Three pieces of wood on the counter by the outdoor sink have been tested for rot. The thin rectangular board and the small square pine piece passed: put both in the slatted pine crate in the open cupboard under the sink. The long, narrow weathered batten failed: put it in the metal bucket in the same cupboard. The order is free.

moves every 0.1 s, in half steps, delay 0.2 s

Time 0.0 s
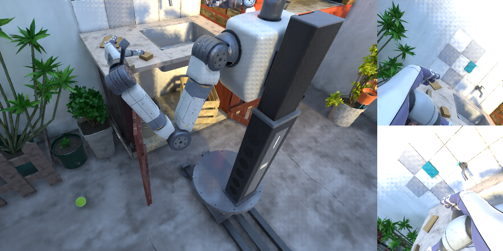C545 R531583589412513455454494589096t515488623i521606624m504606625r487607622l472604602e603640536 L446588440533515593591521465096t515512623i521394624m504394625r487393622l472396602e496657393

hold
R502490493503500490500 L495500491497504497500
R502476484509500473500 L486502475491508493500
R503460473514500458500 L479502461488510490500
R501456468519500450500 L476502454488512490500
R495462465520502445500 L477502457488512492500
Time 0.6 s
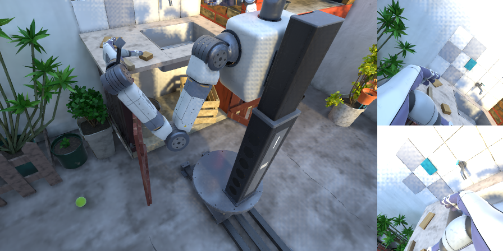C545 R532580588414524456453495588096t515488623i521606624m504606625r487607622l472604602e604638539 L445588438536517592591517461096t515512623i521394624m504394625r487393622l472396602e494656390

R492468467522504445500 L481502460487510494500
R485480465524508446500 L489500472490506497500
R480490465528510449500 L496500484
R472506466530512450500e502426533
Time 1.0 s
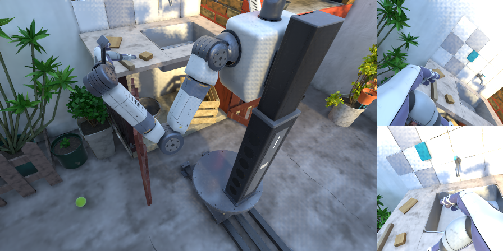C545 R531575581428558463454500589096t515488623i521606624m504606625r487607622l472604602e608622551 L441589429544522587588509454096t515512623i521394624m504394625r487393622l472396602e488650382

R464526469533514453500e506434528
R460550473536518460500e513452518
R457574476537520469500e507484506
R466586483535518474500
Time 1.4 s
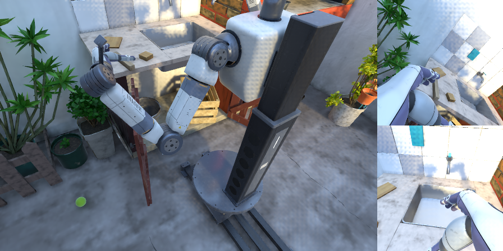C545 R526578576449585484462495592096t515488623i521606624m504606625r487607622l472604602e608608558 L441589428544523587588508453096t515512623i521394624m504394625r487393622l472396602e487649380

R481588490530514478500
R503574497523510481500
R523558500514506482500
R528532500508502486500
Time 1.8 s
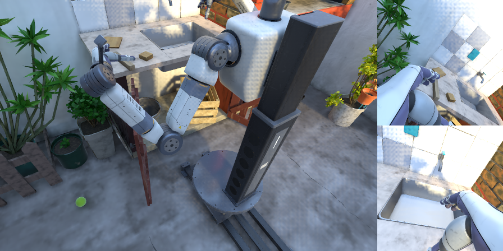C545 R521594574464593509471479593096t515488623i521606624m504606625r487607622l472604602e609607558 L441589428544523587588508453096t515512623i521394624m504394625r487393622l472396602e487649380

R517514500
hold
hold
hold
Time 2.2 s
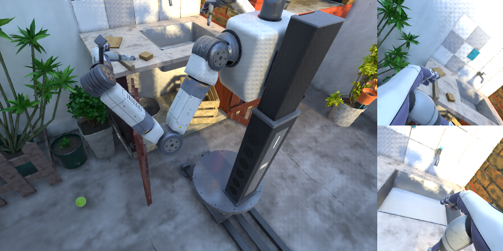C545 R526600574472595515471477593096t515488623i521606624m504606625r487607622l472604602e613610558 L441589428544523587588508453096t515512623i521394624m504394625r487393622l472396602e487649380

B500500501
B502500507
B505500517
B509500530
R498502501499500498500 B513500542
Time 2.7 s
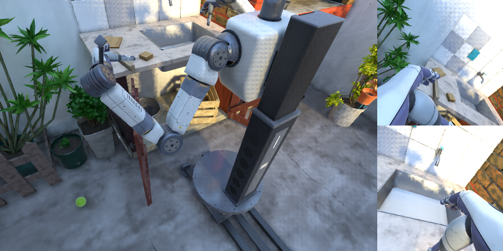C545 R525600574471595514470477593096t515488623i521606624m504606625r487607622l472604602e612610558 L441589427544523587588508454096t515512623i521394624m504394625r487393622l472396602e487649380

B516499552
B519498562
B521497570
B523496576
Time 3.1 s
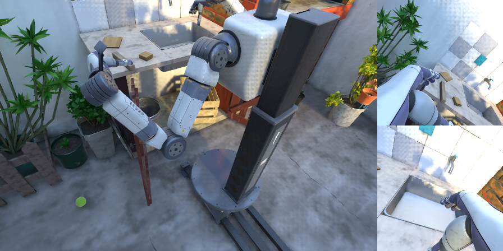C545 R507600571471595511460477589096t515488623i521606624m504606625r487607622l472604602e595610565 L440589417534523591593508463096t515512623i521394624m504394625r487393622l472396602e491649375

B524495580
B525494582
B525492583
B524490582
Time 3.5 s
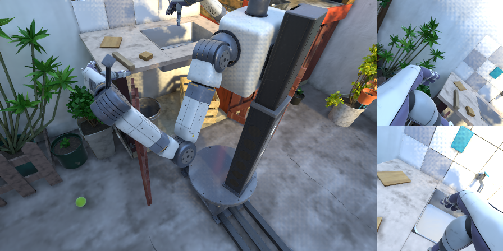C545 R476600562469595505442477579096t515488623i521606624m504606625r487607622l472604602e563610574 L442589396514523596598508484096t515512623i521394624m504394625r487393622l472396602e501649366

R500500500 B522489579
B520489574
B517489567
L499500498 B514490558
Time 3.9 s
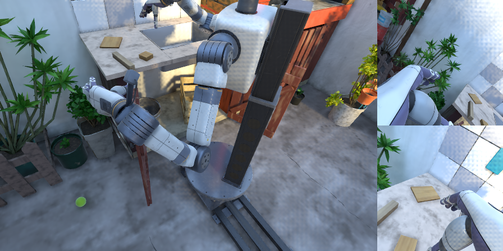C545 R445600546469595497426478563096t515488623i521606624m504606625r487607622l472604602e527610578 L450589377491523597599508507096t515512623i521394624m504394625r487393622l472396602e515649361

B511491548
B509493538
B506495526
R500500500 B503497514
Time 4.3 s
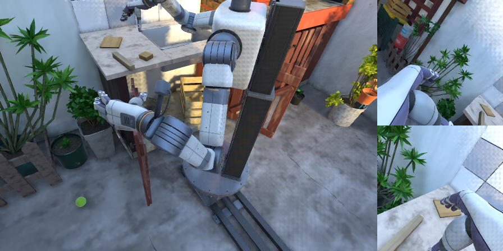C545 R427600530470595492416477549096t515488623i521606624m504606625r487607622l472604602e502609576 L461589365475523594597508524096t515512623i521394624m504394625r487393622l472396602e527649360

hold
hold
hold
hold
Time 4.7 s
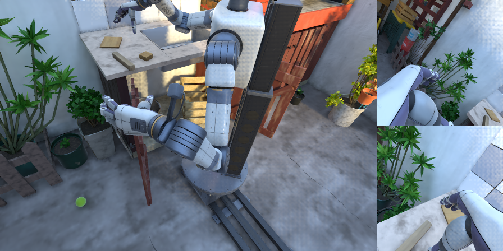C545 R422600525470595491414477545096t515488623i521606624m504606625r487607622l472604602e495610575 L465589361470523593595508529096t515512623i521394624m504394625r487393622l472396602e531649360

hold
hold
R510528503510504503500
R520558507519506504500t500501500r500499500l500499501
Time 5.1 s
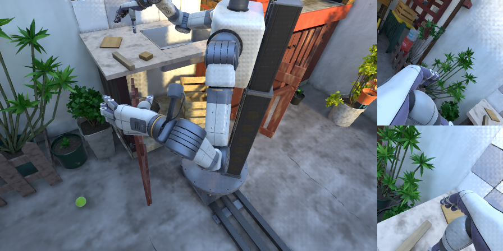C545 R422600525470595491414477545096t515488623i521606624m504606625r487607622l472604602e495610575 L465589362470523593596508528096t515512623i521394624m504394625r487393622l472396602e531649360

R537588518524508506500t500507502i500497501m500498500
R551596532520510507500t500504501i500496501m500495500r500496500l500497502
R560594550504510500500t500513503i500495502m500497501l500498501e589534549
R560582563486508490500t500503500i500497500m500496500r500496500
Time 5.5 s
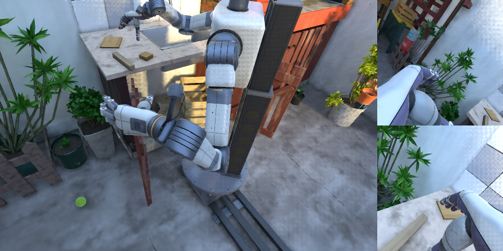C545 R427612528467594503416469546096t515492624i521604625m504605625r487606622l472603603e500614577 L464589361470523593596508528096t515512623i521394624m504394625r487393622l472396602e531649360

R549570567470506484500t500507501i500495501m500498500r500496500l500497501
R540564560464504479500t500521501i500488502m500493500
R525558544470502484500t500503500i500498500m500499500
R515550528481502488500t501513500i500493501m500495500
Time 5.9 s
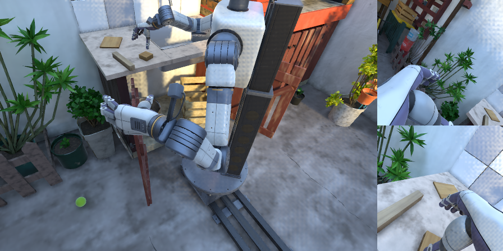C545 R438628539473596495417479552084t515500626i521597626m504601626r488600622l473597606e518619587 L465589362470523593596508528096t515512623i521394624m504394625r487393622l472396602e531649360

R504532511491500493500t500485498i500506499m500501500
R501514504497500497500
Ri500506498
Ri500502499
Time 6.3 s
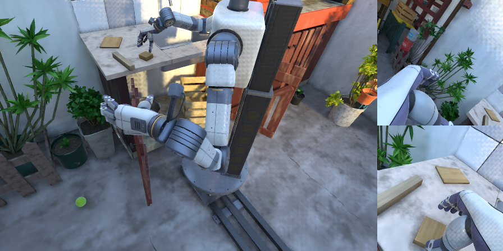C545 R441636544480597483417492555077t515504626i521595627m504597626r488599622l473595607e530619591 L465589362470523593596508528096t515512623i521394624m504394625r487393622l472396602e531649360

hold
R498510501t500504500i500495500m500496500r500495500l500499501
R498526501i500495500
R500540500t500504500i500496500m500496500r500495500
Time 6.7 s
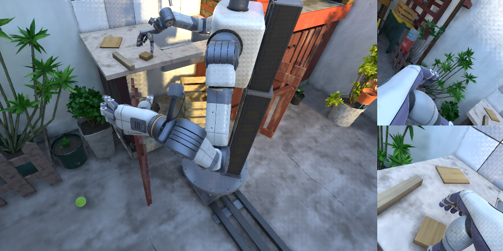C545 R441636544480596483417492555087t515496625i521598625m504598626r488599622l473595607e530619591 L465589362470523593596508528096t515512623i521394624m504394625r487393622l472396602e531649360

R499542498t500504500m500499499
R499540498t500518501i500491501m500495500
R499534498t500506500i500496500m500498500
R500524500t500496499i500502499
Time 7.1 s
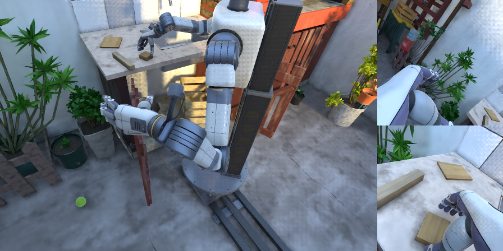C545 R440643544480597483417492555076t515502625i521593626m504594625r488593622l473594607e532621591 L465589362470523593596508528096t515512623i521394624m504394625r487393622l472396602e531649360

Rt500490499i500505499m500501500
hold
R500500500
hold
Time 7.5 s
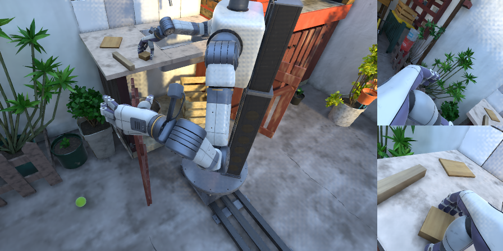C545 R440647543480597483417492555074t515502625i521592625m504592625r488593622l473594607e534623590 L465589362470523593596508528096t515512623i521394624m504394625r487393622l472396602e531649360

Rt500505500i500494500m500495500r500495500l500492502
Rl500490502
Ri500494500m500495500r500495500l500492501
Rt500504500i500494500m500495500r500495500l500495500
Rt500504500i500494500m500495500r500495500l500496500
Rt500504500i500495500m500495500r500495500l500495500
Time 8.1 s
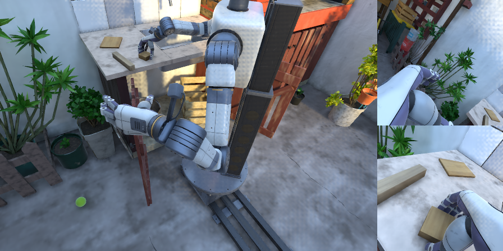C545 R440647543480597483417492555066t515506624i521586625m504587625r488588622l473584609e534623590 L465589362470523593596508528096t515512623i521394624m504394625r487393622l472396602e531649360

Rt500504500i500495500m500495500r500495500l500495500
Rt500499500i500501500m500495500r500495500l500495500
Rt500501500i500499500m500500499r500494500l500499500
Rt500514499i500494500m500498499r500496500
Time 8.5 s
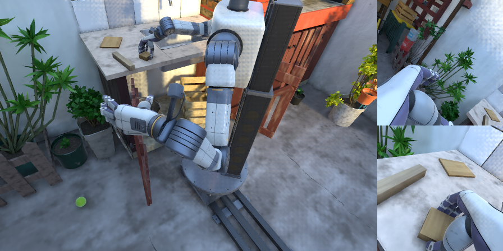C545 R440647543480597483417492555058t515508624i521581625m504581626r488582622l473578609e534623590 L465589362470523593596508528096t515512623i521394624m504394625r487393622l472396602e531649360

Rt501528497i500487499m500495499
Rt502534494i500484498m500492499r500495499
R499496498i499483497
R503482490501496502500t501533493i499481497m500489498l500498500e496490506
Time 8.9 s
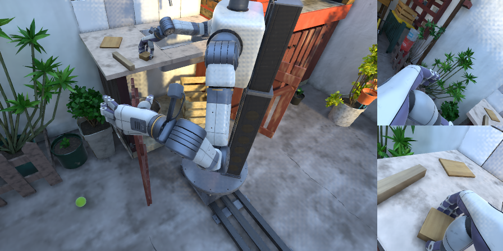C545 R440647543480597483417492555055t516510624i521580625m504580625r487579622l473577609e534623590 L465589362470523593596508528096t515512623i521394624m504394625r487393622l472396602e531649360

R506464476501488508500
R515460449501474519500r501494499
R524468422498462529500t500533493
R535488405498452535500
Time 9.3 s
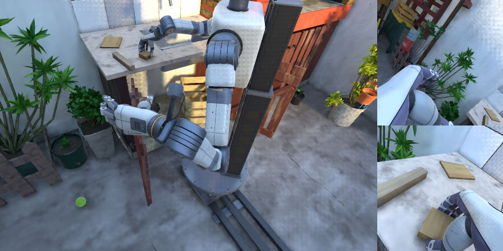C545 R441644542478596483415490552054t516511625i520580625m504579625r487579622l473576609e533622591 L464589362470523593596508528096t515512623i521394624m504394625r487393622l472396602e531649360

R543508398497448537500
R555534398499450537500
R567554402498456535500
R580578423499474526500
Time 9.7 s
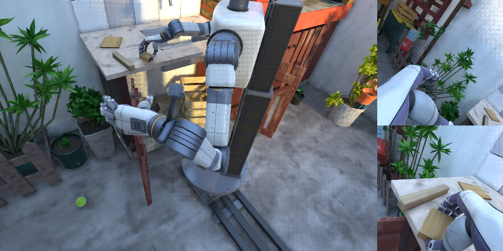C545 R446641525465590474408472526054t516511625i520580625m504579625r487579622l473575609e540623592 L465589361470523593596508528096t515512623i521394624m504394625r487393622l472396602e531649360

R588594451499494515500e601542468
R592604489501516502500
R593606518503532492500t499533493
R592600544502546484500
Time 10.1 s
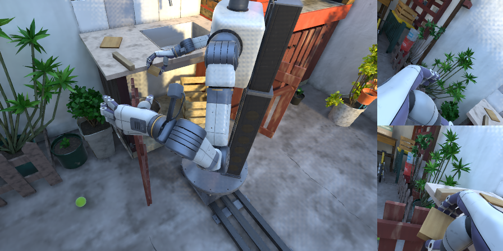C545 R460654509455583467411455509054t516511625i520580625m504579625r487579622l473575609e557631587 L465589361470523593596508528096t515512623i521394624m504394625r487393622l472396602e531649360

R593590559504554481500e599508458
R589574571504556483500e585496465
R584560575508554486500e575490472
R578540575507550491500e564484478
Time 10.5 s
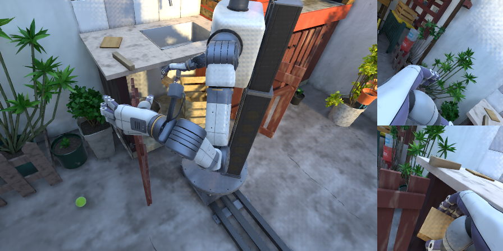C545 R478673516454587479413462532054t516511625i520580625m504579625r487579622l473575609e578634579 L465589361470523593596508528096t515512623i521394624m504394625r487393622l472396602e531649360

R569524570508544493500e552480485
R558508561507536497500e542476493
R545498551509528501500e531478497
R527496532505518502500
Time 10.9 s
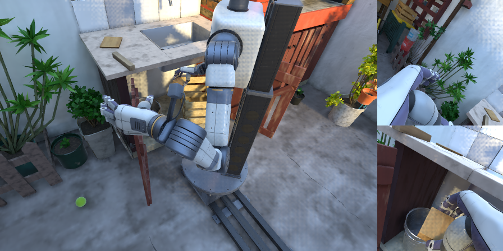C545 R494682530457590497425466557054t516510625i520580625m504579625r487579622l473575609e592631575 L465589362470523593596508528096t515512623i521394624m504394625r487393622l472396602e531649360

hold
hold
hold
Rt498533493i500481497
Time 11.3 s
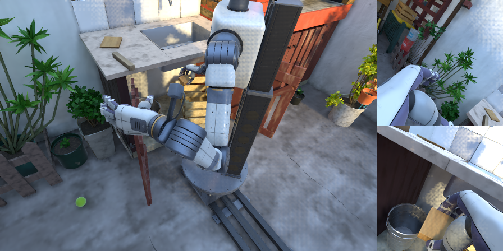C545 R500682537456590506434463565054t516510625i520580625m504579625r487579622l473575609e596628575 L465589362470523593596508528096t515512623i521394624m504394625r487393622l472396602e531649360

L500502500
R500506500e498506501 L500506500e500506500
R500514500e498514501 L500514500e500514500
R500522500e500524500 L500522500e500522500
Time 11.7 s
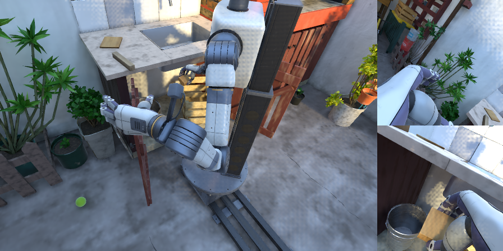C545 R500682537456590506434463565054t514510625i521579625m504579625r487579622l473575609e596628574 L465589362470523593596508528096t515512623i521394624m504394625r487393622l472396602e531649360

R500528500e500530500 L500530500e500530500
R500536500e500538500 L500536500e499536498
R500544500e500544500 L500544500e500544500
R500550500t501534493i500482497r500495499e499548498 L500550500e501548502
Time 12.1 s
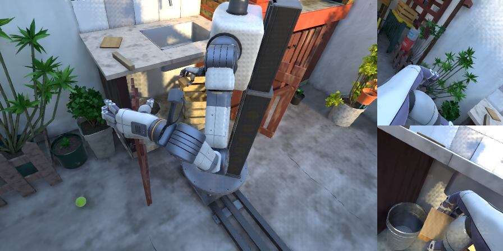C545 R500686537456590506434463565054t514510625i521579625m504579625r488579622l473575609e596632574 L465593362470523593596508528096t515512623i521394624m504394625r487393622l472396602e531652360

R500556500e501550497 L500556500e502552506
R500556500e501552497 L500558500e502552506
R500552500e499550498 L500552500e501550504
R500546500e500546500 L500546500e500546500
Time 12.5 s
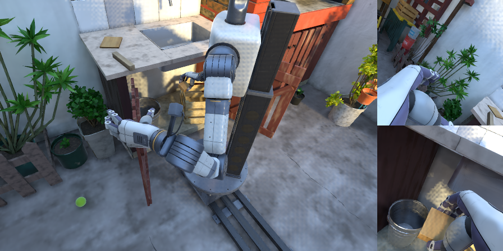C545 R500695537456590506434463565054t514510625i521579625m504579625r487579621l473575609e596641574 L465603362470523593596508528096t515512623i521394624m504394625r487393622l472396602e531662361

R500546500e500546500 L500544500e500546500
R500546500e500546500 L500546500e500546500
R500548500t502533493e500548500 L500548500e500546500
R500544500e500546500 L500546500e499546498
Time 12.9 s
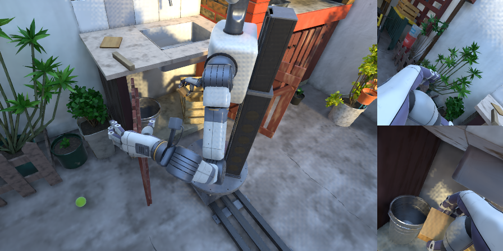C545 R500705537456590506434463565054t514510625i521579625m504579625r487579621l473575609e596650574 L465612362470523593596508528096t515512623i521394624m504394625r487393622l472396602e532671362

R500544500e500546500 L500546500e499546498
R500544500e500546500 L500544500e499544498
R500548500e500546500 L500546500e500546500
R500546500e500546500 L500546500e500546500
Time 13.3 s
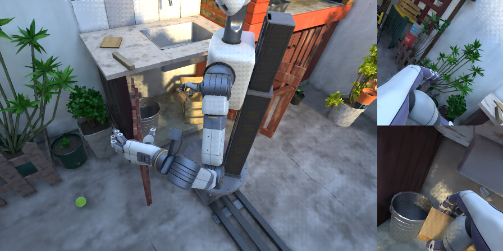C545 R500714537456590506434463565054t515510624i521579625m504579625r487579621l473575609e596659574 L465622362470523593596508528096t515512623i521394624m504394625r487393622l472396602e531680361

R500544500e500546500 L500546500e500546500
R500542500e500546500 L500544500e499546498
R500546500e500546500 L500546500e500546500
R500548500e500546500 L500546500e500546500
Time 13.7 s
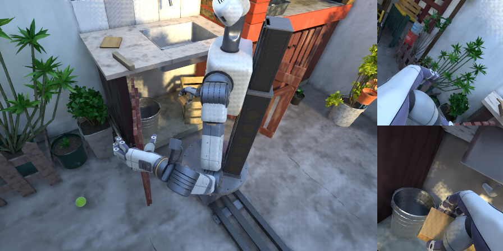C545 R500723537456590506434463565054t515510624i521579625m504579625r487579621l473575609e596668574 L465631362470523593596508528096t515512623i521394624m504394625r487393622l472396602e532689362

R500546500e500546500 L500546500e500546500
R500544500e500546500 L500544500e499544498
R500546500e500546500 L500548500e500546500
R500546500e498546501 L500546500e500546500
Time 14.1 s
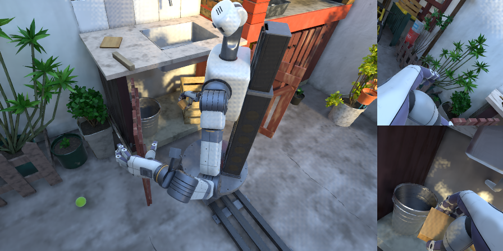C545 R500732537456590506434463565054t515510624i521579625m504579625r487579621l473575609e596677574 L465639362470523593596508528096t515512623i521394624m504394625r487393622l472396602e531698362

R500548500t503534493r500495500e500546500 L500548500e501546502
R500544500e500544500 L500544500e500544500
R500542500e500544500 L500544500e500544500
R500542500e500544500 L500544500e499544498
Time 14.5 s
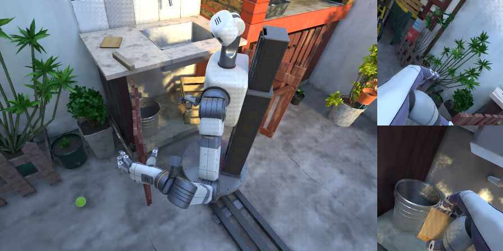C545 R500741537456590506434463565054t515510624i521579625m504579625r487579621l473575609e596686574 L465648362470523593596508528096t515512623i521394624m504394625r487393622l472396602e531707362

R500546500e500546500 L500546500e500546500
R500546500e500546500 L500546500e500546500
R500544500e500546500 L500544500e499544498
R500546500e500546500 L500546500e499546498
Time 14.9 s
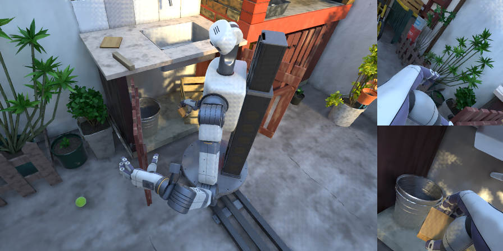C545 R500750537456590506434463565054t516510625i521579625m504579625r487579622l473575609e596695574 L465657362470523593596508528096t515512623i521394624m504394625r487393622l472396602e532716362

R500546500t500534493r501495499e500546500 L500546500e499546498
R500548500e500546500 L500548500e500548500
R500546500e500546500 L500546500e500546500
R500544500e500546500 L500544500e499546498
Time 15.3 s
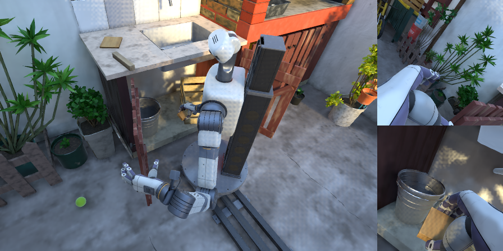C545 R500759537456590506434463565054t516510625i521579625m504579625r487578622l473575609e596704574 L465666362470523593596508528096t515512623i521394624m504394625r487393622l472396602e531725362

R500544500e501546502 L500544500e499544498
R500542500e499544503 L500542500e499544496
R500536500e500542504 L500536500e497542493
R500528500e500536504 L500528500e497534493
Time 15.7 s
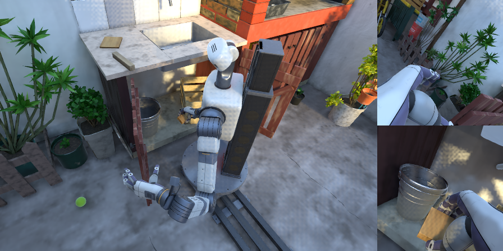C545 R500768537456590506434463565054t516510625i521579625m504579625r488578622l473575609e596713574 L464675362470523593596508528096t515512623i521394624m504394625r487393622l472396602e531734361

R502520499e501524502 L500520500e499524496
R500512500e500512500 L500514500e500512500
R500506500
hold
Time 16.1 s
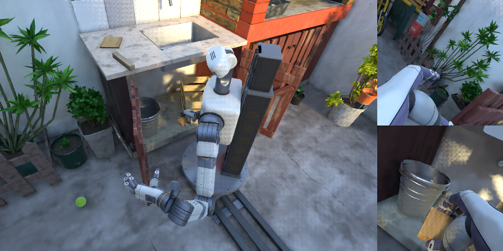C545 R500774538456590506434463565054t516510625i521579625m504579625r488578622l473575609e596720575 L464681362470523593596508528096t515512623i521394624m504394625r487393622l472396602e531741360

hold
R503496525504508499500
R507488551506516500500
R511480579508524499500
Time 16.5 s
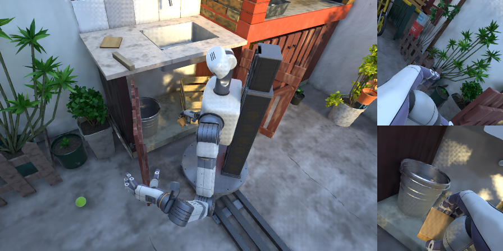C545 R500774538456590506434463566054t516510625i521579625m504579625r488578622l473575609e596721575 L464682362470523593596508528096t515512623i521394624m504394625r487393622l472396602e531741360

R513476596511528500500e498464529
R513474613513534499500e496460534
R515472625513540499500e493460533 L500500500
R518472630513542499500e494458530
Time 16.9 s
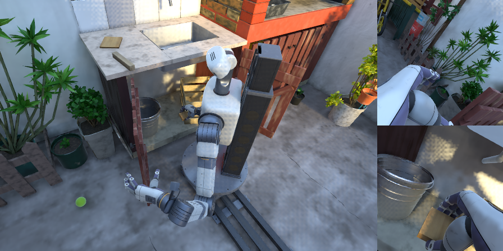C545 R502770554459589519445459573054t516510625i521579625m504579625r488578622l473575609e596716578 L464682362470523593596508528096t515512623i521394624m504394625r487393622l472396602e531741360

R520474631513542499500e495458527
R521478633513542499500e496462523
R523482633511542500500e496466519
R525490634506542500500e499472513
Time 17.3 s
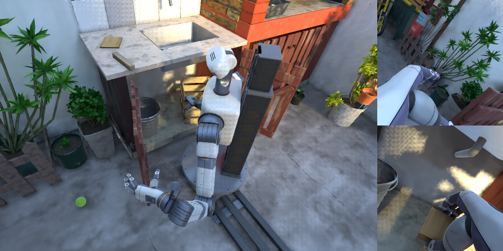C545 R505765580466587536466453582054t516510625i521579625m504579625r488578622l473575609e595707585 L465682362470523593596508528096t515512623i521394624m504394625r487393622l472396602e531741360

R526498636504542499500t499534493m501490498r500495500e503482507
R530510636500540500500e503488503
R532522633497536499500e502496499
R536542628491532499500e501504497
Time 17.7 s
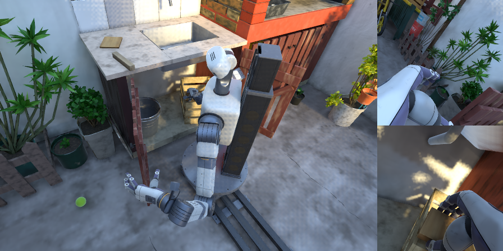C545 R510763606478586546489451586054t515510625i521579625m504579625r487579622l473575609e595701588 L464682362470523593596508528096t515512623i521394624m504394625r487393622l472396602e531741360

R536558621487528499500e495512498
R538576612483524500500e489516500
R537586603481518501500e484518502
R538600595477514500500e479526502
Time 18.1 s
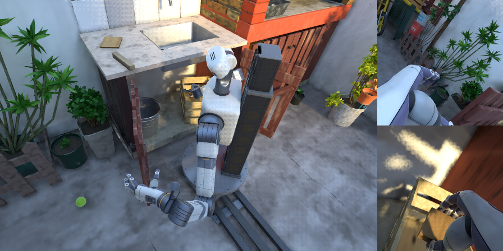C545 R517772630487589544507456590054t515510624i521579625m505579625r487579622l473575609e595701588 L464682362470523593596508528096t515512623i521394624m504394625r487393622l472396602e531741360

R537606586475510501500e474532499
R536612578473508502500e467542498
R536618572473506502500e459550494
R531616563475504503500t502534493e451558491
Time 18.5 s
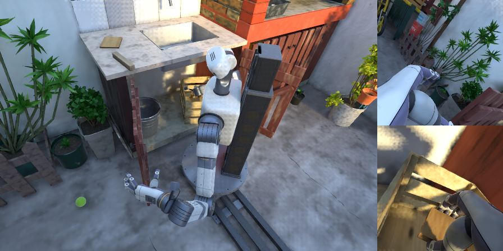C545 R524791648490595531515471594054t515510624i521579625m505579625r487579622l473575609e591705588 L464682362470523593596508528096t515512623i521394624m504394625r487393622l472396602e531741360

R528612556477502502500e442562488
R523604545479500502500e435562486
R520594535484500502500e430558486
R516580524487500501500e428552485
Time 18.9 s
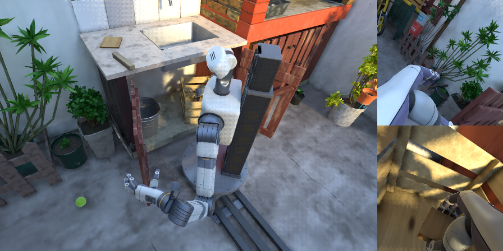C545 R530813659489598515518487597054t515510625i521579625m505579625r487579622l473575609e582715587 L465682362470523593596508528096t515512623i521394624m504394625r487393622l472396602e531741360

R511568517490500502500
R504552511
R502540506497500499500
R501522502
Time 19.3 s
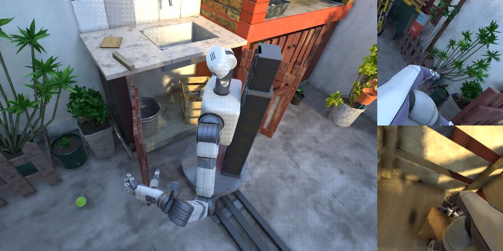C545 R533828664488599506518496598054t515510625i521579625m505579625r487579622l473575609e568725584 L464682362470523593596508528096t515512623i521394624m504394625r487393622l472396602e531741360

hold
hold
hold
Rt500517498i499491499m500495499r500497500
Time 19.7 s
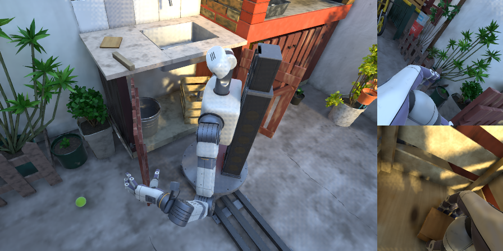C545 R533832664488599506518496598054t515510625i521579625m505579625r487579622l473575609e560729582 L464682362470523593596508528096t515512623i521394624m504394625r487393622l472396602e531741360

Rt500499500i500499500m500499500r500499500
Rt500498500i500502500m500502500r500502500l500502500
Rt500497500i500505500m500505500r500505500l500505500
Rt500493500i500511500m500511500r500512500l500513500
Rt500494500l500513500
Rt500497500i500505500r500506499
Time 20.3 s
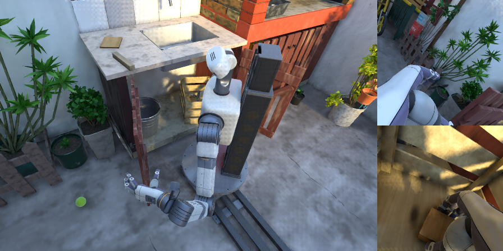C545 R533832664489599506519496598060t515507624i521582626m504582625r487581622l473578609e560729582 L464682362470523593596508528096t515512623i521394624m504394625r487393622l472396602e531741360

R500502500t500501500l500504499
R499488498501500502500
R496464495503500501500
R491434488506500504500t500501500
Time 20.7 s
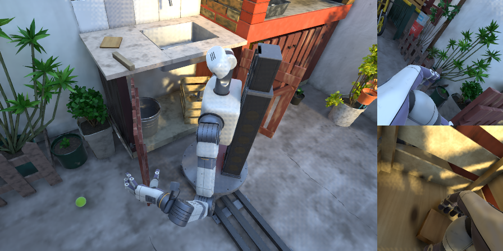C545 R533832664489599506518496598074t515502624i521591626m504591625r487591622l473590609e560729582 L464682362470523593596508528096t515512623i521394624m504394625r487393622l472396602e531741360

R483412477510500505500
R475396462515498507500
R464384452519498510500e586424518
R460378440519496512500
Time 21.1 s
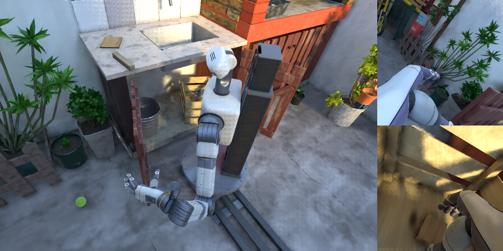C545 R532821662487599510519493598073t515503624i521591626m504591625r487591622l472592608e574722585 L464682362470523593596508528096t515512623i521394624m504394625r487393622l472396602e531741360

R455378434522496513500
R456382425522494513500
R456390418522492513500e550470485
R456396412522490513500e544480481
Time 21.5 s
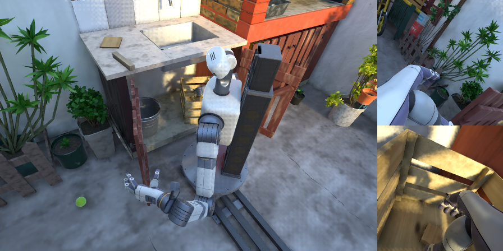C545 R524798652480595523518481596072t515503624i521591626m504591625r487591622l472592608e590709587 L464682362470523593595508529096t515512623i521394624m504394625r487393622l472396602e531741360

R455404404522488513500e535490480
R456414395520484514500e532498477
R458428385518480513500e526504477
R460444378515476511500e520510480
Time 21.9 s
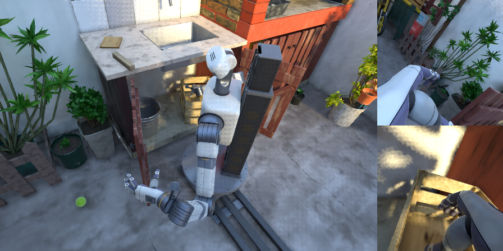C545 R515777635470589535514467593072t515503624i521591626m504591625r487591621l472592608e598704584 L465682362470523593595508529096t515512623i521394624m504394625r487393622l472396602e531741360

R463458369512472510500e514512482
R465472363510468509500t500503500m500499500r500499500l500499500e511516483
R469484362509464507500t500510500i500496500m500497500e506518483
R471492361508462505500t500503500i500499500m500499500r500499500e504522483
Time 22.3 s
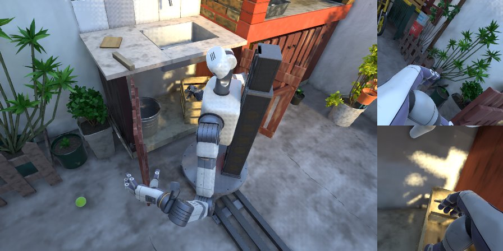C545 R507764612458582539503458591072t515503624i521591626m504591625r487591621l472592608e603705580 L464682362470523593596508528096t515512623i521394624m504394625r487393622l472396602e531741360

R474498360508458505500t500498500i500499500m500499500e502522482
R476504357508456503500t500496500r500499500l499503499e500526483
R478508358509454501500l499503499e498526484
R478510363509452501500t500502500r500498500l499502499e496528484
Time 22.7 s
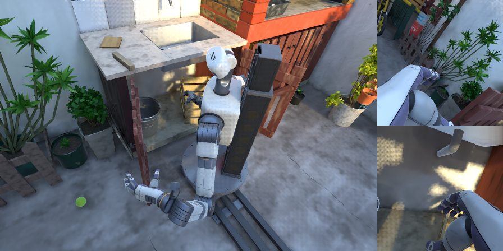C545 R501761585446578533483452586066t515508625i521589626m504589625r487590621l473588610e604709577 L464682362470523593596508528096t515512623i521394624m504394625r487393622l472396602e531741360

R482510368508452499500t500509500i500497500m500498500e496526484
R484512380508456499500t500503500i500499500m500499500e493526488
R485510392508460499500t500498500i500499500m500499500
R486510407506464500500t500496500i500499500m500499500r500499500l499504499
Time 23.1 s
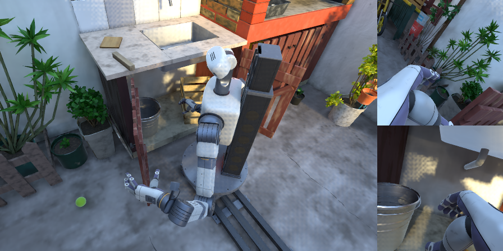C545 R497762558438576520459447574064t515509625i521588626m504588625r487588621l473587610e603714573 L464682362470523593596508528096t515512623i521394624m504394625r487393622l472396602e531741360

R490508423506468498500
R494506445504476499500
R497504469l500501500
Rl500499500
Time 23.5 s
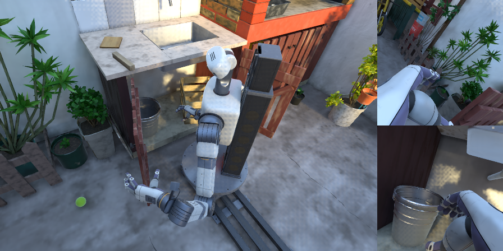C545 R494763539435575508443444560064t515508625i521586626m504587625r487587621l472589609e602719571 L464682362470523593596508528096t515512623i521394624m504394625r487393622l472396602e531741360

hold
hold
L500498500
R500494500e497492503 L500494500e500494500
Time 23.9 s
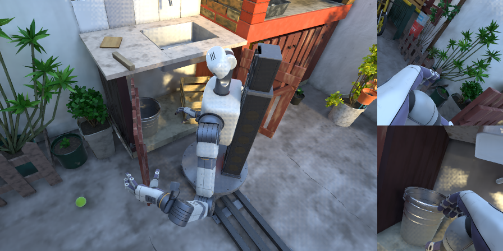C545 R494764535434575506440444557064t515507625i521586626m504587625r487587621l472589609e602720570 L464682362470523593596508528096t515512623i521394624m504394625r487393622l472396602e531741360

R500486500e497484503 L500486500e500484500
R500476500e497474503 L500476500e501476502
R501470502e500468500 L500470500e501468502
R498462501e500460500 L500462500e501460502
R498454501e500454500 L500454500e500454500
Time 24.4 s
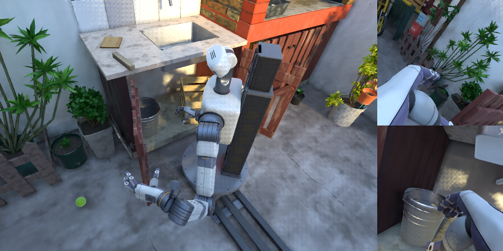C545 R494761535434575505440444557064t515507625i521586626m504587625r487587621l472589609e601717571 L464679362470523593596508528096t515512623i521394624m504394625r487393622l472396602e531739360

R500448500e500450500 L500448500e499450496
R500440500e501448504 L500440500e496446491
R500442500e501450502 L500442500e497448493
R500450500e500452500 L500450500e499452496
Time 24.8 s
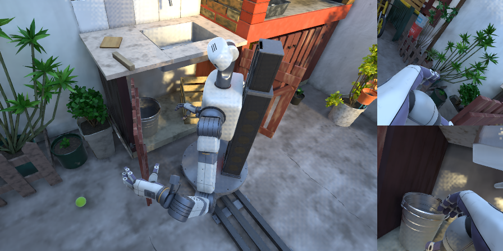C545 R494753536434575505440444557064t515507625i521586626m504587625r487587621l472589609e601708571 L464670362470523593596508528096t515512623i521394624m504394625r487393622l472396602e531730360

R500456500e500454500 L500456500e501456502
R500456500e500454500 L500454500e501454502
R500454500e500452500 L500452500e500452500
R500452500e500452500 L500452500e500452500
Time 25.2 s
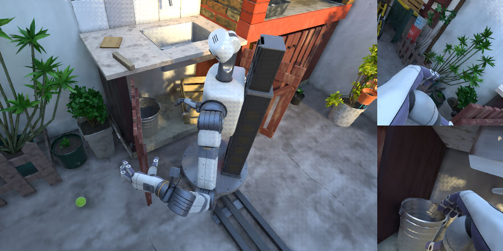C545 R494742536434575505440444557064t515507625i521586626m504587625r487587621l472589609e601699571 L464660362470523593596508528096t515512623i521394624m504394625r487393622l472396602e531721359

R500454500e500452500 L500454500e501454502
R500452500e500452500 L500454500e500454500
R500454500e500454500 L500456500e501454502
R500452500e502452499 L500452500e500452500
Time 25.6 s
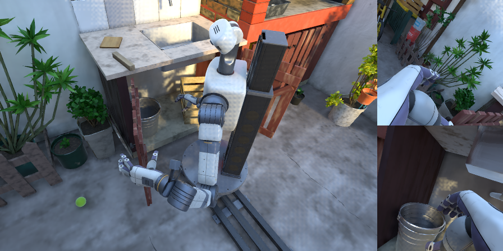C545 R494733536434575505440444557064t515507625i521586626m504587625r487587621l472589609e601690571 L464651362470523593596508528096t515512623i521394624m504394625r487393622l472396602e531711359

R500454500e500452500 L500452500e501452502
R500452500e500452500 L500450500e500452500
R500452500e500452500 L500454500e500454500
R500454500e500454500 L500456500e500454500
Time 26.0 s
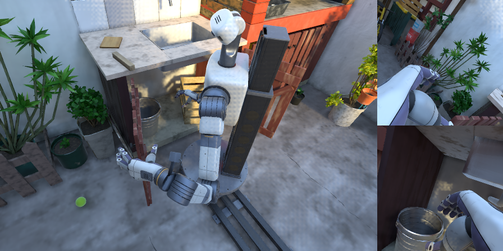C545 R494724536434575505440444557064t515507625i521586626m504587625r487587621l472589609e602680571 L464642362470523593596508528096t515512623i521394624m504394625r487393622l472396602e531702359

R500454500e500454500 L500454500e500454500
R500454500e500454500 L500454500e500454500
R500452500e500454500 L500452500e499452498
R500456500e500454500 L500456500e501456502
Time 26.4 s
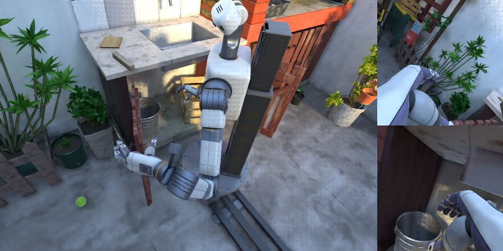C545 R494715536434575505440444557064t515507625i521586626m504587625r487587621l472589609e601671571 L464633362470523593596508528096t515512623i521394624m504394625r487393622l472396602e531693359

R500454500e500454500 L500454500e500454500
R500454500e500454500 L500454500e500454500
R500454500e500454500 L500454500e500454500
R500456500e500454500 L500456500e501454502
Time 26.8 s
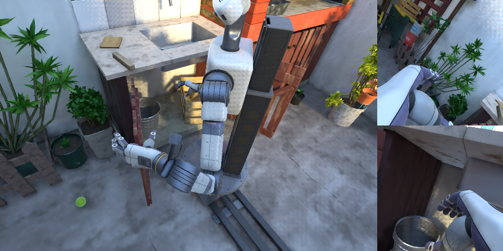C545 R494706536434575505440444557064t515507625i521586626m504587625r487587621l472589609e601662571 L464624362470523593596508528096t515512623i521394624m504394625r487393622l472396602e531684359

R500456500e500454500 L500456500e501454502
R500454500e502454499 L500456500e500454500
R500452500e502454499 L500452500e499454498
R500454500e500454500 L500452500e499454498
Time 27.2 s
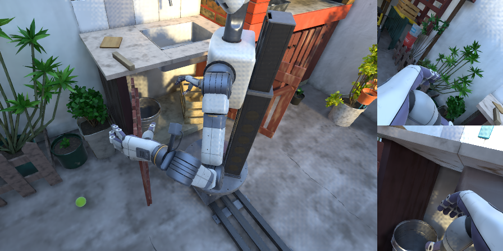C545 R494697536434575505440444557064t515507625i521586626m504587625r487587621l472589609e601653571 L464615362470523593596508528096t515512623i521394624m504394625r487393622l472396602e531675359

R500456500e500456500 L500454500e500454500
R500456500e500454500 L500456500e501456502
R500460500e499456498 L500462500e502458506
R500468500e499460496 L500468500e504462509
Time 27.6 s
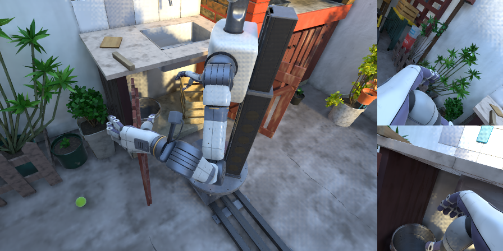C545 R494688536434575505440444557064t515507625i521586626m504587625r487587621l472589609e602645571 L464606362470523593596508528096t515512623i521394624m504394625r487393622l472396602e531666359

R500478500e499470498 L500476500e503472507
R500486500e500482500 L500486500e501482504
L500494500
hold
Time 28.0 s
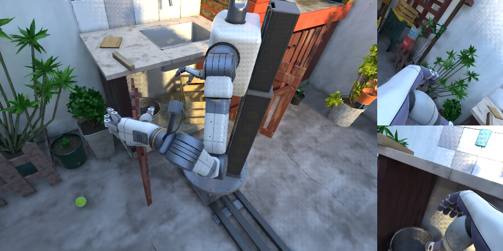C545 R494682536434575506440444557064t515507625i521586626m504587625r487587621l472589609e601637571 L465599362470523593595508528096t515512623i521394624m504394625r487393622l472396602e531659360

hold
R490502478504484494500
R478506455506468487500
R463504437509454484500
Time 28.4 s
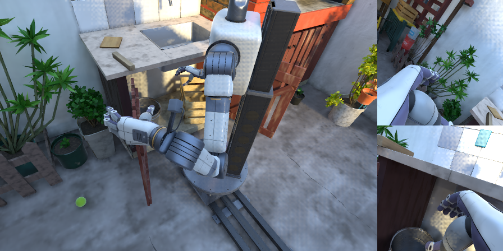C545 R494681536434575505440444557064t515507625i521586626m504587625r487587621l472589609e601636571 L464598362470523593596508528096t515512623i521394624m504394625r487393622l472396602e531658360

R456500435511448483500
R449490440512442487500
R446482448513440489500
R441470456514440492500
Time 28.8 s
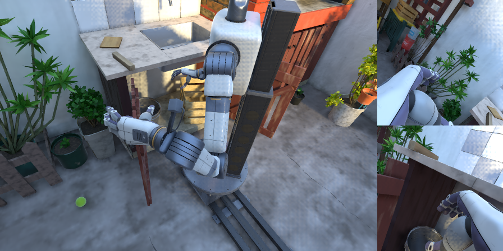C545 R488682525442581494423447535064t515507625i521586626m504587625r487587621l472589609e594638576 L465598362470523593596508528096t515512623i521394624m504394625r487393622l472396602e531658360

R436458462518440495500
R433446470518442497500
R429438478519446499500
R427426483522454502500e395462540
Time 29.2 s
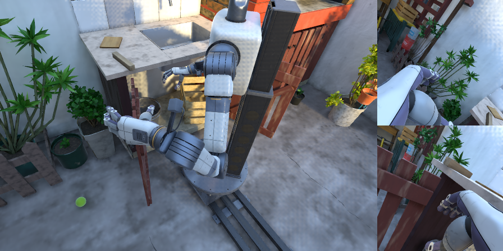C545 R478677515452586481413451497064t515507625i521586626m504587625r487587621l472589609e576635587 L465598362470523593596508528096t515512623i521394624m504394625r487393622l472396602e531658360

R424414486525462503500e405480519
R420404488526472505500e402490507
R416398493527480503500e390482503
R409400503526486501500
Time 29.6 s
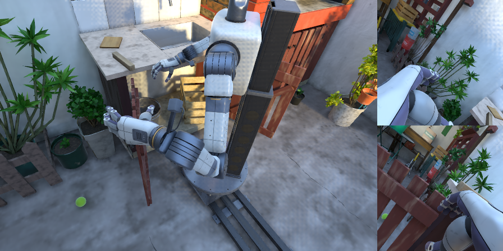C545 R464664511458589480420454463064t515507625i521586626m504587625r487587621l472589609e555628595 L464598362470523593596508528096t515512623i521394624m504394625r487393622l472396602e531658360

R402406514525490497500
R396418525519490495500
R392426532516490492500
R394440536511488489500
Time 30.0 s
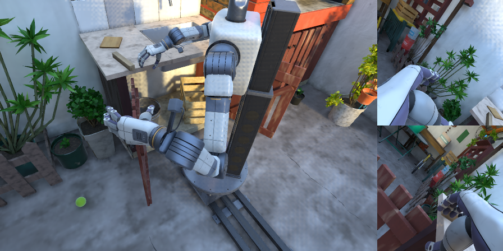C545 R446645512459591491425461447064t515507625i521586626m504587625r487587621l472589609e534624595 L464598362470523593596508528096t515512623i521394624m504394625r487393622l472396602e531658360

R400452536508488488500
R412468533506488487500
R420480531504488488500
R436498524503490490500
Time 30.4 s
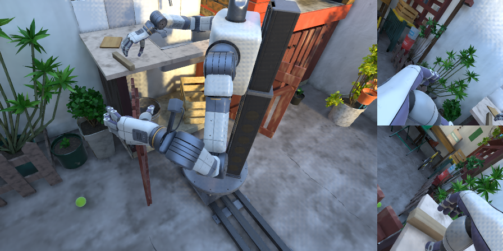C545 R426633518466594496427471438064t515507625i521586626m504587625r487587621l472589609e517615592 L464598362470523593596508528096t515512623i521394624m504394625r487393622l472396602e531658360

R454512520502492495500
R476516511501496497500
hold
hold
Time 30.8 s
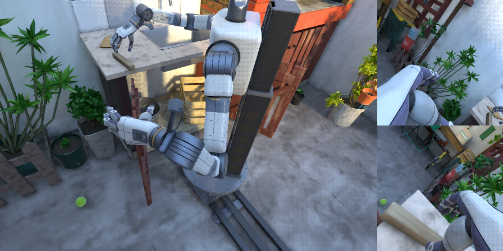C545 R414632523473596496430478432064t515507625i521586626m504587625r487587621l472589609e507613587 L464598362470523593596508528096t515512623i521394624m504394625r487393622l472396602e531658360

hold
hold
R496518501t500504500i500496500m500495500r500495500l500494500
R494538502
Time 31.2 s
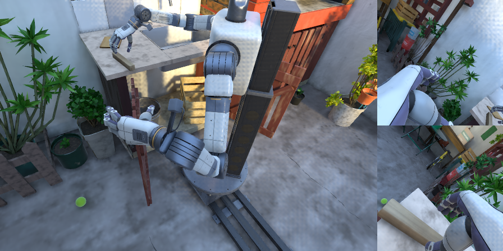C545 R413633524473596496430478432064t515507625i521586626m504587625r487587621l472589609e507613587 L465598362470523593596508528096t515512623i521394624m504394625r487393622l472396602e531658360

R494554502t500504500i500496500m500495500r500495500l500495500
R495552504t500504500i500496500m500496500r500496500
R495546504t500502500i500499500m500499500
R497536503500502500500t500512498i500494499m500496499r500499500
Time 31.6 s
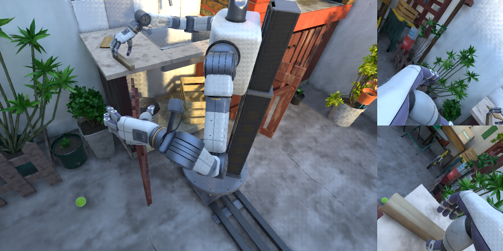C545 R412640524473596496430478432055t515511625i521582626m504581625r487582621l472583609e507615586 L464598362470523593596508528096t515512623i521394624m504394625r487393622l472396602e531658360

R498520501t500505500i500497500m500498500
Rt500499500i500501500m499500500
Ri500502500
Rm500501500
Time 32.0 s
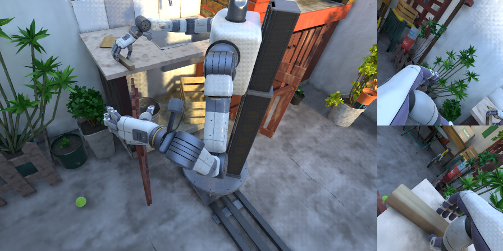C545 R411646525473596496430478433044t515519624i521577625m504578625r487580622l472582609e509618586 L464598362470523593596508528096t515512623i521394624m504394625r487393622l472396602e531658360

hold
Rt500505500i500495500m500495500r500495500l500495500
hold
Ri500495500m500495500r500495500l500495500
Rt500504500i500495500m500495500r500495500l500495500
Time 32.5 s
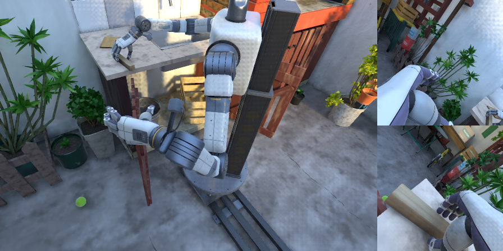C545 R411646525473596497430478433047t515516624i521578625m504578625r487579622l472581609e509618586 L465598362470523593596508528096t515512623i521394624m504394625r487393622l472396602e531658360

Rt500504500i500495500m500495500r500495500l500495500
Rt500504500i500495500m500495500r500495500l500495500
Rt500504500i500495500m500495500r500495500l500495500
Rt500499500i500495500m500495500r500495500l500495500
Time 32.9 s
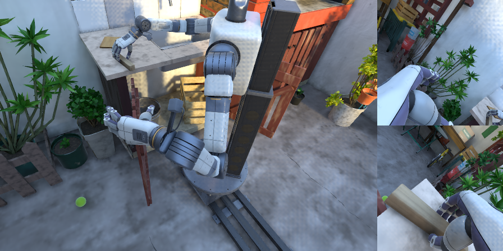C545 R411646525473596497430478433034t515522624i521571625m504571625r487572622l472574609e509618586 L465598362470523593596508528096t515512623i521394624m504394625r487393622l472396602e531658360

Rt500506499i500498500m500499500r500499500l500495500
Rt501519496i500493498m500497499r500498499
Rt502530490i500488496m500495497r500497499
Rt502531489i499485495m500493497
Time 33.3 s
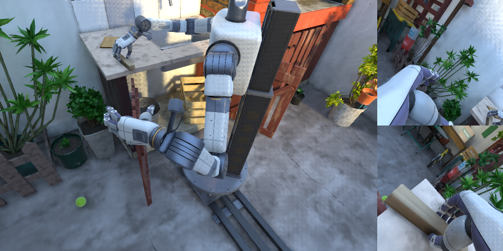C545 R411646525473596497430478433030t515522625i521567626m504567626r487568622l472567609e508618586 L465598362470523593596508528096t515512623i521394624m504394625r487393622l472396602e531658360

R502490495t502531489i499482495m501490497r501496499l500498500
R505472490i499482494r501495499
R512458470497504499500
R524456444497506497500
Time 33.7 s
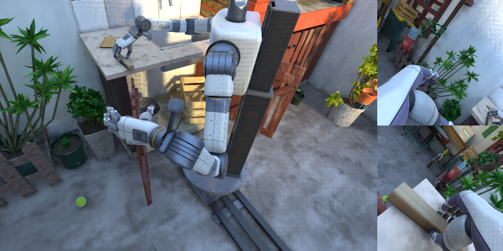C545 R411646525473596497429478433027t516526624i521568625m504568625r487568622l472565609e508618586 L464598362470523593596508528096t515512623i521394624m504394625r487393622l472396602e531658360

R536464416498510494500
R546476395498512494500e464500473
R551486382498514494500e456504463
R553492375495516493500
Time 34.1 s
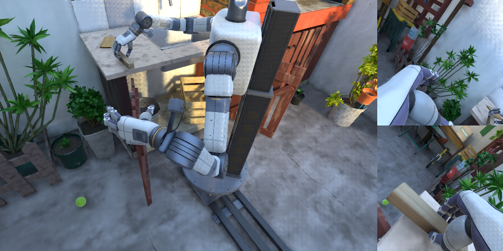C545 R415638515475597496427479436027t516525624i520567625m504567625r488567621l472564609e505617584 L465598362470523593596508528096t515512623i521394624m504394625r487393622l472396602e531658360

R552498373495518493500
R552500371495518493500
R548502375498518494500
R550502372498520494500
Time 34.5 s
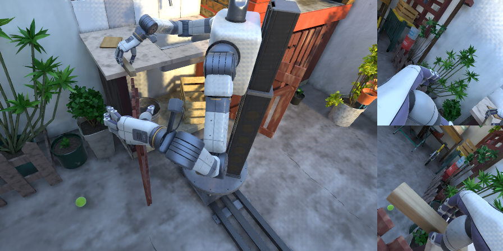C545 R425637492479598496419480444027t516525624i520567625m504567625r488567621l472564609e496619575 L465598362470523593596508528096t515512623i521394624m504394625r487393622l472396602e531658360

R552504373496522495500
R555510374496524495500
R560522383493526494500
R568538391491528493500t500531489i500483495e481534383
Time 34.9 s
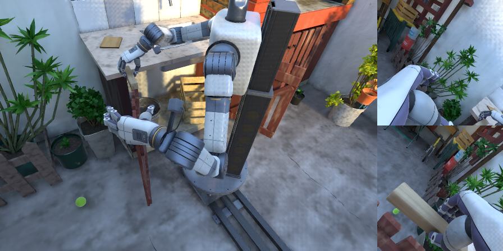C545 R435637467482598497412482456026t516525624i520567625m504567625r488567621l472564609e484624556 L464598362470523593596508528096t515512623i521394624m504394625r487393622l472396602e531658360

R577554409488528492500e501544401
R582570428486530492500e517552421
R584580446484528491500e527554443
R578582462484526491500e535556463
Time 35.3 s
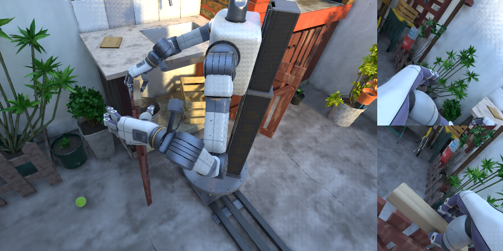C545 R448644446485599495405485474027t516525624i521567625m504567625r488567621l472564609e480630533 L464598361470523593596508528096t515512623i521394624m504394625r487393622l472396602e531658360

R570578476486522492500e540556476
R563572485486520492500e544556485
R553562493487516494500e541546495
R544552496490512495500e535538502
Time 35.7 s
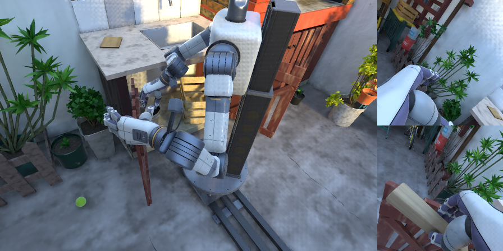C545 R463659437489599487401488492027t516525624i521567625m504567625r488567621l472564609e486641525 L464598362470523593596508528096t515512623i521394624m504394625r487393622l472396602e531658360

R532538499494508496500
R516520498497504497500
hold
hold
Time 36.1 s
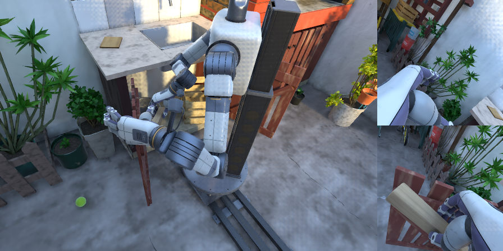C545 R473670436491598481400491502027t516525624i521567625m504567625r488567621l472564609e493649524 L465598362470523593596508528096t515512623i521394624m504394625r487393622l472396602e531658360

hold
L500502500
R500504500e498504501 L500506500e500506500
R500512500e498512501 L500514500e500514500
R500522500e500522500 L500522500e500524500
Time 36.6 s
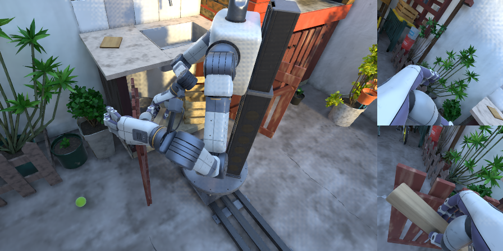C545 R473671436491598481400492503027t516525624i521567625m504567625r488567621l472564609e494650524 L465598362470523593596508528096t515512623i521394624m504394625r487393622l472396602e531658360

R500530500e500530500 L500530500e500530500
R500536500e500538500 L500536500e499538498
R500544500t499531489e500544500 L500544500e500544500
R500550500e501548502 L500550500e501548502
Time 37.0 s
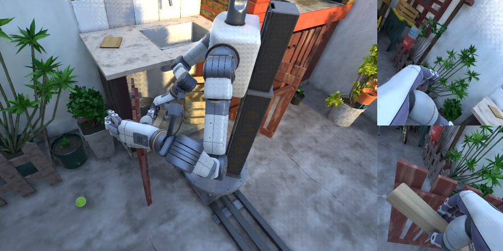C545 R473675436491598481400492503027t516525624i521567625m504567625r488567621l472564609e494653524 L464602362470523593596508528096t515512623i521394624m504394625r487393622l472396602e531662360

R500556500e503550503 L500556500e503552507
R500554500e503550501 L500556500e502550506
R500550500e503548501 L500552500e501548504
R500546500e500546500 L500546500e500546500
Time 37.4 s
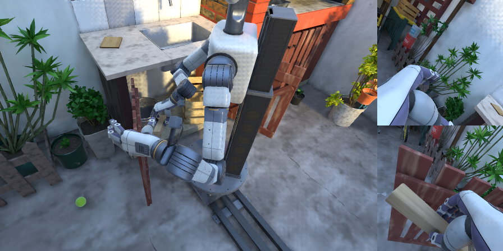C545 R473684436491598481400492503027t515525624i521567625m504567625r488567622l472564609e494662524 L464612362470523593596508528096t515512623i521394624m504394625r487393622l472396602e531671361

R500546500e500546500 L500544500e499546498
R500546500e500546500 L500544500e499546498
R500542500e500544500 L500542500e499544498
R500544500e500544500 L502546499e500544500
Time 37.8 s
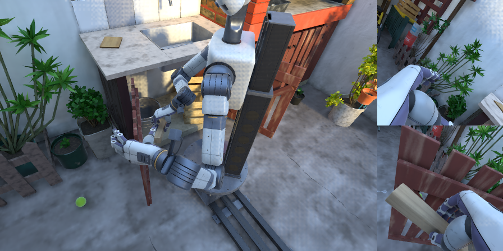C545 R473694436491598481400492503027t515525624i521567625m504567625r488567622l472564609e494672525 L464622362470523593596508528096t515512623i521394624m504394625r487393622l472396602e532680362

R500542500e500544500 L502544499e500546500
R500542500e500544500 L500544500e499544498
R500544500e500546500 L500546500e500546500
R500546500e500546500 L500546500e500546500
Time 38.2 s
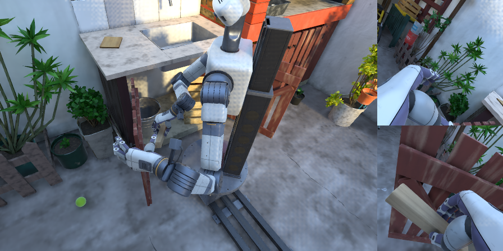C545 R473703436491598481400492503027t515525624i521567625m504567625r488567622l472564609e494680524 L465630361470523593596508528096t515512623i521394624m504394625r487393622l472396602e532689362

R500546500e500546500 L500546500e500546500
R501542502e498544501 L500542500e499544498
R501546502e500546500 L500548500e500546500
R500546500e500546500 L500546500e500546500
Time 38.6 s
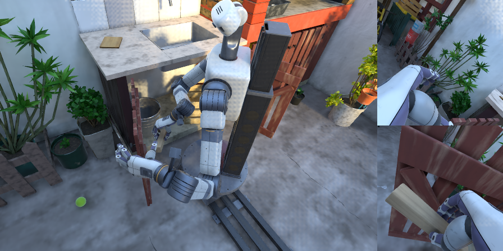C545 R473711436491598481400492503027t515525624i521567625m504567625r488567622l472564609e494689524 L465639361470523593596508528096t515512623i521394624m504394625r487393622l472396602e531698362

R500546500e500546500 L500546500e500546500
R500544500e500546500 L500544500e499544498
R500544500e500546500 L500544500e499544498
R500546500e500546500 L500546500e500546500
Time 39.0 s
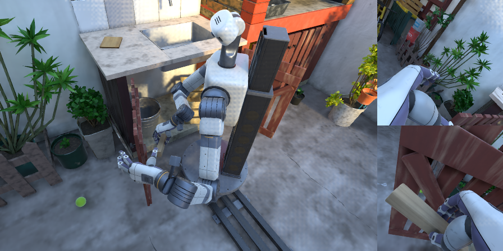C545 R473720436491598481400492503027t515525624i521567625m504567625r488567622l472564609e494698525 L465648361470523593596508528096t515512623i521394624m504394625r487393622l472396602e532707362

R500544500e500546500 L500546500e500546500
R500546500e500546500 L500548500e501548502
R500544500e500546500 L500544500e499546498
R500546500e500546500 L500546500e500546500
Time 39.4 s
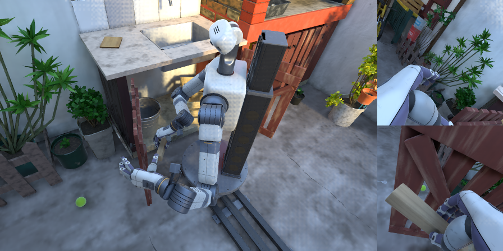C545 R473729436491598481400492503027t515525624i521567625m504567625r488567622l472564609e494707525 L465657361470523593596508528096t515512623i521394624m504394625r487393622l472396602e531716362

R500546500e500546500 L500546500e500546500
R500546500e500544500 L500546500e500546500
R500546500e500546500 L500546500e500546500
R500544500e500546500 L500546500e500546500
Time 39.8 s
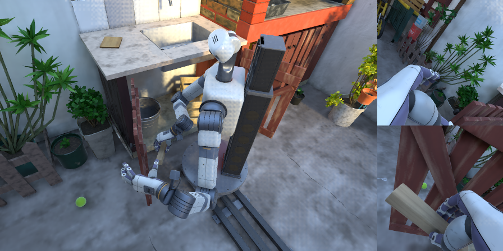C545 R473738436491598481400492503027t515525624i521567625m504567625r488567622l472564609e494716525 L465666361470523593596508528096t515512623i521394624m504394625r487393622l472396602e531725362

R500544500e500546500 L500546500e500546500
R500544500e500546500 L500544500e500546500
R500546500e500546500 L500544500e500546500
R500544500e498544501 L500542500e499544498
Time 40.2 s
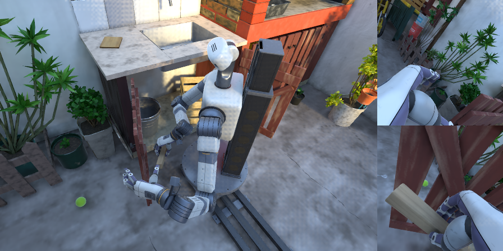C545 R473747436491598481400492503027t515525624i521567625m504567625r488567622l472564609e494725525 L465675361470523593596508528096t515512623i521394624m504394625r487393622l472396602e531734362

R500544500e498544501 L500544500e502546499
R500542500e497544499 L500544500e499544498
R500536500e497544497 L500538500e498542494
R500528500e497538497 L500530500e496536491
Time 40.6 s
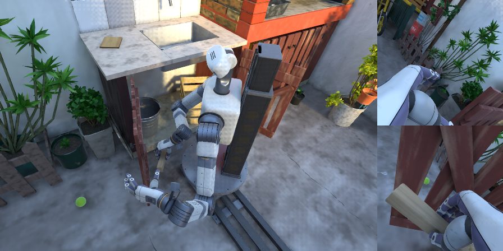C545 R473756436491598481400492503027t515525624i521567625m504567625r488567622l472564609e494734525 L465683361470523593595508529096t515512623i521394624m504394625r487393622l472396602e531742361

R500520500e497528497 L500522500e498526494
R500512500e499516498 L500514500e500516500
R500506500e500506500
hold
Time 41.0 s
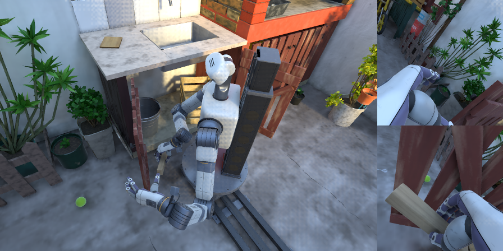C545 R473762436491598481400492503027t515525624i521567625m504567625r488567622l472564609e494741524 L465690361470523593596508528096t515512623i521394624m504394625r487393622l472396602e531749360

hold
R498500522498504501500
R493498548496510501500
R488498575494514502500
R486496591493518503500e519498583
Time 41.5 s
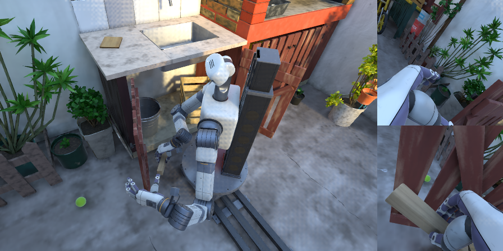C545 R473763437491598481400492503027t515525624i521567625m504567625r488567622l472564609e494742525 L464690361470523593596508528096t515512623i521394624m504394625r487393622l472396602e531750360

R482496610493522503500e526494601
R479494626491526505500e537488614
R478494633491526505500e550486620
R477490635489528506500e558478624
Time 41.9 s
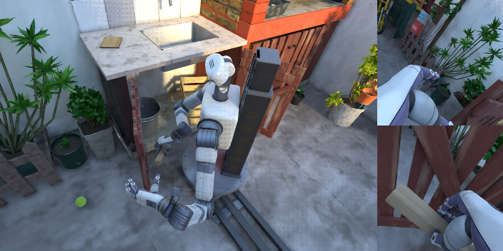C545 R470762454487596477402490515027t515525624i521567625m504567625r488567622l472564609e498742541 L464690361470523593596508528096t515512623i521394624m504394625r487393622l472396602e531750360

R475490636489528504500e565470619
R472490635489528506500e571460614
R470490635489528506500t501531489e575452608
R470488635489528506500e579446600
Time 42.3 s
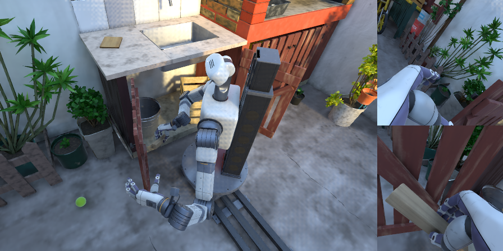C545 R465760480479594474407489534027t515525624i521567625m504567625r488567622l472564609e508738564 L464690361470523593596508528096t515512623i521394624m504394625r487393622l472396602e531750360

R470486634490528508500e582442591
R466484635490528508500e580436581
R464484631488530509500e575434568
R461484633488530509500e569434557
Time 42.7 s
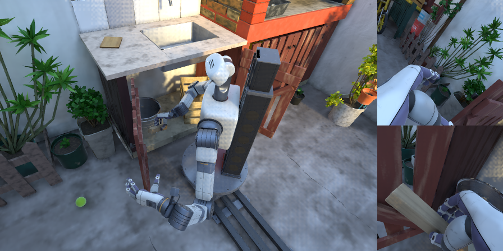C545 R459758506470591472415488551027t515525624i521567625m504567625r488567622l472564609e524728584 L464690361470523593596508528096t515512623i521394624m504394625r487393622l472396602e531750360

R457484630489530511500e562440545
R453482629490530512500e552446536
R448484627488532513500e539456524
R442484623486534514500e525468516
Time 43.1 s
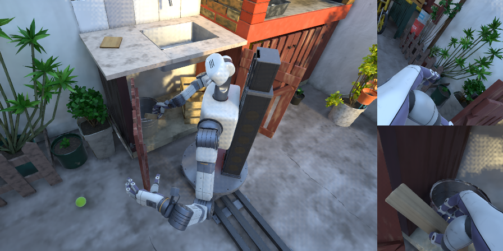C545 R451754531459587472427488568027t515525624i521567625m504567625r488567622l472564609e537715596 L465690361470523593596508529096t515512623i521394624m504394625r487393622l472396602e531750360

R433490617483540513500
R426502609483544511500
R422526587481548505500
R426552569478552498500
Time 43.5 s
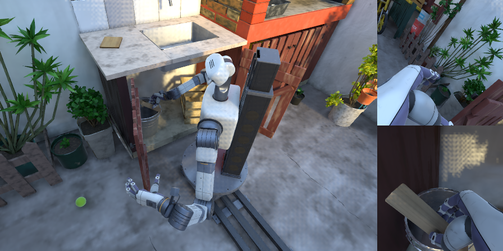C545 R439751556446580475446490584027t515525624i521567625m504567625r488567622l472564609e543709600 L465690361470523593596508528096t515512623i521394624m504394625r487393622l472396602e531750360

R438580545474554488500e425558456
R452598531471552481500e428556451
R465614520472550477500e430554445
R474624516470548473500e432554440
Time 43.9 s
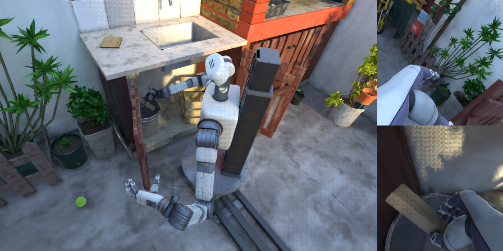C545 R425760571439577483477504597027t515525624i521567625m504567625r488567622l472564609e533717594 L464690361470523593596508528096t515512623i521394624m504394625r487393622l472396602e531750360

R481630512470546471500e435550435
R486632509470544471500e436544432
R489630506472538472500e437536430
R494622507476534475500
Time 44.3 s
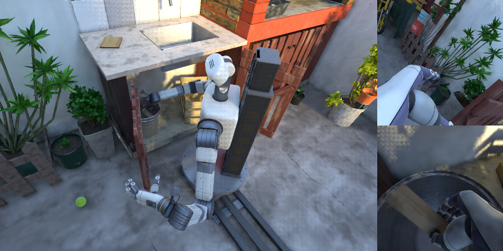C545 R419783575447584485511525596027t515525624i521567625m504567625r488567622l472564609e520727583 L464690361470523593596508528096t515512623i521394624m504394625r487393622l472396602e531750360

R496608506481528477500
R498596505484522480500
R499582503488516485500
R501568502490512491500
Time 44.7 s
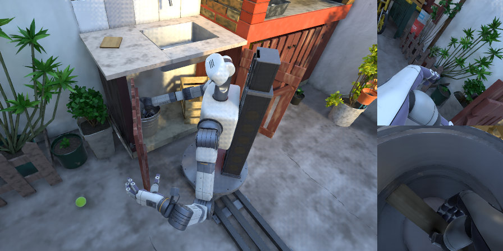C545 R418808576459589481538536585027t515525624i521567625m504567625r488567622l472564609e508734569 L464690361470523593596508528096t515512623i521394624m504394625r487393622l472396602e531750360

R501552502495508493500
R501538504498504494500
R501522502499502498500
hold
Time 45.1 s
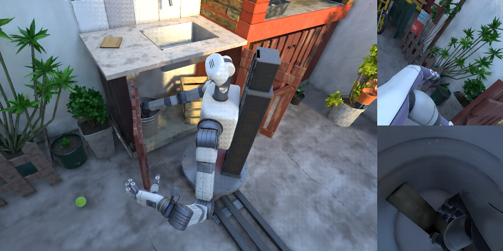C545 R418822576464590478548539579026t514525624i521566625m504567626r488568622l472564609e499735557 L464690361470523593596508528096t515512623i521394624m504394625r487393622l472396602e531750360

Rt504531489i500485495m499491496
hold
hold
Rt501517496i500493498m501496499r500498500
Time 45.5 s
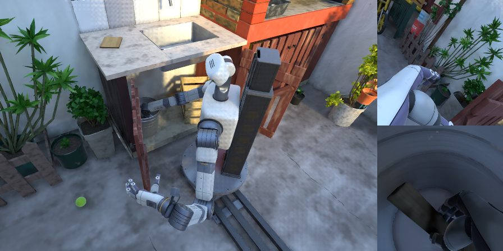C545 R418824576464590477549539578026t514525624i521566625m504567625r488568622l472564609e497734555 L465690361470523593596508528096t515512623i521394624m504394625r487393622l472396602e531750360

Rt500501500i499500500m501500500r500501500
Rt500498500i500503501m501503501r500503500l500502500
Rt500497499i500505500m500505500r500505500l500505500
Rt500491499i500511500m500511500r500510500l500513500
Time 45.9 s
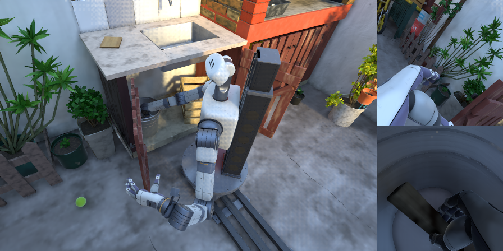C545 R418824576464590477549539578028t514523625i521566625m504566625r488567622l472564609e496734554 L465690361470523593596508528096t515512623i521394624m504394625r487393622l472396602e531750360

Rt501493500m500508500r500508500l500513500
Rt501497500i500505500
Rr500501500
R499488498
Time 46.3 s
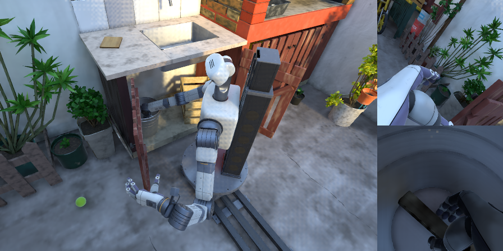C545 R418824576464591478549539578045t514516624i521576625m504576625r488576622l472576609e496734554 L464690361470523593596508528096t515512623i521394624m504394625r487393622l472396602e531750360

R499464496501500502500t500501500
R495434491502500506500
R492410484504498511500e544492565
R487390471506496517500
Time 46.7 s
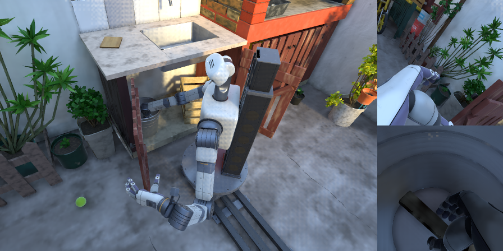C545 R418822575464590478549539578046t515516624i521577625m504577625r488578622l472579609e498734557 L464690361470523593596508528096t515512623i521394624m504394625r487393622l472396602e531750360

R489378461510494522500
R490372452511494528500
R493368447512492532500e534486545
R500374438513490534500e532486539
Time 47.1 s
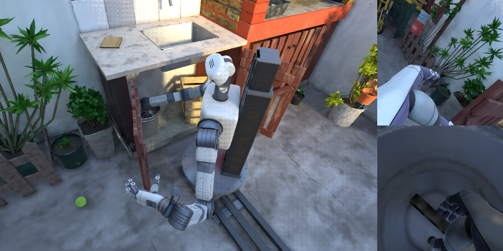C545 R416802571455587481544540581045t515517624i521577625m504577625r488577622l472579609e507733568 L464690361470523593596508528096t515512623i521394624m504394625r487393622l472396602e531750360

R509380428514486536500e530488534
R524392416513482540500e539504524
R539410406512478543500e556536502
R558436394510476543500t500497500i500503500m500503500r500503500l501504500e576570475
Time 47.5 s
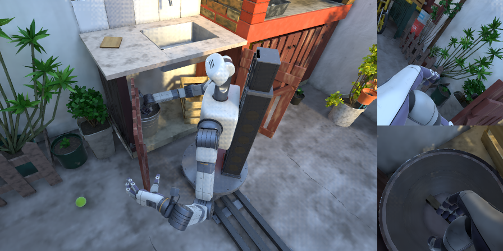C545 R415777559438577485529540587045t515517624i521577625m504577625r488577622l472579609e513730576 L464690361470523593596508528096t515512623i521394624m504394625r487393622l472396602e531750360

R571462389511474539500e589590453
R581482386510474532500t500494500i500506500m500506500r500506500l501504500e591590440
R581496386512478525500l500504500e581580433
R576504385513484517500t500493500i500507500m500507500r500507500l500507500
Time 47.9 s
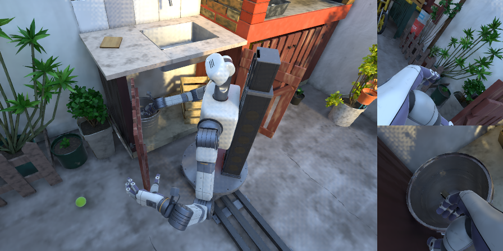C545 R425762540422560479505538592049t515515624i521579625m504579625r488580622l473582609e526741573 L465690361470523593596508528096t515512623i521394624m504394625r487393622l472396602e531750360

R568510386515488507500
R556508393515492501500t500493500i500506500m500507500r500507500l500505499e509540428
R546506401515496494500i500504500r500504500l500503499e509546407
R536502414514500492500t500493500i500506500m500506500r500506500l500505498e511546393
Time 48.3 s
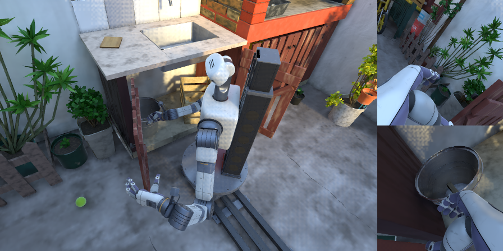C545 R440762518418552475489530595064t515508624i521587625m504586625r488587622l473590609e537753561 L464690361470523593596508528096t515512623i521394624m504394625r487393622l472396602e531750360

R527500425513502489500e508538392
R517498449510502492500t500497500m500503500e506522421
R508498471504502494500
R502500493
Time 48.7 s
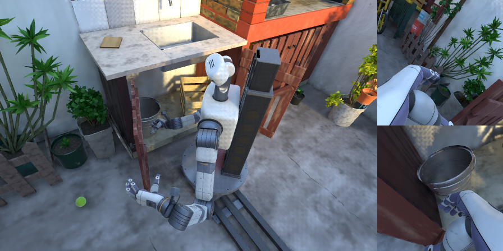C545 R448763501421558479489521597078t515500624i521593625m504593625r487594622l473594608e539762543 L464691361470523593596508528096t515512623i521394624m504394625r487393622l472396602e531750360

hold
hold
hold
R500494500 L500496500
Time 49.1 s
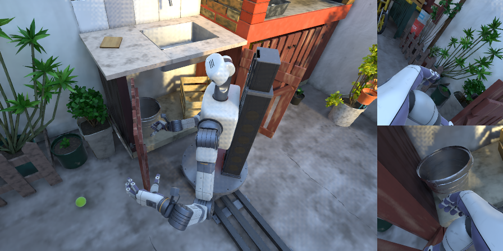C545 R449763498423560481491519598080t515499624i521594625m504594625r487595622l473594607e539763537 L464690361470523593596508528096t515512623i521394624m504394625r487393622l472396602e531750360

R500486500e501486502 L500486500e500486500
R500474500e501472502 L500474500e501472502
R500462500e503458503 L501462502e501460502
R500454500e500456500 L500454500e500456500
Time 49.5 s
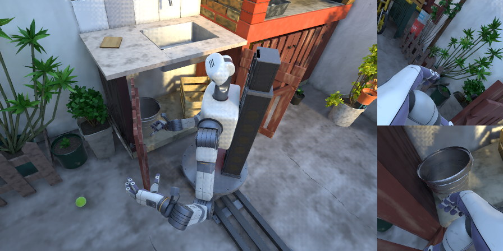C545 R449761498423560481491519598080t515499624i521594625m504594625r487595622l473594607e539762537 L464689361470523593596508528096t515512623i521394624m504394625r487393622l472396602e531749360

R500444500e497454499 L500444500e498448494
R500442500e497452497 L500440500e497446493
R500446500e499452498 L500448500e499450496
R500452500e500452500 L500452500e500452500
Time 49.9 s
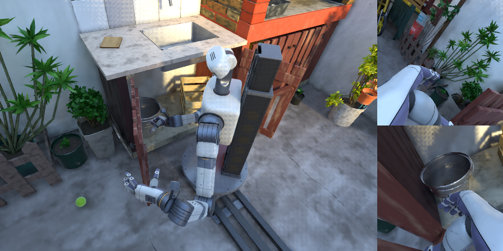C545 R449751498423560481491519598080t515499624i521594625m504594625r487595622l473594607e539754537 L465679361470523593596508528096t515512623i521394624m504394625r487393622l472396602e531741360

R500454500e501452502 L500454500e501454502
R500454500e501452502 L500452500e500452500
R500452500e500452500 L500452500e500452500
R500450500e500452500 L500452500e500452500
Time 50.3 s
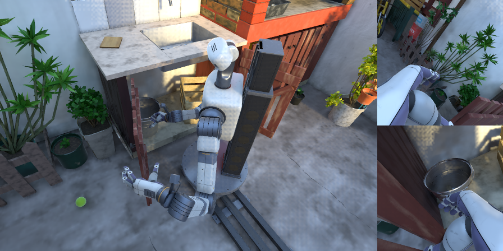C545 R449741498423560481491519598080t515499624i521594625m504594625r487595622l473594607e538744536 L465669362470523593596508528096t515512623i521394624m504394625r487393622l472396602e531731359

R500450500e500452500 L500452500e500452500
R500454500e501452502 L500454500e501454502
R500456500e501452502 L500454500e501454502
R500454500e501452502 L500454500e501454502
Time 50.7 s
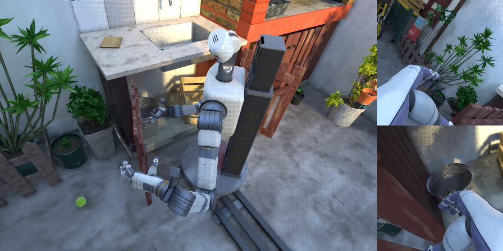C545 R449732498423560481491519598080t515499624i521594625m504594625r487595622l473594607e538735536 L465660362470523593596508528096t515512623i521394624m504394625r487393622l472396602e531722359

R500454500e502452499 L500454500e500454500
R500452500e500454500 L500452500e500452500
R500454500e502454499 L500454500e500454500
R500454500e500454500 L500454500e500454500
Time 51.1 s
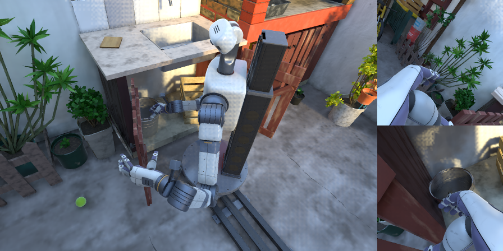C545 R449723498423560481491519598080t515499624i521594625m504594625r487595622l473594607e538726537 L465651362470523593596508528096t515512623i521394624m504394625r487393622l472396602e531712359

R500454500e500454500 L500456500e500456500
R500454500e500454500 L500454500e500454500
R500454500e501454502 L500454500e501454502
R500462500e503454503 L500460500e502458506
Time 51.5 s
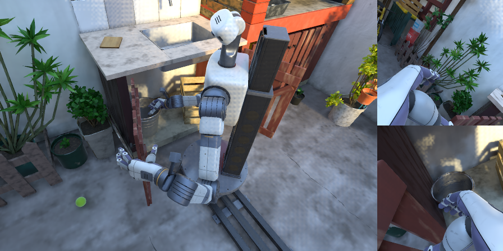C545 R449714498423560481491519598080t515499624i521594625m504594625r487595622l473594607e539717537 L464642362470523593596508528096t515512623i521394624m504394625r487393622l472396602e531703359

R500474500e506460504 L500472500e504466509
R500484500e505476502 L500484500e503480507
hold
L500500500
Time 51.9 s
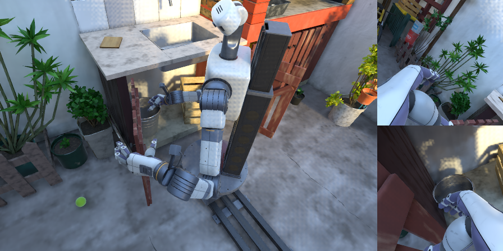C545 R449707498423560481491519598080t515499624i521594625m504594625r487595622l473594607e539708537 L465635362470523593596508528096t515512623i521394624m504394625r487393622l472396602e531695360

hold
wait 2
L500496500
R500492500e500492500 L500490500e500490500
R500480500e500480500 L500480500e500480500
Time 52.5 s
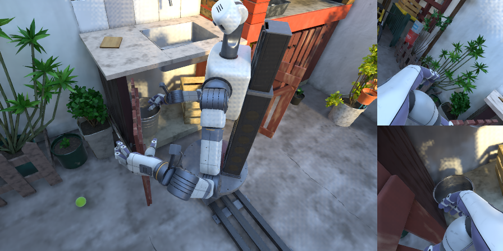C545 R449707498423560481491519598080t515499624i521594625m504594625r487595622l473594607e539707537 L465635362470523593596508528096t515512623i521394624m504394625r487393622l472396602e531694360

R500468500e501468502 L500468500e501468502
R500458500e500458500 L500460500e500460500
R500450500e498454501 L500450500e499452496
R500440500e495452498 L500440500e496446491
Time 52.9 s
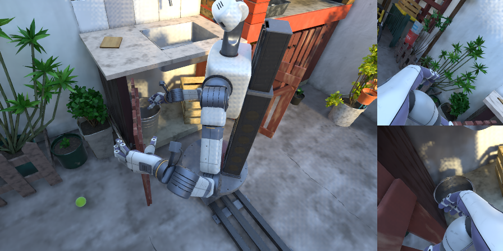C545 R449703498423560481491519598080t515499624i521594625m504594625r487595622l473594607e539704537 L465631362470523593596508528096t515512623i521394624m504394625r487393622l472396602e531691360

R500444500e497454499 L500444500e498448494
R500448500e499454498 L500448500e499450496
R500456500e502454499 L500456500e501454502
R500456500e500454500 L500454500e500454500
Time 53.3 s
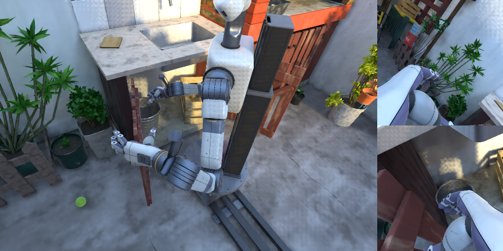C545 R449693498423560481491519598080t515499624i521594625m504594625r487595622l473594607e538695537 L465621362470523593596508528096t515512623i521394624m504394625r487393622l472396602e531681359

R500454500e500454500 L500454500e500454500
R500454500e501454502 L500454500e500454500
R500452500e500452500 L500454500e500454500
R500456500e501452502 L500456500e501454502
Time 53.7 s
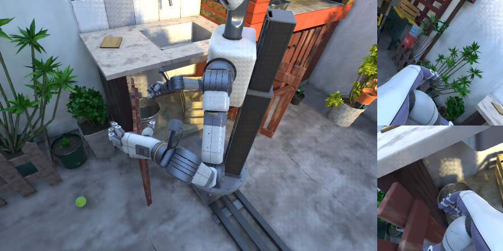C545 R449684498423560481491519598080t515499624i521594625m504594625r487595622l473594607e539686536 L465612362470523593596508528096t515512623i521394624m504394625r487393622l472396602e531672359

R500454500e501452502 L500454500e500454500
R500452500e500452500 L500452500e500452500
R500450500e500452500 L500452500e500452500
R500452500e500452500 L500452500e500452500
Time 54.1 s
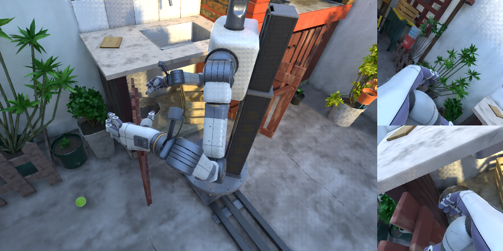C545 R449675498423560481491519598080t515499624i521594625m504594625r487595622l473594607e539677537 L465603362470523593596508528096t515512623i521394624m504394625r487393622l472396602e531663359

R500454500e500454500 L500452500e500452500
R500456500e500454500 L500454500e500454500
R500456500e500454500 L500456500e501456502
R500454500e500454500 L500456500e501456502
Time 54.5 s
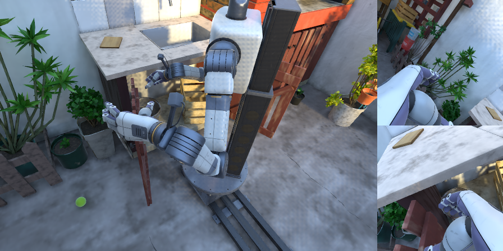C545 R449665498423560481491519598080t515499624i521594625m504594625r487595622l473594607e538667537 L465593362470523593596508528096t515512623i521394624m504394625r487393622l472396602e531654359

R500454500e500454500 L500454500e500454500
R500456500e503454501 L500456500e501454502
R500464500e505454502 L500462500e503458507
R500472500e506462504 L500474500e504468509
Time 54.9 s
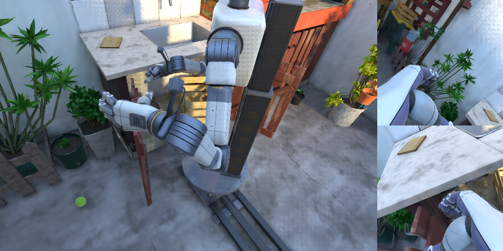C545 R449656498423560481491519598080t515499624i521594625m504594625r487595622l473594607e538658537 L465585362470523593596508528096t515512623i521394624m504394625r487393622l472396602e531645359

R500484500e503476503 L500484500e502480506
hold
hold
hold
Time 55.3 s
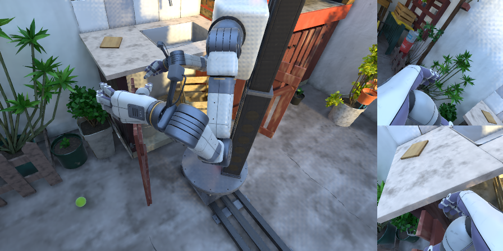C545 R449651498423560481491519598080t515499624i521594625m504594625r487595622l473594607e539651537 L465579362470523593596508528096t515512623i521394624m504394625r487393622l472396602e531638361

B500500504
B500500518
B500500536
B500500553
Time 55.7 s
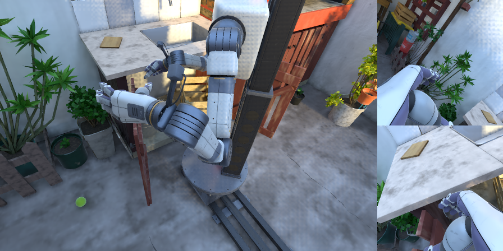C545 R449651497423560481490519598080t515499624i521594625m504594625r487595622l473594607e539651537 L465579361470523593595508529096t515512623i521394624m504394625r487393622l472396602e531638360

B500500562
B500500565
B500500558
B500500544
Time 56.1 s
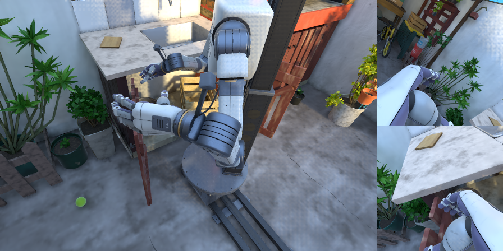C545 R445651483426560471478519596080t515499624i521594625m504594625r487595622l473594607e529651534 L479579350458523588591508541096t515512623i521394624m504394625r487393622l472396602e545638358

B500500525
hold
hold
hold
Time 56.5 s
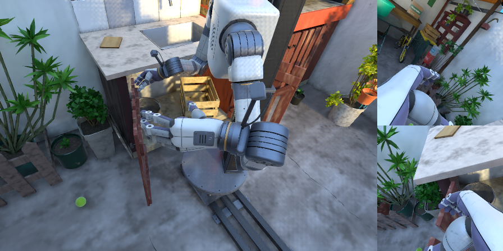C545 R443651467430560461465519592080t515499624i521594625m504594625r487595622l473594607e520651529 L494579340447523582585508553096t515512623i521394624m504394625r487393622l472396602e559638357

L500500500
hold
hold
Rt500499500i500503499
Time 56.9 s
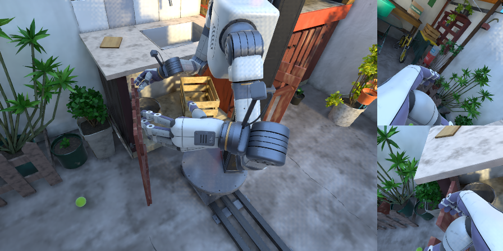C545 R443651468430560461465519592080t515499624i521594625m504594625r487595622l473594607e520651529 L494579340447523582585508552096t515512623i521394624m504394625r487393622l472396602e558638357

Rt500490499i500512496m500506498r500503499l499502499
Rt500479494i500524490m500517494r500513496l499507497
Rt500472487i500528486m500528488r500520493l499515492
Rt501475484i500522487m500527487r500528486l497526481
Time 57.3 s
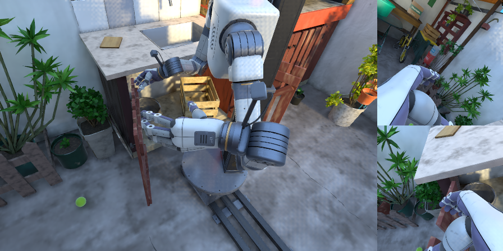C545 R443651468430560461465519592093t515493624i521602623m504598624r487597621l473594607e520651529 L494579340447523582585508552096t515512623i521394624m504394625r487393622l472396602e558638357

Rt500486488i500512491m500517490r500520489l497523480
Rt500494493m500509494r500512492l498515485
Rr500507495l499507492
Rr500504497l499504495
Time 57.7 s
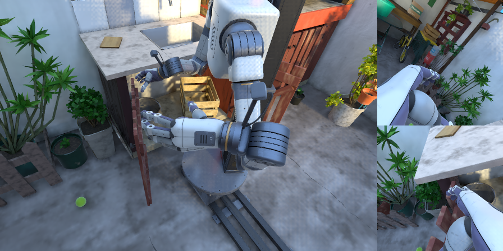C545 R443651468430560461465519592096t515464607i521629608m504628610r487626608l470620590e520651529 L494579340447523582585508552096t515512623i521394624m504394625r487393622l472396602e558638357

R485498501504498499500
R460494502512494493500
R427486506522488490500l500501499
R404480511529484487500e409472492
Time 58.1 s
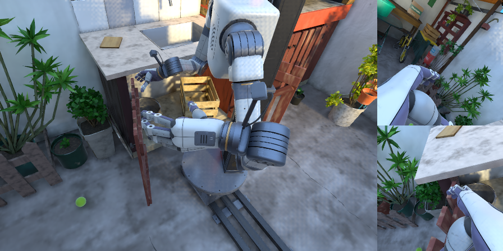C545 R442651468431561462465518592096t515463606i521629607m504631608r487631604l469624584e520651529 L494579340447523582585508552096t515512623i521394624m504394625r487393622l472396602e558638357

R387476517535480485500e396460501
R373472527540476482500e389448506
R371470537543472484500e397442516
R373468548542470486500e407436527
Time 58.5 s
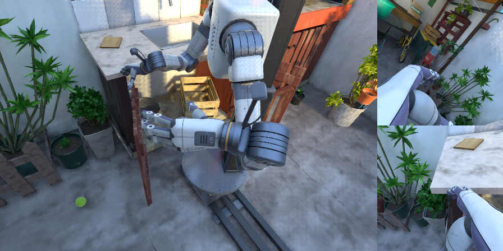C545 R423647470441575468455503589096t515463606i521629607m504631608r487631604l469625583e504646528 L494579340447523582585508553096t515512623i521394624m504394625r487393622l472396602e558638357

R378468562541468489500t500501501i500499501m500499501r500499501l500499501e421434541
R385470576541466491500e438434556
R397476590540462493500t500502502r500498502l500499501e456438570
R409484603537458497500t500508506i500496503m500497501e477442586
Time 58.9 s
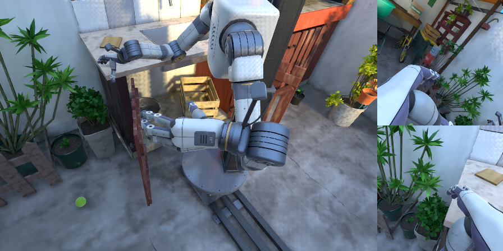C545 R399642480454587481438484577096t515464606i521629607m504630609r487630605l469624584e486634532 L494579340447523582585508553096t515512623i521394624m504394625r487393622l472396602e558638357

R424490615533456498500t500502502i500499501m500498501r500498502l501499502e497446598
R436496625532456499500t500508505i500495503m500496502e511448603
R449500631528456500500t500498499i500501500m500501500r500498502l501498503e523450605
R461502635523458500500t500505503i500497502m500499501e530448600
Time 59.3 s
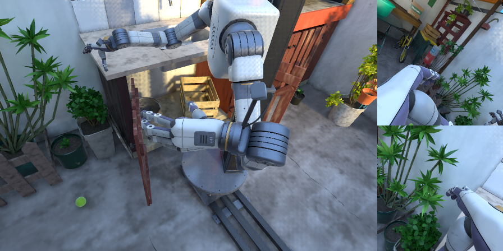C545 R382639501461592491419471551096t515468610i521626609m504628610r487628607l470623585e479622547 L494579340447523582585508553096t515512623i521394624m504394625r487393622l472396602e558638357

R473504637520460497500t500497499i500499502m500498503r500498502l501498502
R480502638517462494500t500502501i500498501m500499501
R488502637514466491500t500508504i500495502m500497501r500498502l500499501
R491498640512470487500t500501501i500499501m500499501r500498501
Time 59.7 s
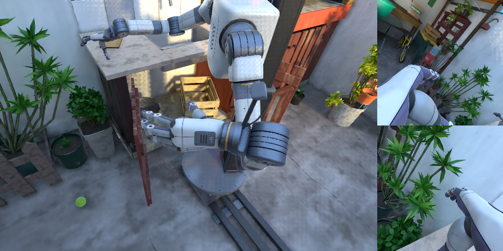C545 R375639527465594496408467522096t515470612i521624612m504626612r487626609l471620589e484612566 L494579340447523582585508553096t515512623i521394624m504394625r487393622l472396602e558638357

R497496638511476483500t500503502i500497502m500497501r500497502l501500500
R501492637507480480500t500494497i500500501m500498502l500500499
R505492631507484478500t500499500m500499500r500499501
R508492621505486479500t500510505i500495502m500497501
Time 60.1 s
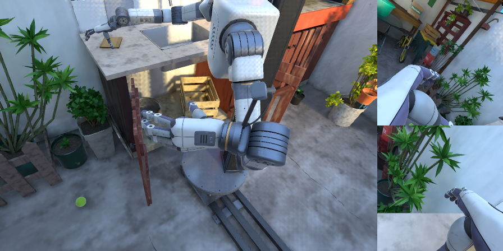C545 R373639554475597497403475501096t515474614i521621614m504623613r488623611l472618591e488601577 L494579340447523582585508553096t515512623i521394624m504394625r487393622l472396602e558638357

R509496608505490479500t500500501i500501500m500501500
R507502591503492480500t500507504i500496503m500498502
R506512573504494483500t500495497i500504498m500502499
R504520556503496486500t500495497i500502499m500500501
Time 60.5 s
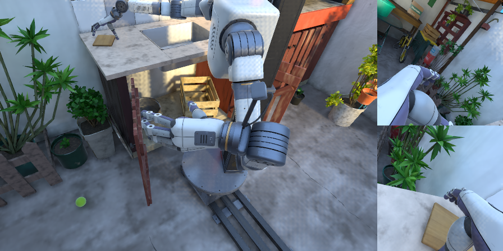C545 R375637577489599499401489493096t515476616i521620615m504622614r488623612l472616593e487594579 L494579340447523582585508553096t515512623i521394624m504394625r487393622l472396602e558638357

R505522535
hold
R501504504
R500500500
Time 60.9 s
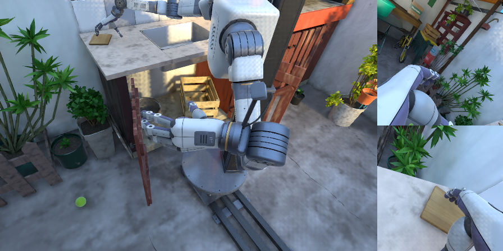C545 R376641587497600500401497490096t515472614i521622614m504622615r488623612l472616593e482592576 L494579340447523582585508553096t515512623i521394624m504394625r487393622l472396602e558638357

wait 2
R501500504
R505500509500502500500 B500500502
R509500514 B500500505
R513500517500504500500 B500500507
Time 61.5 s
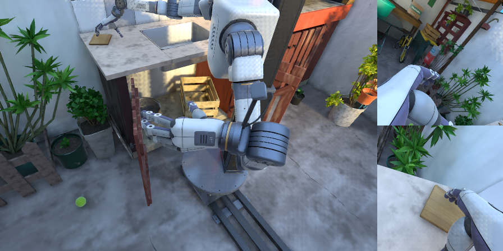C545 R377641587497600500401497490096t515472614i521622614m504622615r488623612l472616593e482592576 L494579340447523582585508552096t515512623i521394624m504394625r487393622l472396602e558638357

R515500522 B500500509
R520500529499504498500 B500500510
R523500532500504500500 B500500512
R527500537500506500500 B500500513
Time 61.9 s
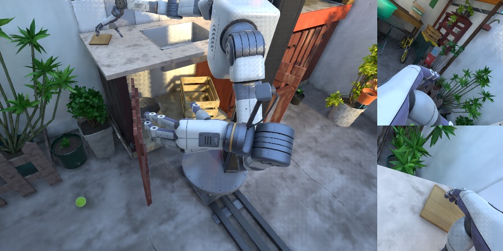C545 R377641587497600500400497491096t515472614i521622614m504622615r488623612l472616593e482592577 L496579339446523581584508554096t515512623i521394624m504394625r487393622l472396602e560638357

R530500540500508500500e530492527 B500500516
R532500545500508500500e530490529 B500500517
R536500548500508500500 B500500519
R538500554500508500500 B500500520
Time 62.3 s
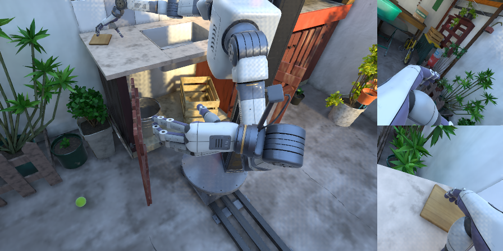C545 R377641587497600500400497491096t515472614i521622614m504622615r488623612l472616593e482592578 L501579337443523579582508557096t515512623i521394624m504394625r487393622l472396602e564638357

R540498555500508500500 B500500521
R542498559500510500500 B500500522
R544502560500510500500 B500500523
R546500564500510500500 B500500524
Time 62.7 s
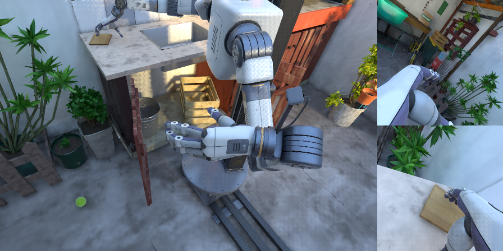C545 R376641587497600500400497491096t515472614i521622614m504622615r488623612l472616593e482590579 L508579334438523575578508562096t515512623i521394624m504394625r487393622l472396602e570638357

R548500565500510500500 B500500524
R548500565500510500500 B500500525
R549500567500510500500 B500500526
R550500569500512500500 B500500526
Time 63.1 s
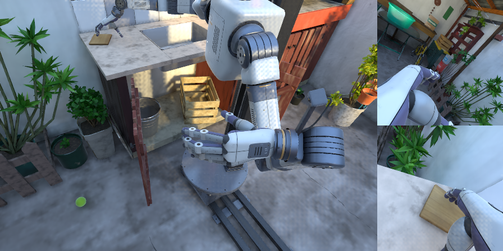C545 R377641587497600500400497491096t515472614i521622614m504622615r488623612l472616593e483588581 L516579331434523571574508567096t515512623i521394624m504394625r487393622l472396602e577638358

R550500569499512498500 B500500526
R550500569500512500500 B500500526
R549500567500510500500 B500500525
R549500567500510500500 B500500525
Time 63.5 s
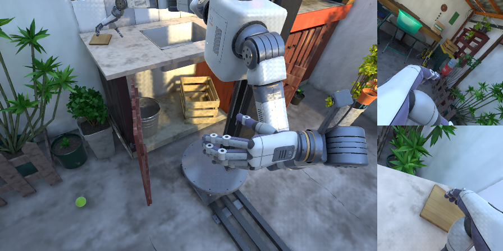C545 R377641587497600500400497491096t515472614i521622614m504622615r488623612l472616593e482584581 L526579328428523566569508572096t515512623i521394624m504394625r487393622l472396602e585638360

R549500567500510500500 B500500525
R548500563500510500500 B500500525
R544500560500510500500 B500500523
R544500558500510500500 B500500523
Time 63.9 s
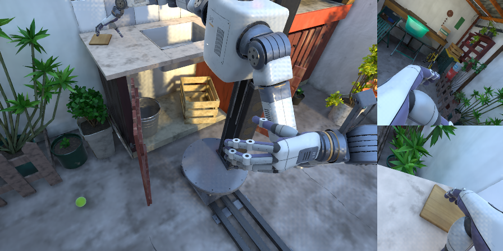C545 R377641587497600500400497491096t515472614i521622614m504622615r488623612l472616593e481576581 L536579326424523560563508577096t515512623i521394624m504394625r487393622l472396602e592638362

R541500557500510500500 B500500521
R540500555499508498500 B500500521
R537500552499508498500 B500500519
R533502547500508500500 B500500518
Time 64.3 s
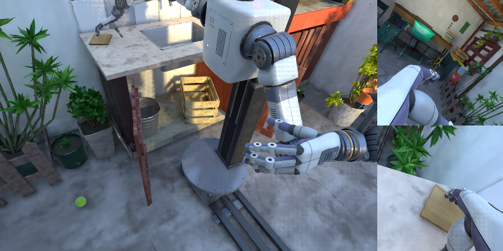C545 R377641587497600500400497491096t515472614i521622614m504622615r488623612l472616593e478567579 L545579325420523555558508581096t515512623i521394624m504394625r487393622l472396602e598638364

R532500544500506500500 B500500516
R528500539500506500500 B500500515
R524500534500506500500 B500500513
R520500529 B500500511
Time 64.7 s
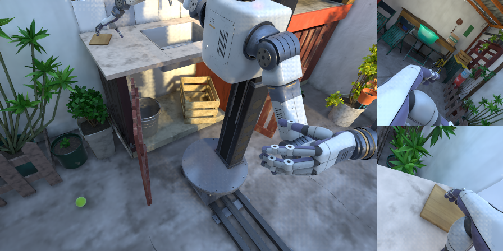C545 R377641587497600500400497491096t515472614i521622614m504622615r488623612l472616593e475561576 L552579324417523551554508584096t515512623i521394624m504394625r487393622l472396602e603638366

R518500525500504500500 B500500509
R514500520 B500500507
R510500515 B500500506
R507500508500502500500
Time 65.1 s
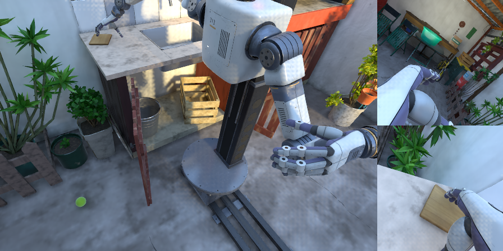C545 R377641587497600500400497491096t515472614i521622614m504622615r488623612l472616593e473559574 L556579324416523548551508585096t515512623i521394624m504394625r487393622l472396602e606638368

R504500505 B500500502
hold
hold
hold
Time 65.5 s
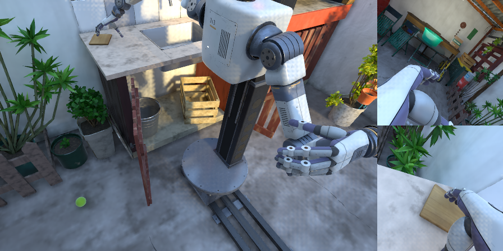C545 R377641587497600500400497491096t515472614i521622614m504622615r488623612l472616593e473558573 L558579324415523547550508586096t515512623i521394624m504394625r487393622l472396602e607638368

R475498497504498500500
R451498495509498501500
R431502494511498502500
R428510495513498501500t500501500i500499500r500498501l500501499
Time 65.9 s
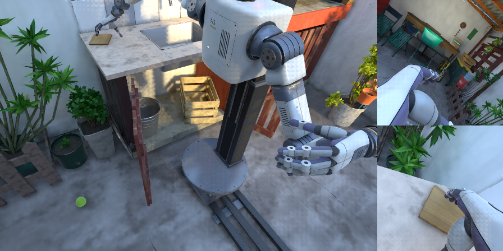C545 R374641587497600501401497490096t515472614i521622614m504622615r488623612l472616593e472558573 L558579324415523547550508586096t515512623i521394624m504394625r487393622l472396602e607638369

R433522498513498501500t500506503i500496502m500498501
R444532500511498500500t500501500i500499500m500499500
R463538499t500507503i500497502m500497501
R480536499504500500500t500498499i500502499m500501500
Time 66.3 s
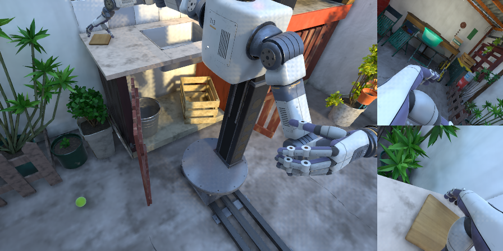C545 R361643587496600509401497489096t515475615i521619615m504621616r488621612l472616594e465574569 L558579324415523548550508586096t515512623i521394624m504394625r487393622l472396602e607638368

R494524502i500501500m500500501
Ri500501500
hold
hold
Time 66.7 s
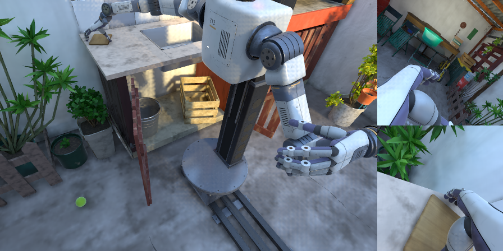C545 R357649587496599511401498488096t515474615i521620615m504621616r488621612l472616594e459584563 L558579324415523547550508586096t515512623i521394624m504394625r487393622l472396602e607638368

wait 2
Re502508499
Re504516499
R499500498e503522497
Re505520496
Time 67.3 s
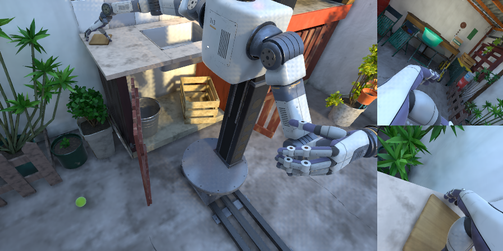C545 R357649587496599512401497488096t515474615i521620615m504621617r488621612l472616593e459584563 L558579324415523547550508586096t515512623i521394624m504394625r487393622l472396602e607638369

Re502522495
Re500524494
Re501526491
Re501526491
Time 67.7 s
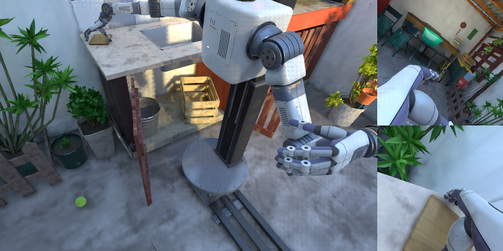C545 R357649587496599512401497488096t515474615i521620615m504621617r488621612l472616593e460588562 L558579324415523547550508586096t515512623i521394624m504394625r487393622l472396602e607638369

Re500526489
Re498526488
Re498522488
hold
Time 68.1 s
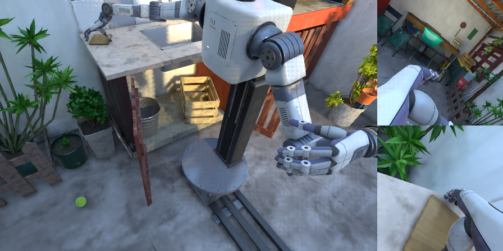C545 R357649587496599512401497488096t515474615i521620615m504621617r488621612l472616593e460593560 L558579324415523547550508586096t515512623i521394624m504394625r487393622l472396602e607638368

hold
R500500500
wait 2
Rt500505504i500490507m500490507r500492506l500491507
Rt500512507i500488508m500487508r500489508l500490508
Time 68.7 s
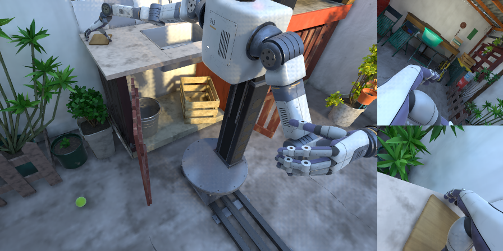C545 R357649587496599512401497488096t515474615i521620615m504621617r488621612l472616593e459596559 L558579324415523547550508586096t515512623i521394624m504394625r487393622l472396602e607638368

Ri500492505m500492505r500489507l499495504
Rt500504502i500495502m500499500r500493504l499496503
Rt500500498i500494502m500499499r500494502
Rt500502499i500494502m500498500
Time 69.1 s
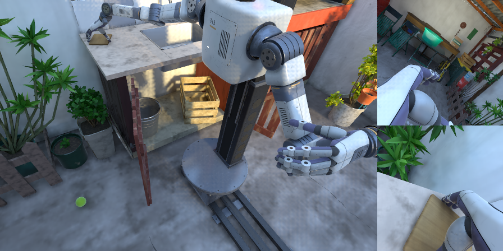C545 R357649587496599512401497488096t515479619i521612622m504611624r488611620l472607601e459596559 L558579324415523547550508586096t515512623i521394624m504394625r487393622l472396602e607638368

R508504499500498500500t500504501i500496501r500498500
R526504490500492500500
R543506479500486500500t500504502e559512542
R559506469499480498500e571524541
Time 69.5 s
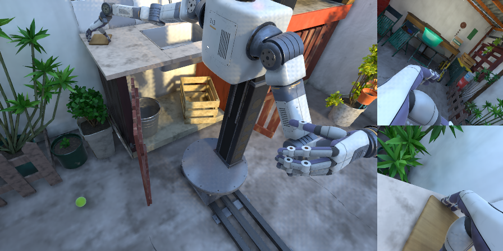C545 R357649586495599512401497488096t515478617i521609623m504610623r488606621l471604603e460596559 L558579324415523547550508586096t515512623i521394624m504394625r487393622l472396602e607638368

R570506465499476498500t502504502i500498501r500498501e578534537
R581506460499472498500e587540533
R591506459499470498500
R597506457499470498500t502503500i501496501r500499500
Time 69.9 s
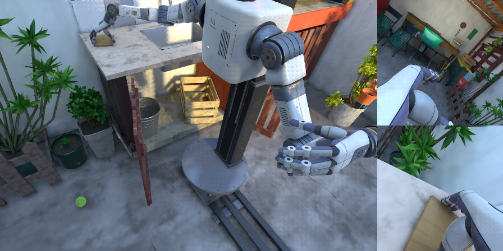C545 R367649581494599511403497476096t514479618i520609623m504610623r488606621l471604603e472600567 L558579324415523547550508586096t515512623i521394624m504394625r487393622l472396602e607638369

R597504457499468498500
R597504457499468498500
R594504455499468498500t500507503i500491504m500495502l501498501
R596504455499466498500
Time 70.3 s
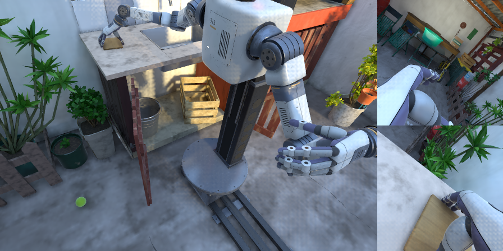C545 R384649573492599510409497458096t516480618i521611622m504611623r487606621l471604603e489608571 L558579324415523547550508586096t515512623i521394624m504394625r487393622l472396602e607638368

R596504455499466498500t499509503i500490504m500494501r500497501
R596506455499466498500
R594506455499466498500
R594506455499466498500e571506496
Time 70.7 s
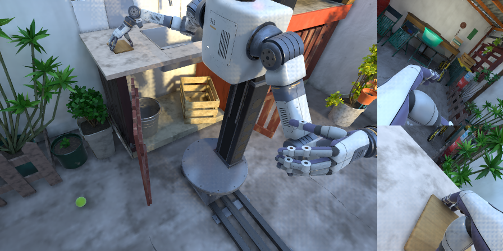C545 R402649565489599509421497439096t515481619i520611622m503611623r487605622l472602604e504614572 L558579324415523547550508586096t515512623i521394624m504394625r487393622l472396602e607638368

R596506455499466496500t501506502i501489504m501493502r500500499
R596508455500466496500
R596508455501466497500
R596508455499466498500i501490504r500497501
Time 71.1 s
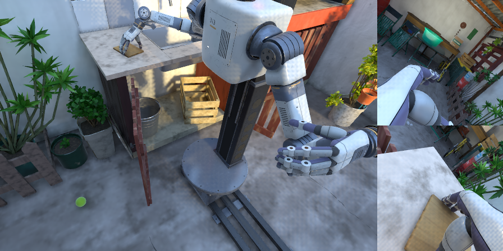C545 R420648556488599506436497423096t515482619i520611622m503611623r487604622l472602604e518616571 L558579324415523547550508586096t515512623i521394624m504394625r487393622l472396602e607638369

R597508457499466496500
R597508457499466496500e560518473
R596508455500466496500e558522467
R596508455501466497500e560516466
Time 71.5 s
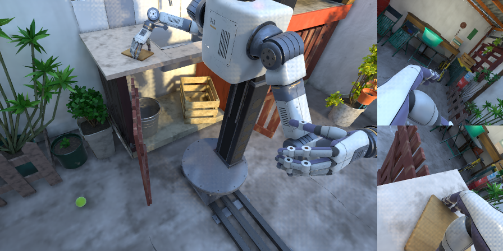C545 R437648548486599504454497411096t515481619i520610622m503610624r487602622l472602604e531616568 L558579324415523547550508586096t515512623i521394624m504394625r487393622l472396602e607638369

R593508458501466497500e554518462
R583508464501468497500e547520461
R570508469501474497500e539514468
R555508475500480496500
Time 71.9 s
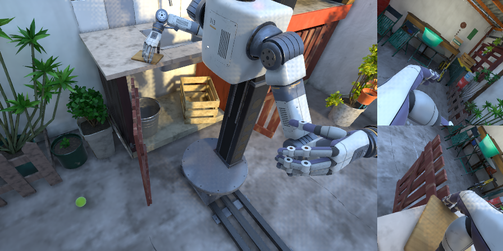C545 R455648539486599501474497404096t515481619i520610622m503610624r487602622l472602604e543620562 L558579324415523547550508586096t515512623i521394624m504394625r487393622l472396602e607638369

R542508482500484496500
R524508489
hold
hold
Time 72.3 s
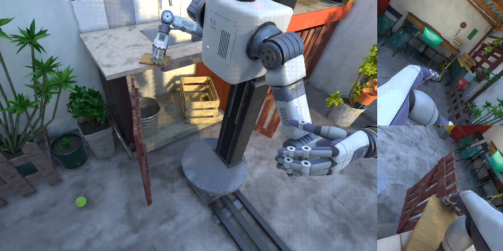C545 R466648534486599499488497401096t514481619i520610622m503610624r487602622l472602604e549621557 L558579324415523547550508586096t515512623i521394624m504394625r487393622l472396602e607638368

Rt498508502i501494503m501496501r500499500
Rt501503501i501497501m500498500r500499500
Rt500499500i500501500m500501500r500501500l500501500
Rt501497498i500502498m500502498r500503500l500503498
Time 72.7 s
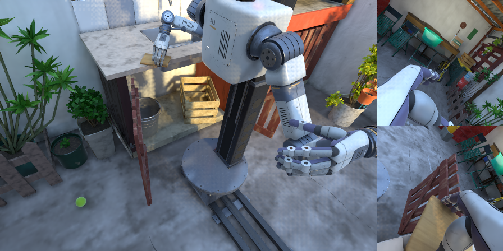C545 R467649534487599499489498401096t513480619i520610622m503610624r487602622l472602604e550621557 L558579324415523547550508586096t515512623i521394624m504394625r487393622l472396602e607638368

Rt501496497i500504497m500504497r500505499l500504497
Rt501491494i500512492m500510493r501514493l500510493
Rt501494495i501510493m501509494r501519489l499514489
Rt501498499i501505496m501505496r501517489
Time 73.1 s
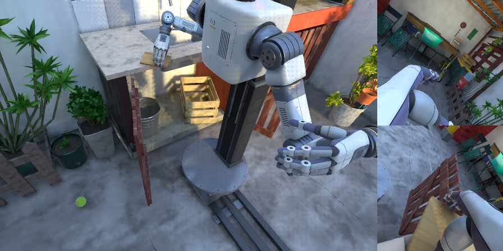C545 R467649534487599499489498401096t514476617i520614620m503614621r487607621l473603603e550621557 L558579324415523547550508586096t515512623i521394624m504394625r487393622l472396602e607638368

R500500500t501502501r500506496
Rr500499501l499505495
Rt497501499l499504497
Rt500501500i500499501
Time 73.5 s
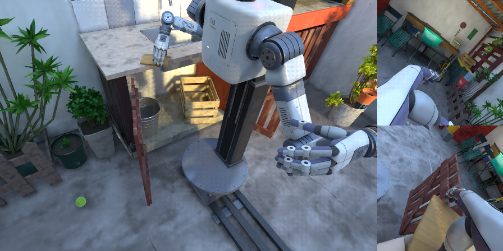C545 R467650534488599499489498401096t515472615i521621614m504621616r488624611l473613596e550621557 L558579324415523547550508586096t515512623i521394624m504394625r487393622l472396602e607638368

Rt501500500l499503497
R495488491499502498500
R488474481499504496500l500501499
R474464461497506493500
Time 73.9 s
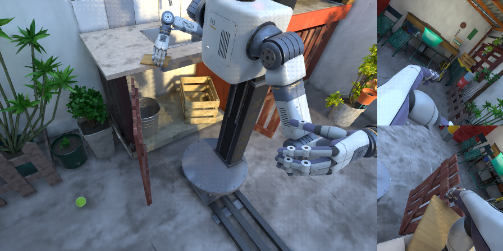C545 R467649534488599499489498401096t515473615i521620615m504621616r488622612l472617592e550621557 L558579324415523547550508586096t515512623i521394624m504394625r487393622l472396602e607638368

R463464443496510489500
R449466423494512485500
R442470411494516483500
R438472404492516484500
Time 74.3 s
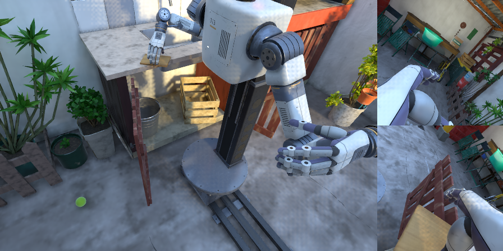C545 R462643525493600498484496401096t515473615i521620615m504621616r488622612l472618592e543621561 L558579324415523547550508586096t515512623i521394624m504394625r487393622l472396602e607638368

R441476407492516484500
R446480416492514484500
R453484426494514485500
R461488438496512489500
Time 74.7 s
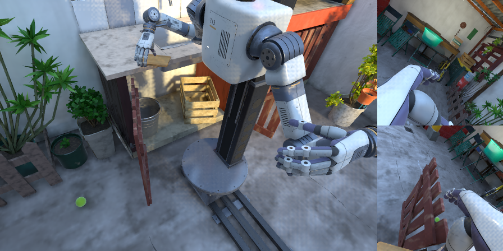C545 R451638507504600493474495404096t515473615i521620615m504621616r488622612l472618592e522622566 L558579324415523548550508586096t515512623i521394624m504394625r487393622l472396602e607638368

R467490446495510491500
R479494467496506495500
R490498485
hold
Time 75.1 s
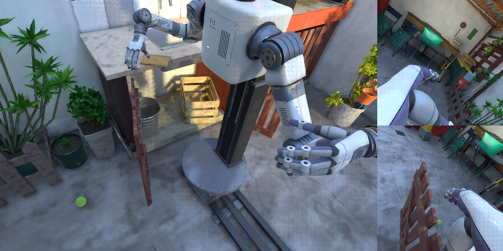C545 R444635495512599490466494406096t515473615i521620615m504621616r488622612l472618592e506621567 L558579324415523548550508586096t515512623i521394624m504394625r487393622l472396602e607638368

hold
hold
B500500499
B500500493
B500500483
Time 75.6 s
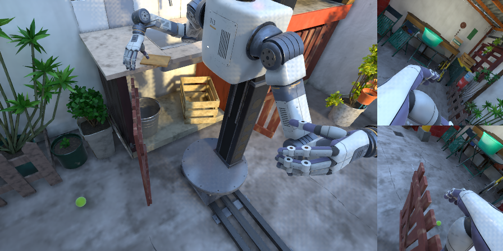C545 R443635494512599489466494406096t515473615i521620615m504621616r488622612l472618592e504621566 L558579324415523547550508586096t515512623i521394624m504394625r487393622l472396602e607638368

B500500472
B500500462
B500500452
B500500443
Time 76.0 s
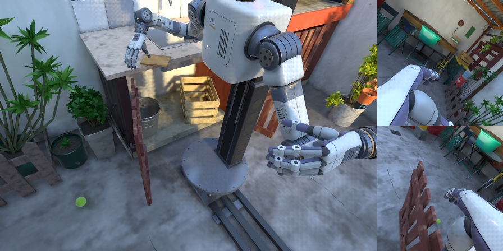C545 R445635499511599489462494408096t515473615i521620615m504621616r488622612l472618592e508621569 L552579324417523551554508584096t515512623i521394624m504394625r487393622l472396602e604638366

B500500435
B500500429
B500500424
B500500419
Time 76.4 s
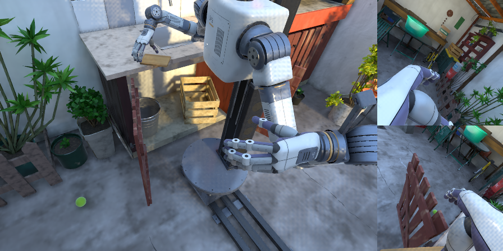C545 R452635516509599487448494415096t515473615i521620615m504621616r488622612l472618592e526621575 L531579327426523563566508574096t515512623i521394624m504394625r487393622l472396602e588638361

B500500416
B500500415
B500500414
B500500416
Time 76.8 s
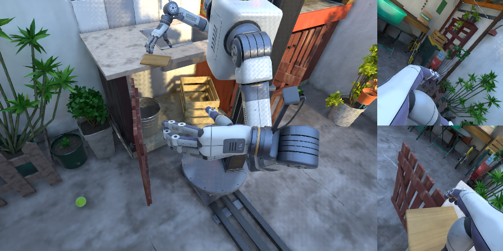C545 R467635539506599485430494429096t515473615i521620615m504621616r488622612l472618592e552621579 L502579336442523578581508558096t515512623i521394624m504394625r487393622l472396602e565638357

B500500418
B500500422
B500500428
B500500433
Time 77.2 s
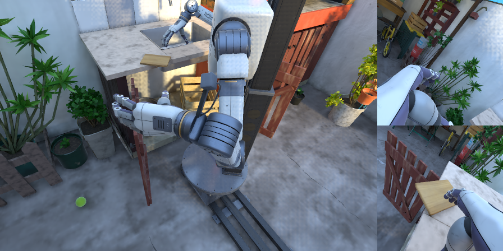C545 R488635559502599484415494448096t515473615i521620615m504621616r488622612l472618592e581621577 L473579354463523590593508536096t515512623i521394624m504394625r487393622l472396602e540638358

B500500440
B500500449
B500500459
B500500468
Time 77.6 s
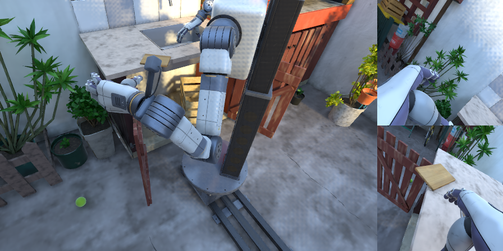C545 R509635570499599484406494465096t515473615i521620615m504621616r488622612l472618592e603621571 L454579372481523595598508518096t515512623i521394624m504394625r487393622l472396602e520638364

B500500479
B500500489
hold
hold
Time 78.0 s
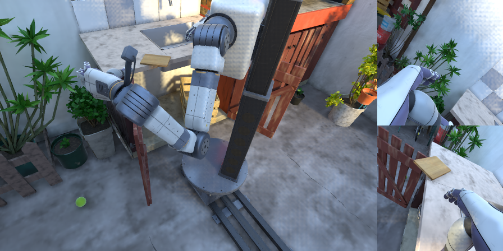C545 R520635575498599484404494474096t515473615i521620615m504621616r488622612l472618592e613621566 L446579383490523597599508508096t515512623i521394624m504394625r487393622l472396602e511638368

R484514487502508510500t500502501i500497502m500498502r499497502l500498502
R466528472503516520500t500511507i500488508m500489508r499487508l500490509
R446544454506524532500t500512507i500488508m500488508r500487508l500489509
R434548446507528540500i500486507m500487506r500488506l500489508
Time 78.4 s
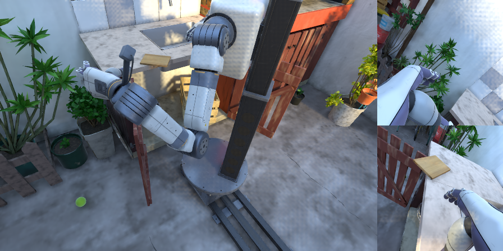C545 R519636575496599485403492476096t515473615i521619616m504620616r488621613l472617592e614622565 L446579384491523597599508508096t515512623i521394624m504394625r487393622l472396602e510638368

R426552436510532548500t500509504i500485504m500487503r500488502l501490506
R425550432511534551500t500513503i500487502m500488501r500489501l501490505
R426544430512536553500i500488500m500487500r500487500e486542317
R428536429512534553500i500490499m500488500r500487500e499512351
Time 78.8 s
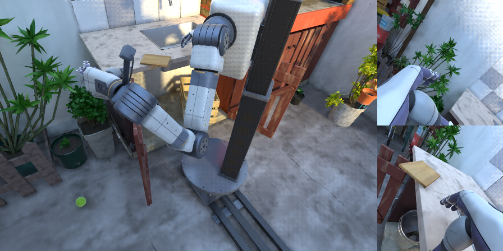C545 R506645565470595491405469493096t515486622i521602625m504604625r487604621l472603603e614635544 L446579384490523597599508508096t515512623i521394624m504394625r487393622l472396602e510638368

R434528433511532551500t500512500i500490500m500488500r500488500e510492404
R442520437512528549500t500512500i500488500m500488500r500488500l500490503e515486449
R453512445511522545500t500511500i500495500m500489500r500495500l500486503e509492479
R462502450511518541500t500511500i500495500m500495500r500495500l500488502
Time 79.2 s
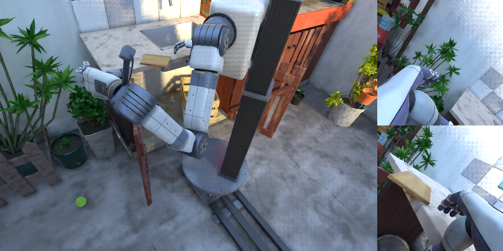C545 R491651552439579508422439509072t515500625i521586625m504588625r487588621l473597606e613639515 L446579383490523597599508508096t515512623i521394624m504394625r487393622l472396602e510638368

R471498458510516537500t500501500i500498500m500501500r500496500l500492501
R475492456512514536500t500504500i500494500m500499500e494508534
R482488453514512542500t500503500i500499500m500498500e488510547
R488484447515508550500t500504500e477516552
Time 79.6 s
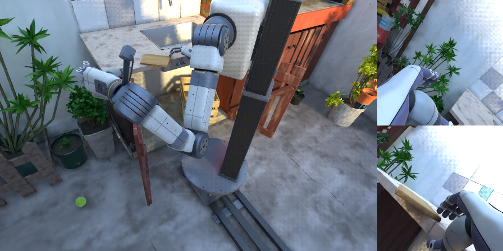C545 R483652543422558523443419513051t515513625i521578626m504579625r487579622l472582609e614638513 L446579383491523597599508508096t515512623i521394624m504394625r487393622l472396602e510638368

R498492445515502556500t500503500i500499500
R501500452513494557500t500501500i500501500
R484510476510490543500i500501500
R463512497504490528500i500501500
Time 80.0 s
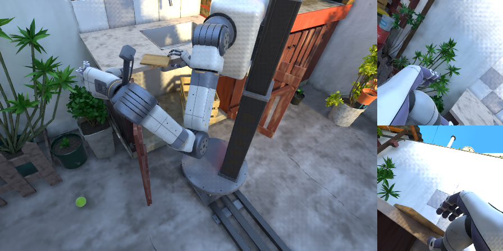C545 R480649533410529532471404507046t515516625i521577626m504577625r487578622l472580609e610641522 L446579384491523597599508508096t515512623i521394624m504394625r487393622l472396602e510638368

R453510511
R459506511500498504500
R476502509
hold
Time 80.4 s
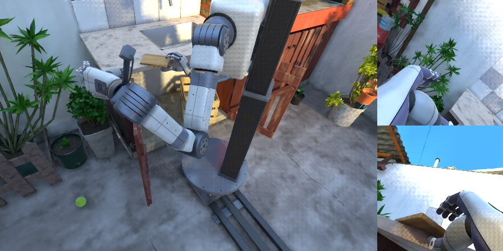C545 R474650530404507528493400502046t515516625i521577626m504577625r487578622l472580609e599646530 L446579384491523597599508508096t515512623i521394624m504394625r487393622l472396602e510638368

hold
hold
Rt500505500i500495500m500495500r500495500l500496500
hold
Rt500505500i500495500m500495500r500495500l500496500
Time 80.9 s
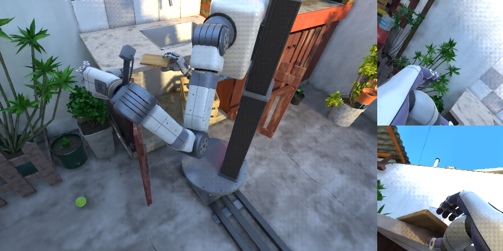C545 R471650531404507528493400502046t515516625i521577626m504577625r487578622l473580609e596647530 L446579384491523597599508508096t515512623i521394624m504394625r487393622l472396602e510638368

Rt500504500i500494500m500495500r500495500l500496500
Rt500504500i500494500m500495500r500495500l500496500
Rt500505500i500494500m500495500r500495500l500496500
Rt500505500i500494500m500495500r500495500l500495500
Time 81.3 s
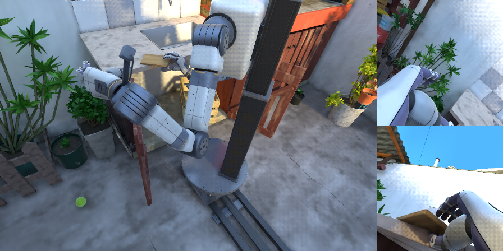C545 R471650531404507528493400502034t515522625i521571626m504571625r488571622l472574609e596647530 L446579384491523597599508508096t515512623i521394624m504394625r487393622l472396602e510638368

Rt500505500i500494500m500495500r500495500l500495500
Rt500505500i500494500m500495500r500495500l500495500
Rt500505500i500494500m500495500r500495500l500494500
Rt500505500i500494500m500495500r500495500l500494500
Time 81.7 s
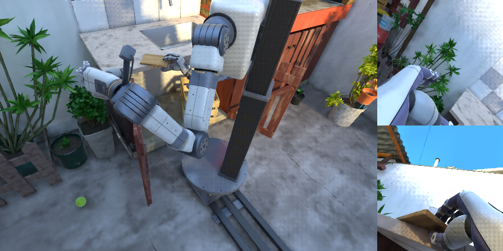C545 R471650531404507528493400502021t515528625i521563626m504564625r488565622l472568609e596647530 L446579384491523597599508508096t515512623i521394624m504394625r487393622l472396602e510638368

Rt499505500i500494500m500495500r500495500l500494500
Rt500500499i500493500m500495500r500495500l500494500
Rt500500499i500499499m500495500r500495500l500494500
Rm500495500r500495500l500494500
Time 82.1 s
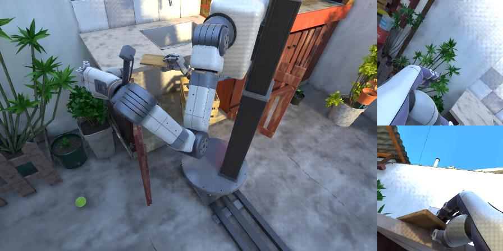C545 R471650531404507528493400502010t515532625i521556626m504558625r488558622l472561610e596647530 L446579384491523597599508508096t515512623i521394624m504394625r487393622l472396602e510638368

Rt501518495i499489496m500497498r500493500l500493500
Rt503533487i499480493m500494496r501496498
R499502498500500500500t506543478i498475489m501490494r501492496l502497499
R501500497l503496498
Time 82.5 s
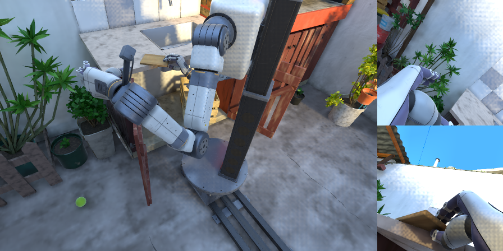C545 R471650531404507528493400502008t515531624i521554626m504555626r487554623l472553610e596647530 L446579384491523597599508508096t515512623i521394624m504394625r487393622l472396602e510638368

R508486493505498502500t506542478i502475488r501493497
R520474486514494503500l501497499
R533478481532486505500l500498499
R543496479545480506500
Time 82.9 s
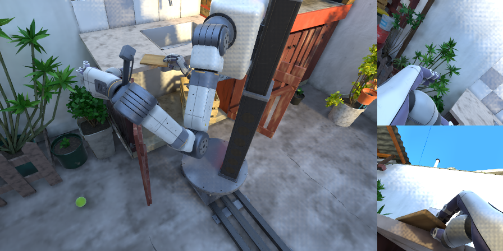C545 R472649531404506527493400500006t516533624i521554626m505554625r487553622l473551609e597647530 L446579384491523597599508508096t515512623i521394624m504394625r487393622l472396602e510638368

R550508481555476509500t501540479i498472486l499500500
R553510482557476510500
R555504481559476510500
R557500482559476510500l501499500
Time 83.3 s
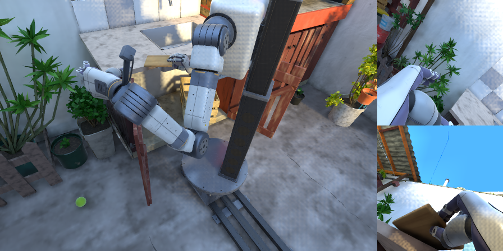C545 R479647526401497517498403474005t519535624i521555627m505554625r487551621l472550609e601643542 L446579384491523597599508508096t515512623i521394624m504394625r487393622l472396602e510638368

R560494488557474510500
R562492495557474510500
R562488504557474508500t499539479e513424591
R560488511555476509500e510416588
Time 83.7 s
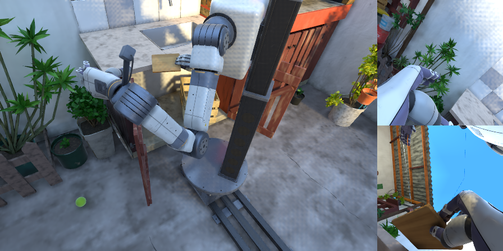C545 R491647522401488498511421439005t519535624i521555627m505554625r487551621l473550609e605633558 L446579384491523597599508508096t515512623i521394624m504394625r487393622l472396602e510638368

R555490520548478507500
R547492523540480508500
R530494516526488505500
Rt498539480l500499500
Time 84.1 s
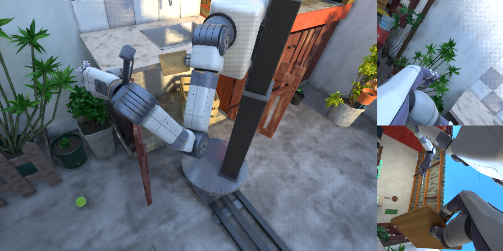C545 R502645523403488477526448418005t518535624i521555627m505554625r487551621l473549609e608618575 L446579384491523597599508508096t515512623i521394624m504394625r487393622l472396602e510638368

hold
R500500500
hold
R500502500 L500502500
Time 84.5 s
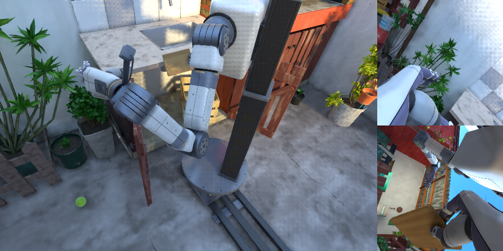C545 R506644525405489470532459415005t518535624i521555627m505554625r487551621l473549609e608612580 L446579384491523597599508508096t515512623i521394624m504394625r487393622l472396602e510638368

R500506500t497539480m499491495r501495498l501499500e500508500 L500506500e499506498
R500512500e500514500 L500514500e499514498
R500520500e500522500 L500520500e499522498
R500526500e500528500 L500526500e500528500
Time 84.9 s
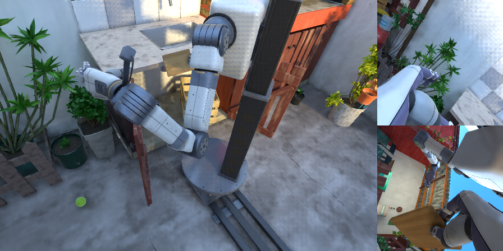C545 R506645525405489471532458415005t518534624i521555627m504554625r487551622l473549609e608612579 L446579384491523597599508508096t515512623i521394624m504394625r487393622l472396602e511639368

R500534500e500536500 L500534500e500534500
R500540500t496539480r501494497e500542500 L500542500e500542500
R499548498e499548498 L500548500e501548502
R499554498e499552496 L500554500e501550504
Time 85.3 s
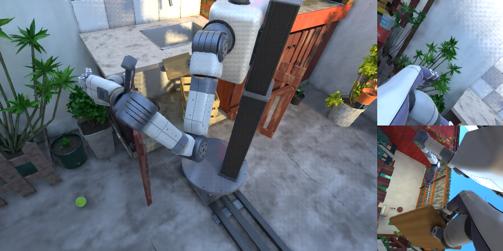C545 R506651525405489471531458415005t518534624i521555627m503554625r488552622l473548609e608617580 L446585384491523597599508508096t515512623i521394624m504394625r487393622l472396602e511644368

R500556500e499554496 L500556500e505550507
R501550502e499550498 L500552500e503548503
R500546500e500548500 L500548500e501546502
R500544500e500546500 L500544500e499544498
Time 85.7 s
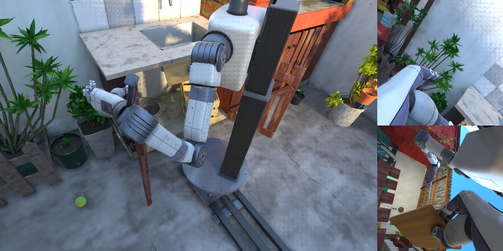C545 R506662525405488471531458415005t517534624i521555627m503554625r487552622l473548609e608627579 L446596384491523597599508508096t515512623i521394624m504394625r487393622l472396602e511653369

R500546500t495539480i498472486l501500499e500546500 L500546500e500546500
R500546500e500546500 L500546500e500546500
R500546500e500548500 L500546500e500546500
R498544501e500546500 L500544500e499546498
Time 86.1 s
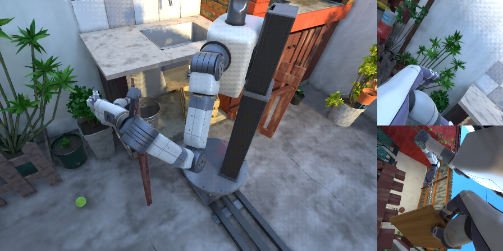C545 R506671525405488471532458415005t517534624i521555627m503554625r487552622l473548609e608636579 L446605384491523597599508508096t515512623i521394624m504394625r487393622l472396602e511662369

R500544500e500548500 L500546500e499546498
R500546500e500548500 L502548499e500548500
R500548500e500548500 L502548499e500548500
R500546500e500546500 L500544500e497546499
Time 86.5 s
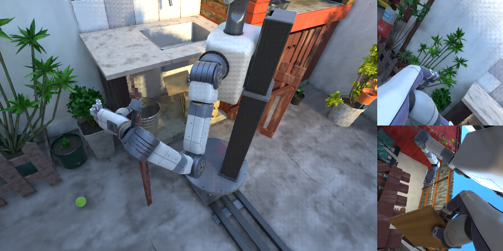C545 R506680525405489471532458415005t516534624i521555627m503554625r487552622l474548608e608645579 L446614384491523597599508508096t515512623i521394624m504394625r487393622l472396602e511671369

R500546500e500548500 L500546500e500546500
R500546500e500548500 L500546500e500546500
R500546500t494539479l499500500e500548500 L500548500e500546500
R500548500e500548500 L500548500e500548500
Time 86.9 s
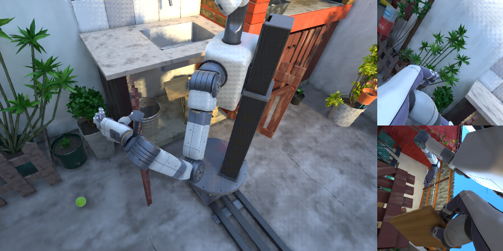C545 R506689525405489471531458415005t516534624i521555627m503554625r487552622l474548608e608654579 L446623384491523597599508508096t515512623i521394624m504394625r487393622l472396602e511681369

R500546500e500548500 L500548500e500548500
R500544500e500546500 L500546500e499546498
R500546500t495539480r502491496e500548500 L500548500e500546500
R500546500e500546500 L500546500e500546500
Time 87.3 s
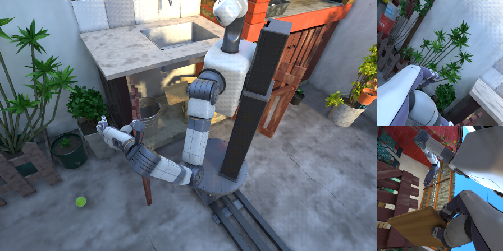C545 R506698525405488471532458415005t515534624i521555627m503554625r487553622l472549608e608664579 L446632384491523597599508508096t515512623i521394624m504394625r487393622l472396602e511690369

R500546500e500548500 L500546500e500546500
R500544500e500546500 L500544500e500546500
R500544500e500546500 L500546500e500546500
R500546500e500548500 L500548500e500546500
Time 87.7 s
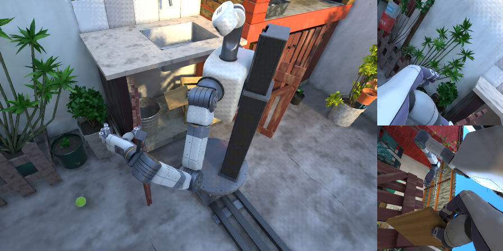C545 R506707525405488471532458415005t515534624i521554627m503554625r488553622l472549608e608673579 L446641384491523597599508508096t515512623i521394624m504394625r487393622l472396602e511699369

R500548500e500548500 L500548500e500548500
R500548500e499548498 L500548500e500546500
R500544500e500546500 L500544500e499544498
R499544498e500548500 L500546500e500546500
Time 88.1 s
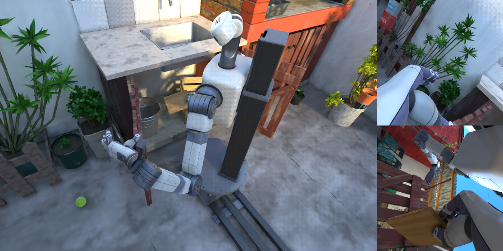C545 R506716525405489471531458415005t514534624i521554627m503554625r488554622l472549608e608682579 L446650384491523597599508508096t515512623i521394624m504394625r487393622l472396602e511708369

R500544500e500546500 L500544500e499546498
R500548500e500548500 L500548500e500548500
R500548500e500548500 L500546500e500546500
R500546500e500548500 L500546500e500546500
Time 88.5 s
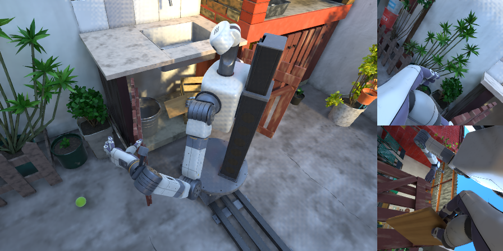C545 R506725525405489471531458415005t514534624i521554626m503554625r488554623l472549608e608691579 L446659384491523597599508508096t515512623i521394624m504394625r487393622l472396602e511717369

R500544500t497539480i497474487r501491495e500546500 L500546500e500546500
R500544500e500546500 L500546500e499546498
R500544500e500546500 L500546500e499546498
R500542500e501544502 L500542500e497544497
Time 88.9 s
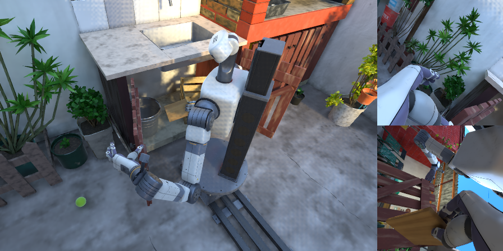C545 R506734525405488471532458415006t514533624i522554626m503554625r488554622l472549608e608700579 L446668384491523597599508508096t515512623i521394624m504394625r487393622l472396602e511726369

R500536500e501540504 L502536499e495540493
R500530500e501534504 L502528499e495534493
R500520500e501524502 L500522500e497524497
R500514500e500516500 L500514500e500514500
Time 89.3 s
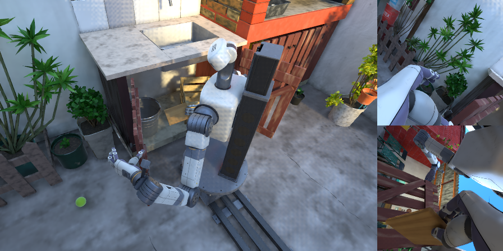C545 R506742525405489471531458415006t514533624i522554626m503554625r488554622l472549609e608708579 L446676384491523597599508508096t515512623i521394624m504394625r487393622l472396602e511735369

hold
Rt498539480i496475487
hold
hold
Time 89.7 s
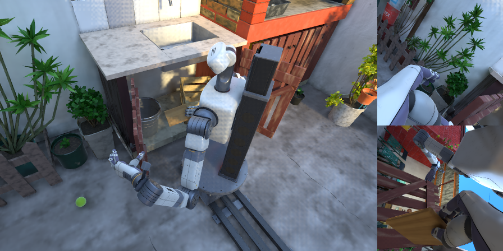C545 R506744525405489471531458415005t514533624i522554626m503554625r488554622l472549609e608712580 L446678384491523597599508508096t515512623i521394624m504394625r487393622l472396602e510738368

R490504523511494502500
R479508551525488503500
R473510585540482508500
R479508602547480512500
R491504621551478517500
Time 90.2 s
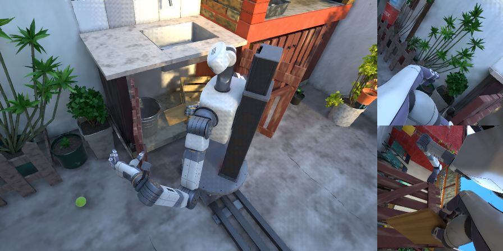C545 R504745529406490466535465413005t514533624i522553626m503554625r488554622l472549609e605710583 L446678384491523597599508508096t515512623i521394624m504394625r487393622l472396602e511738368

R505498631552478519500
R523494634550480524500t499539481m501491496
R536488634549482526500
R547488630544484526500
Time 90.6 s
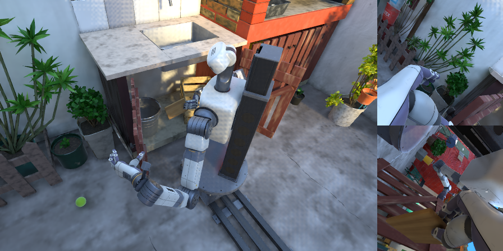C545 R503746551413495451549498413005t514533624i522553626m503554625r488554622l472549609e598701591 L446678384491523597599508508096t515512623i521394624m504394625r487393622l472396602e510738368

R554488625540484527500
R562490622539484528500t500540480i497476488
R565492621539486528500
R569496619538488526500
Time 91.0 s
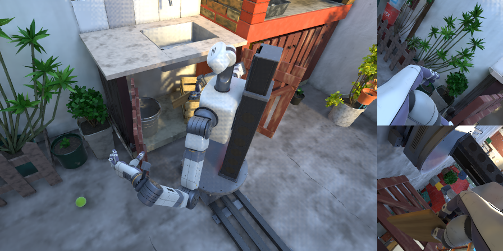C545 R511744576420497440556532424006t514533625i522553626m503554625r488554622l472549608e597690596 L446679384491523597599508508096t515512623i521394624m504394625r487393622l472396602e511738368

R571502619538488526500
R572512616540488526500
R569522615542490525500
R564538611544492520500
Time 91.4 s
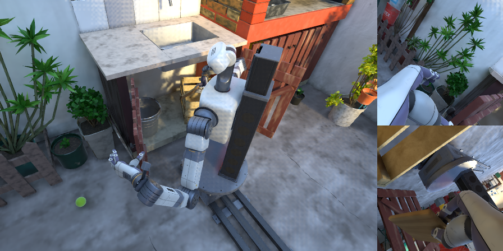C545 R525743599427500432555560441006t514533625i521553626m503554625r488553622l473549608e597684597 L446679384491523597599508508096t515512623i521394624m504394625r487393622l472396602e511738368

R556554607549494516500
R543578595553500510500
R528596586555504503500
R514612570555508498500
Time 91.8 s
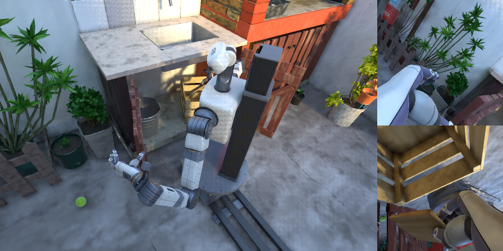C545 R537750621430511429548581465006t514533625i521553626m503554625r488553622l473549608e595689597 L446678384491523597599508508096t515512623i521394624m504394625r487393622l472396602e511738368

R501620558554510495500
R493628543550512492500
R486630535547514489500
R480626525541516489500
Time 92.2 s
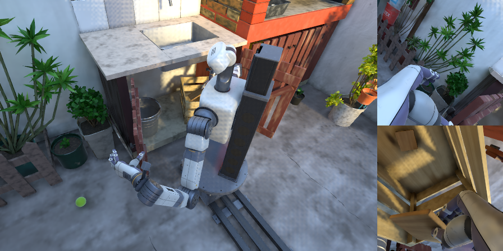C545 R541770636428535440547588494006t514533625i521553626m503554625r488553621l473548608e592695596 L446679384491523597599508508096t515512623i521394624m504394625r487393622l472396602e511738368

R477620519537516490500t501540480r501492496
R478610510531514490500
R479598506524512491500
R482582503519510493500
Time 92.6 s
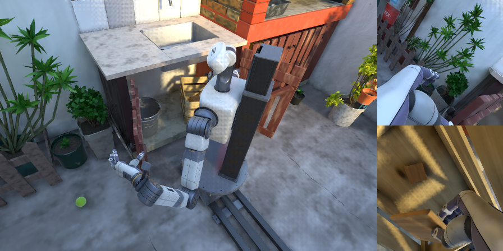C545 R538794643426554459554583513006t514533625i521553626m503554625r488553621l473548608e589705593 L446679384491523597599508508096t515512623i521394624m504394625r487393622l472396602e511738368

R485570501513508495500
R492554501509504496500
R495540498506502498500
R497522499
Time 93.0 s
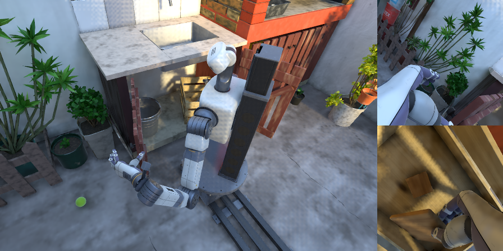C545 R534811645427562472559578520006t514533625i521553626m503554625r488553621l473548608e583714590 L446679384491523597599508508096t515512623i521394624m504394625r487393622l472396602e511738368

hold
Rt501539480i498474487r501493496l499500500
hold
hold
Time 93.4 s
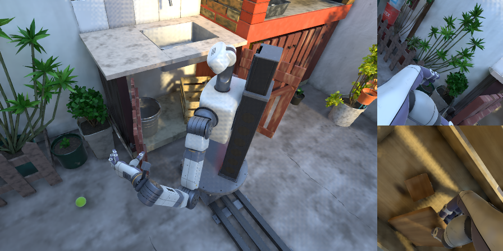C545 R534816644427563474560577522005t514533624i520554626m503554625r488553621l473548608e579718588 L446679384491523597599508508096t515512623i521394624m504394625r487393622l472396602e511738368

Rt499521493i499486495m501496498r500496498
Rt499500500i499500500m500499500r500499500l501500500
Rt500498500i499502500m500502500r500502500l500502500
Rt499496500i499504500m500504500r500504500l499504500
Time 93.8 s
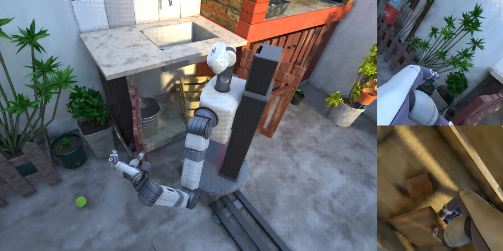C545 R534816644427563474560577522006t515533625i522555627m504554625r488553621l472548608e579718588 L446679384491523597599508508096t515512623i521394624m504394625r487393622l472396602e511738368

Rt499492499i500513499m500511499r500512500l499512501
Rt500489500i500514498m500514500l500520501
Rt500495500i500514497m500510500r500511500
R500500500i500509497l500509500
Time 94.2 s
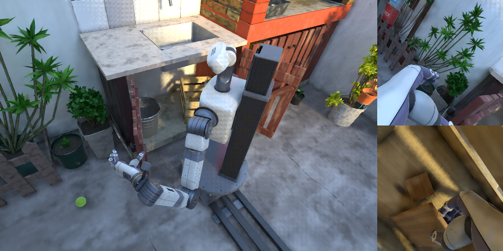C545 R534817644427564474560577522022t515526624i521565627m503562625r488561621l471557609e579718588 L446679384491523597599508508096t515512623i521394624m504394625r487393622l472396602e511738368

Rt500502500i501500500r500505500l501504500
Ri500495501m501500500r500502500
R504506494500500496500t500494500i500502501m501508500r500508500l501509500
R513514484504498488500t500493500
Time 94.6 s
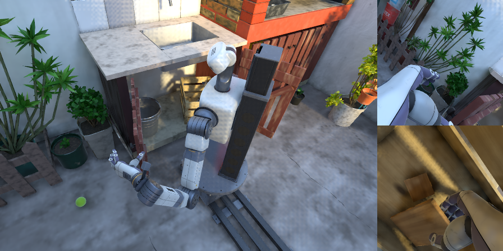C545 R534817644427564474560577522033t515523625i521574625m503570625r488570621l472571609e579717588 L446679384491523597599508508096t515512623i521394624m504394625r487393622l472396602e511738368

R520522475506496481500i500505500m500505500
R525526469506496476500
R526530467507496474500
R528530466507496474500
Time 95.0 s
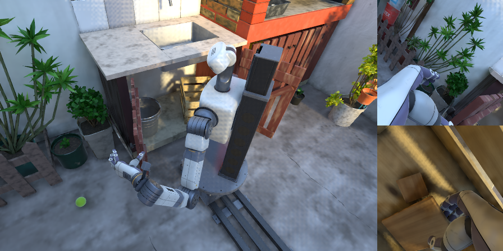C545 R537820641434570475566571525045t515517625i521578625m504577625r488577621l473579609e581717588 L446679384491523597599508508096t515512623i521394624m504394625r487393622l472396602e511738368

R526528467506496476500i500499500
R525528469506496476500
R516510475505496479500i500498501
R502484484502494484500i500499500
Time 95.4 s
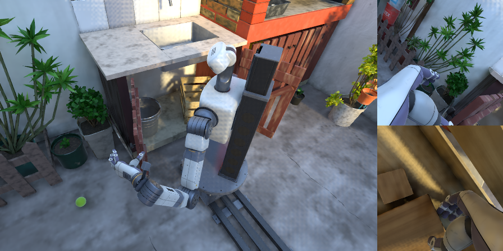C545 R542826635447581476576558529046t515517625i521578625m504577625r488577621l473579609e584715588 L446679384491523597599508508096t515512623i521394624m504394625r487393622l472396602e511738368

R486450492499494487500
R478426493499494485500
R470406488500492483500
R465390481502490482500
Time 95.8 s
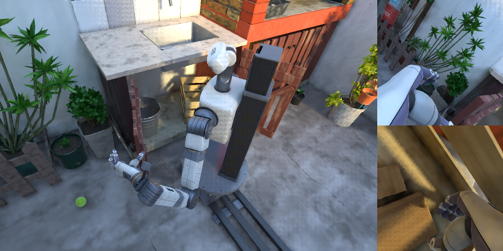C545 R543822632457587476581549533045t515517625i521577625m504577625r488577621l473579609e585712590 L446679384491523597599508508096t515512623i521394624m504394625r487393622l472396602e511738368

R460380473506490481500
R459376466509490479500
R459378456511490479500
R462382446512490481500
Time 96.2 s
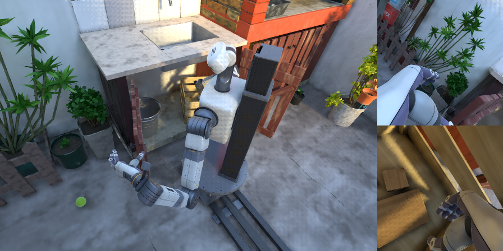C545 R537801628470593477584537539045t515517625i521577625m504577625r488577621l473579609e588699596 L446679384491523597599508508096t515512623i521394624m504394625r487393622l472396602e511738368

R464386433513490484500t500498500i500502500m500502500r500502500l500502500
R466392423514492486500
R471402419514492491500t500495500i500505500m500505500r500505500l500505500
R478412419509494495500
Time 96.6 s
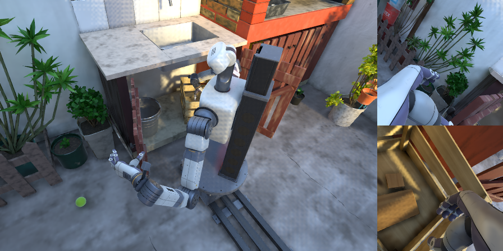C545 R530778617483597484585522547047t515516625i521578625m504578625r488578621l473580609e589689599 L446679384491523597599508508096t515512623i521394624m504394625r487393622l472396602e511738368

R486424420504496499500t500493500i500506500m500506500r500507500l500504500
R492438424
R495450431496498500500t500493500i500506500m500507500r500506500l501504500
R498458443493498503500m500505500
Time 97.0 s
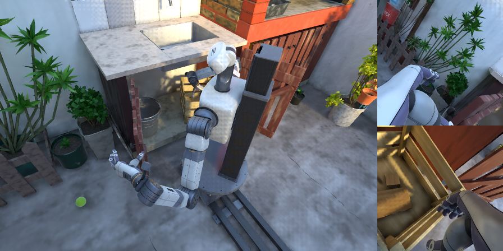C545 R527761601487599490584516552059t515510625i521584625m504584625r488585621l473586609e589685600 L446679384491523597599508508096t515512623i521394624m504394625r487393622l472396602e511738368

R501472459493498503500i500503500l500502500
R502486478l499502499
hold
hold
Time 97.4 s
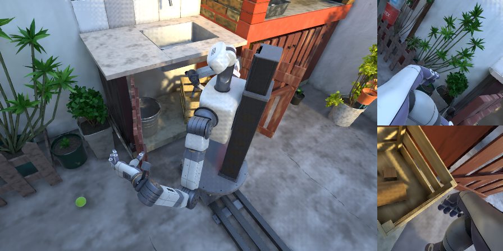C545 R527754591486598487583519552070t515504625i521589625m504589625r488589621l473589609e589683600 L446679384491523597599508508096t515512623i521394624m504394625r487393622l472396602e511738368

hold
hold
hold
hold
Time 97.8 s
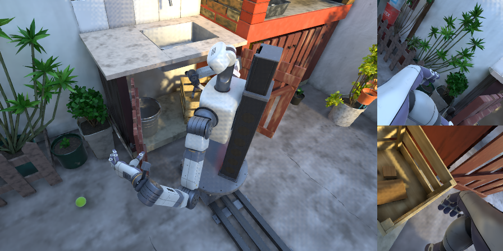C545 R527754591486598486583519552070t515504625i521589625m504589625r488589621l473588610e589683600 L446679384491523597599508508096t515512623i521394624m504394625r487393622l472396602e511738368

hold
hold
hold
hold
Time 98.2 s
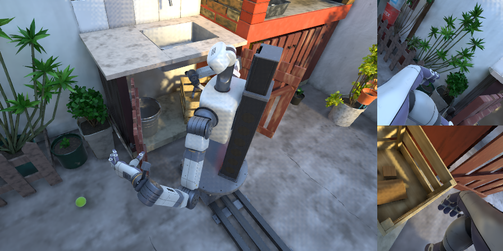C545 R526754591486598486583519552070t515504625i521589625m504589625r488589621l473588610e589683600 L446679384491523597599508508096t515512623i521394624m504394625r487393622l472396602e511738368

done
